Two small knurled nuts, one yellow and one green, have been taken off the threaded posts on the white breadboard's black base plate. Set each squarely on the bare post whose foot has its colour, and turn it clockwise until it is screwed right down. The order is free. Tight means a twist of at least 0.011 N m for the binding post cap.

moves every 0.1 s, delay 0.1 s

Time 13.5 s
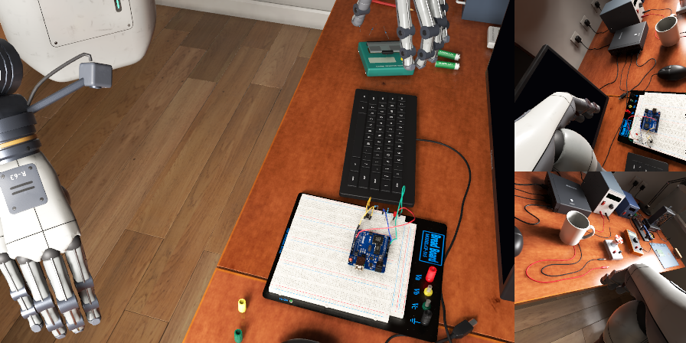C545 R455622341500600500547500412096t515488623i521606624m504606625r487607622l472604602e380599375 L544596414500600499453501588096t515512623i521394624m504394625r487393622l472396602e541591487

hold
Lm500502500
Li498500500m500519499r500511501l500502501
Li496500500m500544485r500542494l502524507
Li495500500m502554462r502563467l506554496
Lm502539457r503549448l507560468
Li498500500m502516470l505537455
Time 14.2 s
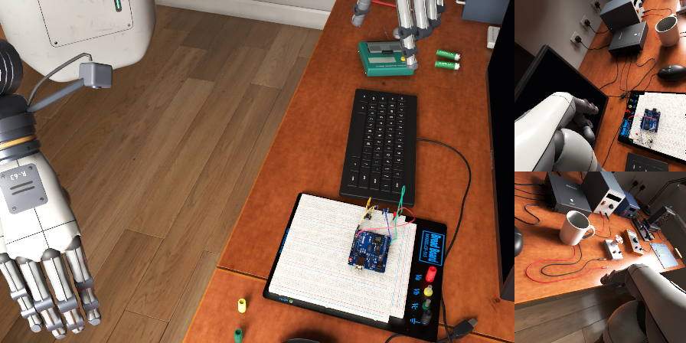C545 R455622341500600500547500412096t515488623i521606624m504606625r487607622l472604602e380599375 L544596414500600499453501588075t515512623i517395624m505448598r489451601l476440605e541591487

Ll501510466
Lm500501494
Lm500500496r500500498l500498495
L500501500r500499496l501499497
R500499500e501502499 L500504500e500504500
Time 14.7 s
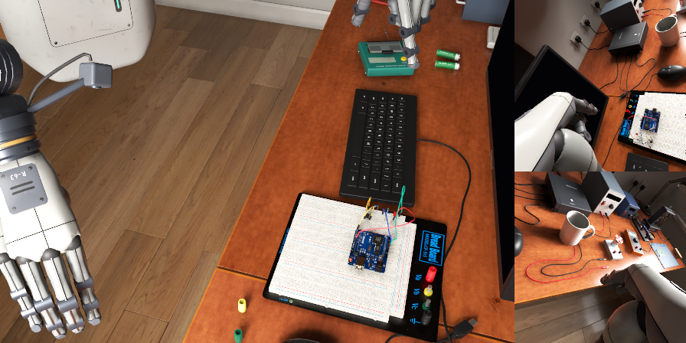C545 R455622341500600500547500412096t515488623i521606624m504606625r487607622l472604602e380599375 L544596414500600499453501588072t515512623i515394624m506456575r490460569l478461561e541591487

Re502504499 L500508500r500500498l500500499e500508500
Re503506498 L500511500r500500499e500512499
Re503507498 L500513500e500514499
Re504509498 L500516500e500517500
Re505509498 L500518500e500517501
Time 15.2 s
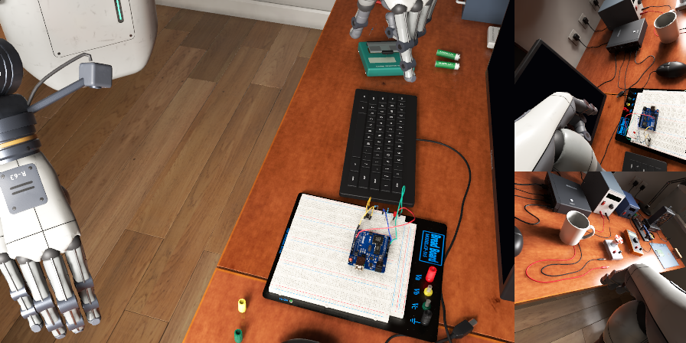C545 R455622341500600500547500412096t515488623i521606624m504606625r487607622l472604602e381601374 L544602414500600499453501588072t515512623i515394624m506456575r490460566l479461560e541596487

Re505508497 L500519500e500518501
Re505509497 L500519500e500520500
Re506510498 L500519500e500521499
R500499499e505509498 L500518500e500519500
Re505508498 L500517500e500517500
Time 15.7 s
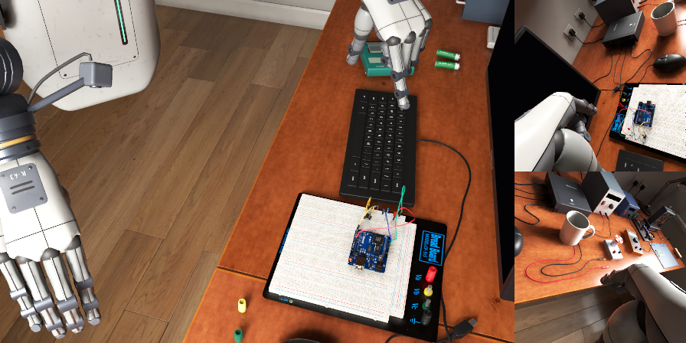C545 R455622341500600500547500412096t515488623i521606624m504606625r487607622l472604602e384607373 L544612414500600499453501588072t515512623i515394624m506456575r490460566l479461560e541607488

R500501500e505508499 L500514500e500515499
Re503505499 L500511500e500512499
L500508500e500508500
L500504500
hold
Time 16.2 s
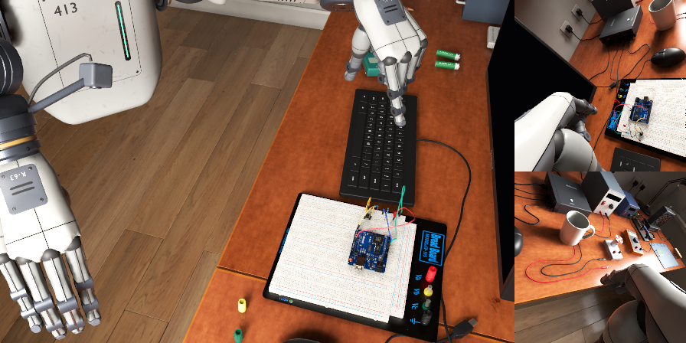C545 R455622341500600500547500412096t515488623i521606624m504606625r487607622l472604602e386610372 L544619414500600499453501588072t515512623i515394624m506456575r490460566l479461560e541614487

hold
hold
hold
L493504493499500501500t500494502i500506502
L485509484498499503500t500488502i500511502
L475516473497498504500t500489501i500512501
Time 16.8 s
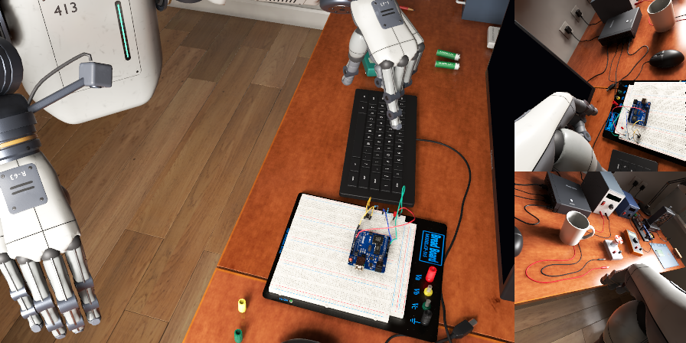C545 R455622341500600500547500412096t515488623i521606624m504606625r487607622l472604602e385610372 L542620412499600498453501588067t515509624i515398625m506456575r490460566l479461560e541614487

L468520465496498505500t500489500i500511500
L464522460495499506500t500491499i500510499
L463523460494499507500t500490500i500511500
L464523461495498507500t500489500i500512500
L464522461495498507500t500489500i500512500
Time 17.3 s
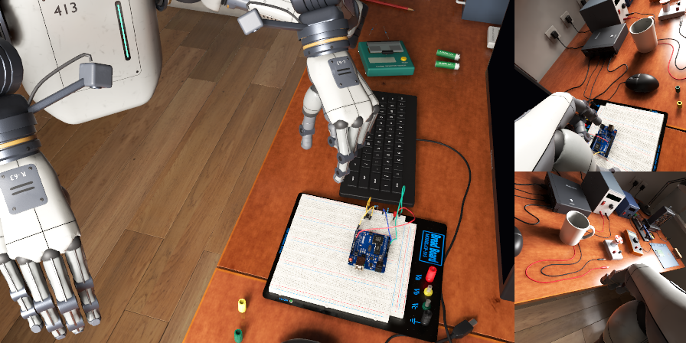C545 R455622341500600500547500412096t515488623i521606624m504606625r487607622l472604602e386610372 L524631392488599490450503587039t515491625i515418625m506456575r490460566l479461560e538623472

L464522461495498506500t500490500i500512500
L464523462494498506500t500491500i500507500
L465527463494498506500t500491500i500505500
L468531466495498506500t500498499i500505499
L476532474496498504500t501488497i502516496m500500498r500500498l500500498
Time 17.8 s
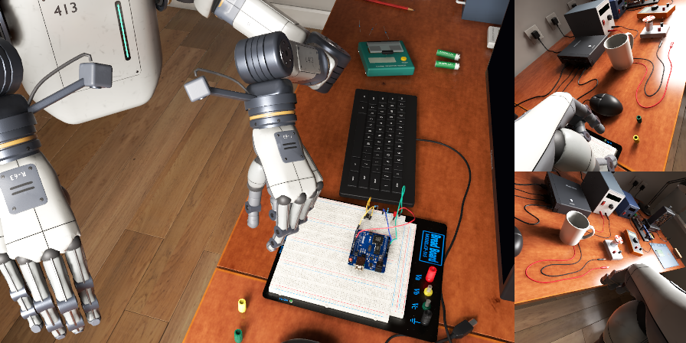C545 R455622341500600500547500412096t515488623i521606624m504606625r487607622l472604602e386610372 L504644370477595480447505585017t515476625i516431626m506456575r490460566l479461560e529633456

L484531482498499502500t500496499i500504499m500500499r500500499l500500499
L490524489499500501500t501485497i501511497m500500498r500500498l500500498
L494515494t500501501i499497501m500500501r500500501l500500501
L498507498t501492498i501507498m500500499r500500499l501500499
Lt499508502i498491502m500500502r500500501l501500501e503498501
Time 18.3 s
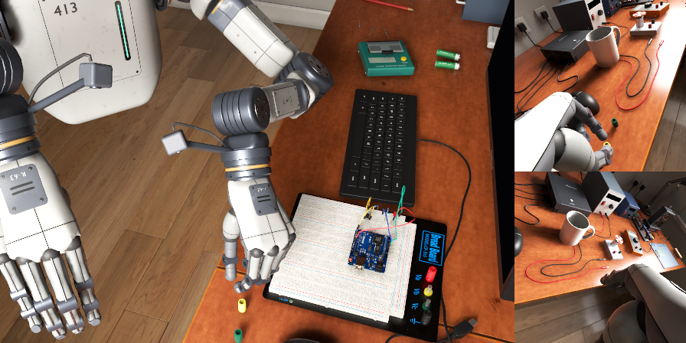C545 R455622341500600500547500412096t515488623i521606624m504606625r487607622l472604602e385610372 L496657363474594478446505584002t516467623i516442623m506456573r490460565l478461559e522640452

Lm500500501
Lt499507502
L500500500l500500501
L502503498
L503506497
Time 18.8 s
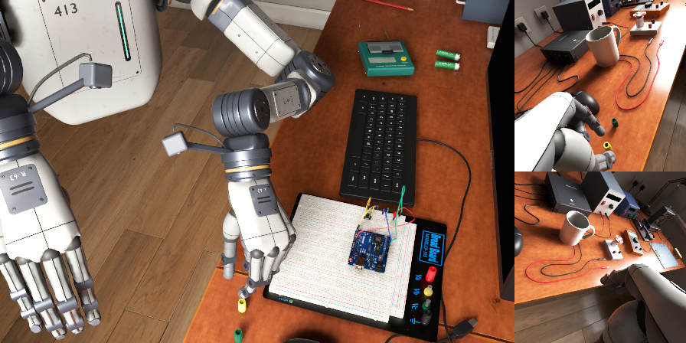C545 R455622341500600500547500412096t515488623i521606624m504606625r487607622l472604602e386610372 L497657363474594477446505584012t515473624i515435625m506456574r490460566l479461559e523640452

L504509496
L505510496
L504512497
L502513498t500499500
L500510499t500494499i500503500m500500499l500500499
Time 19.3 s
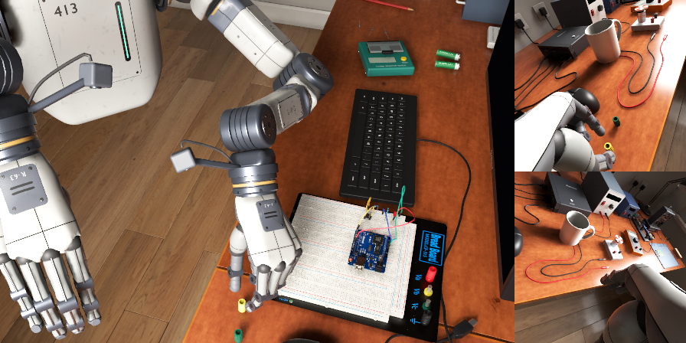C545 R455622341500600500547500412096t515488623i521606624m504606625r487607622l472604602e386610372 L499662361474594478446505584012t515472624i515435625m506456574r490460566l479461560e522641453

L500507500t500496500i500503501m500501500l500501500
L500504500t500497500i500501500l500500499
L500503500t500493498i501506498m500500498r500500498l500500498
L500502500t500501500i500501500m500499500r500500501l500499500
Lr500500501l500500501
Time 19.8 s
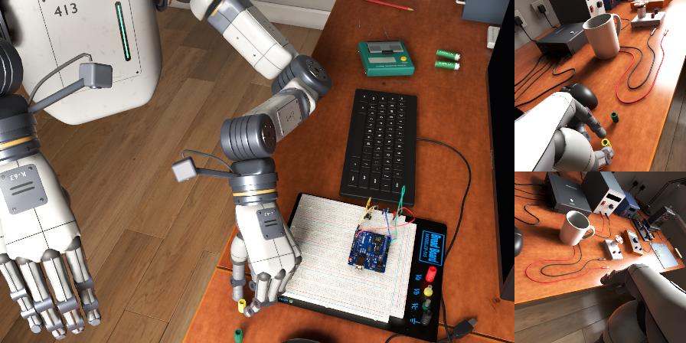C545 R455622341500600500547500412096t515488623i521606624m504606625r487607622l472604602e386610372 L499665360474594477446505584002t515465623i516440624m506457573r490460565l479461558e522643453

Lt500503501i500497501
Lt500495499i500504499m500500499r500500499l500500499
Lt500496500i500505500m500500501r499500500l501500500
Lt500496500i500504500m500500501
Lt500498501i501503501r500500501
Lt500500499i500502500
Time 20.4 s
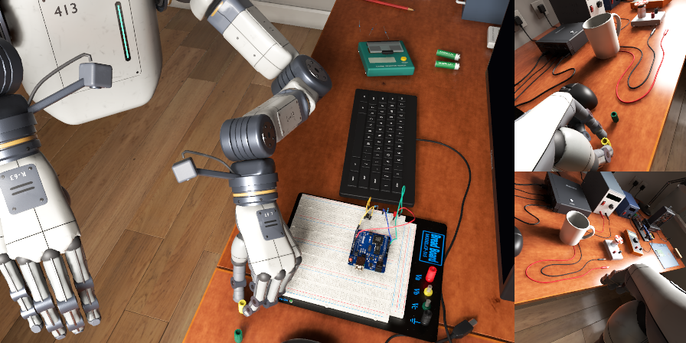C545 R455622341500600500547500412096t515488623i521606624m504606625r487607622l472604602e386610372 L499665360474594477446505584001t515465624i516441625m506456574r490460566l479461559e522643453

Lt500496498i501506498m500500498r500500498l500500499
Lt500498499i500504498m500500497r500500497l500500498
Lt500495500i500504499m500500497r500500497l500500497
Lt501495499m500500497r500500497
Lm500500497r500499498l500499498
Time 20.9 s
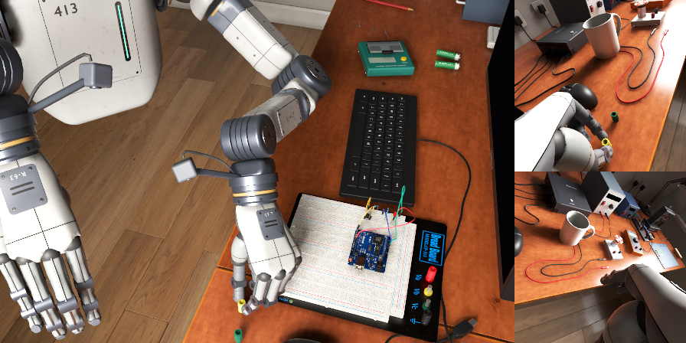C545 R455622341500600500547500412096t515488623i521606624m504606625r487607622l472604602e386610372 L499665361474594477446505584000t515465624i516443625m506456572r490460564l479461557e522643453

Lm500500497r500499498
L500500500
L500497500
L500493500500499501500
L500487500499494501500i501505498m500500499r500499499l501500499
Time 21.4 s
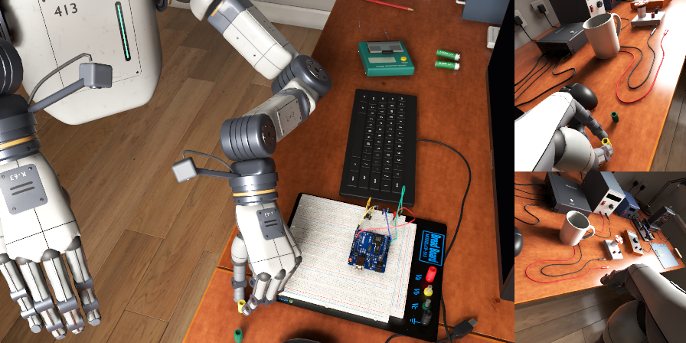C545 R455622341500600500547500412096t515488623i521606624m504606625r487607622l472604602e386610372 L499665361474594478446505584000t515464624i516443626m506456568r490459561l478460555e522643453

L501482500500489500500
L508475501500481499500t501495499m500500499r500499499
L517472503500475499500m500500499r500500499
L529480505500472500500t501494498i501505498l500500499
L537491505500471500500t501493498i501506498m500500498r500500498l500499499
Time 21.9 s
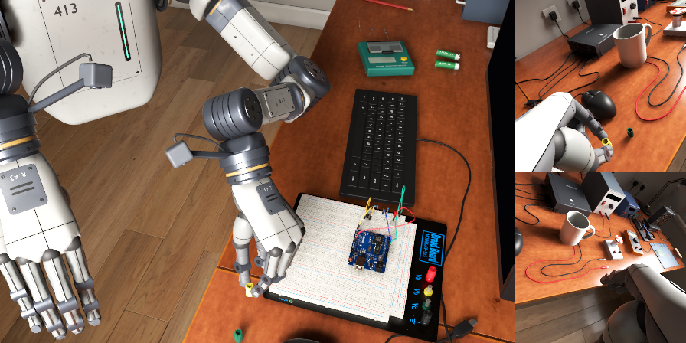C545 R455622341500600500547500412096t515488623i521606624m504606625r487607622l472604602e386610372 L503654361481594471425506566000t515464624i516443625m507456567r490458560l479460554e520640448

L541497506501471500500i501507498l500499498e501493495
L540497506501472500500t501493498m500500498r499499498e501492494
L540497505500472499500i501508498m500500498e499492492
L540498505500472499500t501492498r500499498l500500499
L541498505500472500500
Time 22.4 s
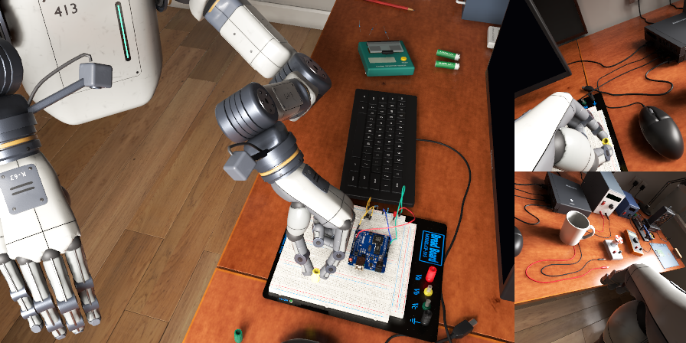C545 R455622341500600500547500412096t515488623i521606624m504606625r487607622l472604602e386610372 L525651364498594465402505518000t515464624i516443625m507456565r490458558l479459552e520636444

L540499505500472500500
L540502504501472499500
L539505504501473499500
L533507504500482499500
L526509504499492500500i501508497m500499499l500499499
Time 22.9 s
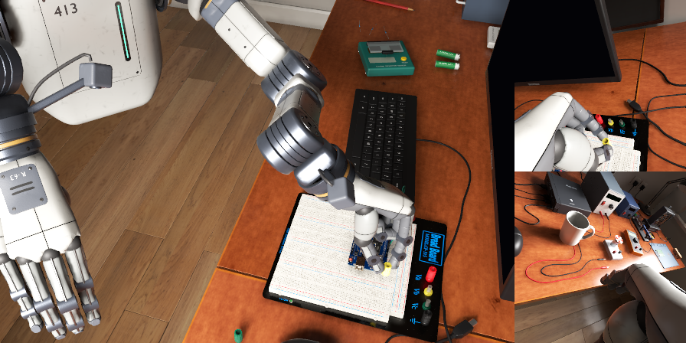C545 R455622341500600500547500412096t515488623i521606624m504606625r487607622l472604602e386610372 L548651367516594470406505465000t515463624i516443626m507456564r490457556l478459551e517630437

L519508503500497500500
L511506502
L505502500
hold
L500500500
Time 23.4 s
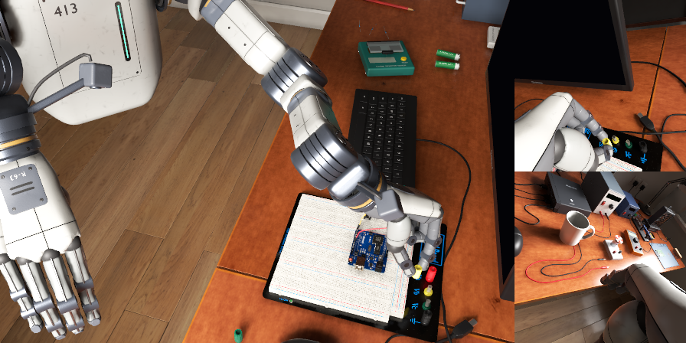C545 R455622341500600500547500412096t515488623i521606624m504606625r487607622l472604602e386610372 L557655368518594471409505458000t515464624i516443625m507454563r490457556l478458551e517629437

hold
hold
L504501500
L508502499
L511503499
L512505499
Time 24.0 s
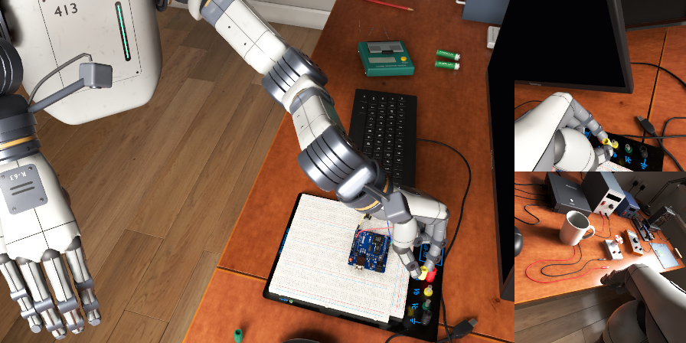C545 R455622341500600500547500412096t515488623i521606624m504606625r487607622l472604602e386610372 L559655368518594471409505458000t515464624i516444625m507454563r490457556l478458551e518629437

L510508499499500499500
L505510500
L502509501
L501506500
hold
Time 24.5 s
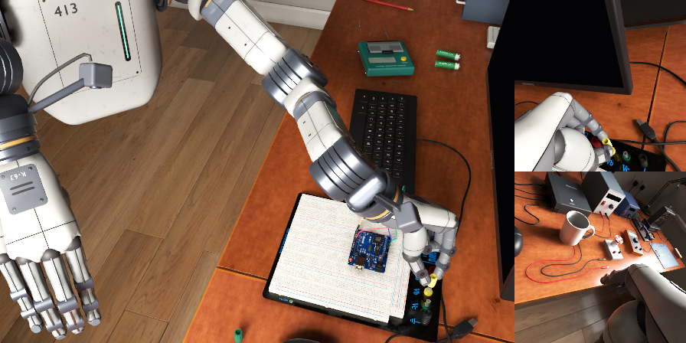C545 R455622341500600500547500412096t515488623i521606624m504606625r487607622l472604602e386610372 L563659368519594470409505458000t515464624i516443625m507454563r490457556l478458551e518630437

hold
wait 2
L499501500
L500502500
L500503500
L500504500
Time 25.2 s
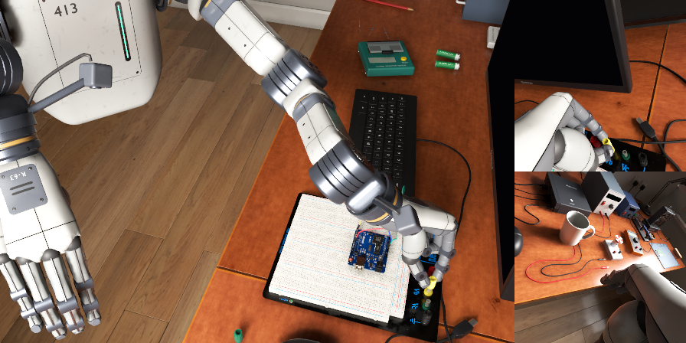C545 R455622341500600500547500412096t515488623i521606624m504606625r487607622l472604602e386610372 L563661367519594470409505458000t515464624i516443625m507454563r490457556l478458551e517630437

L500503500
L500503500
L500503500
hold
hold
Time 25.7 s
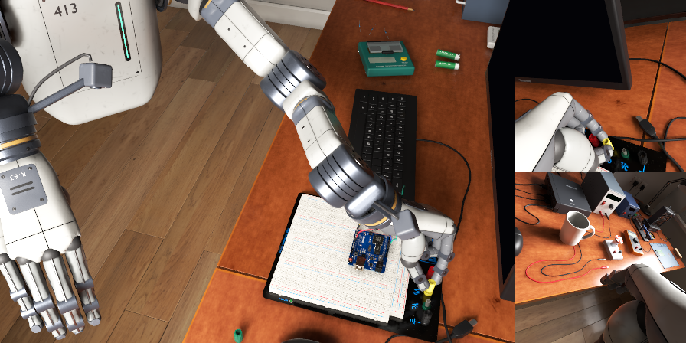C545 R455622341500600500547500412096t515488623i521606624m504606625r487607622l472604602e386610372 L563662367519594470409505458000t515464624i516444625m507454563r490457556l478458551e517631437

hold
L500502500t501489496i502511496
L500504500500502500500
L500504500500509500500e509504511
L501503500501518500500
L502503500501527501500
L502503500500534501500
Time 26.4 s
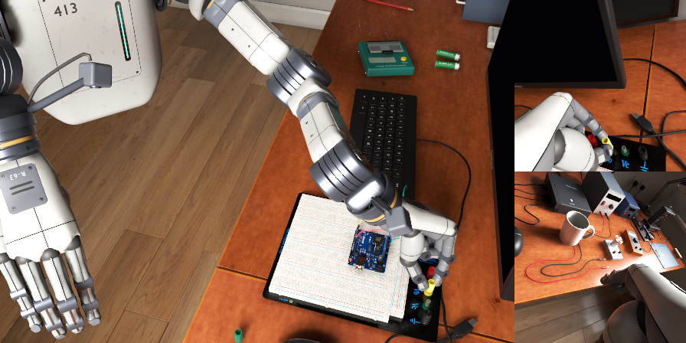C545 R455622341500600500547500412096t515488623i521606624m504606625r487607622l472604602e386610372 L563663367515594468405506471000t515463624i516443625m507454563r490457556l478458551e521632442

L502503500500536501500
L502503500500535500500
L501503499500529500500
L500503499500522500500t500492498i501509497
L499503499500514501500t500497499i500503499
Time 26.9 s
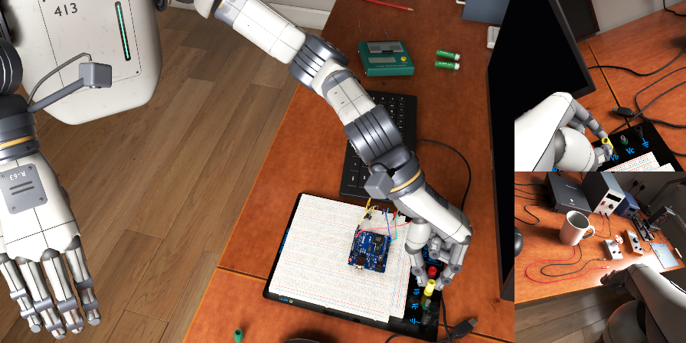C545 R455622341500600500547500412096t515488623i521606624m504606625r487607622l472604602e386610372 L563663367495594465405506530000t515463624i516443625m507454563r490457556l478458551e529635458

L499504499500507501500t500501500i500499500
L499504499500503500500t501503500i500497500
L499503500t501503500
hold
hold
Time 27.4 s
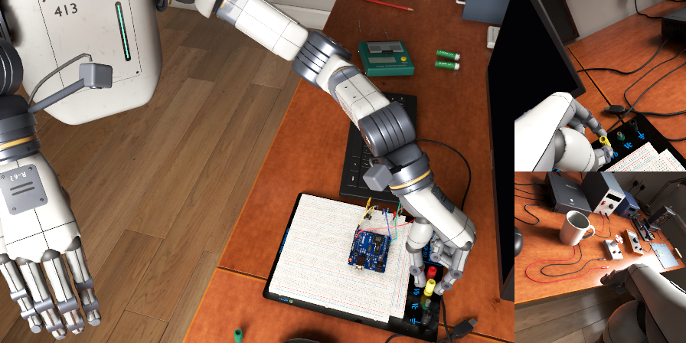C545 R455622341500600500547500412096t515488623i521606624m504606625r487607622l472604602e386610372 L563664367490594466410506543003t515465624i516440626m507455563r490457556l478458551e530635460

L500499500501482500500e496498489
L499498500501462500500
L497498498500450500500i500499500m500502503r500500503l500502503
L497499499499448499500t499497501i500505500m499502511r500502510l501503509
L497498499500460499500
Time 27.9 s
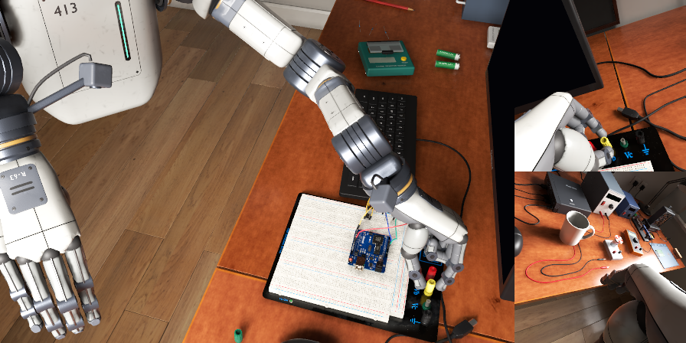C545 R455622341500600500547500412096t515488623i521606624m504606625r487607622l472604602e386610372 L563663367505594466400505498004t516466624i516439626m507455564r490457557l478459551e525634450

L498498500500479499500t500496501i501506500m500500507
L500500501500503499500t500498499i500503499
L502501500500523500500t501492498i501509498m500500499r500500499e519508526
L504501500501541501500t501488496i502513496m500500497r500500497l500500497
L504500500501551501500t501486496i502514495r500500498l501500498
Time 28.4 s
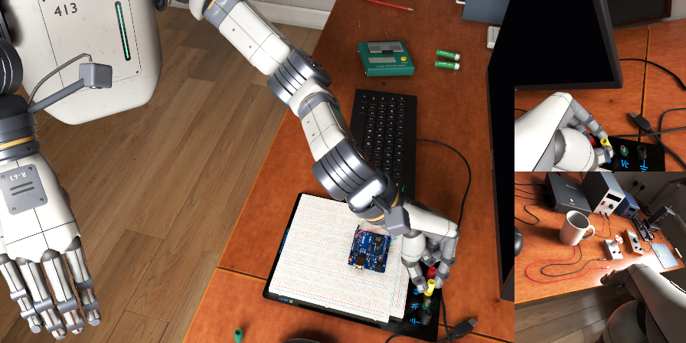C545 R455622341500600500547500412096t515488623i521606624m504606625r487607622l472604602e386610372 L563663367513594467403506476000t515464625i516443626m506457574r490459566l479461559e522633444

L503500500500545500500t502490497i502509496m500500499
L502500500499529500500t501498499i500500499m500500502r500500501l500500501
L500500500499499500500t501503500i500494500r500500502l500500502
L498500501500470500500t500504500i499494500m500500502
L496500500500452500500t500504500i499494500e479498461
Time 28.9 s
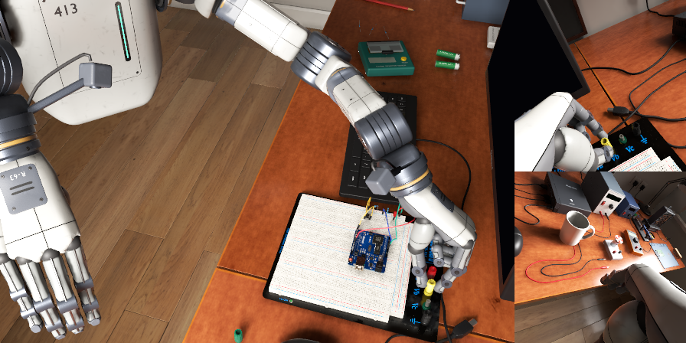C545 R455622341500600500547500412096t515488623i521606624m504606625r487607622l472604602e386610372 L564663367494594466405505532001t515465625i516442626m506457573r490459565l479461558e529635458

L496499499499447499500t500494500i500505500e472489450
L496498499500460499500t500494500i500505500
L497499500500480499500t500493500i501506500
L501500501500502500500t500497499
L503500500501522500500t501492498i502508498m500500499l500500499
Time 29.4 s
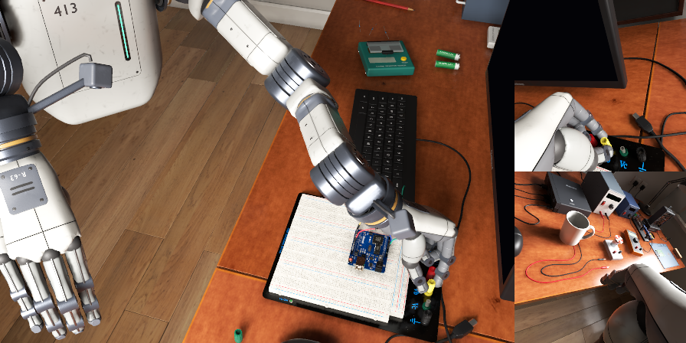C545 R455622341500600500547500412096t515488623i521606624m504606625r487607622l472604602e386610372 L563663367518594469408505462000t515464625i516442626m506457574r490459566l479461559e518631439

L504501501501541500500t501487496i502513496m500500497r500500497l500500497
L504501500500551501500t502485495i502514495r500500498l501500498
L504500500500545500500t501490496i501509496m500500499
L502500500499529500500t501498498i500501498m500500502r500500501l500500502
L500500500499499500500t500504499i499495499m500500503r500500502e502498502
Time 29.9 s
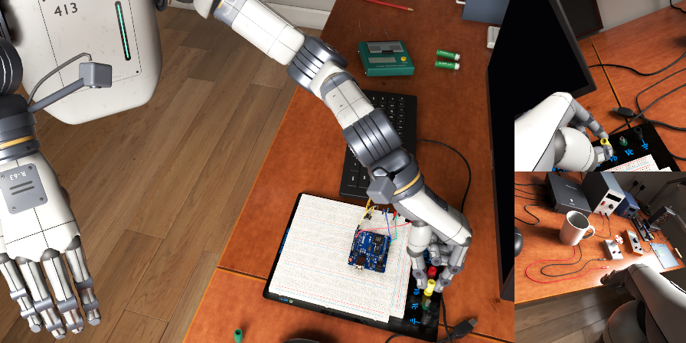C545 R455622341500600500547500412096t515488623i521606624m504606625r487607622l472604602e385610372 L564663367495594466404505528000t514464625i516444626m506457571r490459563l479461557e529635457

L498500500500470500500t500505500i499494500
L496499499500453500500t500504500r500500502l500500501
L495500499500448500500t500496501i500502501
L496499500500460499500t500495500
L497499500500479499500t500494500i500506500
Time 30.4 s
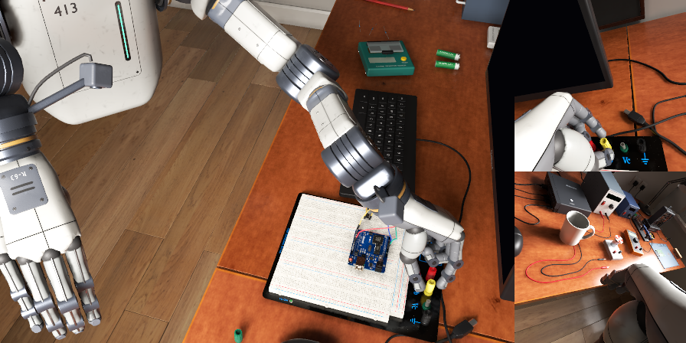C545 R455622341500600500547500412096t515488623i521606624m504606625r487607622l472604602e386610372 L563663367512594467402504478005t515468625i515439626m506457574r490459566l479461559e522633444

L500500500500502500500t500496500i501507500
L502500500500523500500t500497499i500504499
L504501501500541500500t501492498i501508497m500500499r500500499l500500499e528510543
L504502500501551501500t502490497i502510496m500500497r500500498l500500498e529504548
L503501500500545500500t501493498i501504498m500500498l500500499e521499536
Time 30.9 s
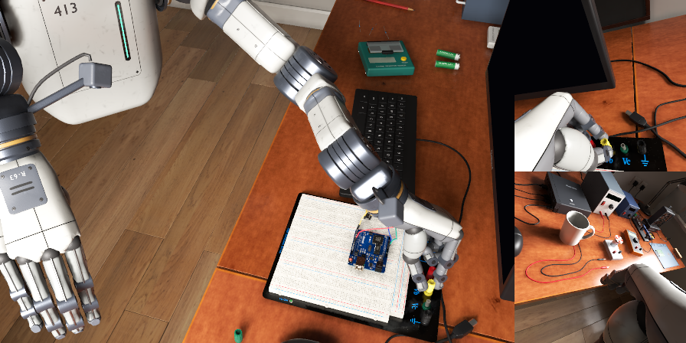C545 R455622341500600500547500412096t515488623i521606624m504606625r487607622l472604602e385610372 L564663367507594466400506494000t514465625i516445626m506457574r490459566l479461559e525634449

L501501499500529500500t500499499i499495500m500500501r499500500
L499501500500499500500t500503499i499493499r500500501l500500501
L497501500500470501500i499492499
L496500499500452500500t500503500i499492498r500500501
L496499499500447499500t500495500i500505500
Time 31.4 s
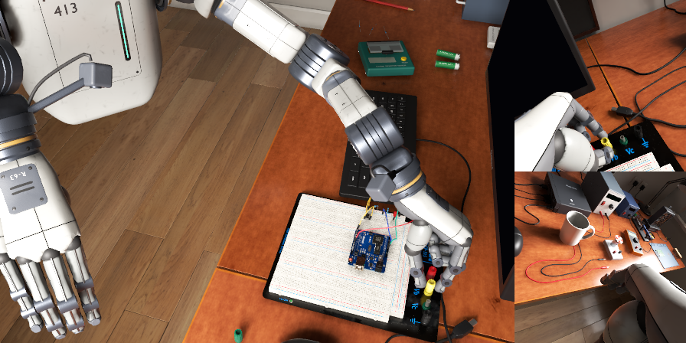C545 R455622341500600500547500412096t515488623i521606624m504606625r487607622l472604602e386610372 L563663367498594466402505518003t515467624i516440626m506456574r490460566l478461559e528635455

L496498500500459499500i500504500
L498498500500479499500t500494500i501507500
L501500500500503499500t500499499i500505499
L502500500500523500500t501494498i501508498m500500499r500500499e519508526
L504501501500540501500t501489497i502512496m500500497r500500497l501499498
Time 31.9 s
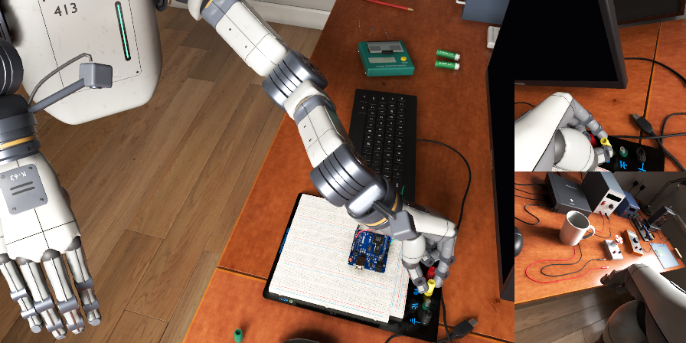C545 R455622341500600500547500412096t515488623i521606624m504606625r487607622l472604602e386610372 L563663367517594469406506466000t514464625i516442626m506456574r490460566l478461559e519632440

L504501500500550501500t501487496i502513495r500500498l501500498
L503500500500545500500t501491497i501508497m500500499
L502500500500533500500t501499499i500500499m500500501r500500501l500500501
L501500500499517500500t501504500i500495500m500500502r500500502l500500502
L501500500t500505500i499495500m500500502
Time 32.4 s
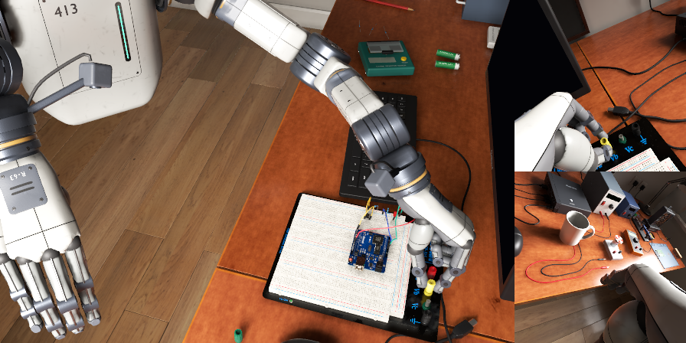C545 R455622341500600500547500412096t515488623i521606624m504606625r487607622l472604602e386610372 L564663367492594467408505539000t515464624i516443626m506456572r490460564l479461558e530634458

Lt500504500i499495500
L500500500500500500500t500502500i499498500
Li500499500
L500500500500497500500t500499500
L499501500501482500500
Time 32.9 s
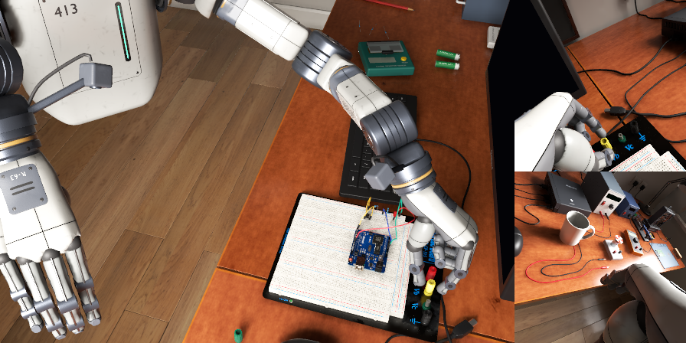C545 R455622341500600500547500412096t515488623i521606624m504606625r487607622l472604602e386610372 L564663367490594466410506543006t515469624i515438625m506456574r490460566l479461559e530634460

L497501500501464500500e488500476
L496499499500451500500
L496498499499447499500t500495500i500505500
L496499499500460499500
L498499500501480499500t500495500i501505500
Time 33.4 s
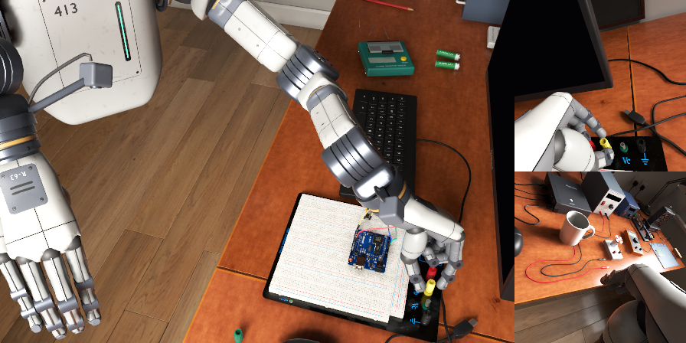C545 R455622341500600500547500412096t515488623i521606624m504606625r487607622l472604602e386610372 L563663367512594467403505478004t515467624i515439626m506456574r490460566l479461559e522633444

L500500501500502500500t500499500i500501500
L502500501500522500500t501495498i501506498
L504501501500541500500t501490497i502511496m500500497r500500497l500500498e528510543
L505501500500551501500t501489496i502512496m500500498r500500498e529504548
L504500500500545500500t501492498i501507498e521499536
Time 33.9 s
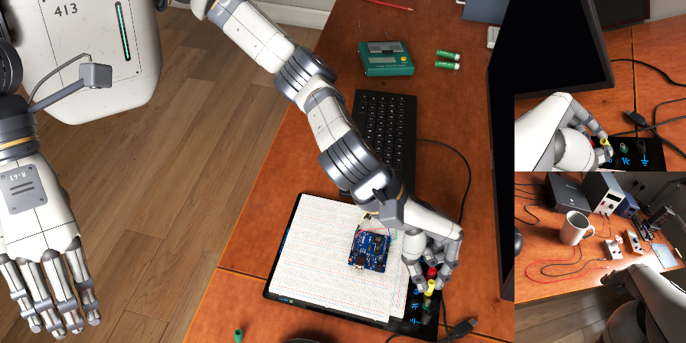C545 R455622341500600500547500412096t515488623i521606624m504606625r487607622l472604602e386610372 L563663367507594466400505494000t515464624i516444625m506456573r490460565l479461559e524634449

L502499500500530500500t500499499i500499499m500500501r500500501l501500501
L500500500500499500500t500503500i499495500m500500502r500500502l500500502
L498500500500470500500t500504500i499495500l500500502
L496500499499452500500t499504500i499495501
L496499499499447499500t500495500i501503500
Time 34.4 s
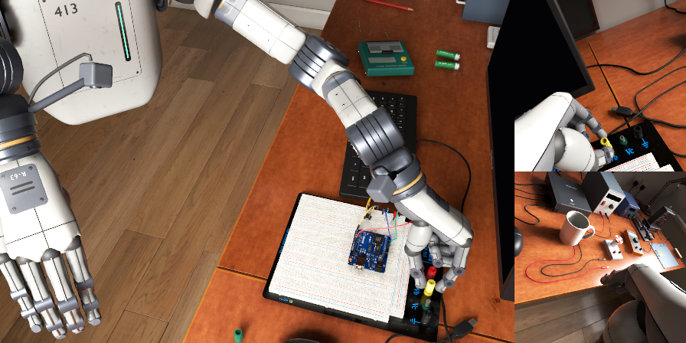C545 R455622341500600500547500412096t515488623i521606624m504606625r487607622l472604602e386610372 L564663367499594466402505518004t515467624i516440625m506456574r490460565l478461559e528635454

L496498500500460499500t500495500i501504500
L497499500501479499500t500495500i500505500
L501500501501502500500t500499500i500505500
L502500500500523500500t500497499i500503499e519508526
L504502500500541501500t500492497i501507497m500500499r500500499l501500499
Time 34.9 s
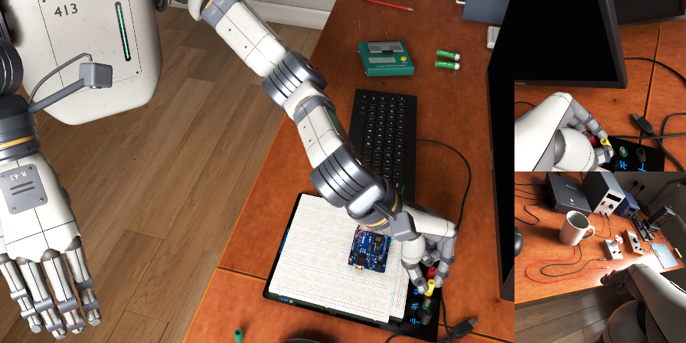C545 R455622341500600500547500412096t515488623i521606624m504606625r487607622l472604602e386610372 L563663367517594470406505466000t515465625i516442626m506456574r490460566l478461560e519632440

L504502500500551501500t501489497i502508497m500500497r500500498l501500498
L503500500500545500500t501493498i501505498m500500498
L502500500499529500500t501500500i500499500m500500501r500500501l500500501
L500500500499498500500t500504500i499495500
L498500500500470500500t500504500i499495500e490500480
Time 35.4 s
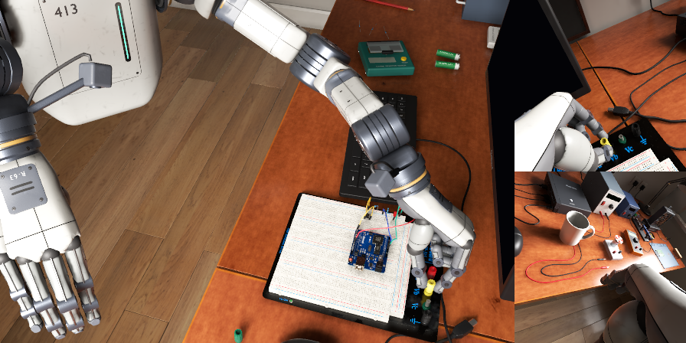C545 R455622341500600500547500412096t515488623i521606624m504606625r487607622l472604602e386610372 L564663367492594466407505537000t515464624i516443625m507456572r490460564l479461558e530635458

L496500499500452500500t499503500m500500501
L497499499500448499500t499495500i500503500
L496499500500460499500t500494500
L497499500500479499500t500494500i500504500
L500500501500502499500t500499499i500504500
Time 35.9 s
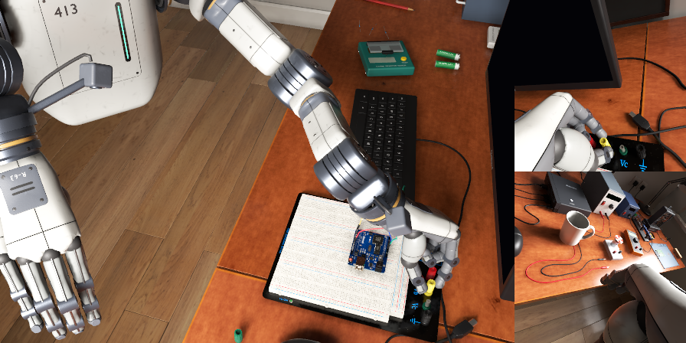C545 R455622341500600500547500412096t515488623i521606624m504606625r487607622l472604602e386610372 L563663367516594469406505467001t515465625i516441625m507456574r490460566l479461559e519632440

L503500500501523500500t501495498i501504499
L504501501501541501500t501490497i501509497m500500498r500500498l500500498e527509542
L504501500500551501500t501488497i501509497m500500497e529504548
L504500500499545500500t501492498i501505498e522499538
L503499500499530500500t501499499i500499499m500501501r500500501l500500501
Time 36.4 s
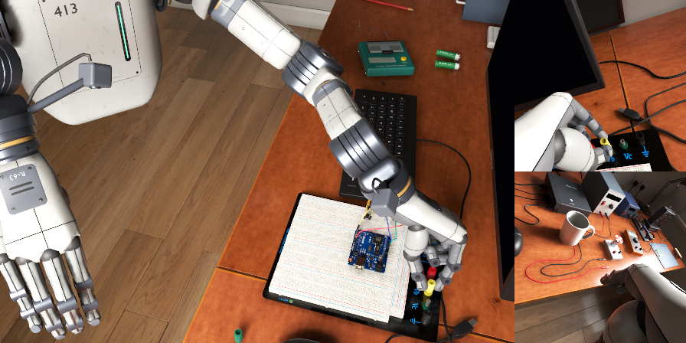C545 R455622341500600500547500412096t515488623i521606624m504606625r487607622l472604602e385610372 L563663367500594466401505514000t515464625i516444625m507456572r490460564l479461558e527635453

L500500500500499500500t500504500i499495500m500500502r500500502
L498500500500470500500t500504500i499495501l500500502
L496500499500452500500t499503500m500500501
L496499499500448499500t500494500i501504500
L496498499500461499500t500494500i501506500
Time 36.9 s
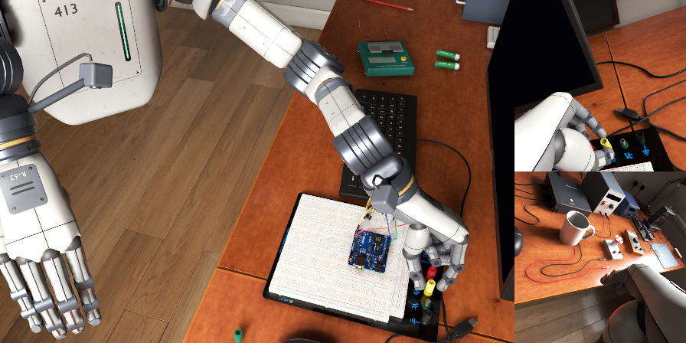C545 R455622341500600500547500412096t515488623i521606624m504606625r487607622l472604602e386610372 L564663367505594466400505498006t515468625i515438626m507456574r490460566l478461560e525635450

L497499500500479499500t500494500i500506500
L500500501500502499500t500497499i500502499
L502501500500522500500t501491497i501508497m500500499r500500499l501500499
L504501500500540501500t501487496i502512496m500500497r500500497l501500497e527509542
L504500500500551501500t501485496i502513496r500500498l501500498e530503548
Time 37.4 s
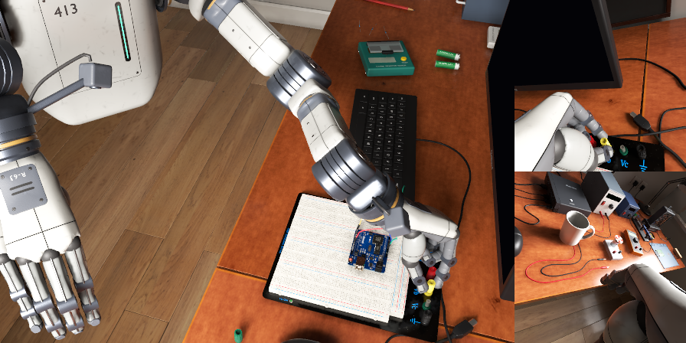C545 R455622341500600500547500412096t515488623i521606624m504606625r487607622l472604602e386610372 L563663367513594468403506477000t515464625i516443626m507456574r490460566l479461560e521634443

L504500501500545500500t501490497i501509497
L503500500500532500500t501498499i500500499m500500502r500500501l500500501
L502500500500518500500t500504499i499495499r500500502l500500502
L501500500499506500500t500505500i499494500
Lt500504499m500500501
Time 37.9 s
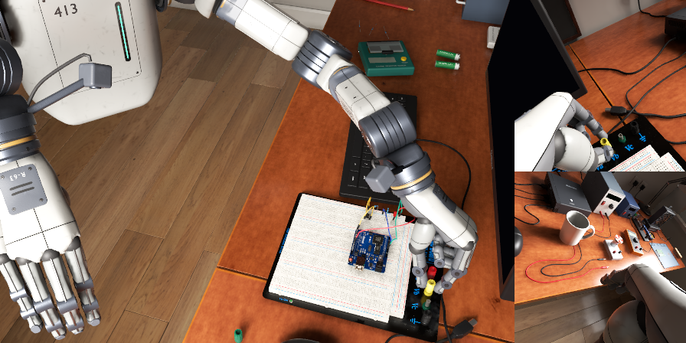C545 R455622341500600500547500412096t515488623i521606624m504606625r487607622l472604602e386610372 L564663367490594467410505543001t515465625i516442625m507456573r490460565l479461559e530634459

Lt500502500
L500500500500497500500
L498501500500482500500i500501500
L496501500500464500500t500499500
L496499499500451500500
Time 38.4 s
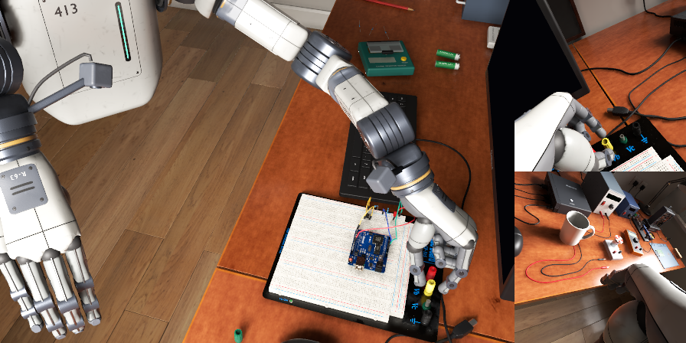C545 R455622341500600500547500412096t515488623i521606624m504606625r487607622l472604602e386610372 L564663367494594466406505533007t515469624i515438626m507456574r490460566l479461559e529635458

L496498499500448500500t500494500i501505500
L496499499500461499500t500495500
L498499500501480499500t500495500i500506500
L500500501501502500500t500497500i500501500e504498503
L502500500500522500500t501495498i501506498
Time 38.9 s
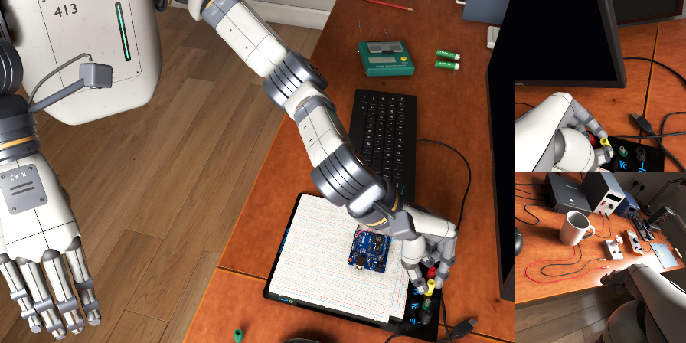C545 R455622341500600500547500412096t515488623i521606624m504606625r487607622l472604602e386610372 L563663367518594470408505462000t515465625i516442626m507456574r490460566l479461559e518632438

L504501500500540500500t501490497i502511496m500500497r500500498l500500498
L504501500500551501500t501488496i502512496
L503500500500545500500t501492497i501507497
L502500500499529500500t501499499i500500499m500500501r500500501l500500501
L500500500500499500500t500504500i499495500m499500502r500500502l500500502
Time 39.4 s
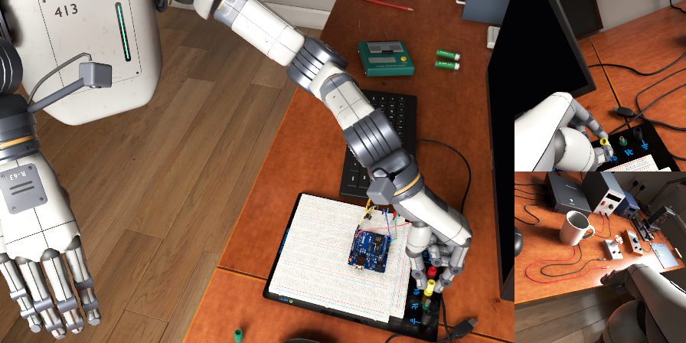C545 R455622341500600500547500412096t515488623i521606624m504606625r487607622l472604602e386610372 L564663367495594466404506529000t515464624i516444625m507456571r490460564l479461558e529635456

L498500500500470500500t500504500i499494500e490499480
L496499499500453500500t499503500m500500502
L497499500499448499500t500495500i501503500
L496499500500459499500t500495500i500503500
L497499500500479499500t500495500i500504500
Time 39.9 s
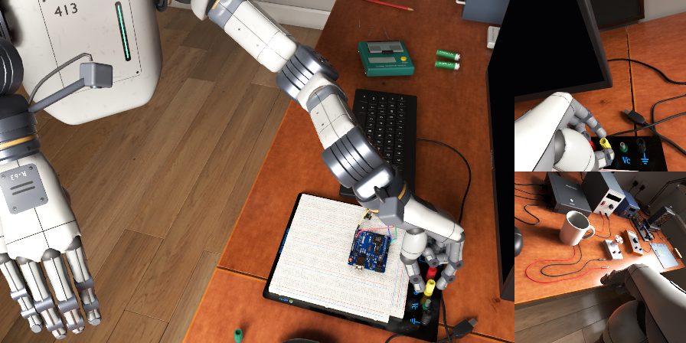C545 R455622341500600500547500412096t515488623i521606624m504606625r487607622l472604602e386610372 L563663367512594467402505478004t515467624i516439625m506456574r490460566l479461560e522634444

L500499500500503500500t500500499i500504500
L503500500500523500500t500497499i500502499
L504501501500540500500t501492498i501507498m500500498r500500499l500500499
L504501500501551500500t501490497i501507497r500500498l501500498e529504547
L504500500500545500500t501494498i501504498
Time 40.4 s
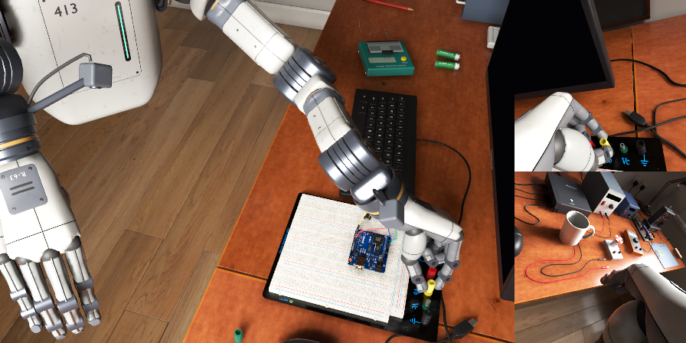C545 R455622341500600500547500412096t515488623i521606624m504606625r487607622l472604602e386610372 L563663367507594466400505493000t515464624i516443625m506456574r490460566l478461559e524635448

L503500500499530500500t501500500i500499500m500501500r499500500l501500500
L500500500500499500500t500504500i499495501m500500501r500500502l500500502
L498500500500470500500i499495501r500500502
L496500499500452500500t499503500m500500501
L496499499499447500500t500495500i501505500
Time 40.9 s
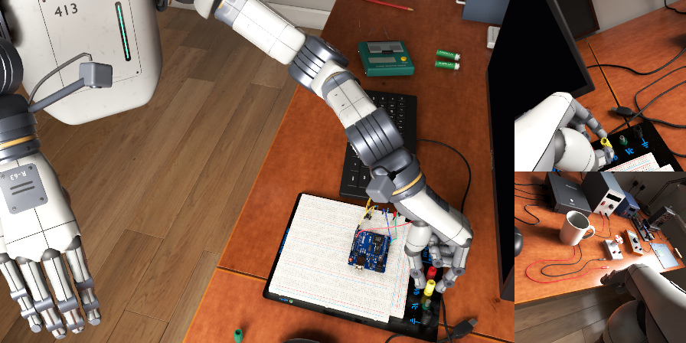C545 R455622341500600500547500412096t515488623i521606624m504606625r487607622l472604602e386610372 L564663367499594466402505518004t515467624i516440625m507456574r490460566l479461559e528635455

L496498499500459499500i501505500
L497499500500479499500i501506500
L500500501500503500500t500499499i500502499
L502500501500523500500t501493498i501508498m500500499r500500499l500500499e519508526
L504501500500540500500t501489497i502512496m500500497r500500497l500500497
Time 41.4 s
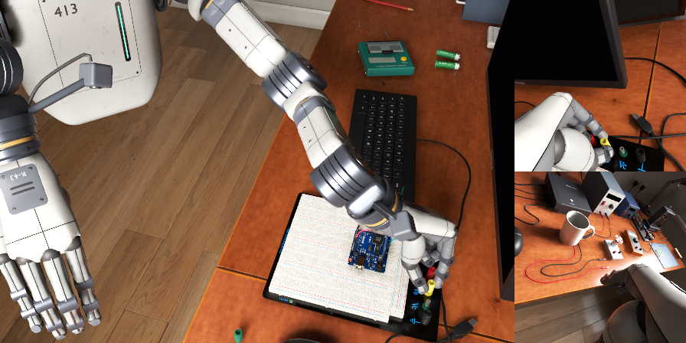C545 R455622341500600500547500412096t515488623i521606624m504606625r487607622l472604602e386610372 L563663367516594469406505466000t515465625i516443626m507456574r490460566l479461560e519633440

L504501500501550500500t501487496i502513495r500500498l501500498
L503500500500545500500t501491497i501508497
L502500500500530500500t500498499i500499499m500500501r500500501l500500501
L500500500500500500500t500503500i499494500m500500502r500500502l500500502
L498500500500470500500t500504500i499494500e490500481
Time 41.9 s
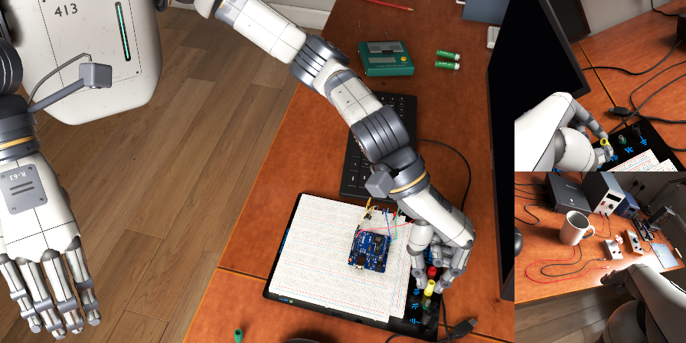C545 R455622341500600500547500412096t515488623i521606624m504606625r487607622l472604602e385610372 L564663367493594466407506537000t515465624i516444625m507456572r490460564l479461558e529635458

L496500499499452500500i499495500m500500502l500500501
L496499499499447499500t500495500i501504500
L496499500500460499500i501504500
L498499500500480499500i501504500
L500500501500503500500t500499500i500501500
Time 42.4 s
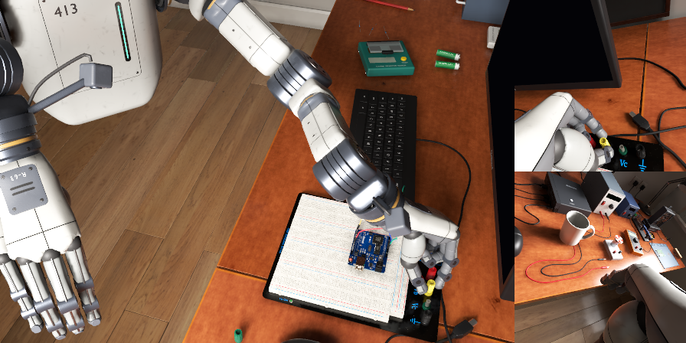C545 R455622341500600500547500412096t515488623i521606624m504606625r487607622l472604602e386610372 L563663367516594469406505467000t515464625i516441625m507456574r490460566l479461559e519632440

L502500501500523500500t500494498i500506498m500500499r500500499l500500499
L504501501501540501500t501489496i501510496m500500497r500500497l500500497e527509542
L504501500501550501500t501487496i502511496r500500498l501500498e528503546
L504500500500545500500t500492497i501507498
L503499499499533500500t500499499i500499500m500500501r500500501l500500501
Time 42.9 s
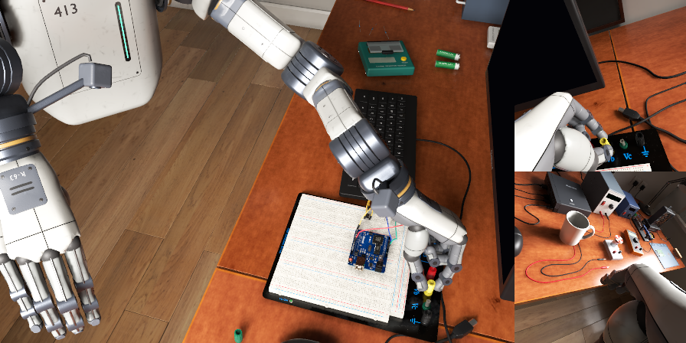C545 R455622341500600500547500412096t515488623i521606624m504606625r487607622l472604602e385610372 L563663367500594466401505514000t515463624i516444625m507456572r490460564l479461557e527635453

L502499499499518500500t500504500i499495501m500500502r500500502l500500502
Lt500504500i499495500
Lt500503500i499496500
Lr500500501
L500501500500497500500
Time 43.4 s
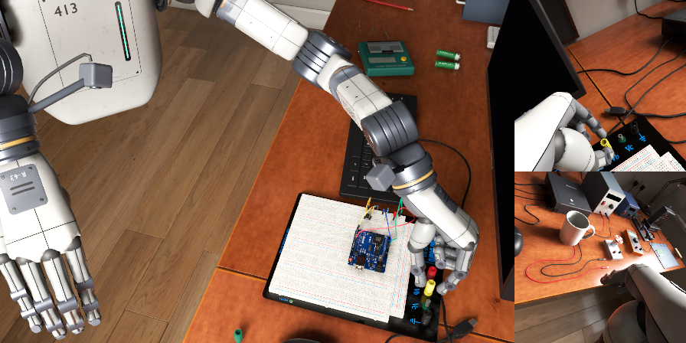C545 R455622341500600500547500412096t515488623i521606624m504606625r487607622l472604602e386610372 L564663367490594467410506543005t515468624i515439625m507456574r490460565l479461559e530634459

L498501501500482500500
L496501501500464500500
L496500500500451500500
L496499499500447499500t500495500i501504500
L496498499500460499500
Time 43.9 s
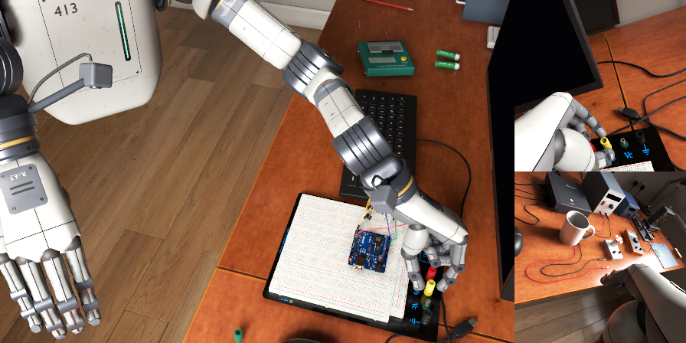C545 R455622341500600500547500412096t515488623i521606624m504606625r487607622l472604602e386610372 L564664367505594465400505498006t515468624i515438625m507456574r490460566l479461559e525635450

L497498500500480499500t500495500i501504500
L501499500501503500500i500504500e504498504
L503500500501523500500t500498499i500501499e519506525
L504501501500540501500t501493498i501506498m500500499r500500499l500500499
L504501500500551501500t501491497i501507497m500500498r500500498l500500498
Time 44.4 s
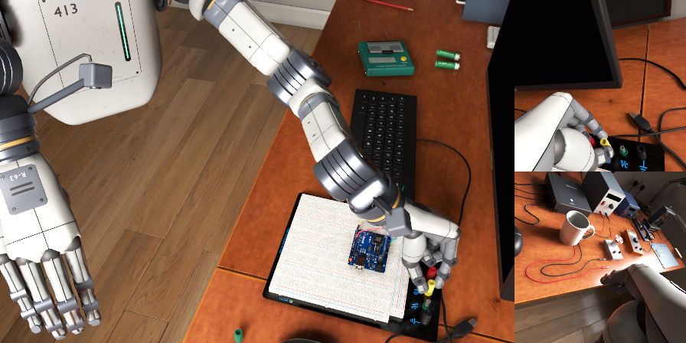C545 R455622341500600500547500412096t515488623i521606624m504606625r487607622l472604602e386610372 L563663367513594468403506477001t515465625i516443625m507456574r490460566l479461559e521633443

L504500500500545500500t500494498i500504499l500500499
L503500500499529500500t500500499i499498500m499500500r499500500l500500501
L500500500499500500500t500503500i499495501m499500502r500500502
L498500500500471500500t500504500i499495500m500500502
L496500499500452500500e479497461
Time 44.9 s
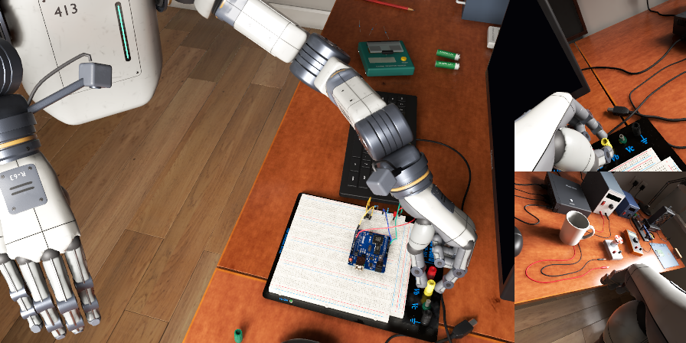C545 R455622341500600500547500412096t515488623i521606624m504606625r487607622l472604602e385610372 L564663367494594466405505532002t515466624i516442625m506456573r490460565l478461559e529635457

L496499499500447499500t500495500i500504500e472488450
L496498500500460498500t500495500i500503500
L497498500500479499500t500495500i500504500
L500500500500503500500t500501500i500504500
L502500500500523500500t500496499i500503499r500500499
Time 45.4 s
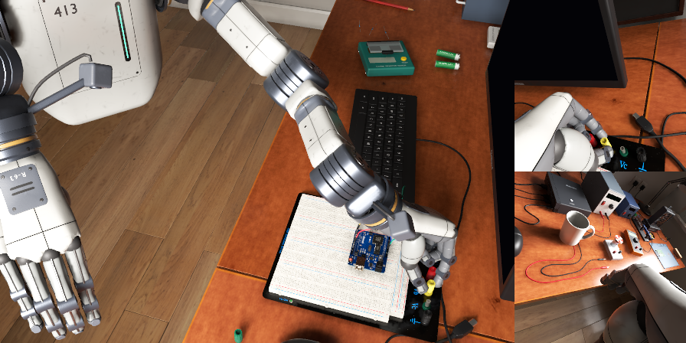C545 R455622341500600500547500412096t515488623i521606624m504606625r487607622l472604602e386610372 L563663367518594470408505462001t515465625i516442625m506456574r491460566l479461559e518631439

L504501501500540501500t501491497i501507497m500500497r500500498l500500498
L504501500501550501500t501489497i501508497m500500498l501500498
L504500500500545500500t501493498i501505498
L503500500499530500500t500499499i500499500m500501501r500500501l500500501
L500500500499499500500t500504500i499495501m500500502l500500502e502498501
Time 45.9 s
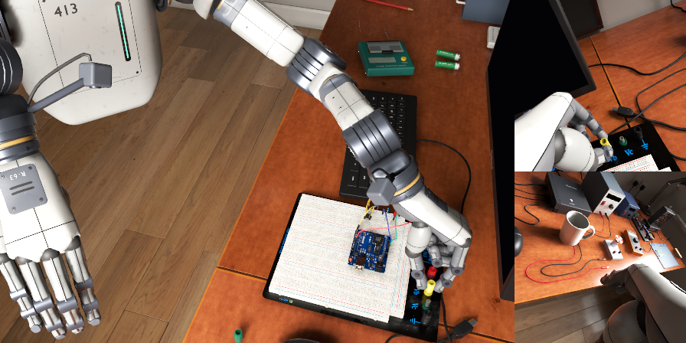C545 R455622341500600500547500412096t515488623i521606624m504606625r487607622l472604602e385610372 L564663367495594466404505529000t515464624i516444625m506456572r491460564l479461558e528635456

L498500500500470500500i499494501
L496500499500452500500t500503500
L496499499500447499500t500495500i501505500
L496499500500460499500t500495500i501506500
L497499500500479499500t500495500i501506500
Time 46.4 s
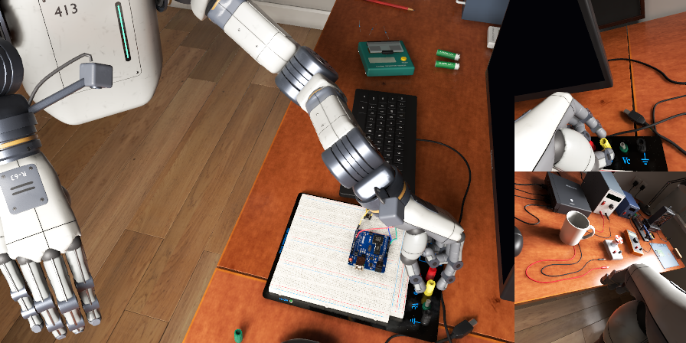C545 R455622341500600500547500412096t515488623i521606624m504606625r487607622l472604602e386610372 L564664367512594467402505478005t515467624i516439626m507456574r491460566l479461559e521634444

L500500501500502500500t500499500i500502500
L502500500500523500500t501494498i501507498m500501499
L504501500500541501500t501489497i502512496m500500497r500500498l500500498e528509543
L504501500501551501500t501487496i502513495m500500497
L503500500500545500500t501491497i501508497m500500499
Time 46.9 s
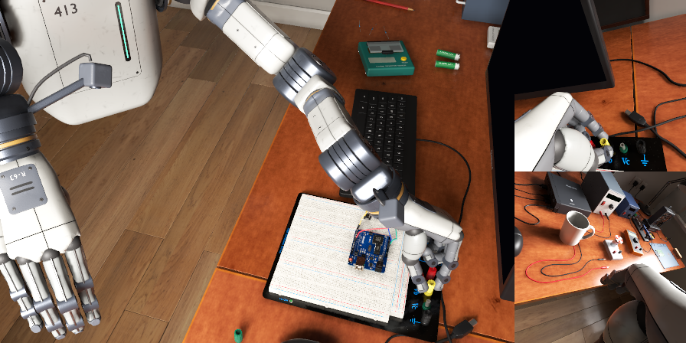C545 R455622341500600500547500412096t515488623i521606624m504606625r487607622l472604602e386610372 L564663367507594466400505494000t515465625i516444626m507456573r491460565l479461559e524635449

L502500500499530500500t500499499i500500499m500500502r499500501l500500501
L500500500500499500500t500503500i499494500m500500503l500500502
L498500500500470500500t500504500i499494500r500500502
L496500500500452499500i499494500
L496500499500447499500t500495500i501505500
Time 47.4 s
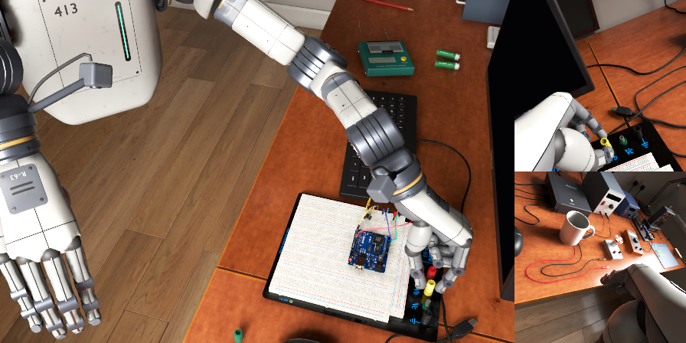C545 R455622341500600500547500412096t515488623i521606624m504606625r487607622l472604602e386610372 L564663367499594465402505518004t515467624i516440625m507456574r490460565l478461559e527635454

L496498499500460499500i501505500
L497498500500479499500i501506500
L500500501500502500500t500499499i500502499e504499504
L502500500500523500500t500493498i500507498m500500499r500500499l500500499e519507526
L504501500500541501500t501489496i502511496m500500497r500500497l501500497
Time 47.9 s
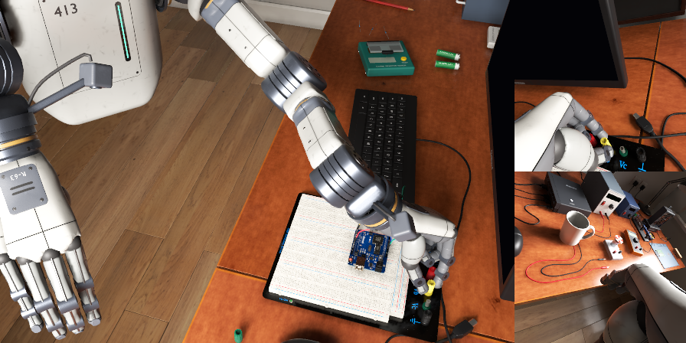C545 R455622341500600500547500412096t515488623i521606624m504606625r487607622l472604602e386610372 L563663367517594469406505466000t515464625i516442626m507456574r490460566l479461559e519632440

L504501500500551501500t501487496i502512496r500500498l501500498
L504500500500545500500t501491497i501507497
L503499500499532500500t501499499i500500499m500501501r500500501l500500501
L502499500499517500500t500504500i499495500m500500502r500500502l500500502
Lt500504500i499494500
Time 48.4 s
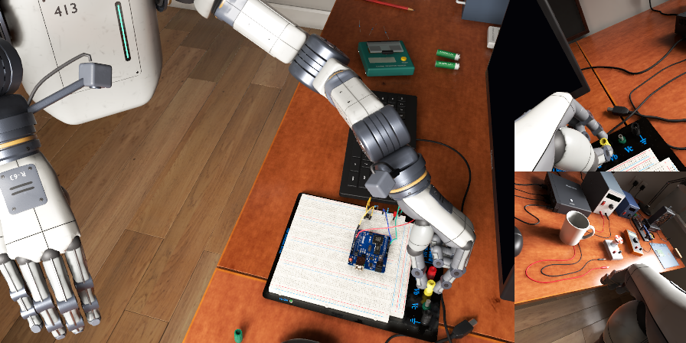C545 R455622341500600500547500412096t515488623i521606624m504606625r487607622l472604602e385610372 L564663367491594467408505539000t515464624i516443625m507456572r490460564l479461558e529635458

Lt499503500m500500501
L500501500500500500500t500501500
hold
L500501500500497500500i500500501
L498500500500481500500
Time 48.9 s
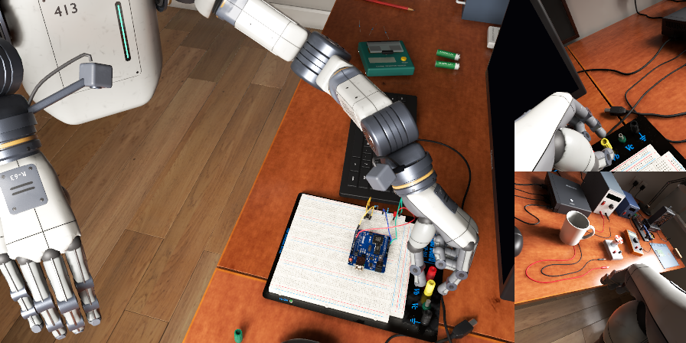C545 R455622341500600500547500412096t515488623i521606624m504606625r487607622l472604602e386610372 L564663367490594466410506543006t515468624i515438625m507456574r490460566l479461559e530635459

L496500500500464500500i500501500e488502477
L496499499500451500500e479497461
L496499499500448499500t500495500i501506500e471490449
L496498499500461499500
L497498500500480499500i501506500
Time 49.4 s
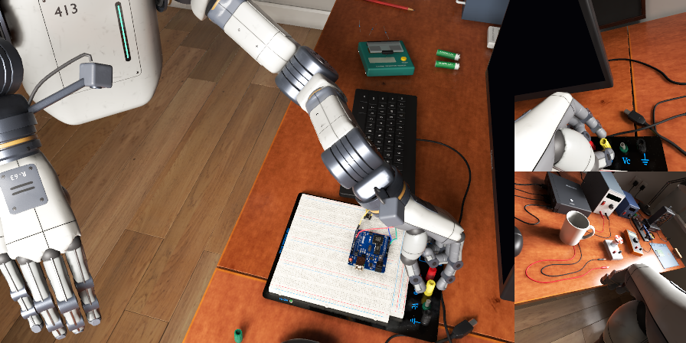C545 R455622341500600500547500412096t515488623i521606624m504606625r487607622l472604602e386610372 L563664367512594467403505478004t515467624i516440626m507456574r490460566l479461559e521634444

L500500501501503500500t500499500i501507499
L502501500501523500500t500496499
L504501501500540501500t500491497i501510496m500500498r500499498l500500499
L504501500500550501500t501489497i502511496m500500497r500500498l500500498
L503500500500544500500t501493498i501507497m500500498e522498537
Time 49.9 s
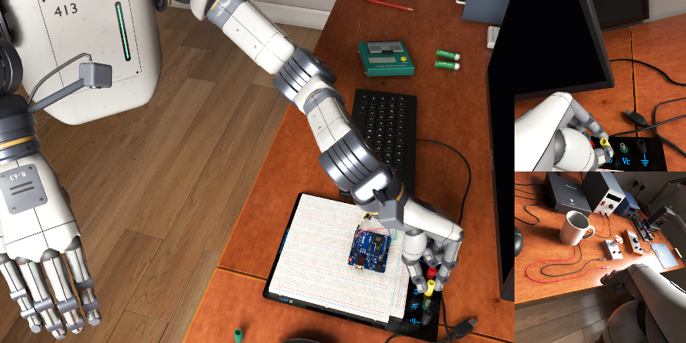C545 R455622341500600500547500412096t515488623i521606624m504606625r487607622l472604602e385610372 L564663367507594466400505494000t515465625i516445626m507456573r490460565l479461559e524635448

L502500500500530500500t500499499i500499499m500500501r500500501l500500501
L500500500500499500500t500503500i499494500m500500503
L498500500499470500500t500504500i499494500r500500502l500500502
L496500499499452500500i499495500
L496499499500447500500t500495500i500505500
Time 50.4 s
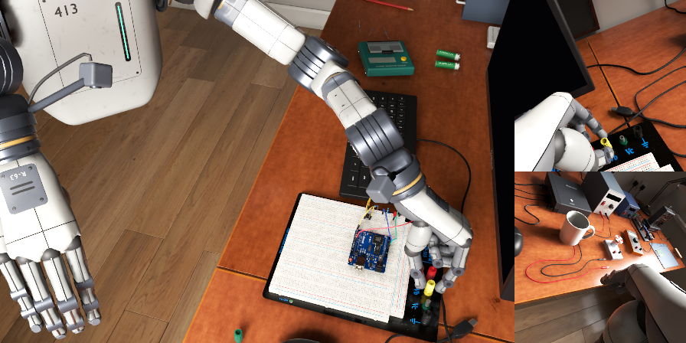C545 R455622341500600500547500412096t515488623i521606624m504606625r487607622l472604602e386610372 L564664367499594465402505518004t515467624i516440626m507456574r490460565l479461559e528635455

L496498500500460499500i501505500
L497499500500479499500i501506500
L501500501500502500500t500499499i500502499
L502500500501522500500t500494498i501507498m500500499r500500499l500500499
L504501501501540500500t501489497i502511496m500500497r500500497l501500497e527509542
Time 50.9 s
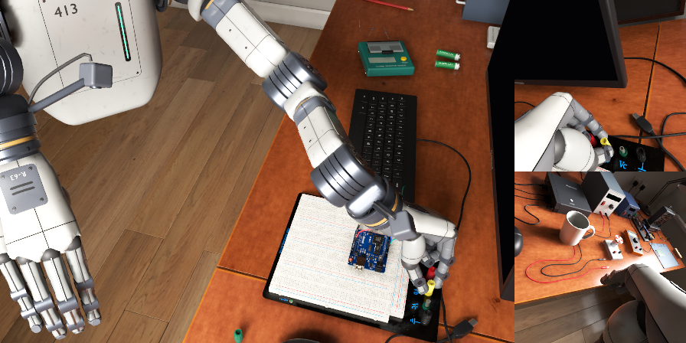C545 R455622341500600500547500412096t515488623i521606624m504606625r487607622l472604602e386610372 L563663367516594469406505466000t515465625i516442626m507456574r491460566l479461560e519633440

L504501500500551500500t501487496i502512496r500500498l501500498e529504548
L504500500500545500500t501491497i501507497
L503500500500530500500t500499499i500500499m500500501r500500501l500500501
L500500500499499500500t500504500i499495500m499500502r500500502l500500502
L498500501499470500500t500504500i499494500
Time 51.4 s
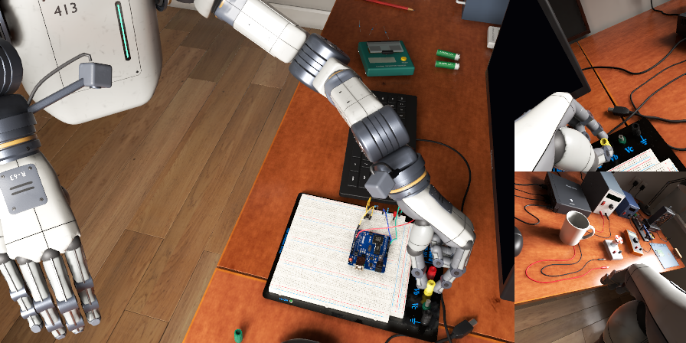C545 R455622341500600500547500412096t515488623i521606624m504606625r487607622l472604602e385610372 L564663367492594467407506537000t515465624i516444625m507456572r491460564l479461558e529635458

L496501500500452500500i499494501m500500501
L496500499500447500500t500495500i500503501m500500501
L496498499500460499500i500504500
L497498499500479499500i501507500
L500499500500503500500t500499500i501507500e505499504
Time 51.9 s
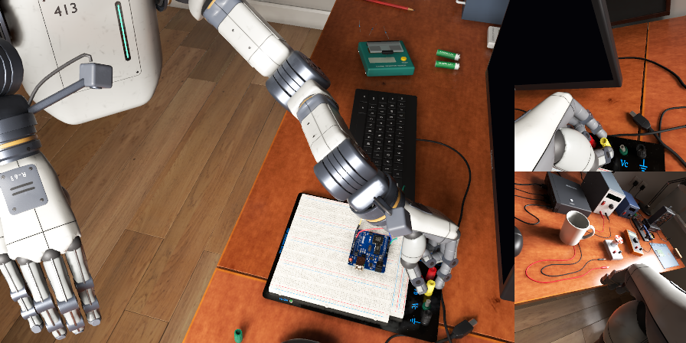C545 R455622341500600500547500412096t515488623i521606624m504606625r487607622l472604602e386610372 L563664367516594469406505467001t515465625i516442626m506456574r491460566l479461559e518633440

L502500500500523500500t501496499i501505499
L504501501500540500500t501490497i502509496m500500498r499499499l500500499
L504501500500551501500t501488497i502510496m500500497r500500498l500500498
L503500500500545500500t501492497i501506497
L502500500500529500500t500499499i499499499m500500501r500500501l500500501
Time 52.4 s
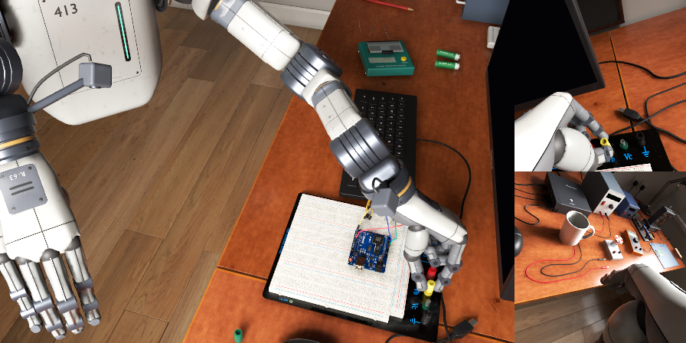C545 R455622341500600500547500412096t515488623i521606624m504606625r487607622l472604602e385610372 L564664367500594465401505514000t515464625i517444626m506456573r490460565l479461558e527636454

L500500500500499500500t500503500i499495500
L498500500500470500500t500504500i499495500m500500502e490500480
L496500499500452500500t500503500i499495500r500500501
L496499499499447499500t500494500i500504500
L496499500500460499500t500494500i500504500
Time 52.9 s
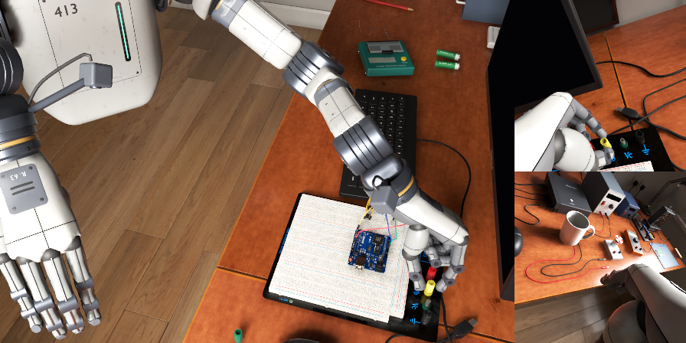C545 R455622341500600500547500412096t515488623i521606624m504606625r487607622l472604602e386610372 L564664367505594466400505498005t515468624i515439625m506456574r490460566l479461559e525635449

L498499500500479499500t500494500i501505500
L501500500500502500500t500498499i500502499
L502500501501523500500t501492498i501507498m500500499r500500499l500500499
L504501501501540500500t501488496i502511496m500500497r500500497l500500497e527510542
L504501500500550500500t501486495i502512496m500500498r500500498l501500498e529504547
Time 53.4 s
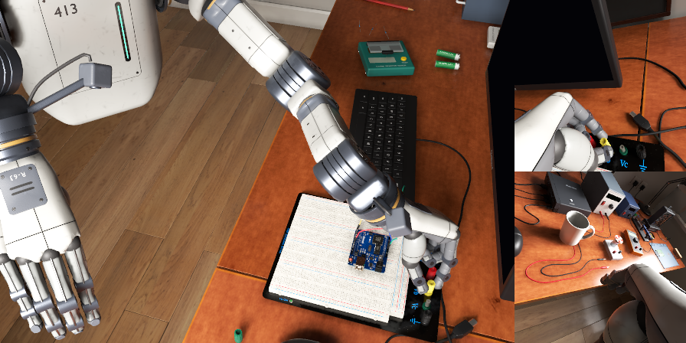C545 R455622341500600500547500412096t515488623i521606624m504606625r487607622l472604602e386610372 L563664367513594468403505477000t515464625i516443625m506456574r490460566l479461559e521634443

L504500500500545500500t501491497i501507498
L503499500499533500500t501499499i500500499m500501501r500500501l500500501
L502499500499518500500t500504500i499495500m500500502r500500502l500500502
Lt500504500i499494500m500500502
Lt499503500
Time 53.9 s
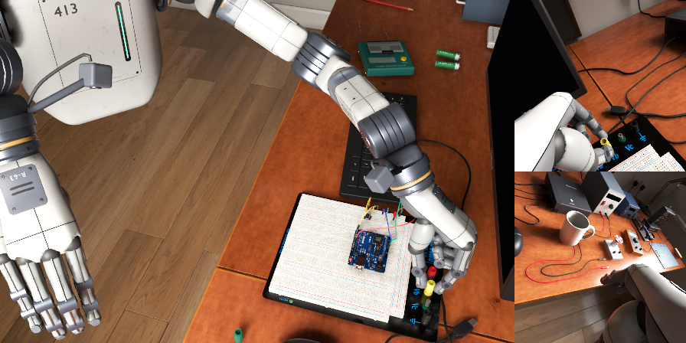C545 R455622341500600500547500412096t515488623i521606624m504606625r487607622l472604602e385610372 L564663367491594467410506543001t515466625i516442625m506456573r490460565l479461558e530635459

hold
L500501500500497501500
L498501500500482501500
L497500500500464500500
L496500499500451499500
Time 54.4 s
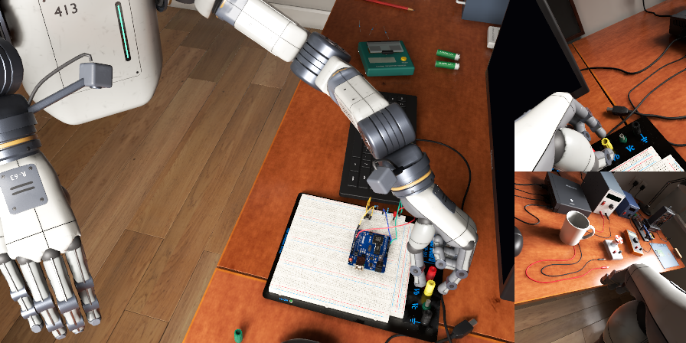C545 R455622341500600500547500412096t515488623i521606624m504606625r487607622l472604602e385610372 L564664367493594466406505533006t515469625i515438625m506456574r490460566l479461559e529635458

L496499499500447499500t500493500i500504501
L496498500500460499500
L497498500501479499500t501494500i501506500
L501500501501503500500t500499499i501508499
L502501500500523500500e519508526
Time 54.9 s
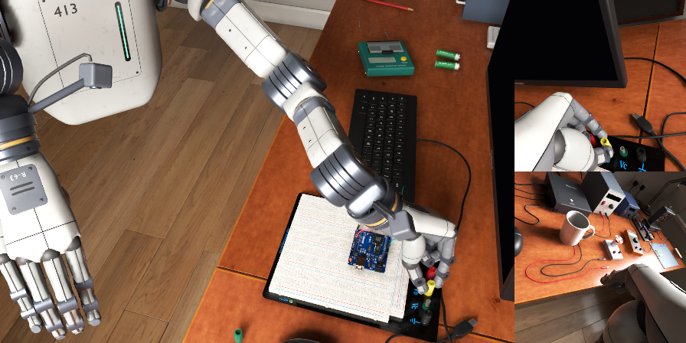C545 R455622341500600500547500412096t515488623i521606624m504606625r487607622l472604602e386610372 L563663367518594470408505462001t515464625i516442626m506456574r490460566l479461559e517632438

L504501500500541501500t501491497i501508497m500500499
L503501500500550501500t502487497i502510496m500500498r500500499l500500499
L503500500500544500500t501491498i501505497
L502500500500530500500t501498499i500499499m500501500r499500500l501500500
L500500500500499500500t500503500i499495500m500500502r500500501l500500501
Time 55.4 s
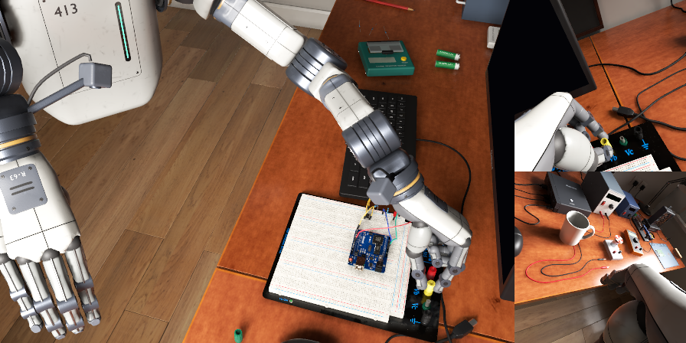C545 R455622341500600500547500412096t515488623i521606624m504606625r487607622l472604602e385610372 L564664367495594466404505528000t515464625i516444626m506456573r490460565l479461558e528635456

L498500500500470500500t500504500i499494500
L496500499499452500500m500500501e479498462
L496499499499447499500t500494499i500504500e472489451
L496498500500460498500i500504500
L498498500501480499500t500494500i501505500
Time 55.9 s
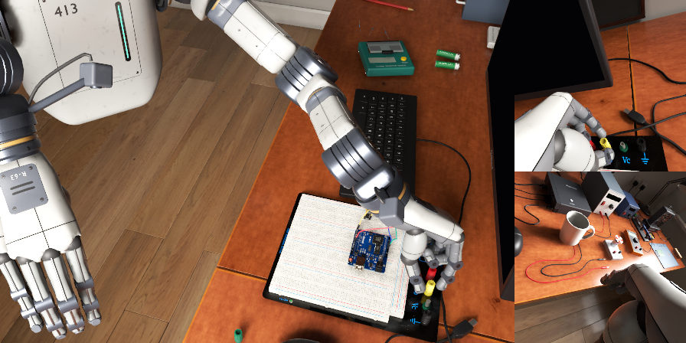C545 R455622341500600500547500412096t515488623i521606624m504606625r487607622l472604602e386610372 L563664367512594467403505478004t515467625i515439625m506456575r490460566l478461559e521634444

L501500501500502500500t500498499i500503499
L502500501500522500500t501490497i502510497m500500498r500500498l501500499
L504501501500540501500t502484494i503516494m500500497r500500497l501500497
L505501500501551501500t502482493i503517493r500500498l501500498
L504500500500545500500t501487496i501511496e521499537
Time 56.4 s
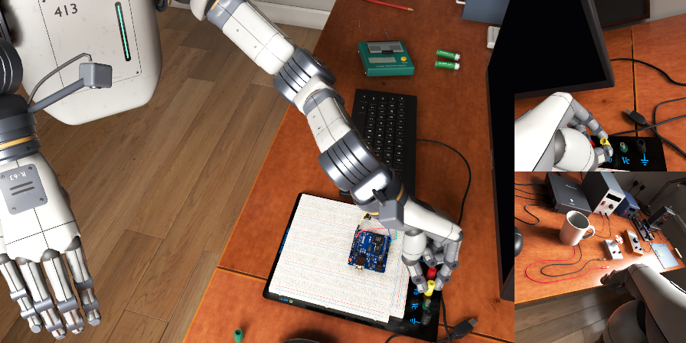C545 R455622341500600500547500412096t515488623i521606624m504606625r487607622l472604602e385610372 L563664367507594466400505494000t515464624i517444625m506456573r490460564l479461558e524635448

L503500500499531499500t501497499i500501499m500500501r500500502l500500502e514495522
L501500500499507500500t500504500i499495500m500500502
L499500500500484500500t500504500i499494500m500500502
L497500500500469500500t499504500i499494501r500500501l500500501
L496500500500462500500t500502500i500497501
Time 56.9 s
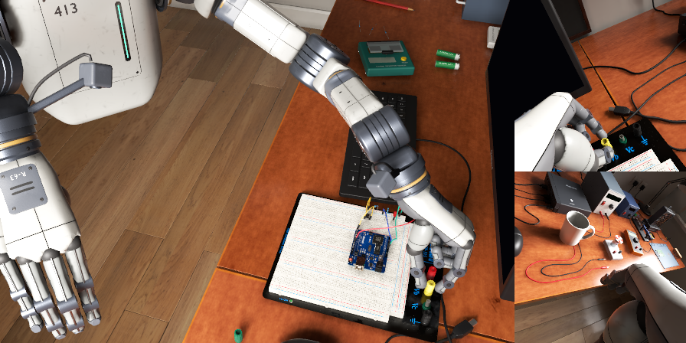C545 R455622341500600500547500412096t515488623i521606624m504606625r487607622l472604602e385610372 L564664367495594466404505528003t515467624i516441625m506456574r490460565l479461559e529635457

L497500499500460499500i500499500
L497499499500462499500t500494500i500506500
L497499499500473500500
L498500500500485500500t500495500i501506500
Lt500499500i501505500
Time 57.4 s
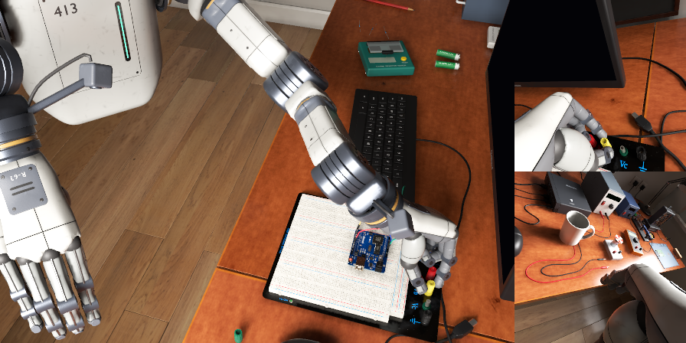C545 R455622341500600500547500412096t515488623i521606624m504606625r487607622l472604602e386610372 L563663367517594469407505463001t515465625i516442626m506456574r490460566l479461560e518632439

L500500500t500493498i501508498r500500499l500500499
L501500500501505500500t501485495i502515494m500500497r500500497l500500497
L501501500500511500500t502480493i504520492
L501501500500519500500m500500497r500500497l501499497
L502500500500526500500m500500497r500500497e520508529
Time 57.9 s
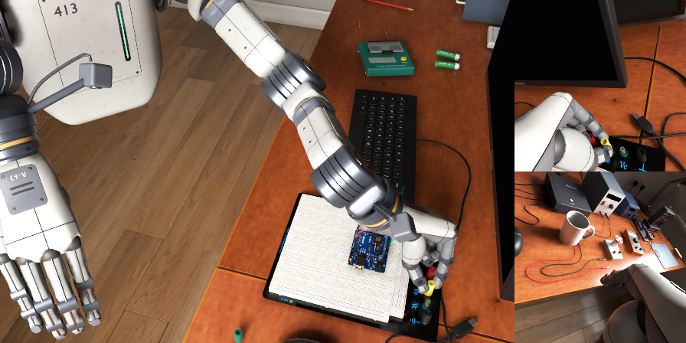C545 R455622341500600500547500412096t515488623i521606624m504606625r487607622l472604602e385610372 L563664367517594469406505465000t514463624i520445626m506456572r491460563l479461557e518633440

L504500501500529500500i493511494m500500497l501499498
L505499501500530500500i496503498m500500497r500500497l500500498
L504499500500529500500i497505498m500500497l500500498
L504500501500526500500i500507497m500500497r499500497l500500498
L504500501500521500500i500507496m500500497r499499498l500499498
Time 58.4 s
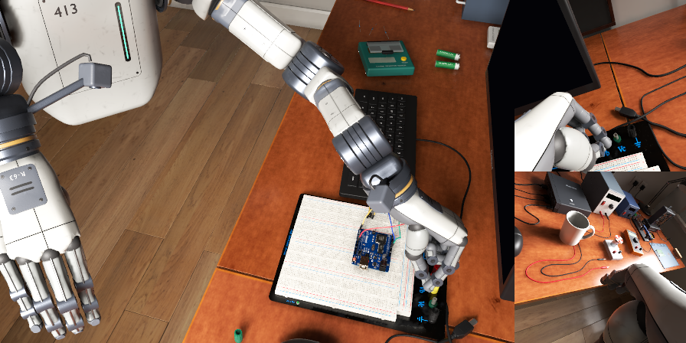C545 R455622341500600500547500412096t515488623i521606624m504606625r487607622l472604602e386610372 L563664367500594466401506516000t509455622i519456622m506456567r491460559l479460554e527636454

L504499500499516500500
L503499500499511500500t506495499i498501499m500500501r500500501l500500501
L502500500500506500500t507506501i498489502m500500506r500502503
Lt506513503i497482504m500499508r500500505l500501504
Lt507513503i497482504m500500506r500500505
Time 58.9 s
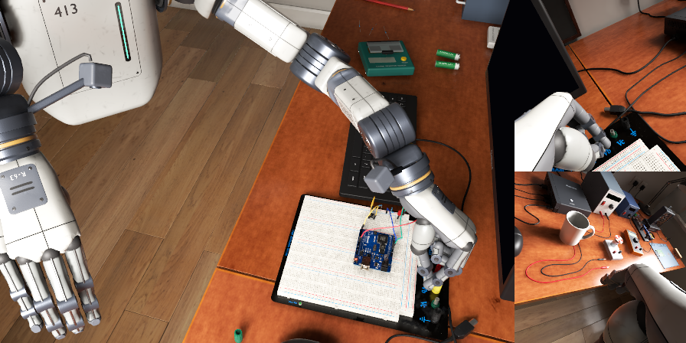C545 R455622341500600500547500412096t515488623i521606624m504606625r487607622l472604602e386610372 L564663367490594467409506542000t508456622i518456622m506456567r490460559l478459553e530635459

L502501501500500500500i497483504m500500504
Li498487502r500500502l500500502
Li499493501r500500502
L501500501500498500500t500503500i499494501l500500502
L506500503500490500500t500504500i500499500
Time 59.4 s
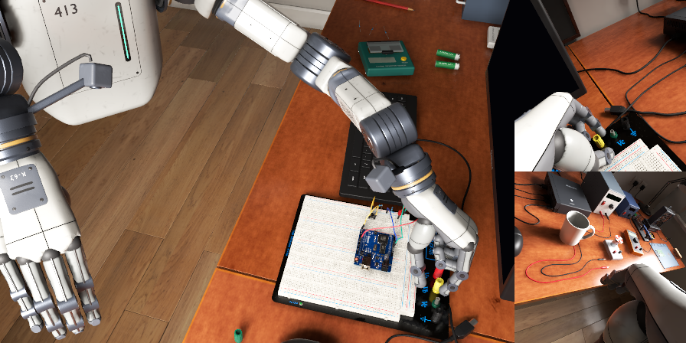C545 R455622341500600500547500412096t515488623i521606624m504606625r487607622l472604602e386610372 L564664367490594467410506542007t515468625i515435625m506456574r490460564l478460557e530635459

L510500504500480500500t500502500i500502500r500499501
L506499503500473500500
L500499501500472500500t500494500i501506500l501501501
L498499500500480499500i501507500
L499500500500489499500t500495500i501507500e497496492
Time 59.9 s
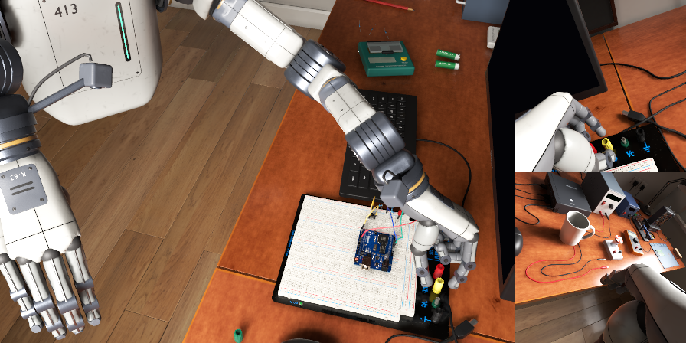C545 R455622341500600500547500412096t515488623i521606624m504606625r487607622l472604602e386610372 L567663368503594465400505507008t515470625i515436626m506456574r490460566l478460559e526636453

Lt500497500i501507500
Lt500501500i501507500
L501500500500503501500t500498499
L501500500500507501500t501491497i501508497m500500499r500500499l500500499
L500501500500511500500t502484495i502513494m500500497r500500497l500500497
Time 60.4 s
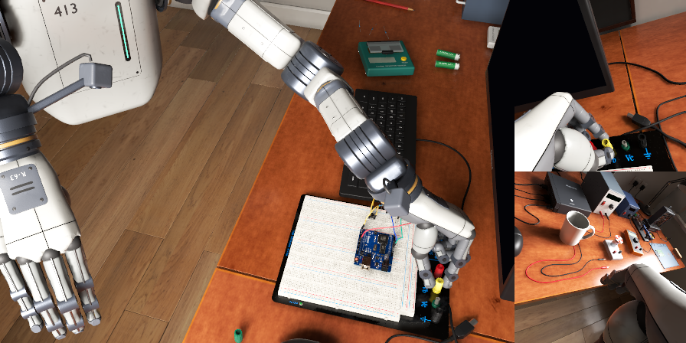C545 R455622341500600500547500412096t515488623i521606624m504606625r487607622l472604602e385610372 L567663368506594465400506498001t515467625i517445627m506456574r490460566l479461559e526635451

L501500500500514500500t502480493i503516492
L501500500500515500500t501482494m500500497r500500497l501499497
L501500500500513500500t501486496i501513495
L501499499500508500500t500495499i498505499m500500501r500500501l500500501
Lt500501500i499499500
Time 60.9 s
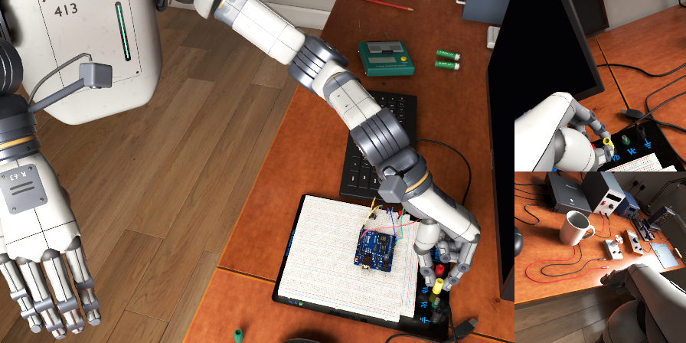C545 R455622341500600500547500412096t515488623i521606624m504606625r487607622l472604602e385610372 L567664369498594465403506522000t516465624i520446626m506456570r490460562l479460556e529635456

Lt499503500i499497500
Lt499505499i499495499
Lt499505499i498492499m500500501r500500501l500500501
Lt499503500i498495500m500500502r500500502l500500502
L499500500500499500500t500498500i499498500
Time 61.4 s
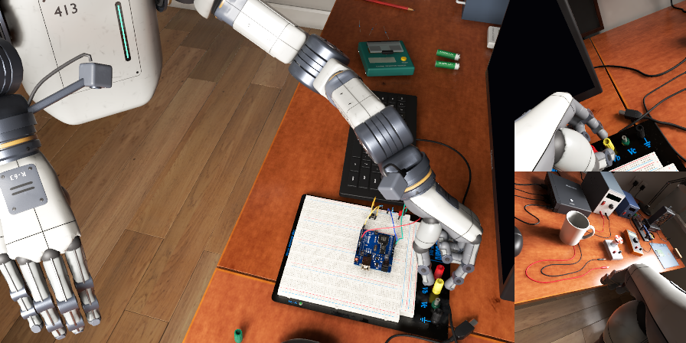C545 R455622341500600500547500412096t515488623i521606624m504606625r487607622l472604602e385610372 L567663368497594466403506524007t516470624i517440625m506456572r490460564l479461557e529635457

L498500499500492500500t500497500
L497501497500485500500t500495500i500505500m500500501
L497500498500486500500t500496500i500504500
L498500500500492500500t499496500i500505500
L500500500500497500500t500496500i501505500
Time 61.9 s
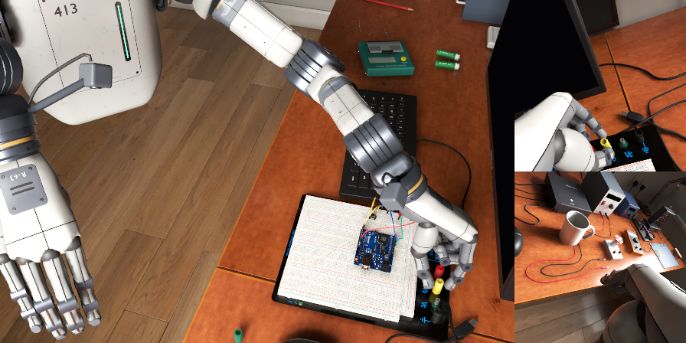C545 R455622341500600500547500412096t515488623i521606624m504606625r487607622l472604602e386610372 L567663368502594465400505508003t515467624i516441625m506456574r490460566l478461559e527635453

Lt500496500i501505500
L500500500500503500500t500497499i500503499
L500501500500507500500t501491496i501509496m500500498r500500498l501500499
L501501500500511500500t502485494i503515493m500500497r500500497l501500497
L501500500500514500500t502484494i503516493m500500497r500500497
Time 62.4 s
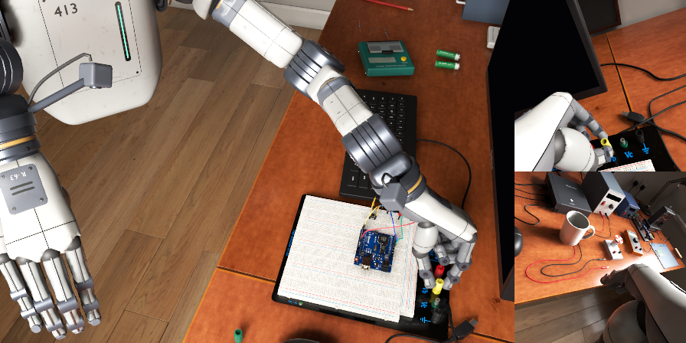C545 R455622341500600500547500412096t515488623i521606624m504606625r487607622l472604602e385610372 L567663368502594465401505510000t515464624i516444625m506456574r490460565l479461559e527635453

L501500500500514500500m500500497r500500497l501500497
L501499499500512500500t500488496i501511496
L501500499500508500500t500496499i501504499m500500501r500500501l500500501
L500500500t499501500i500499500
L500500500500501500500t499503500i500497500
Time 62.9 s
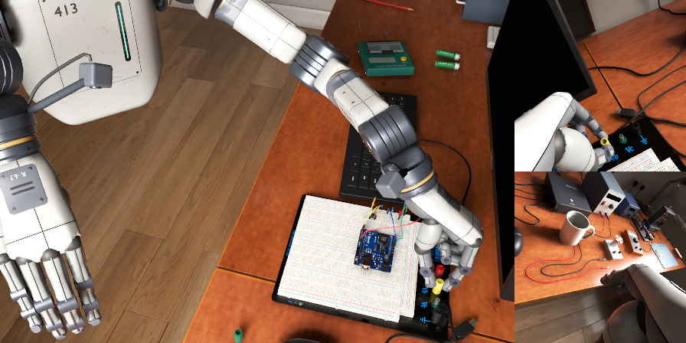C545 R455622341500600500547500412096t515488623i521606624m504606625r487607622l472604602e385610372 L567664368494594466405506532000t517465624i516444625m507456570r490460562l479461555e529635457

Li500497500
L500500500
Li500497500r500500501
Lt499504500i499494500m500500502r500500502l500500502
L500497500t499505500i499494500
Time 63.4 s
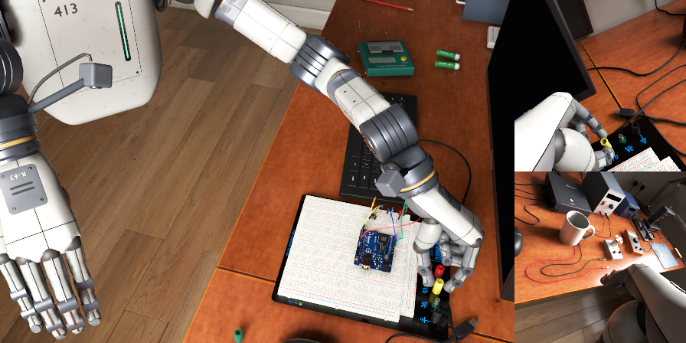C545 R455622341500600500547500412096t515488623i521606624m504606625r487607622l472604602e385610372 L567663368494594466406506533004t516467624i516440625m507456572r490460563l479461557e529635457

L500494500
L500491500r500500501l500500501
L500488500m500501501
L497478499499501500500
L491469498500503500500
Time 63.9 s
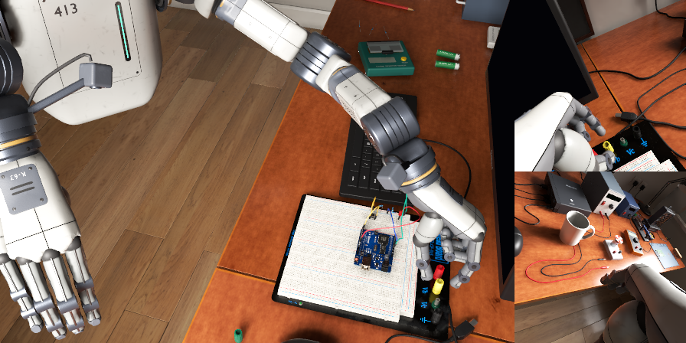C545 R455622341500600500547500412096t515488623i521606624m504606625r487607622l472604602e385610372 L567660368494594466406506532012t515472624i515435625m507456574r490460566l479461559e530633457

L474470493500504500500e502490494
L456478489500505500500
L445489487500505501500
L442496486500505501500
L441500485500505500500
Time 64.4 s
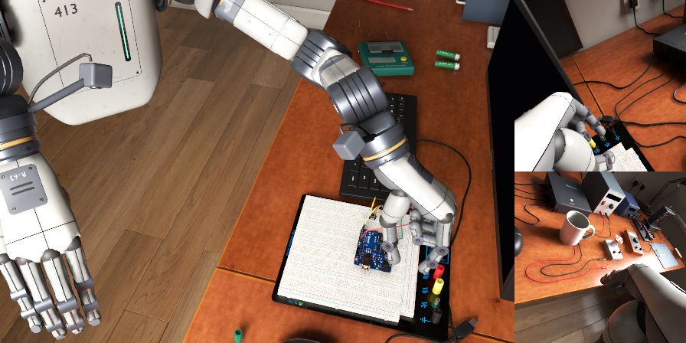C545 R455622341500600500547500412096t515488623i521606624m504606625r487607622l472604602e386610372 L549647364491594466408506539011t515472624i515435625m507457575r490460566l479461559e529631453

L441501485500505500500
L442500486500505500500e484503480
L442501486500506501500e483501479
L442503486500506501500
L445508487500505500500
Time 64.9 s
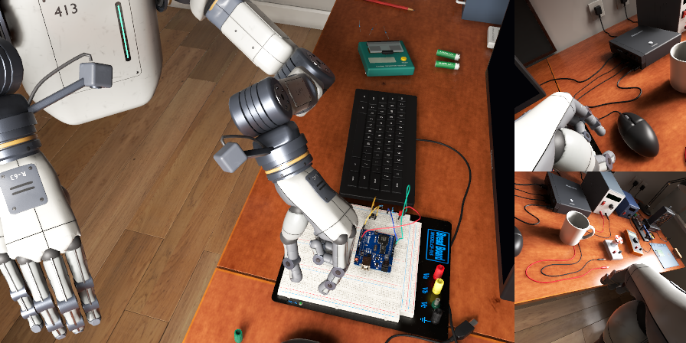C545 R455622341500600500547500412096t515488623i521606624m504606625r487607622l472604602e386610372 L517647356488594467412506548011t515472624i515435625m507457575r490460566l479461559e520634443

L455516489500503500500
L469523493
L481521496500501500500
L490514497500501500500
L496507499
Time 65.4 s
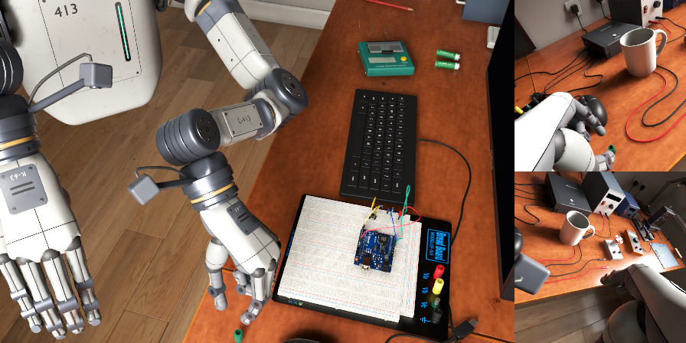C545 R455622341500600500547500412096t515488623i521606624m504606625r487607622l472604602e386610372 L496656351487594468415506552011t515472624i515435625m507457575r490460566l479461559e510639436

L499502500
hold
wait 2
L503502499
L505505498
L507508498
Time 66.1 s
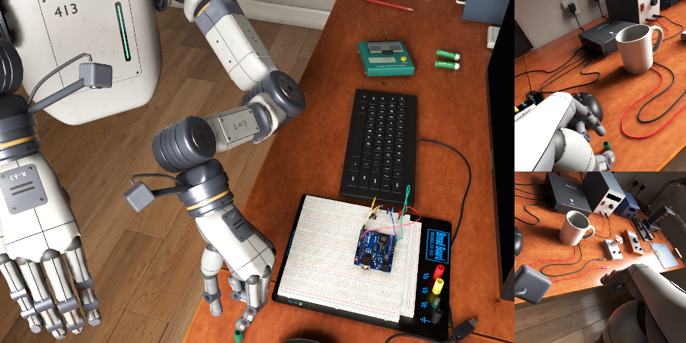C545 R455622341500600500547500412096t515488623i521606624m504606625r487607622l472604602e386610372 L495658350486594468415506553011t515472624i515435625m507457575r490460566l479461559e510639436

L507509497501500500500
L505511498
L501512499t500501500
L500510500t500496499i500504499m500500499r500500499
L500506500t500496500i500503500m499500500r499500500
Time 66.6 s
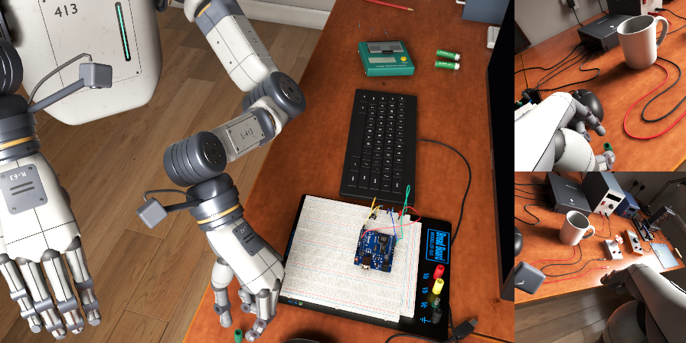C545 R455622341500600500547500412096t515488623i521606624m504606625r487607622l472604602e386610372 L498663349486594469415505553012t515472624i515435625m507457575r490460566l479461559e510641438

L500504500t500498500i500502500m500500499
L500504500t501495499i501505499m500500497r500499498l500500498
Lt500501500i499500500m500499500r500500501l501500500
Lt500497499i500503499m500499500r500500499l501500500
Lt500502501i500498501m500500502r500500501l500500501
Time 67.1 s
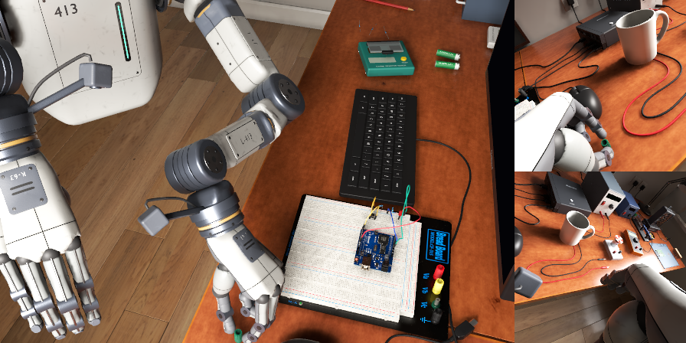C545 R455622341500600500547500412096t515488623i521606624m504606625r487607622l472604602e386610372 L498665349486594469415505553005t515468623i516439625m506456573r490460565l479461559e509642438

Lt500497500i500503499m500500499r500500499l500500499
Lt500499501i500502501m500500501r500500501l500500501
Lt500498501
Lt500498501i500502501
Lt500496500i501505500
Lt500495500i501505500
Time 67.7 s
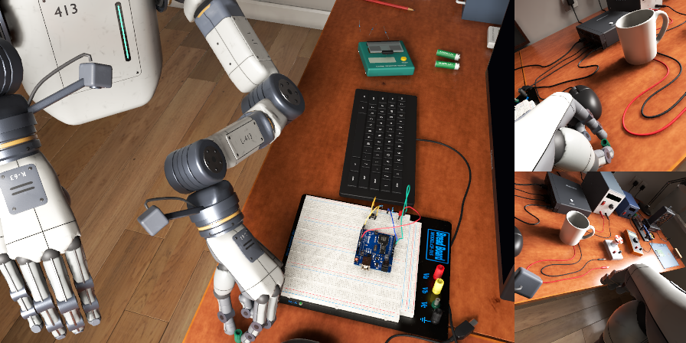C545 R455622341500600500547500412096t515488623i521606624m504606625r487607622l472604602e386610372 L498665349486594469415505553002t515466624i516441626m506456574r490460566l479461560e509642438

Lt500498499i500502499
Lt501494498i501506498m500500499r500500499l500500499
Lt500491497i501509497m500500497r500500497l501500497
hold
Lt500491497i501509497m500500497r500500497l501499497
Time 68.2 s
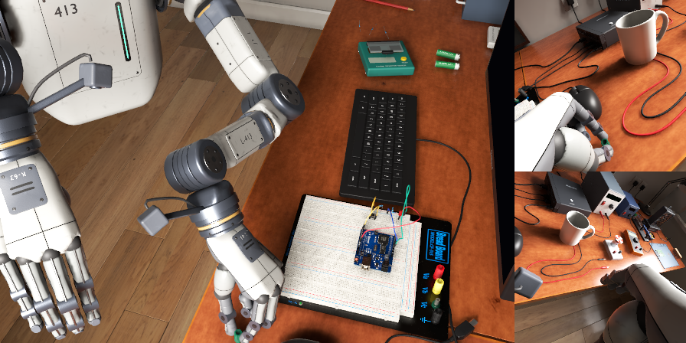C545 R455622341500600500547500412096t515488623i521606624m504606625r487607622l472604602e386610372 L498665349486594469415505553000t515464624i516444626m506456573r490460565l479461559e509642438

Lt501491497m500500497r500500497
Lm500500497r500500497l500500498
Lm500500497r500500497l500500498
hold
L500497500m500500497r500499497l500499498e503496499
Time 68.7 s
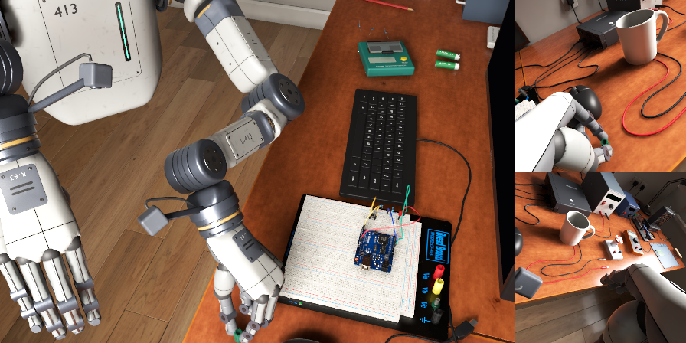C545 R455622341500600500547500412096t515488623i521606624m504606625r487607622l472604602e386610372 L498665349486594469415505553000t515464624i516444626m507456568r490460560l479460554e509642438

L500492500
L500485500500496500500t502491498m500500497r500499498l500499498
L502479501500491501500
L515476504500485500500
L531476507500480500500t501491497m500499498r500499499l500499499
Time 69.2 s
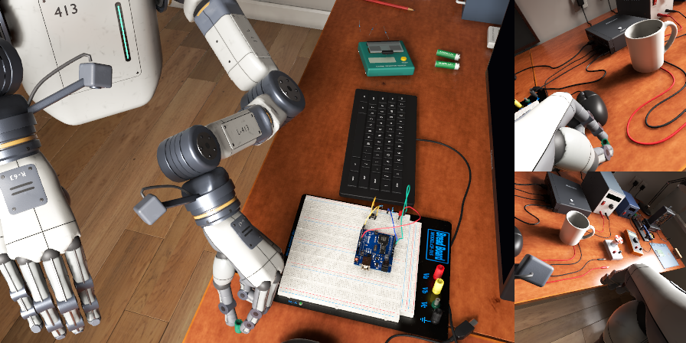C545 R455622341500600500547500412096t515488623i521606624m504606625r487607622l472604602e386610372 L499658350488594467411505545000t516464625i516444626m507456564r490459557l478459552e509639436

L542484509500478500500
L547493510500478500500
L549497511500479500500r499499499e509491502
L550497511500479499500e509489501
L550498511501478499500e506489499
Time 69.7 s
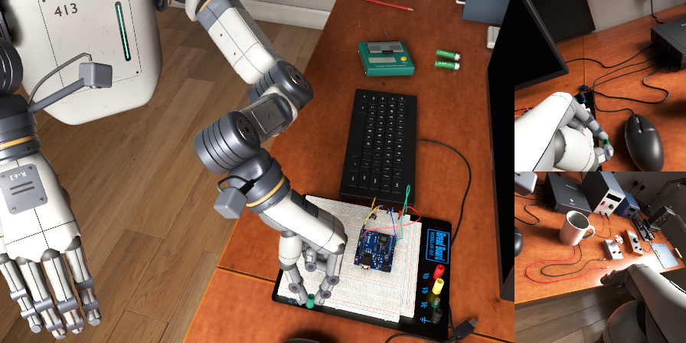C545 R455622341500600500547500412096t515488623i521606624m504606625r487607622l472604602e385610372 L523652355502594465400504506000t516464624i516444626m507455562r490458556l478458551e512634435

L550498510501478499500e504488497
L548500510500478500500e503486495
L547503510500479500500
L541507509500485499500
L532510507500492499500
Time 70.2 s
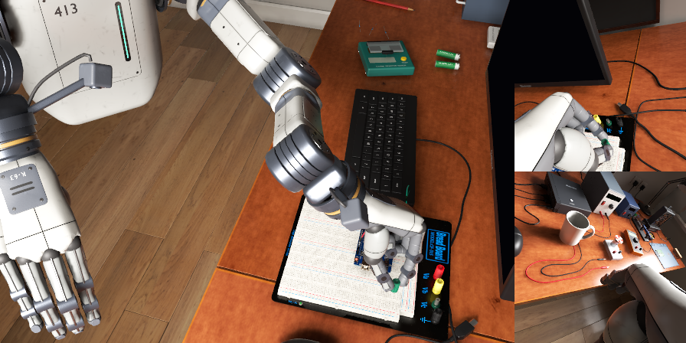C545 R455622341500600500547500412096t515488623i521606624m504606625r487607622l472604602e385610372 L550652361515594470406504466000t516464624i516444626m507455562r490457556l478458551e514627433

L522510505
L514506503
L506503501
hold
hold
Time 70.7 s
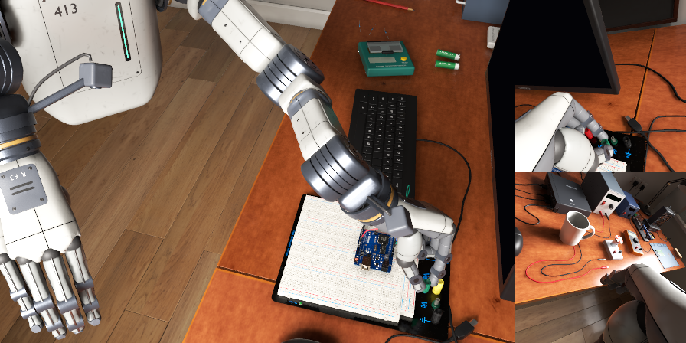C545 R455622341500600500547500412096t515488623i521606624m504606625r487607622l472604602e385610372 L559656363517594471407505462000t516464624i516444626m507455562r490457556l478458551e516626434

L499500500
hold
hold
L503501500500499500500
L507501499
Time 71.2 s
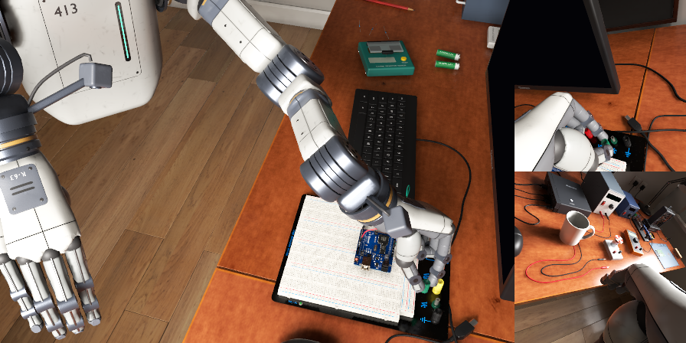C545 R455622341500600500547500412096t515488623i521606624m504606625r487607622l472604602e385610372 L559656363517594471407505462000t516464624i516444626m507455562r490457556l478458551e516626434

L509502498
L510503499
L508505499499500499500
L506507499
L503508500
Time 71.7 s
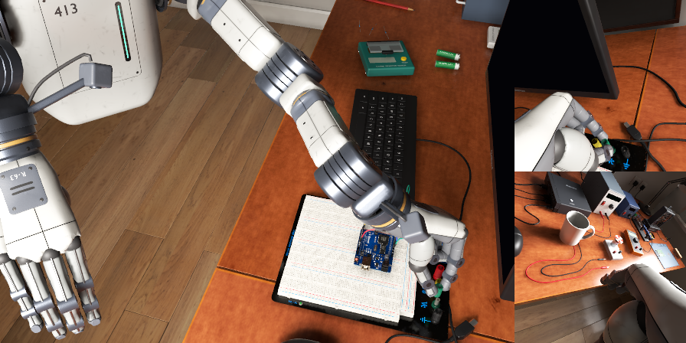C545 R455622341500600500547500412096t515488623i521606624m504606625r487607622l472604602e385610372 L564658362518594470408505462000t516464624i516444626m507455562r490457556l478458551e515625433

L501505500
hold
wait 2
L500501500
hold
L500502500
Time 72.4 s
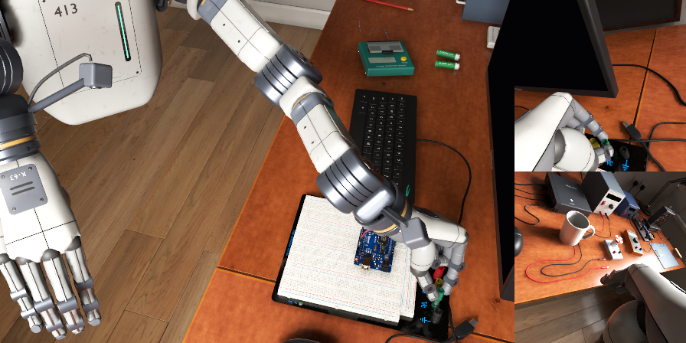C545 R455622341500600500547500412096t515488623i521606624m504606625r487607622l472604602e385610372 L564660362518594470408505462000t516464624i516444626m507455562r490457556l478458551e515625433

L500503500
L500503500
L500503500
L500505500
L500505500
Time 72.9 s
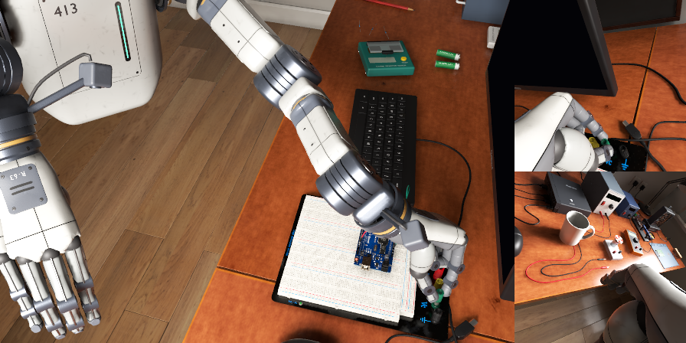C545 R455622341500600500547500412096t515488623i521606624m504606625r487607622l472604602e385610372 L564661362518594470408505462000t516464624i516444626m507455562r490457556l478458551e515626433

L500505501
hold
hold
hold
L501501501
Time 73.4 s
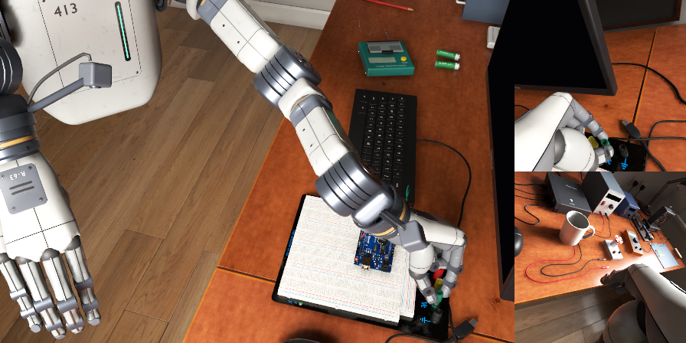C545 R455622341500600500547500412096t515488623i521606624m504606625r487607622l472604602e385610372 L564661362518593470408506462000t516464624i516444626m507455562r490457556l478458551e515626433

L501499501
hold
L501501500
hold
L501501500
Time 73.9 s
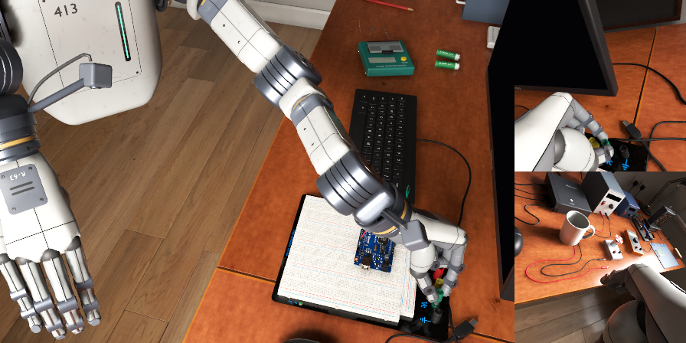C545 R455622341500600500547500412096t515488623i521606624m504606625r487607622l472604602e385610372 L565661362518594470408505462000t516464624i516444626m507455562r490457556l478458551e515626433

hold
L501500499
L500500499
hold
L499500501
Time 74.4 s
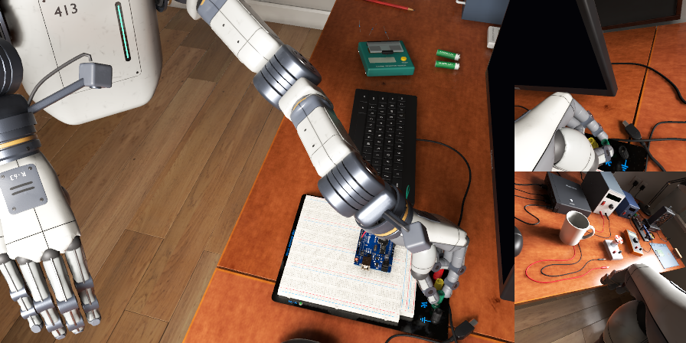C545 R455622341500600500547500412096t515488623i521606624m504606625r487607622l472604602e385610372 L565661362518594470408505462000t516464624i516444626m507455562r490457556l478458551e514625432

hold
L500500501
hold
L501501501
L501501500
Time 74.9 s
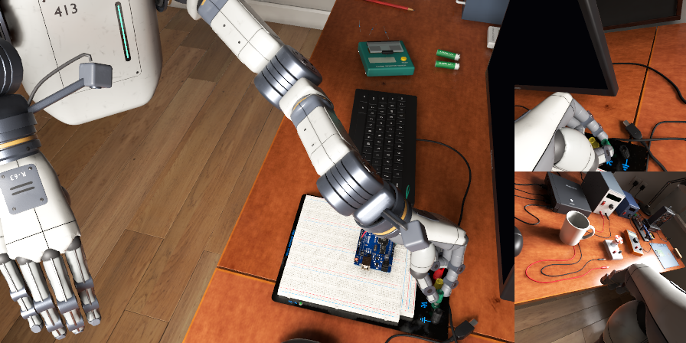C545 R455622341500600500547500412096t515488623i521606624m504606625r487607622l472604602e385610372 L565661362518594470408505462000t516464624i516444626m507455562r490457556l478458551e515626433

hold
hold
L500502500
L500503500
L500503500
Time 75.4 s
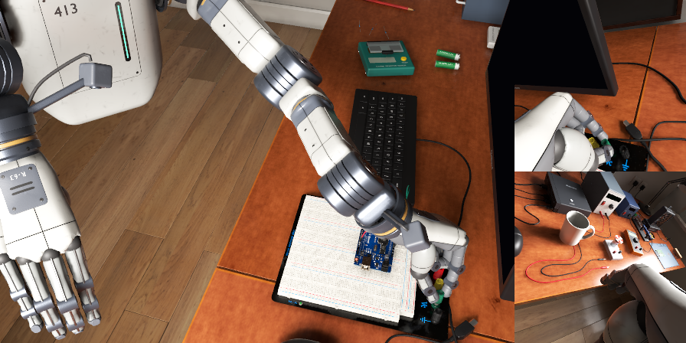C545 R455622341500600500547500412096t515488623i521606624m504606625r487607622l472604602e385610372 L565662362518594470408505462000t516464624i516444626m507455562r490457556l478458551e515626433

hold
hold
hold
L500502500t500489497i502511496
L500503500500501500500t500488497
L500503500500509500500t500488496
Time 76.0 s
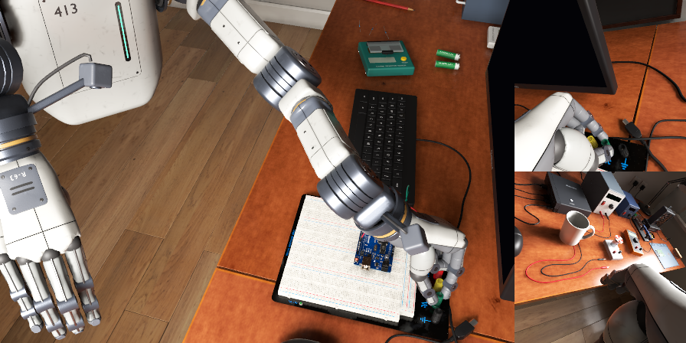C545 R455622341500600500547500412096t515488623i521606624m504606625r487607622l472604602e385610372 L565663362518594470408505462000t516464624i516444626m507455562r490457556l478458551e514626433

L501503501500518501500
L502503501500527501500
L502503500501533500500
L502503500501536500500e522506533
L502503500500535501500
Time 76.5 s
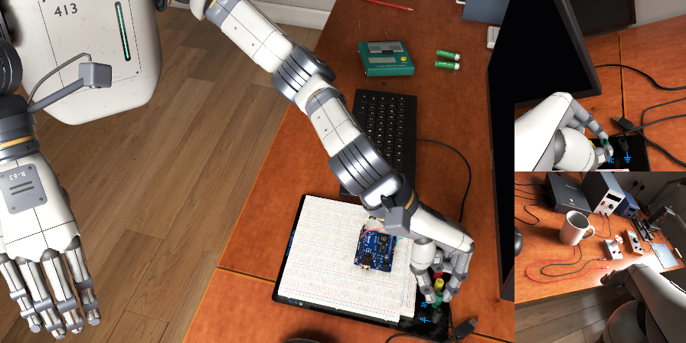C545 R455622341500600500547500412096t515488623i521606624m504606625r487607622l472604602e385610372 L565663362506594466400506498000t515464624i516444626m507455562r490457556l478458551e523632444

L501503500500529501500
L501503499500523500500t500492498i501509497
L500503499500514500500t500497499i500503499
L500503500500507500500t500501500i500499500
Lt500503500i500497500
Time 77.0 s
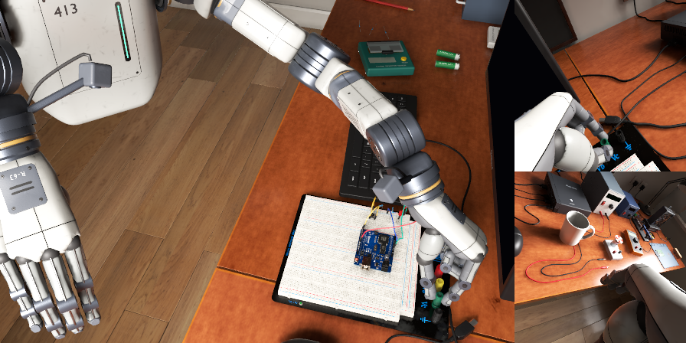C545 R455622341500600500547500412096t515488623i521606624m504606625r487607622l472604602e385610372 L565663362490594467410506544000t515464624i516444626m507455562r490457556l478458551e529632454

L500503500500501501500t500504500i500496500
hold
Lt500501500i499497500m500500502r500501501l500501501
Lr501503503l501502504
Lm500501507r500502506l500501503
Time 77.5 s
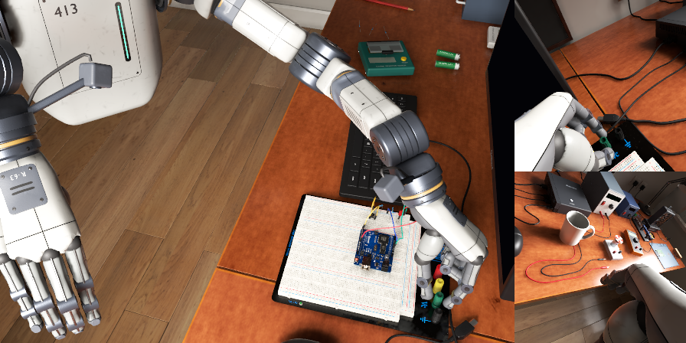C545 R455622341500600500547500412096t515488623i521606624m504606625r487607622l472604602e386610372 L565664362488594467411505546006t515468624i516439626m507455563r490458556l478458551e529632454

L499499500500490500500m500502508r500501504l501502505
L498498500500473500500r500500503l500500503
L497498500500459499500m499499503r500499504l500500503
L496499500500452499500m499500502l500500502
L496499500500454499500t500495500i501506500m500500503r500500504l501501503
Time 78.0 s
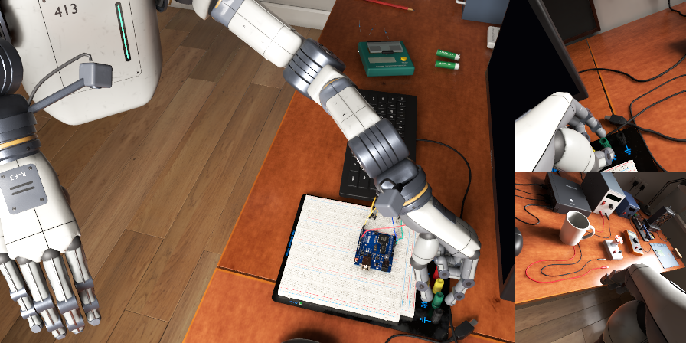C545 R455622341500600500547500412096t515488623i521606624m504606625r487607622l472604602e386610372 L565663362500594465401505513006t515468624i515438626m506456572r490460563l478460557e525633448

L497499500500468499500l501501502
L498499500501485500500t500495500i501507500m500500501
L501500500501507500500i500501499
L503501500500527500500t500497499i501506498r500500499l500500499e524512530
L504502501500543501500t501492497i502510496m500500497r500500497l500500498
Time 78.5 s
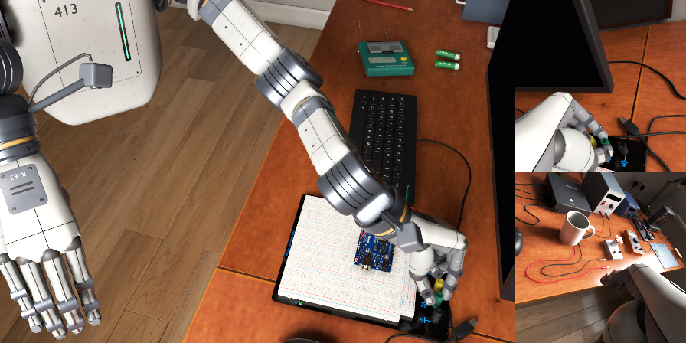C545 R455622341500600500547500412096t515488623i521606624m504606625r487607622l472604602e386610372 L565663362515594469405506471000t515464625i516442626m506457574r490460566l479461560e517629436

L504501500500551501500t501494498i501507498m500500498r500500498
L503500499500543500500t500499500i500501500m500500501r500500501l500500501
L502500500500524500500t500502501i499497501
L499501500500493500500t500504500i499495500
L497501500500467500500t500504500i499494500
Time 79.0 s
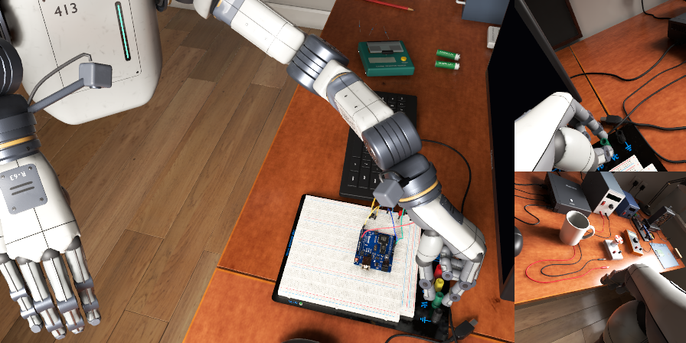C545 R455622341500600500547500412096t515488623i521606624m504606625r487607622l472604602e385610372 L565663362491594467408505540001t515465625i516442626m506457574r490460566l478461559e528632453

L496499499499454499500
L497498500499451499500t500493500i501506500
L497498500500462499500i501507500
L497498500500479499500t500493499i501508499
L500500501500501499500t500497499i500504499e504499501
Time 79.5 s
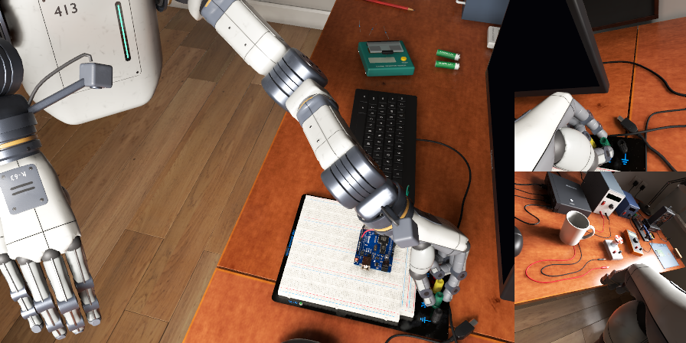C545 R455622341500600500547500412096t515488623i521606624m504606625r487607622l472604602e386610372 L565663362515594468405505470000t515464625i516442626m506456574r490460566l478461560e516629436

L502500500500521500500t501493497i501508497m500500499r500500499l501500499
L504501501500539501500t501488496i502512496m500500497r500500497l501500497
L504501500500550501500t501489496m500500498r500500498l501500498
L504500500500545500500t500496499i500503499m500501500r500500501l500500501
L503499500500531500500t500501500i500498500m500500502
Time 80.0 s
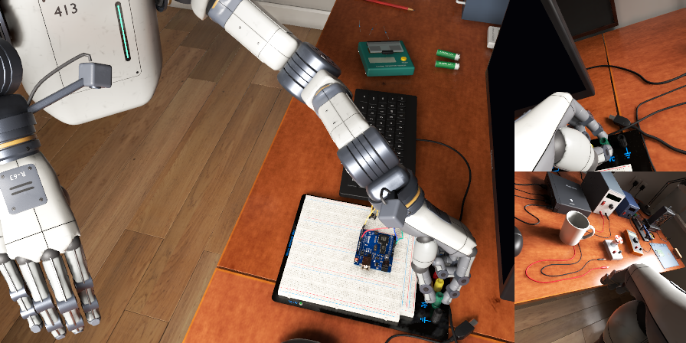C545 R455622341500600500547500412096t515488623i521606624m504606625r487607622l472604602e385610372 L565663362499594465401505516000t515463624i516443626m506456572r490460564l479461558e525633448

L500500500500502500500t500503500i499496500
L498500500500473500500t500505500i499494500
L496500499500456499500t500505500e481496470
L496499499499450499500t501500500i500500499
L497498500499459499500t501493500i501507500
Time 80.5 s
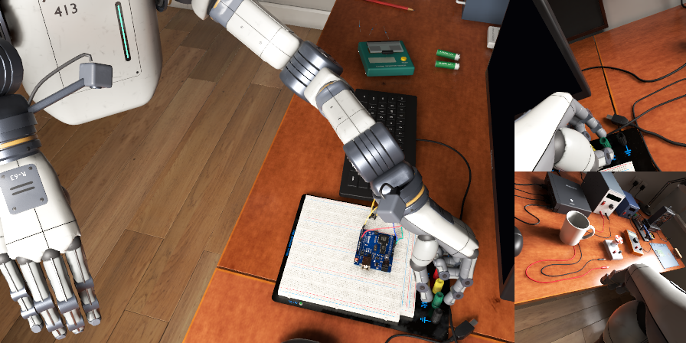C545 R455622341500600500547500412096t515488623i521606624m504606625r487607622l472604602e386610372 L565663362503594466400505505006t514468625i515438626m506456574r490460566l479461559e524632446

L497499500500474499500t500493500i500505500
L500500501501494500500t500494500i501505500
L501500500501515500500t500497499i501504499
L503501500500534500500t501493497i502509497m500500499r500500499l500500499
L504502500500548501500t501490496i502511496m500500497r500500498l500500498
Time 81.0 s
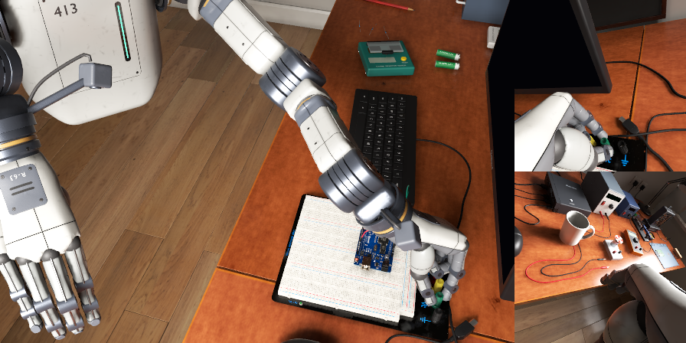C545 R455622341500600500547500412096t515488623i521606624m504606625r487607622l472604602e385610372 L565663362513594468403505475000t515464625i516442626m506456574r490460566l479461559e518629437

L504501500500548501500t500495499i500505499m500500499r500500499l500500499e526504539
L503500500500538500500t500500501i499498501m500500501r500500501l500500501e518496525
L501500500500512500500t500502501i499496501
L498501500500480500500t500504500i500495500
L496501500500460499500t500505499i500495499
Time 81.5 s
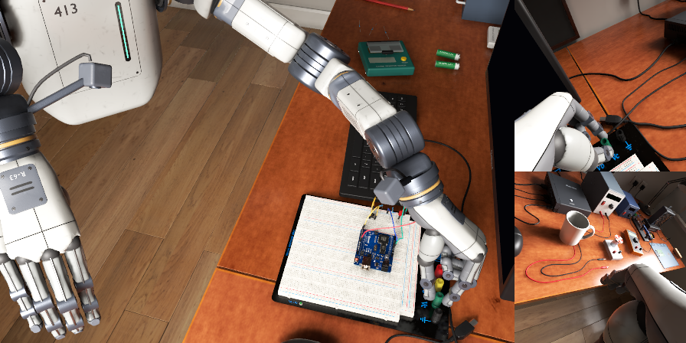C545 R455622341500600500547500412096t515488623i521606624m504606625r487607622l472604602e385610372 L565663362491594467408505539001t515465626i516442627m506456574r490460565l478461559e528632453

L496499499500451499500t500503499i500497499
L497498500500454499500t500492499i500507499
L497498500500468499500t500493500i500505500
L498499500500487499500t500494500i500505500
L501500500500509500500t500498499
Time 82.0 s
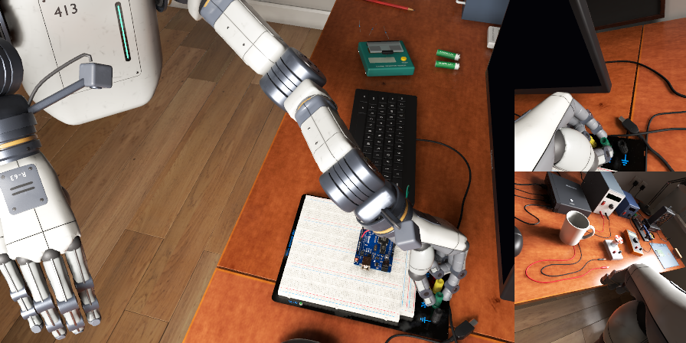C545 R455622341500600500547500412096t515488623i521606624m504606625r487607622l472604602e386610372 L565663362515594469406505467000t515464625i516442626m506456574r490460566l478461559e516628435

L503501501500528500500t501494498i501507498m500500499r500500499l501500499
L504501501500545500500t501490497i502511496m500500497r500500497l501500497e532514545
L504500500500550500500t501493498i501506498m500500498r500500498l500500499
L503500499500542500500t500499500i500499500m500500501r500500501l500500501
L502500499500528500500t500502500i499496501
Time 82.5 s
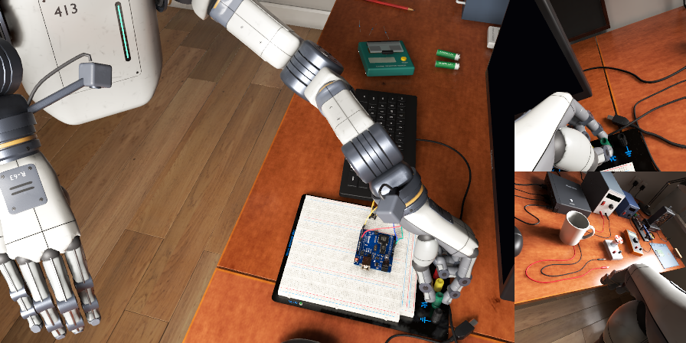C545 R455622341500600500547500412096t515488623i521606624m504606625r487607622l472604602e385610372 L565663362497594466403505522000t515464625i516443625m506456572r490460563l479461557e526633450

L502499500499513500500t500504500i499495500l500500501
Lt500505500i499495500
hold
Lt500501500
L499501500501493500500i500500499
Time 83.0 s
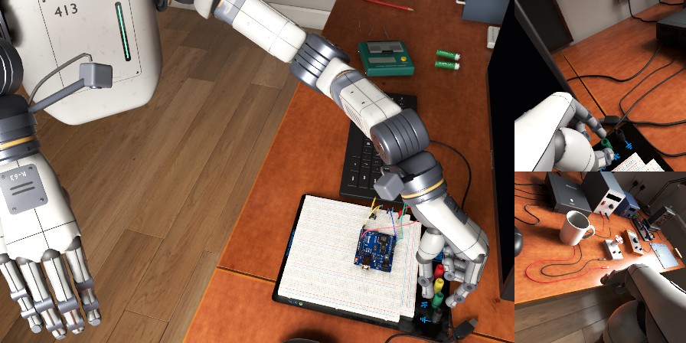C545 R455622341500600500547500412096t515488623i521606624m504606625r487607622l472604602e386610372 L565663362489594467411506546007t514469625i515438626m506456574r490460565l478461559e529632454

L497501500501477501500i500501500r500500501
L496500500500461500500
L496499499500452499500
L497499499500452499500t501494500i501506500
L497499500500465499500i501507500
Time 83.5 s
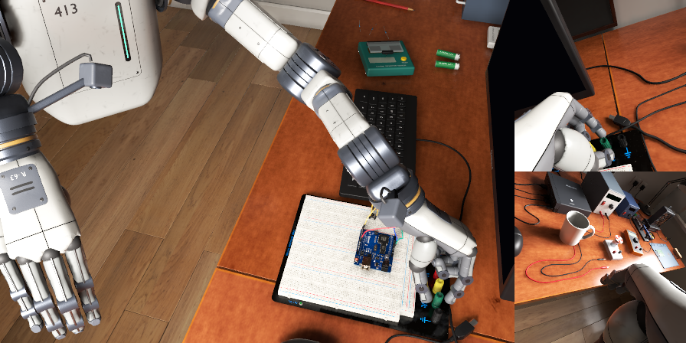C545 R455622341500600500547500412096t515488623i521606624m504606625r487607622l472604602e386610372 L565663362505594466400505497007t515469625i515438626m506456574r490460566l478461559e522632444

L498499501500482499500t500494500i501507500
L500500501500503500500t500497499i500503499
L502501500501523500500t500494498i501507498r500500499e521510526
L504501500501541501500t501490497i502511496m500500497r500500497l501500498
L504501500500550501500t501491497i502509497r500500498
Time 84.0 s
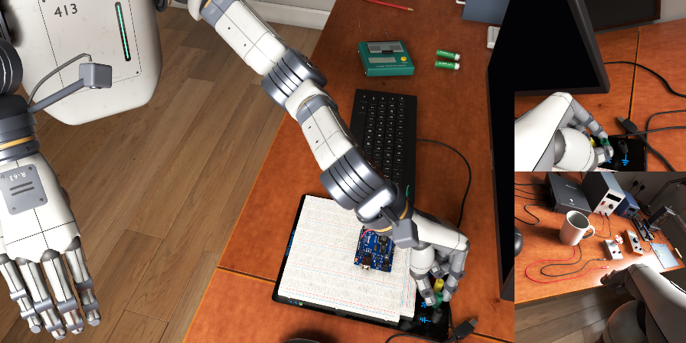C545 R455622341500600500547500412096t515488623i521606624m504606625r487607622l472604602e385610372 L565663362512594467402506480000t515464625i516443626m506456574r490460566l478461559e519630439

L503500500499545500500t500497499i500502499m500501500r500500501l500500499
L502500500499530500500t500501500i499497500m500500502l499500502
L500500500500499500500t500504500i499496500
L498500500500471500500t500505500i499494500l500500501
L496499499500455500500t500505500m500500501
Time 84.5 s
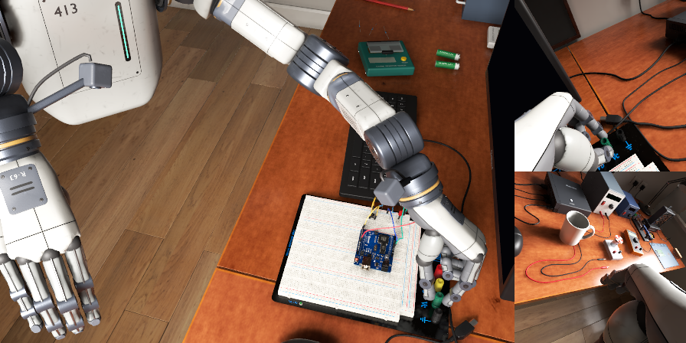C545 R455622341500600500547500412096t515488623i521606624m504606625r487607622l472604602e385610372 L565663362492594466406505535002t515466625i516441626m506456573r490460566l478461559e528633452

L496499500500450499500t500496500i500502500l501500500
L496499500500460498500t500493500i501507500
L497498500500475499500
L500499500500496500500t500494499i501507499
L502500500500517500500i501506498e517509520
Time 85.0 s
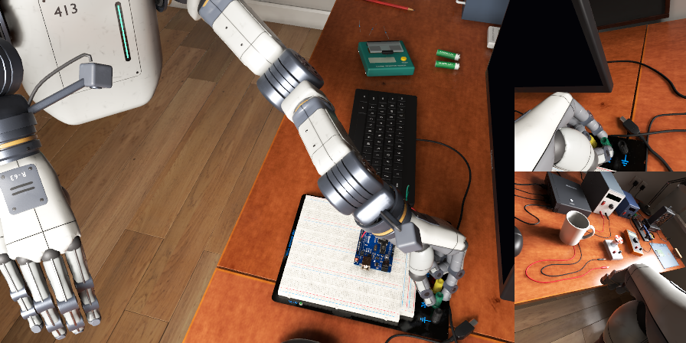C545 R455622341500600500547500412096t515488623i521606624m504606625r487607622l472604602e386610372 L564663362516594469406505465000t515464625i516442626m506456574r490460566l479461559e515628434

L504501501500536500500t501492497i501510496m500500498r500500498l500500499
L504501500500550501500t502489496i502511496m500500497l500500498
L504500500500547501500t501495499i501504499m500500499r500500499l500500499
L503499499499536500500t500501501i500499501m500500502r500500501l500500501
L501500499499508500500t500503500i500497500
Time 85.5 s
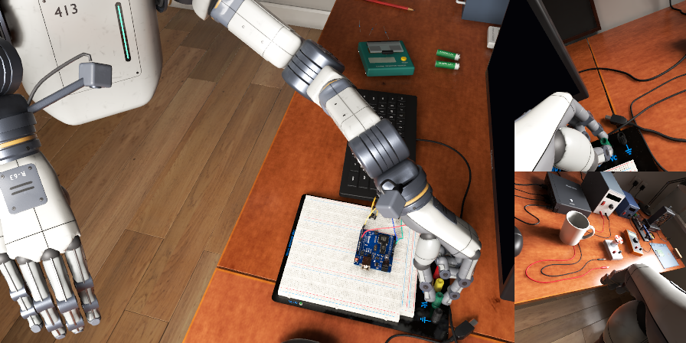C545 R455622341500600500547500412096t515488623i521606624m504606625r487607622l472604602e385610372 L565663362495594466404505528000t515464625i516443626m506456572r490460564l479461558e527633451

L498501500500477500500t500504500i499495500e493499489
L496501500500458499500t500505499i499494499r500500501
L496498500500451499500t500502500i499496500
L496499500500456499500t501492500i501506500
L497499500500470499500t501493500i501506500
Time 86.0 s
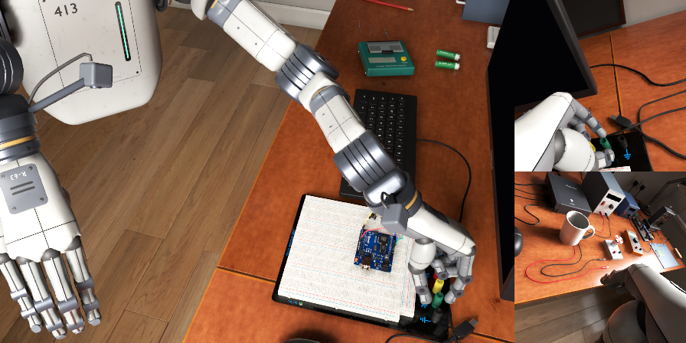C545 R455622341500600500547500412096t515488623i521606624m504606625r487607622l472604602e385610372 L565663362508594466401505490008t514469625i515438626m506456574r490460566l478461559e521631442

L499499501500490499500t500492499i501508499
L501500500501511500500t500496499i500504499
L503501500501531501500t501492498i501508498m500501499r500500499
L504501500500547501500t501488496i502512496m500500497r500500497l501500497e532513546
L504500500500549500500t501493498i501506498m500500498r500500498l500500499
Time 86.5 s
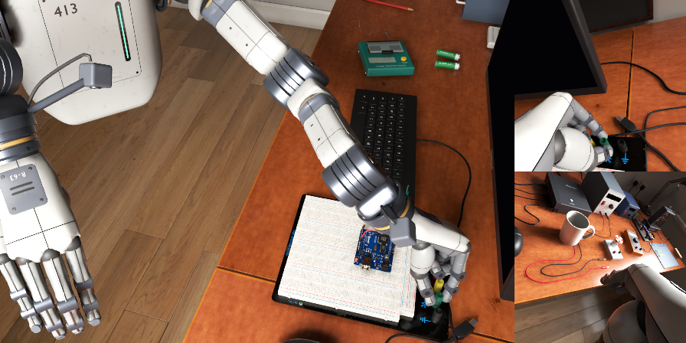C545 R455622341500600500547500412096t515488623i521606624m504606625r487607622l472604602e385610372 L565663362509594467401505486000t515463625i516443626m506456574r490460566l478461559e520631441

L503500500500540500500t500499500i500499500m500500501r500500501l500500501
L502500500499518500500t500502500i499497500m500500502
L500500500499486500500t500504500i499495500
L497501500500463500500t500505500i499494500
L495500499500452500500t500504499i500497500
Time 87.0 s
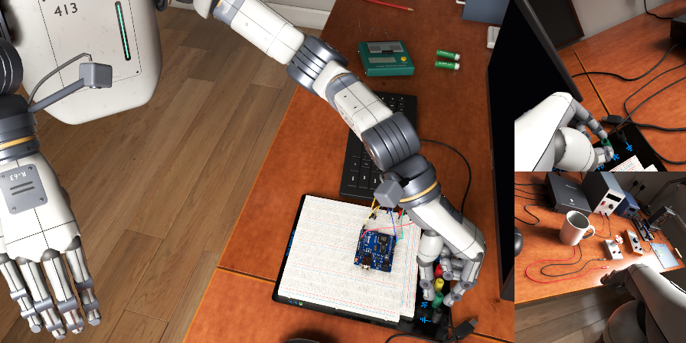C545 R455622341500600500547500412096t515488623i521606624m504606625r487607622l472604602e385610372 L565663362494594466405505530003t515466625i516440626m506456574r490460566l479461559e527633452

L496498500500452499500t500492499i501507499
L497498500500465499500t500492499i501507499
L498499500500483499500i500506500
L500500500500505500500t500498499i500502499
L502501500500525500500t501494498i501507498m500501499r500500499l500500499e522514528
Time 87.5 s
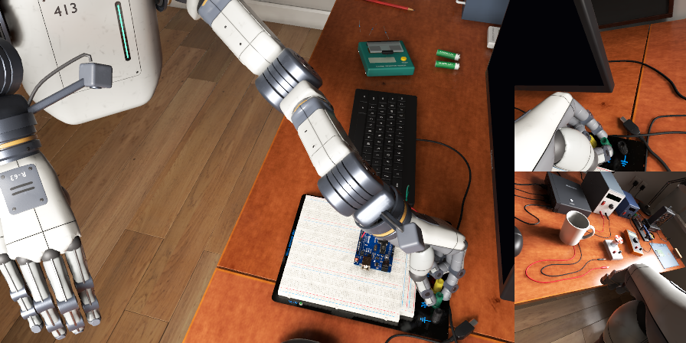C545 R455622341500600500547500412096t515488623i521606624m504606625r487607622l472604602e385610372 L564663362517594469406505465000t515464625i516442626m506456574r490460566l479461559e515628434

L504501500500542500500t502490497i502511496m500500497r500500497l501500497
L504500500500550500500t501492497i501508497m500500498r500500498l501500498
L504500500500544500500t500498500i500501500m500500501r500500501l500500501
L503500500500531500500t500502500i500497500m500500502
L502500500500516500500t500503500i499495500
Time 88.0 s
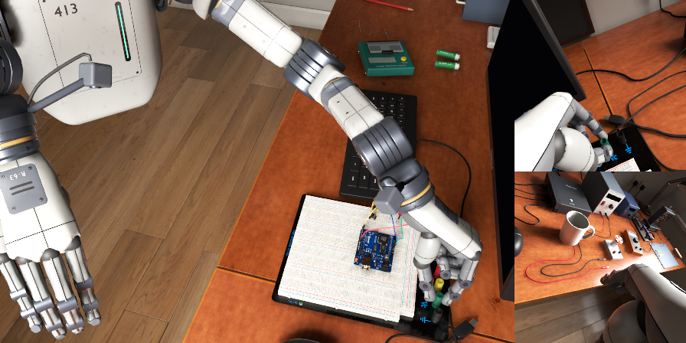C545 R455622341500600500547500412096t515488623i521606624m504606625r487607622l472604602e385610372 L565663362493594466406505533000t514464624i516443625m507456572r490460564l479461557e527633452

L501500500t500504500i499495500
hold
Lt500501500
L499500500500495500500
L498501500500480500500l500500501
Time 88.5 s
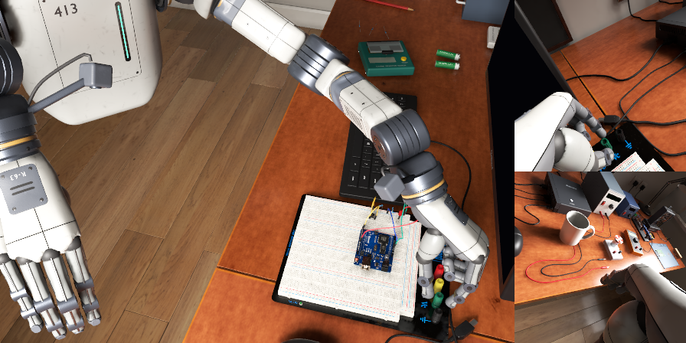C545 R455622341500600500547500412096t515488623i521606624m504606625r487607622l472604602e385610372 L565663362489594467412506546006t514468625i515438626m507456574r490460566l478461559e528633453

L497501500500464500500e488500480
L496500500500454500500i500501500
L496498500500451499500t501496500i501504500
L496499499500462499500t501494500i501506500
L497499499500477499500i501506500
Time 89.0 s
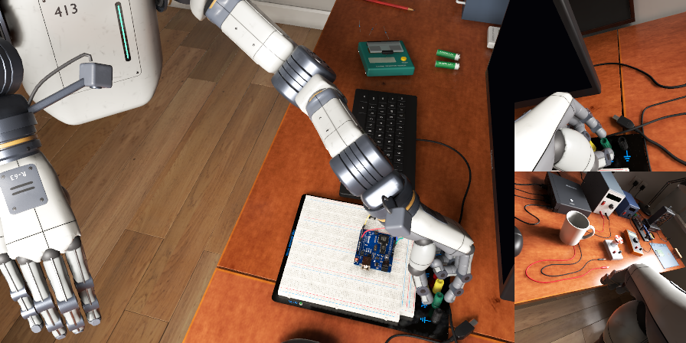C545 R455622341500600500547500412096t515488623i521606624m504606625r487607622l472604602e386610372 L565663362510594467402505483005t515467625i516439626m507456574r490460566l478461560e520631440

L500500501501499500500t500495500i500506500
L502500501501519500500t500496498i500505498
L504501501500537501500t501492497i502509496m500501498r500499498l501500498e528516539
L504502500500550501500t501490496i502509496m500500497r500500498e531511546
L504500500500547500500t500496499i500503499m500500499r500500499l500500499e524503537
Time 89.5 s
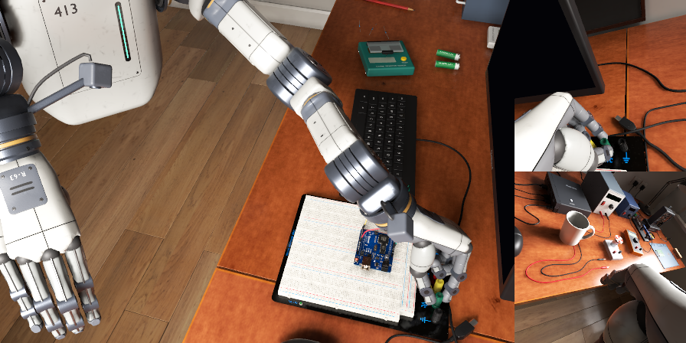C545 R455622341500600500547500412096t515488623i521606624m504606625r487607622l472604602e385610372 L565663362507594466400505493000t515464625i516444626m507456573r490460565l478461559e521632443

L503499499499534500500t500501501i499498501m500500502r500500501l499500501e514498521
L500500500500505500500t500503501i499496501m500500502r500500502
L498500501500475500500t500505500i499495500l500500501
L496500499500458500500t500505500i499494500
L496499499499451499500t500502499i500497499
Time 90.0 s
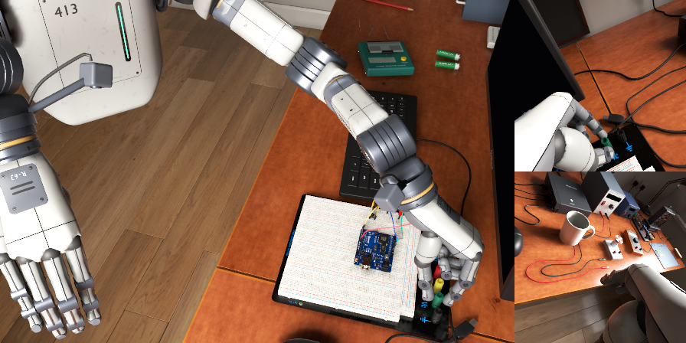C545 R455622341500600500547500412096t515488623i521606624m504606625r487607622l472604602e386610372 L565663362496594466403505524004t515467625i515440626m507456574r490460566l478461559e526633450

L496499499500457499500t500492499i501507499m500500501l501500500
L497499500500471499500t500492500i501506500
L499499500500492499500t500494500i500505500
L501500500500513500500t500499499i500502499
L503502501501532501500t501495498i501506498m500500499r500500499l500500499e526514535
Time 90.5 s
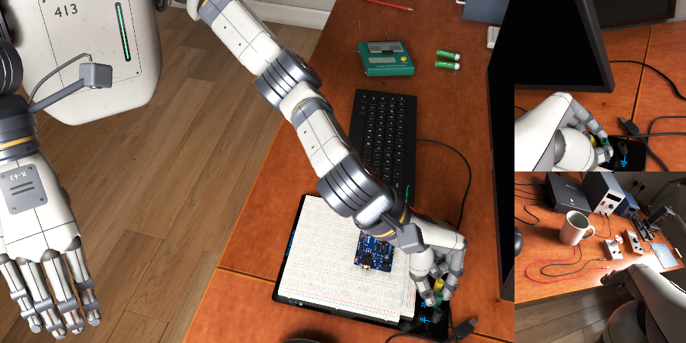C545 R455622341500600500547500412096t515488623i521606624m504606625r487607622l472604602e386610372 L564663362517594469406505466000t515464625i516442626m507456574r490460566l479461559e515628434

L504501500501548501500t501491496i502510496m500500497r500500497l500500497
L504500500500549500500t501495499i501504499m500500498r500500499l500500499
L503500500499539500500t500500501i500499501m500500501r500500501l500500501
L501500500499515500500t500503501i499496501
L499500500500483500500t500504500i499495500
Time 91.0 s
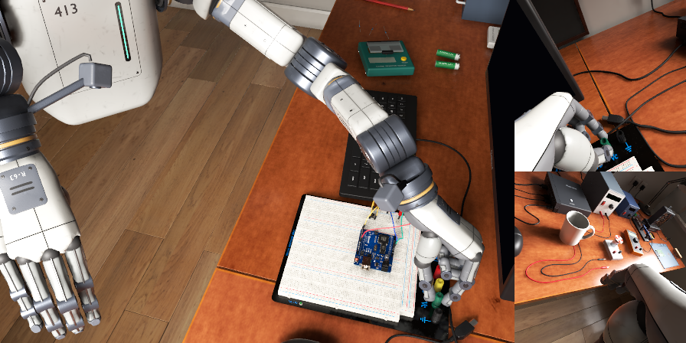C545 R455622341500600500547500412096t515488623i521606624m504606625r487607622l472604602e385610372 L565663362492594467407505538000t515464625i516442626m507456573r491460565l479461558e528633452

L497501500500462500500
L496499499500452499500t500503500
L496499499500453499500t500493500i501506500
L497498500500467499500t500493500i501506500
L499499500500485499500t500493500i501506500
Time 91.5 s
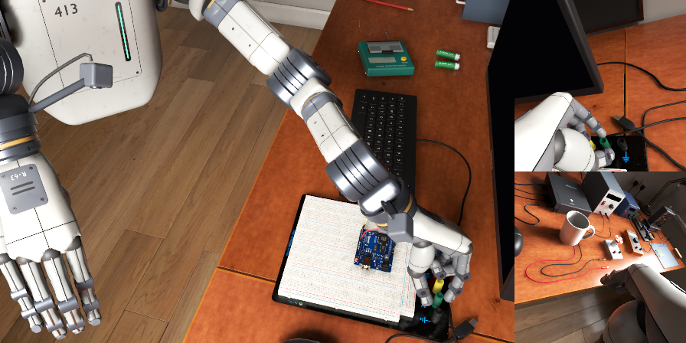C545 R455622341500600500547500412096t515488623i521606624m504606625r487607622l472604602e386610372 L565663362512594468403505478005t515467625i516439626m507456574r491460565l479461559e518631438

L501500500500507500500t500497499i500503499e508502509
L502500500500527500500t501492497i501507498m500500499
L504501501500544501500t502488496i502511496m500500497r500500497l500500498
L504501500500550501500t501491497i501507497m500500498r500500498
L504500500500543500500t500499500i500501500m500500501r500500501l501500500
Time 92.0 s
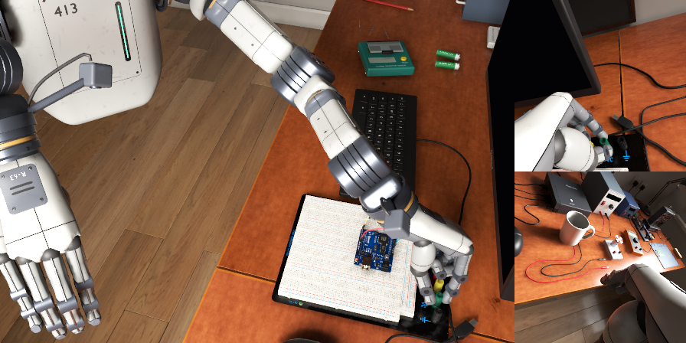C545 R455622341500600500547500412096t515488623i521606624m504606625r487607622l472604602e385610372 L565663362504594466400505501000t515463625i516443626m507456573r491460565l479461559e523633445

L503499500499525500500t500502500i500497500r500500502l500500502
L500500500499493500500t500504500i500496500
L497501500500466500500t500507500i499493500e488499480
L495500499500454499500t500505499i499496500
L496498499500452499500t500493499i500506500
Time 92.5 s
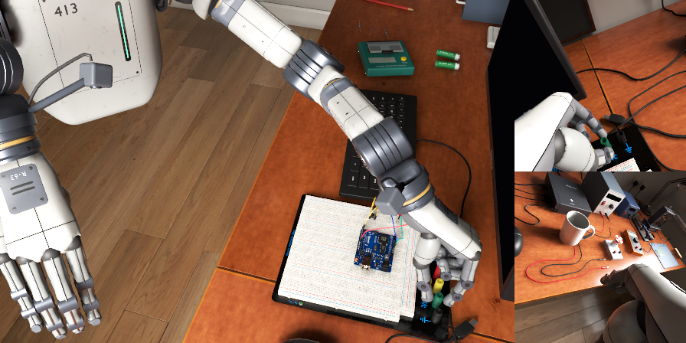C545 R455622341500600500547500412096t515488623i521606624m504606625r487607622l472604602e385610372 L565664362498594466402504518006t515468625i516439626m507456574r491460565l478461559e525633449

L496498500500463499500t500492500i500506500
L498498500500479499500t500494500i501507500
L500500500500501500500t500497500i500502500
L502500500500521500500t501495498i501506498
L504501501500539500500t501491497i502511496m500501497r499500498l501500498
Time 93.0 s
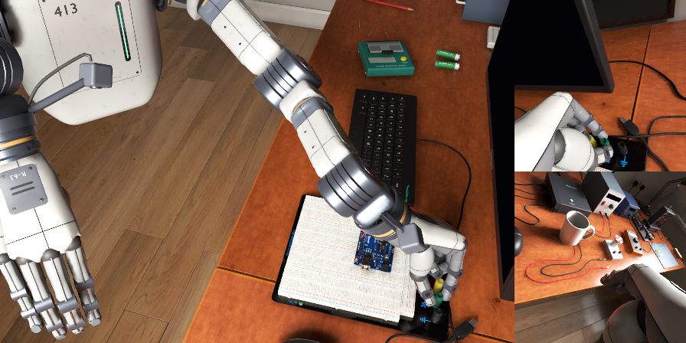C545 R455622341500600500547500412096t515488623i521606624m504606625r487607622l472604602e385610372 L564663362515594469405505468000t515464625i516442627m507456574r491460565l478461559e516629435

L504501500500550501500m500500497r500500498e531509545
L504500500500546500500t500496499i500503499m500500499r500500499l500500499
L503500499500534500500t500501501i499497501m500500502r500500501l499500501
L502500499499519500500t500503500i499495500
Lt500505500i499494500r500500501l500500501
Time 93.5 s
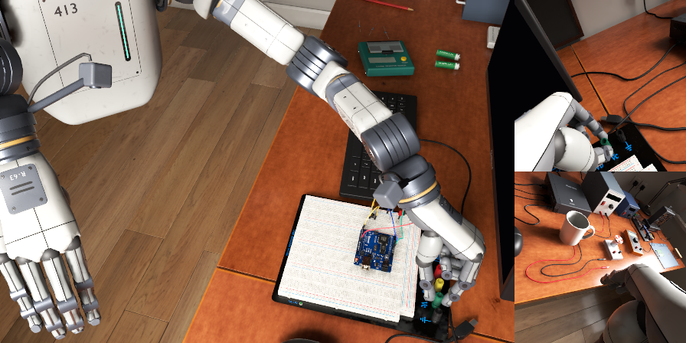C545 R455622341500600500547500412096t515488623i521606624m504606625r487607622l472604602e385610372 L565663362491594467409505541000t515465625i516443626m507456572r490460564l478461558e528633453

Lt500505499m500500501r500500501
Lt500502500l501500501
L499500500500498500500i500500499r500500501
L498501500501483500500t500499500
L496501500501466500500
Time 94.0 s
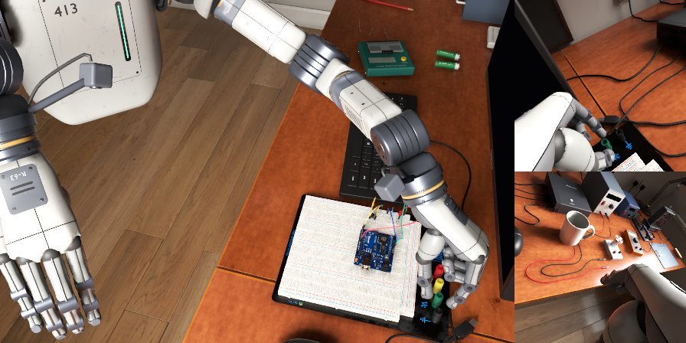C545 R455622341500600500547500412096t515488623i521606624m504606625r487607622l472604602e385610372 L566663362489594466411506545008t515470625i515438626m507456574r490460566l479461560e528633454

L496499500500455500500
L496498500500451499500t500497500
L496498500500459499500t500494500i500503501
L497499499500473499500t500494500
L500500500500494500500t500494499i500505500
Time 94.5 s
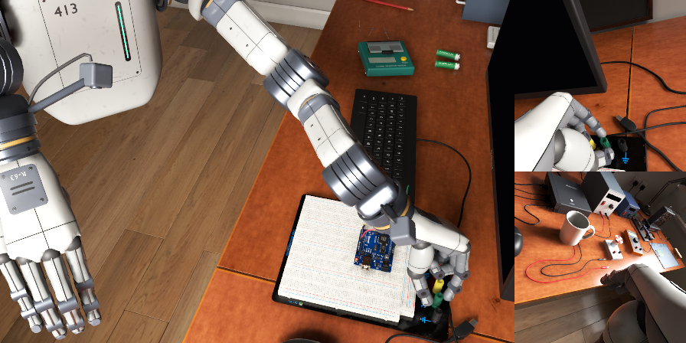C545 R455622341500600500547500412096t515488623i521606624m504606625r487607622l472604602e385610372 L564663362514594468404505473004t515466625i515438625m507456574r490460566l479461560e517630437

L501500500500515500500t500498500i501507500
L504501501501534500500t501497499i501504499e528515537
L505501500501549500500t501493498i501506498m500500499r500500499l500500499e533511546
L504501500500548501500t500496499i500502499
L503500500499538501500t500499500i500498501m500500501r500500501l500500501
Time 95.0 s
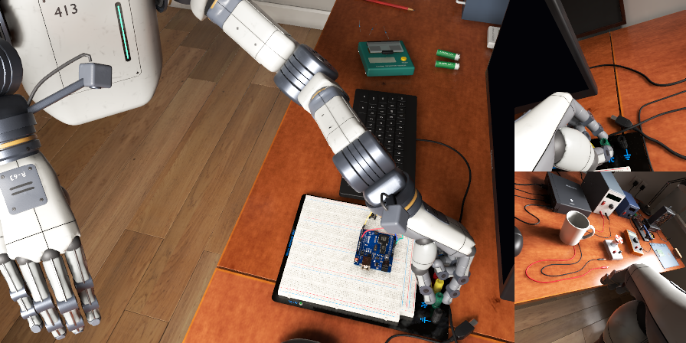C545 R455622341500600500547500412096t515488623i521606624m504606625r487607622l472604602e385610372 L565663362502594466401505510000t515464625i516443626m507456574r490460566l479461560e524633447

L501500500499512500500t500502500i500496501m500500501r500500501l500500501
L499500500500480499500t500504500i499495500
L496501500500460500500t500505499i499495499
L496500499500452500500t500503499i499497499
L496499499500455499500t500493499i501508499
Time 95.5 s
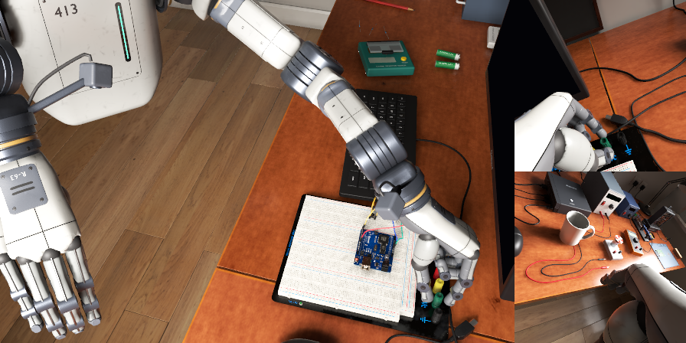C545 R455622341500600500547500412096t515488623i521606624m504606625r487607622l472604602e386610372 L565663362501594465401505510006t515468625i515438626m507456575r490460566l478461560e524633447

L496498499500468499500t500494500i501506500
L499499500500488499500i501506500
L501500501500510500500t501500500i500502499
L502501501500528500500t501496499i501506498m499500499r500500499l500500499e524515532
L504501500500545501500t501491497i502510496m500500497r500500497l501500497
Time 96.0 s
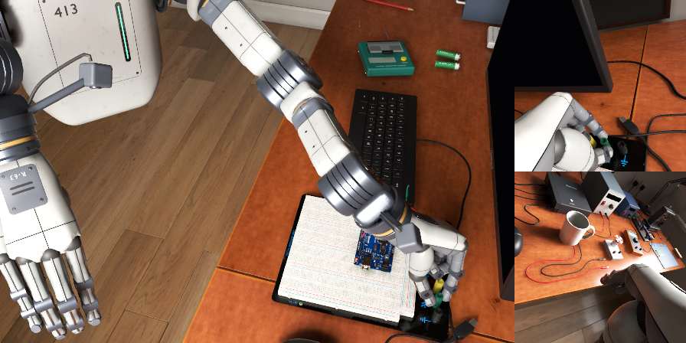C545 R455622341500600500547500412096t515488623i521606624m504606625r487607622l472604602e386610372 L565663362514594468404505472000t515465625i516442626m507456575r490460566l478461560e517630436

L504500500501550501500t500494498i501506498m500500498r500500498l500500499
L503499500500541500500t500499500i499500500m500500501r500500501l500500501
L502500499499521500500t500503500i499497500m500500502
L499500500499489500500t500505500i499495500
L497500501500465500500
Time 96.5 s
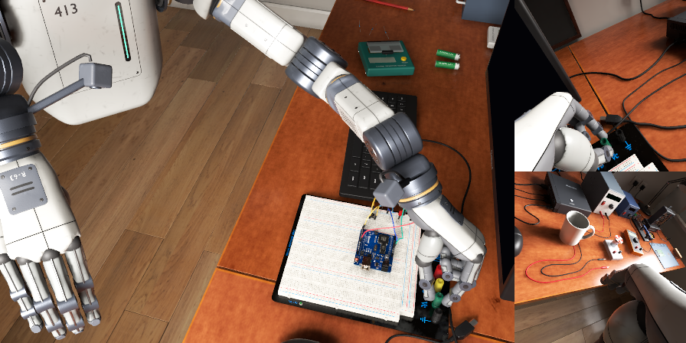C545 R455622341500600500547500412096t515488623i521606624m504606625r487607622l472604602e385610372 L565663362491594467408505540001t515465625i516442626m506456574r490460566l478461559e527633452

L496500500500453499500t500502500i500496500e478493464
L496499499500452499500t500494500i501505500
L497498499500463499500t500494500i501505500
L498498500500480499500t500495500i500505500
L500500501500503500500t500497500i499500500
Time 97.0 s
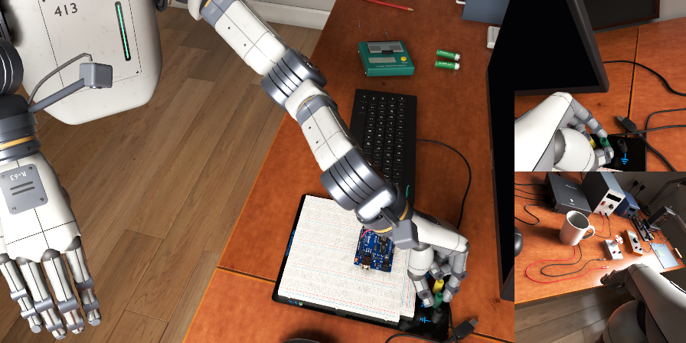C545 R455622341500600500547500412096t515488623i521606624m504606625r487607622l472604602e385610372 L565663362515594469405505470001t515465625i516441626m506456574r490460566l478461560e516629436

L502500500500523500500t500496498i500505498m500500499
L504501500500540500500t501492497i502510497m500500497r500500498l501500498
L504501500500550501500i502508497m500500498
L504500500500545500500t500497500i500501500m500500501r500500499l500500499e523501534
L502499500500530500500t500501501i499497501r500500501l499500501
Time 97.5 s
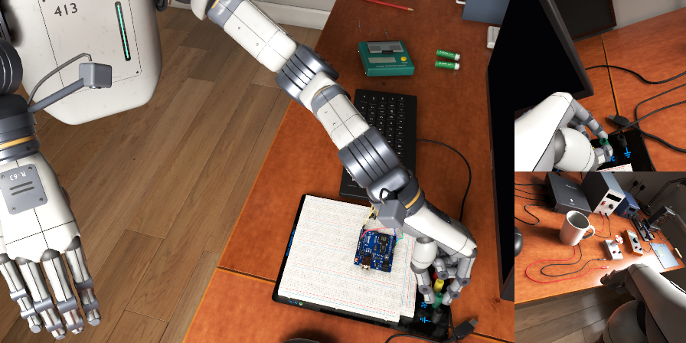C545 R455622341500600500547500412096t515488623i521606624m504606625r487607622l472604602e385610372 L565663362499594466402505517000t515464624i516443625m507456572r490460564l479461558e525634448

L500500500500499500500t500503500i499495500r500500502
L498501500500470500500t500504500i499494500l500500501
L496500499499456500500i499496500
L496499499499450499500t500497500i500503500
L496499500500459499500t500493500i501506500m500501500l501500500
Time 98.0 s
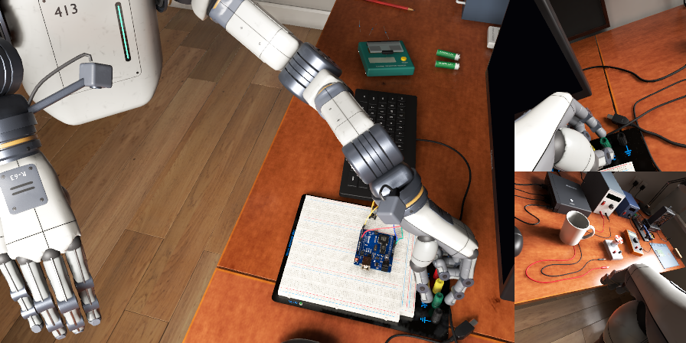C545 R455622341500600500547500412096t515488623i521606624m504606625r487607622l472604602e386610372 L565663362503594465400505504006t515468625i515437626m507456574r490460566l478461559e523633446

L497498500500475499500i501506500
L500499500500496500500t500494500i501506500
L502500500501517500500t501495498i501505498
L503501501501536500500t501491496i501509496m500500498r500499498l500500498e528515538
L504502500500550501500t502489496i502510496m500500497r500500498
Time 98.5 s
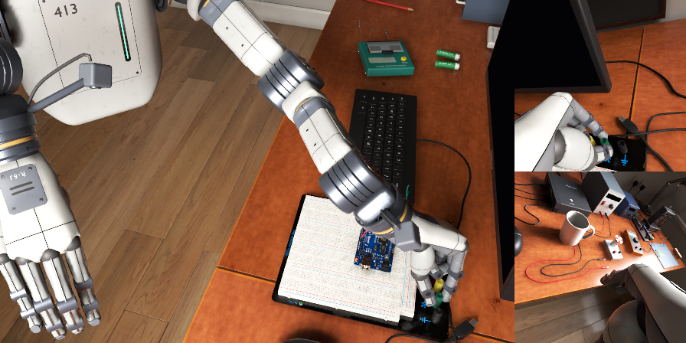C545 R455622341500600500547500412096t515488623i521606624m504606625r487607622l472604602e385610372 L565663362513594468403505476000t514464626i516443626m507457574r490460566l479461559e517630437

L504500500500548501500t501495499i501504499m500500499r500500499l500500499
L503499500499536500500t500501501i500499501m500500502r500500502l500500501
L502499499499522500500t499503501i499497501r500500502
Lt500504500i499495500l500500501
Lt500507499i499494499
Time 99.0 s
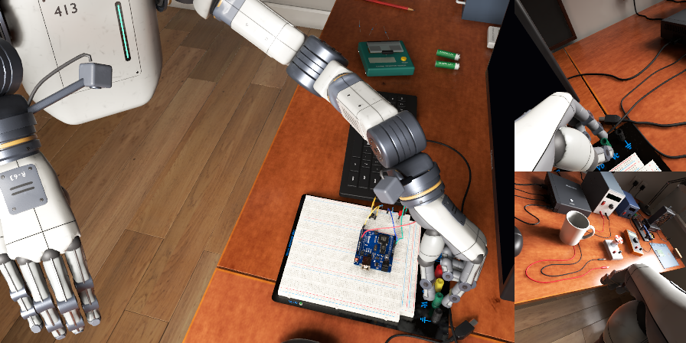C545 R455622341500600500547500412096t515488623i521606624m504606625r487607622l472604602e385610372 L565663362489594467411505545001t515465626i516442626m507457574r490460566l479461559e528633453

Lt500504499i499497499
L500501500t501501499i500499500
L499501500500487500500t500498500
L497501501500469500500i500501500
L496500500500457499500t500499500l500500501
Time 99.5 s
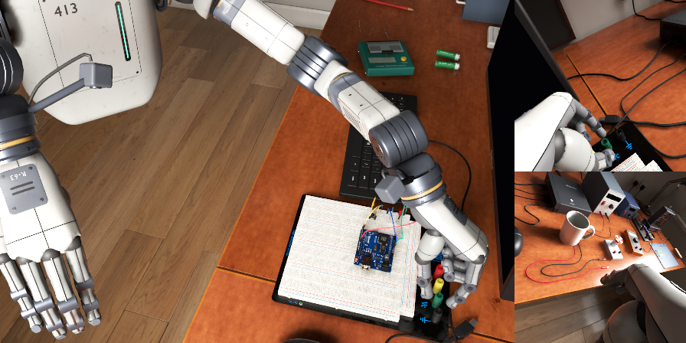C545 R455622341500600500547500412096t515488623i521606624m504606625r487607622l472604602e385610372 L565663362491594466408505539007t515469624i515437626m507457574r490460566l479461559e527633452

L496499499500452499500
L496498499500456499500t500494500i500505500
L497498500500470499500
L499499501500490500500t500494500i501506500
L501500501501511500500i500501500e512505514
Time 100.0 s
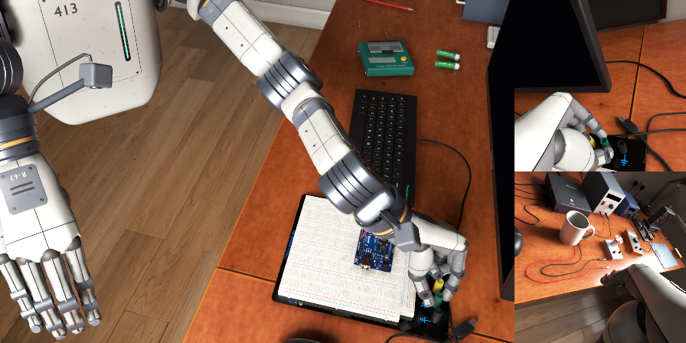C545 R455622341500600500547500412096t515488623i521606624m504606625r487607622l472604602e385610372 L564663362516594469406505467001t515465625i516441626m507457574r490460566l479461560e515629434

L503501500501530500500t501495498i501505498m500500499r500500499l500500499
L504502500500547501500t501491496i502509496m500500497r500500497l500500498
L504501500500550501500t501495498i501505498m500500498r500500499l500500499
L504500500499541500500t500500501i500499501m500500501r500500501l500500501
L502499499499518500500t500503501i499497501
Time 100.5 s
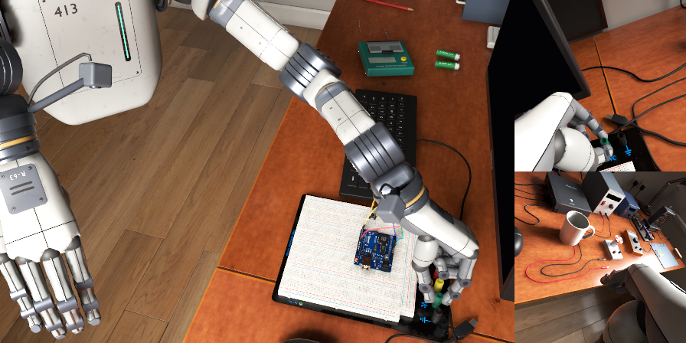C545 R455622341500600500547500412096t515488623i521606624m504606625r487607622l472604602e385610372 L565664362496594466403505523000t515464624i516443625m507456572r491460564l478461558e526634450

L499500500500487500500t500504500i499495500
L497501500500463500500t500505500i499494500
L496500500500453499500t500503500i500497500e477493463
L496498500500453499500t500492499i501506500e472483456
L497497500500466499500t500491499i501506500e476481464
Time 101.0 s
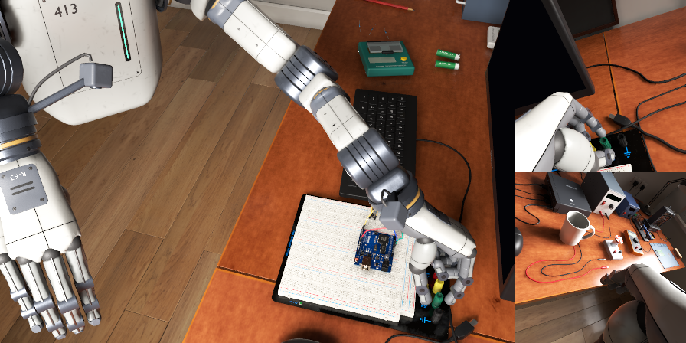C545 R455622341500600500547500412096t515488623i521606624m504606625r487607622l472604602e386610372 L565664362506594466400505496008t515469625i515437626m507456574r491460566l478461560e522633444

L498499500500483499500i500507499
L501500500500505500500t500498499i500503499
L502500500500524500500t501494498i501507498m500500499r500500499l501500499
L504501500500542500500t501489496i502511496m500500497r500500497l501500497
L504501500500550501500t501491497i501508497m500500498r500500498l500500498
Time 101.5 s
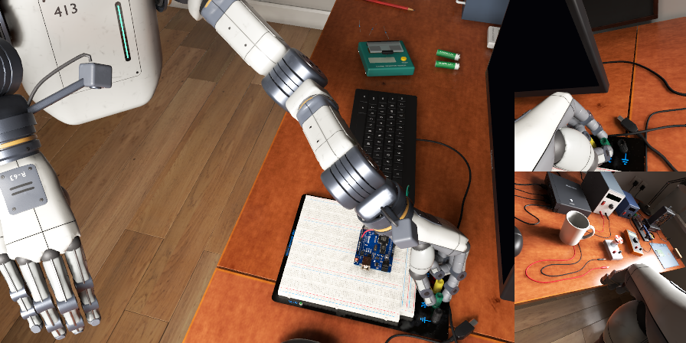C545 R455622341500600500547500412096t515488623i521606624m504606625r487607622l472604602e385610372 L565663362511594467402505482000t515464625i516442626m507456574r491460566l479461560e519631439

L504500500500543500500t500498500i500501500m500500501r500500501l500500501
L503500499499527500500t500502500i500497500
L500500500500496500500t500504500i499495500l500500502
L497501501500468500500t500504500i499495500
L495500499500455500500e480494467
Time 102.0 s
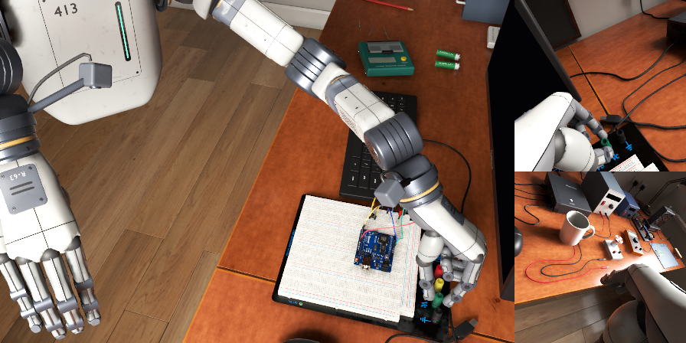C545 R455622341500600500547500412096t515488623i521606624m504606625r487607622l472604602e385610372 L565663362493594466406505534003t515466625i516441625m507456574r491460566l479461560e527634452

L496499499500451499500t500495500i500504500
L497497500500460498500t501493500i501506500
L497498500500477499500t501493500i501506500
L500500500500499500500t500497500
L502500500500519500500t501494498i501506498l500500499
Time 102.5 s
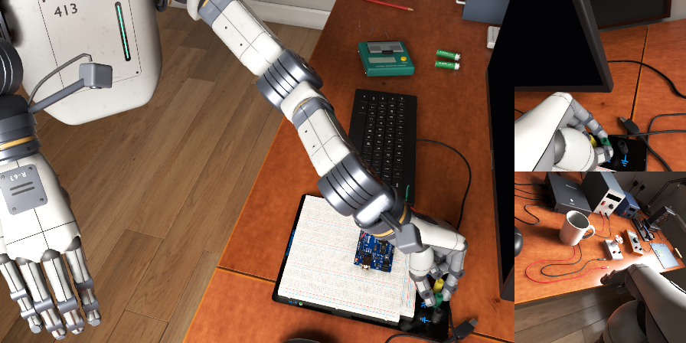C545 R455622341500600500547500412096t515488623i521606624m504606625r487607622l472604602e385610372 L564663362517594469406505465000t515464625i516442626m507456574r491460566l479461560e515628434

L504501501500537501500t501490496i501510496m500500497r499500497l500500497
L504501500500550501500t501489496i501510496r500500498l501500498
L504500500500547500500t501495499i501503499m500500499r500500499l501500500e524503537
L503500499499534500500t500501501i500498501m500500502r500500502l500500502e515497522
L500500500499505500500t500503501i500496501r500500502
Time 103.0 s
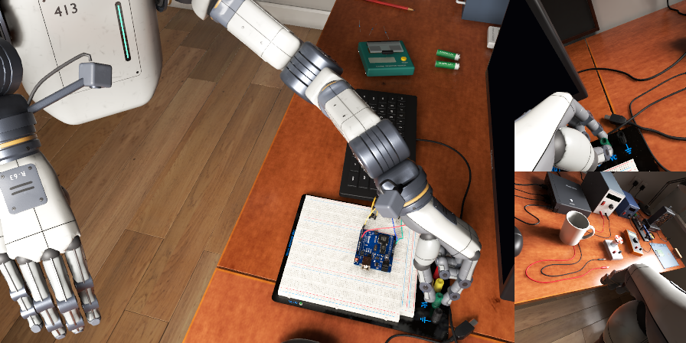C545 R455622341500600500547500412096t515488623i521606624m504606625r487607622l472604602e385610372 L565663362495594466405505529000t515464625i516443625m507456571r490460564l479461558e526634451

L498500500500475500500t500505500i499494500
L496501499500458500500t500505499m500500501
L496499499500451499500t500503499i499498500
L496499500500457499500t501491499i501506500
L497498500500471499500t501492500
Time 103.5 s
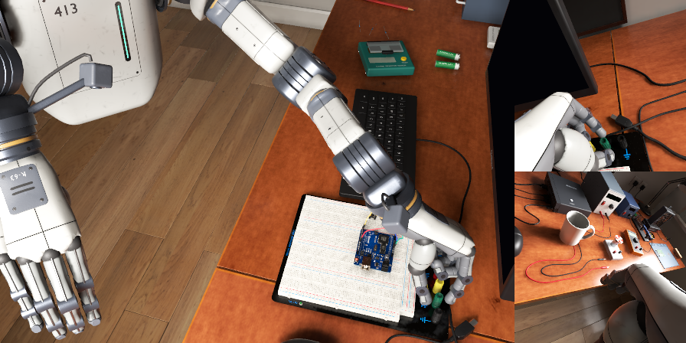C545 R455622341500600500547500412096t515488623i521606624m504606625r487607622l472604602e385610372 L565664362508594466401505489008t515470625i515437626m507456574r490460566l478461560e520632441

L500499500500492500500t500493500i501508500
L501500500500513500500t500498499i500504499
L503501501500532500500t501494498i501508497m499500499r500500499l501500499e527515534
L504502500501547501500t502489496i502511495m500500497r500500497l501500497
L503501500500549500500t501494499i501504499m500500499r500500499l500500499
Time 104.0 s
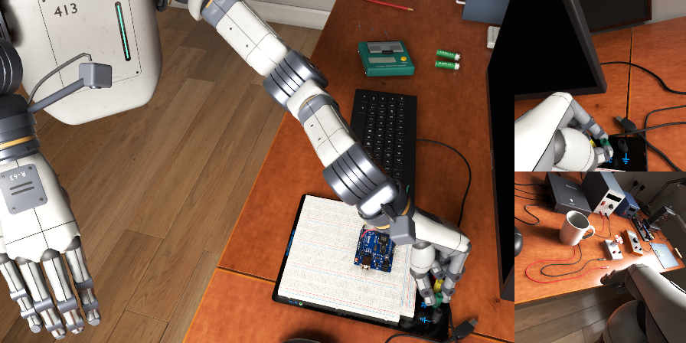C545 R455622341500600500547500412096t515488623i521606624m504606625r487607622l472604602e385610372 L565663362509594466401505488000t515465625i516445627m506456574r490460566l479461559e520632441

L502500499499540500500t500499500i500498500m501500501r500500501l499500501
L502500499500524500500t499502501i499497501m500500502
L501500500500510500500t500504500i499495500l500500501
L501500500t500508499i499491499
Lt500506499i499493499
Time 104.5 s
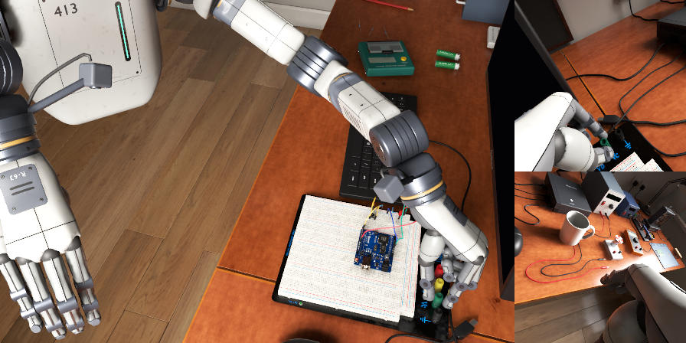C545 R455622341500600500547500412096t515488623i521606624m504606625r487607622l472604602e385610372 L565663362489594467411505546003t514466626i515440628m507456574r490460565l478461559e528633453

L500500500t500500499i500498498
Li500501499r500500501
L499501500500490500500i500503499
L498501500500473500500
L496500500500459500500i500501500l501500500
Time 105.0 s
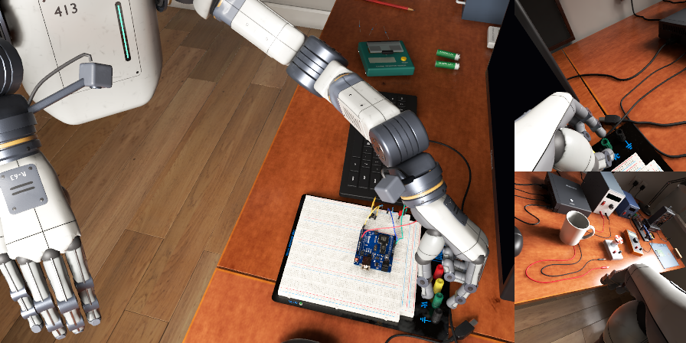C545 R455622341500600500547500412096t515488623i521606624m504606625r487607622l472604602e385610372 L566663362490594466409505541007t515469624i515437626m507456574r490460566l478461559e527633453

L496499500500452499500
L496499500500454499500t500496500i500505500
L497499500500467499500i501506500
L498499500501485500500t500496500i501506500
L501500500501507500500t500496500i501506500e507502508
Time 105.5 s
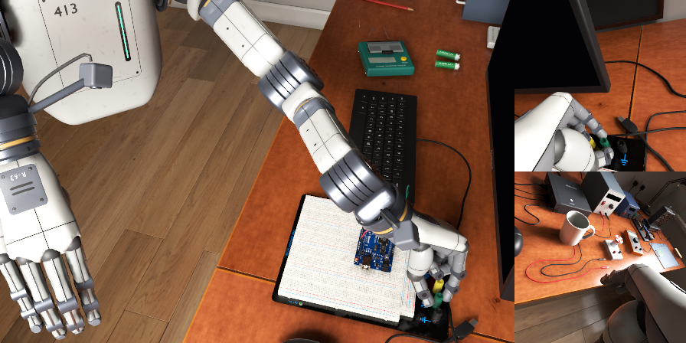C545 R455622341500600500547500412096t515488623i521606624m504606625r487607622l472604602e385610372 L565663362516594468405505468002t515466624i516441626m507456574r490460566l479461559e515630435

L502500500500527500500t500496500i500501499
L504502500500544501500t500499500i500505499
L504501500500550501500t501498499
L504500500500543500500t500500499i500501500e521499531
L502500500500524500500t500501500i500498500
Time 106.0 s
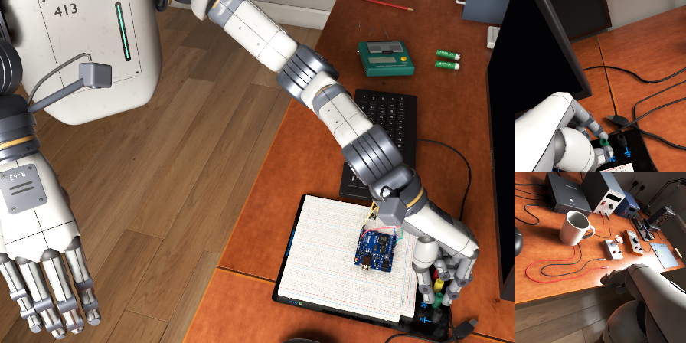C545 R455622341500600500547500412096t515488623i521606624m504606625r487607622l472604602e385610372 L565663362497594466402505521000t515465625i516443627m506456574r490460566l479461559e525634449

L499500500500493500500t500503500i500495500
L497501500500466500500t500505500i499492500
L496500500499453499500i499495499
L496499500499451499500t500494500i500505500
L497498500500463499500t500494500i501508500
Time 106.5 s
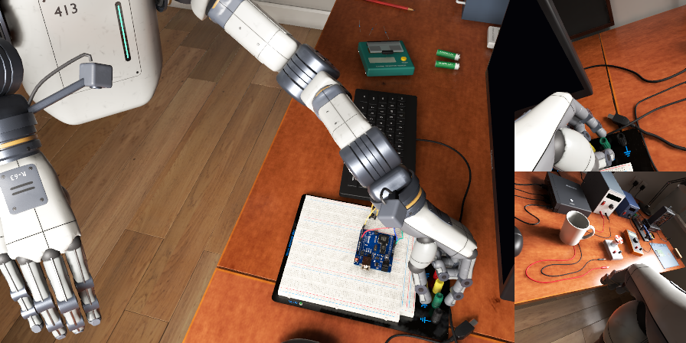C545 R455622341500600500547500412096t515488623i521606624m504606625r487607622l472604602e385610372 L565664362505594466400505500008t515470624i515437626m507456574r490460566l479461559e522633445

L498498500501478499500t500494500i501508499
L500499500500500500500t500494500i501505499
L501500500500521500500t501493498i502509497r500500499
L504501501500539500500t502488495i503516494m500500497r500500497l500500498e530516541
L505501500500550501500t501488495r500500498
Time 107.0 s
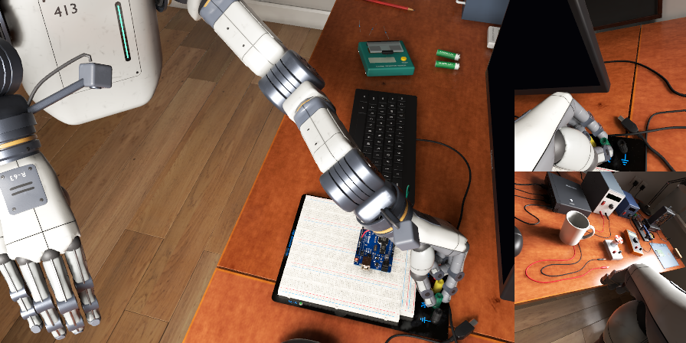C545 R455622341500600500547500412096t515488623i521606624m504606625r487607622l472604602e385610372 L565664362512594467402505479000t515464625i516443627m506456574r490460566l479461559e518631438

L504500500500546500500t500495499i500504499m500500499r500500501l500500499
L502499499499533500500t500500501i499497501m500500502l500500502
L501499500500509500500t500503501i499495501
L499500500500486500500t500504500i499494500l500500501
L497500500500470500500t500505499i499494499m500500501
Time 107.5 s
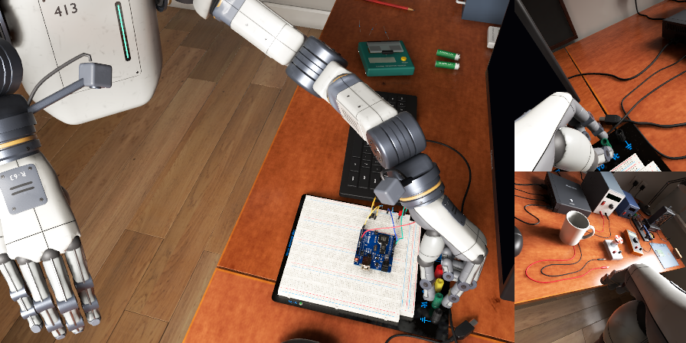C545 R455622341500600500547500412096t515488623i521606624m504606625r487607622l472604602e385610372 L565663362491594467409505540002t515466625i516442627m507456573r490460566l479461559e527633453

L497500500500461500500t501503499i500497499
L497500500500459499500t501500499i500499499
L496499499500461499500t500493500i500506500
L497499499500471499500t500495500i500505500
L498499500500484499500t500495500i501506500
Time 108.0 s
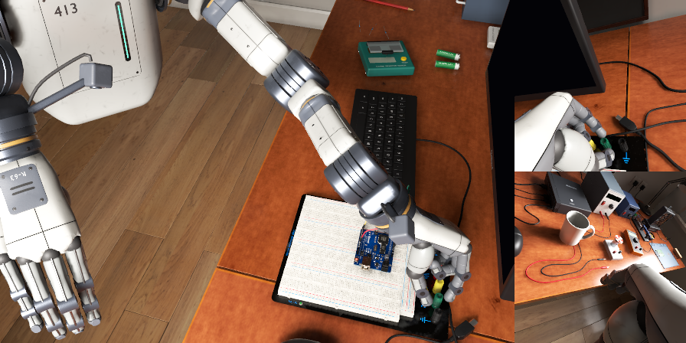C545 R455622341500600500547500412096t515488623i521606624m504606625r487607622l472604602e385610372 L565664362513594468403505475005t515468624i515439626m507456574r490460566l479461559e517631437

L500500501500493500500t500495500i500502500
L500500500500499500500t500499499i500502499
L500500500500505500500t500494497i501508497m500500499r500500499
L501501501500510500500t501488495i502515494m500500497r500500497l500500497
L502500500500519501500t502483494i503518493
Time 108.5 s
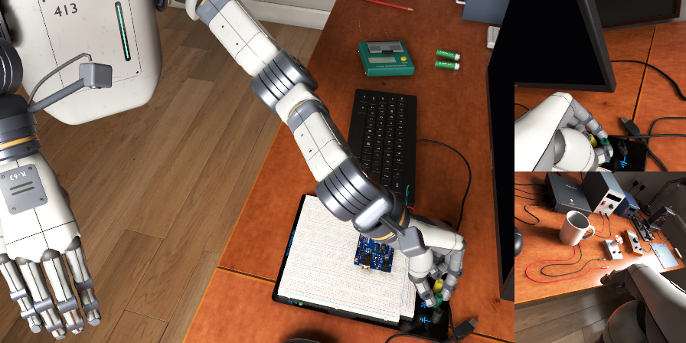C545 R455622341500600500547500412096t515488623i521606624m504606625r487607622l472604602e385610372 L564663362518594469407505464000t515464624i516443626m507456574r490460566l479461559e514628433

L502500500500527501500m500500497r500500497l501500497e523511528
L502500500500530500500i503516494m500500497r500500497l501499498
L503500500500531500500m500500497l501499498
L503500500500529500500m500500497r500500497l500500498
L503500499500526500500
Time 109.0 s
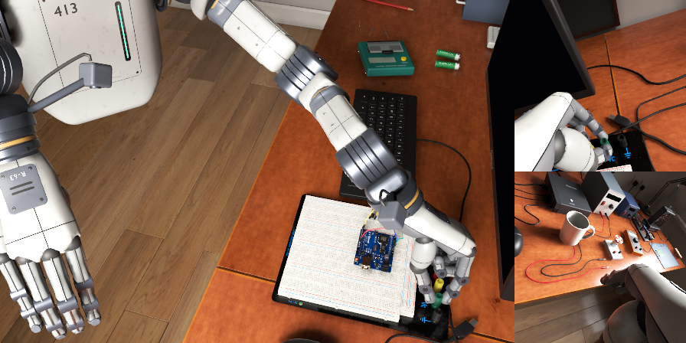C545 R455622341500600500547500412096t515488623i521606624m504606625r487607622l472604602e385610372 L565663362501594465401505510000t515463624i516444625m507456569r491460561l479460555e524634447

L502500499500522500500m500500497r499500497l500500498
L502500500500517500500t502487495i502512495r500500498
L501500499500511500500t501495498i501505498m499500500r500499500l501500500
L501500499500506500500t500501500i500499500m500500502r500500502l500500501
Lt499502500i499497500
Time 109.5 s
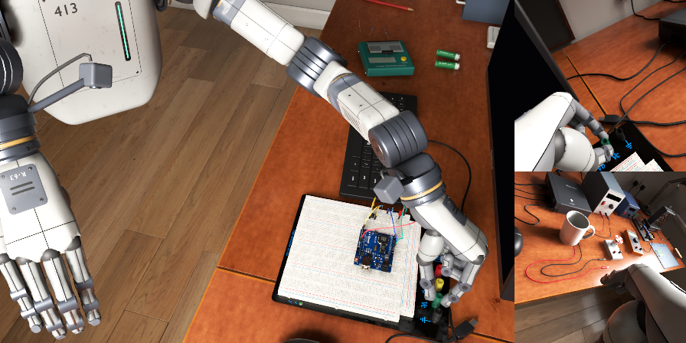C545 R455622341500600500547500412096t515488623i521606624m504606625r487607622l472604602e385610372 L565663362489594467411506546000t516464624i517444625m506456566r491460558l479460553e528633453

Lt499504500i499495500
hold
hold
L499501500500497500500t500499500m500500502r500500502l500500502
L499501500500495500500t500495500i500504500m499501507r500500506l500501506
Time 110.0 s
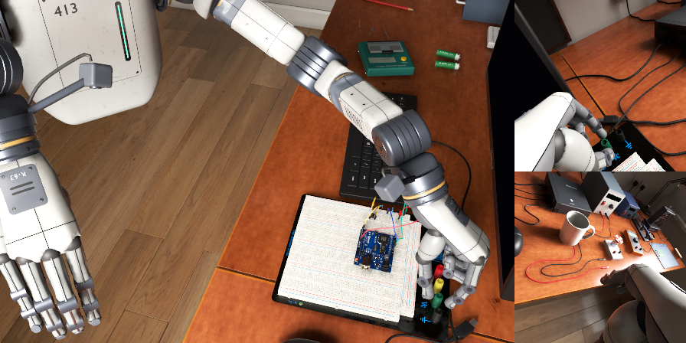C545 R455622341500600500547500412096t515488623i521606624m504606625r487607622l472604602e385610372 L566663362489594467412506547006t515469624i516439625m507456568r490460560l478460554e528633453

L499500500500496500500
L500500501500497500500t500496500i500504500m500500504
Lt500501500i500504500
L500500500500500500500
L500500500500503500500t500493498i501505498m500500499l501500499
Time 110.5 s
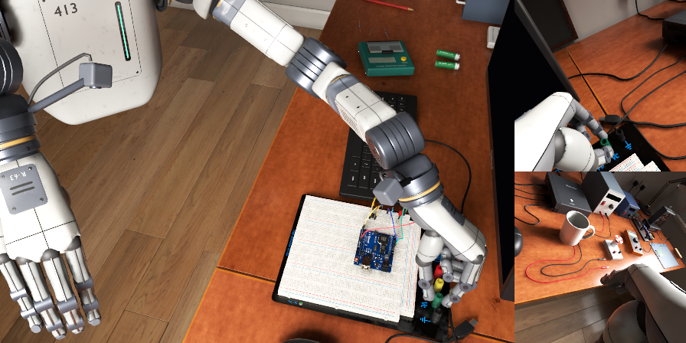C545 R455622341500600500547500412096t515488623i521606624m504606625r487607622l472604602e385610372 L565663362491594467409506542001t515466625i516443626m506456575r490460566l478461560e527634453

L500500500500507500500t501486496i502511495m500500497r500500497l501500497
L501501500500511501500t502482494i503516493
L501500499500514501500m500500497r500500497l501500497
L501500499500515500500m500500497r500500497l501500498
L501500499500512499500t500488496i502512495r500500498
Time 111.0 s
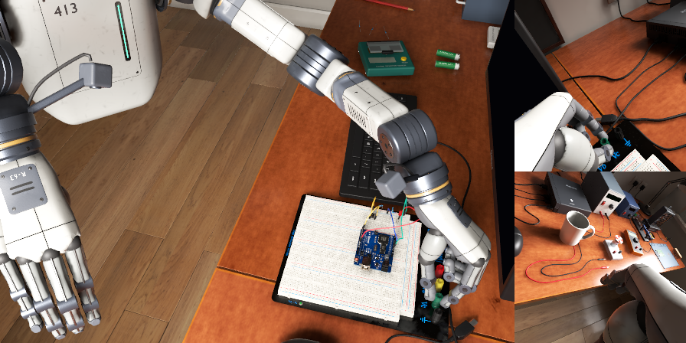C545 R455622341500600500547500412096t515488623i521606624m504606625r487607622l472604602e385610372 L565664362485594469417505555000t516464624i516444625m506456572r490460563l479461557e528633453

L500499500500507500500t500496499i501504499m500500501r500500501l500500501
L500500500500503500500t499501500i500499500
Lt499503500i499497500m500500502
L500500500t499503500i499497500
hold
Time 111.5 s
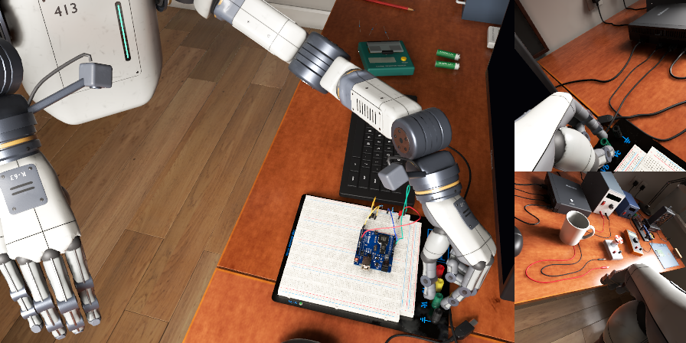C545 R455622341500600500547500412096t515488623i521606624m504606625r487607622l472604602e385610372 L565663362482594471424505565002t516466624i516442625m506456572r491460563l479461557e529632453

Li500497500r500500501l500500501
L500500500500498500500i500498500m500500501r500500502l500500502
L499500501500486500500m500500502
L498501501500474500500t499495500i500504500r499499502l500500502
L498500500500476500500
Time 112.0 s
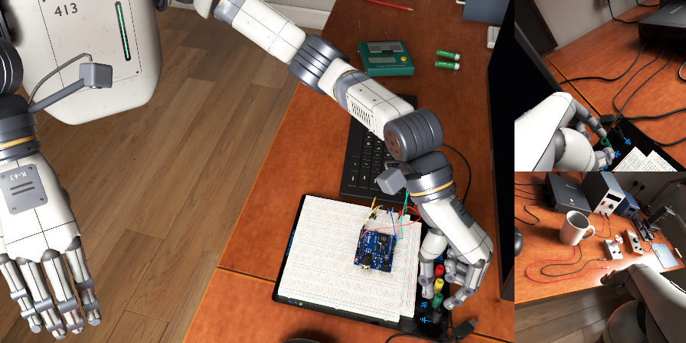C545 R455622341500600500547500412096t515488623i521606624m504606625r487607622l472604602e385610372 L565663362486594469416505554005t516468624i516439625m507456573r491460565l479461558e528632454

L499500500500486500500t499495500i500504500
L500499500500494500500t500500499i500504500
L500500500500499500500t501494498i501505498
L500500500500503500500t502487496i502511496m500500497r500500497l500500497
L500500500500507500500t502482494i503515494l501500497e505496505
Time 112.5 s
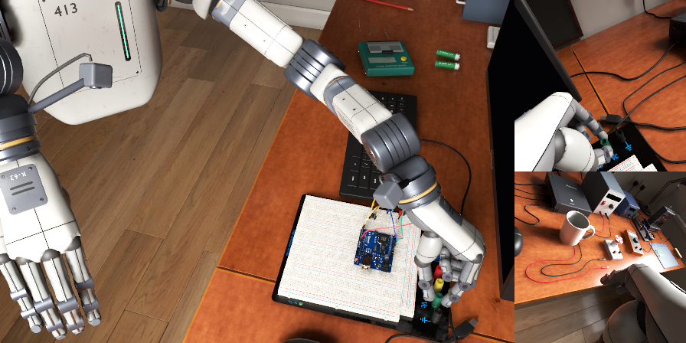C545 R455622341500600500547500412096t515488623i521606624m504606625r487607622l472604602e385610372 L565664362492594466407505538000t515464624i516444625m507456574r490460566l479461559e527634452

L501500500500511500500i503515494m500500497r500500497
L502500499500515500500i503516493m500500497r500500497l501499498
L501499499499514500500m500500497l501500498
L501499499499512500500t501487496i501512496l500500499
L500499499500508500500t500495499i500504499m500500501r500500501l500500501
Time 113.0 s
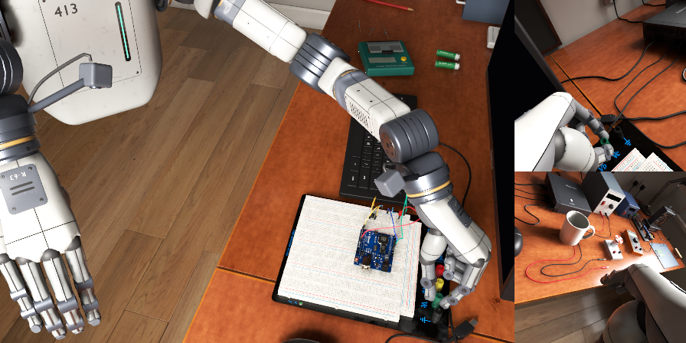C545 R455622341500600500547500412096t515488623i521606624m504606625r487607622l472604602e385610372 L565664362485594469418506557000t516464624i518444625m507456568r490460561l479460555e529632454

Lt499501500i499499500m500500502
L500500500t499503500i500497500
Lt500503500i500496500
hold
Lt500502500m500500501r500500501l500501501
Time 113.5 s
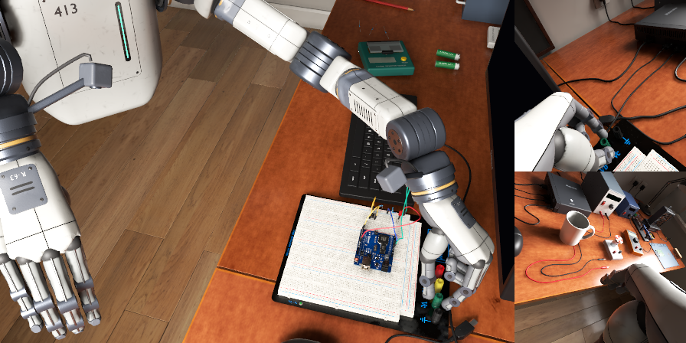C545 R455622341500600500547500412096t515488623i521606624m504606625r487607622l472604602e385610372 L565663362483594470421506561004t516467625i517440625m507456570r490460562l479460556e529632454

L500500500t499504500i498496500m500500503r500500502l500500502
L500497500i498496500r500500502l500500502
L500494500t499503500i498496500r500500502
L500490500m500500501l500500501
L500487500t500504500i500495500r500500501
L500482500t500511500i500488500
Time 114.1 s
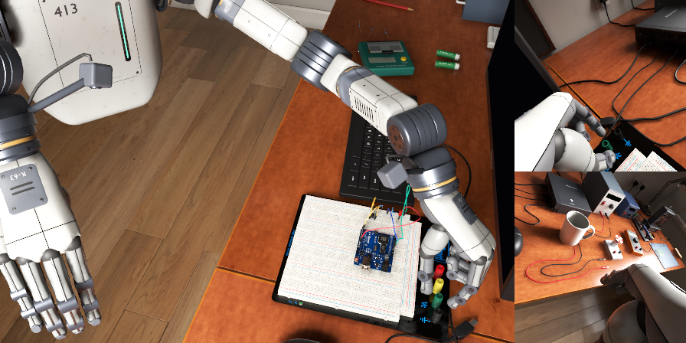C545 R455622341500600500547500412096t515488623i521606624m504606625r487607622l472604602e385610372 L565661362483594470421506561011t515472625i515435625m507456573r490460565l478461559e529631454

L500476500m500501501
L498469503
L494465508
L488469516
L483475522
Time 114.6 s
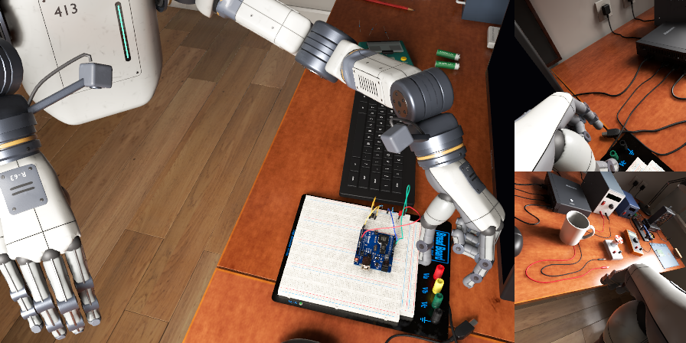C545 R455622341500600500547500412096t515488623i521606624m504606625r487607622l472604602e385610372 L564647363484594470421506561027t515482625i515423626m507457575r490460566l478461559e531626454

L482481524
L484486522
L488491516
L493495509
L497498504
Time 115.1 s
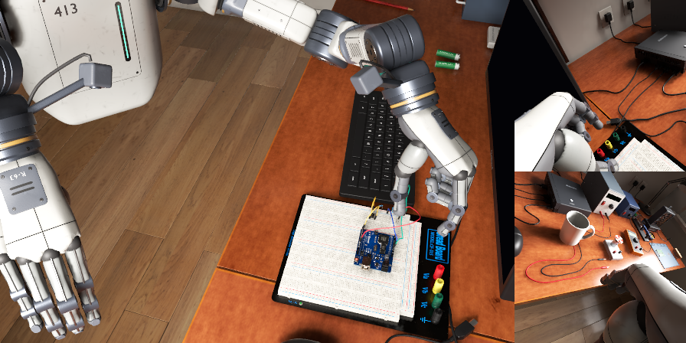C545 R455622341500600500547500412096t515488623i521606624m504606625r487607622l472604602e385610372 L556637375484594469421506561028t515483625i515423626m507457575r490460566l478461559e535626464

hold
hold
hold
hold
hold
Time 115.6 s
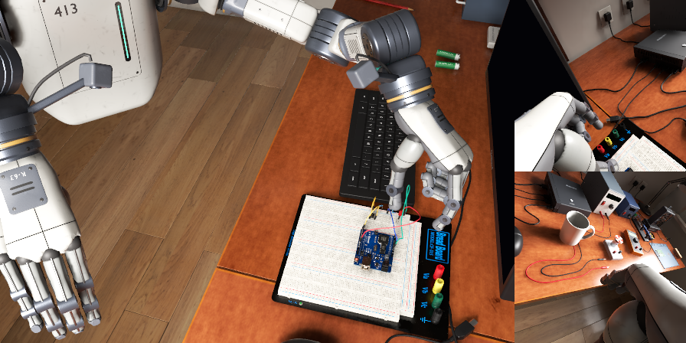C545 R455622341500600500547500412096t515488623i521606624m504606625r487607622l472604602e385610372 L555636376483594470421506561028t515483625i515423626m507457575r490460566l478461559e535626465

hold
hold
hold
hold
hold
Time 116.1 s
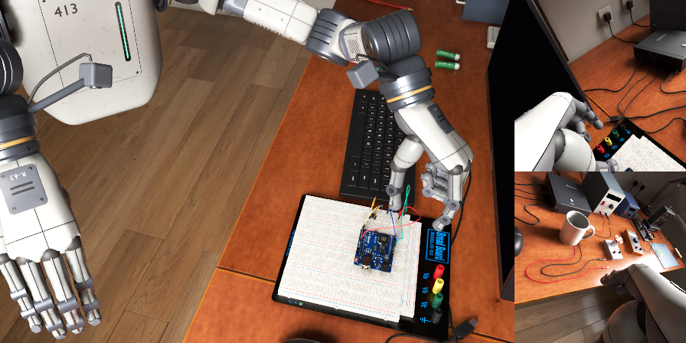C545 R455622341500600500547500412096t515488623i521606624m504606625r487607622l472604602e385610372 L555636376483594470421506561028t515483625i515423626m507457575r490460566l478461559e535626465

done
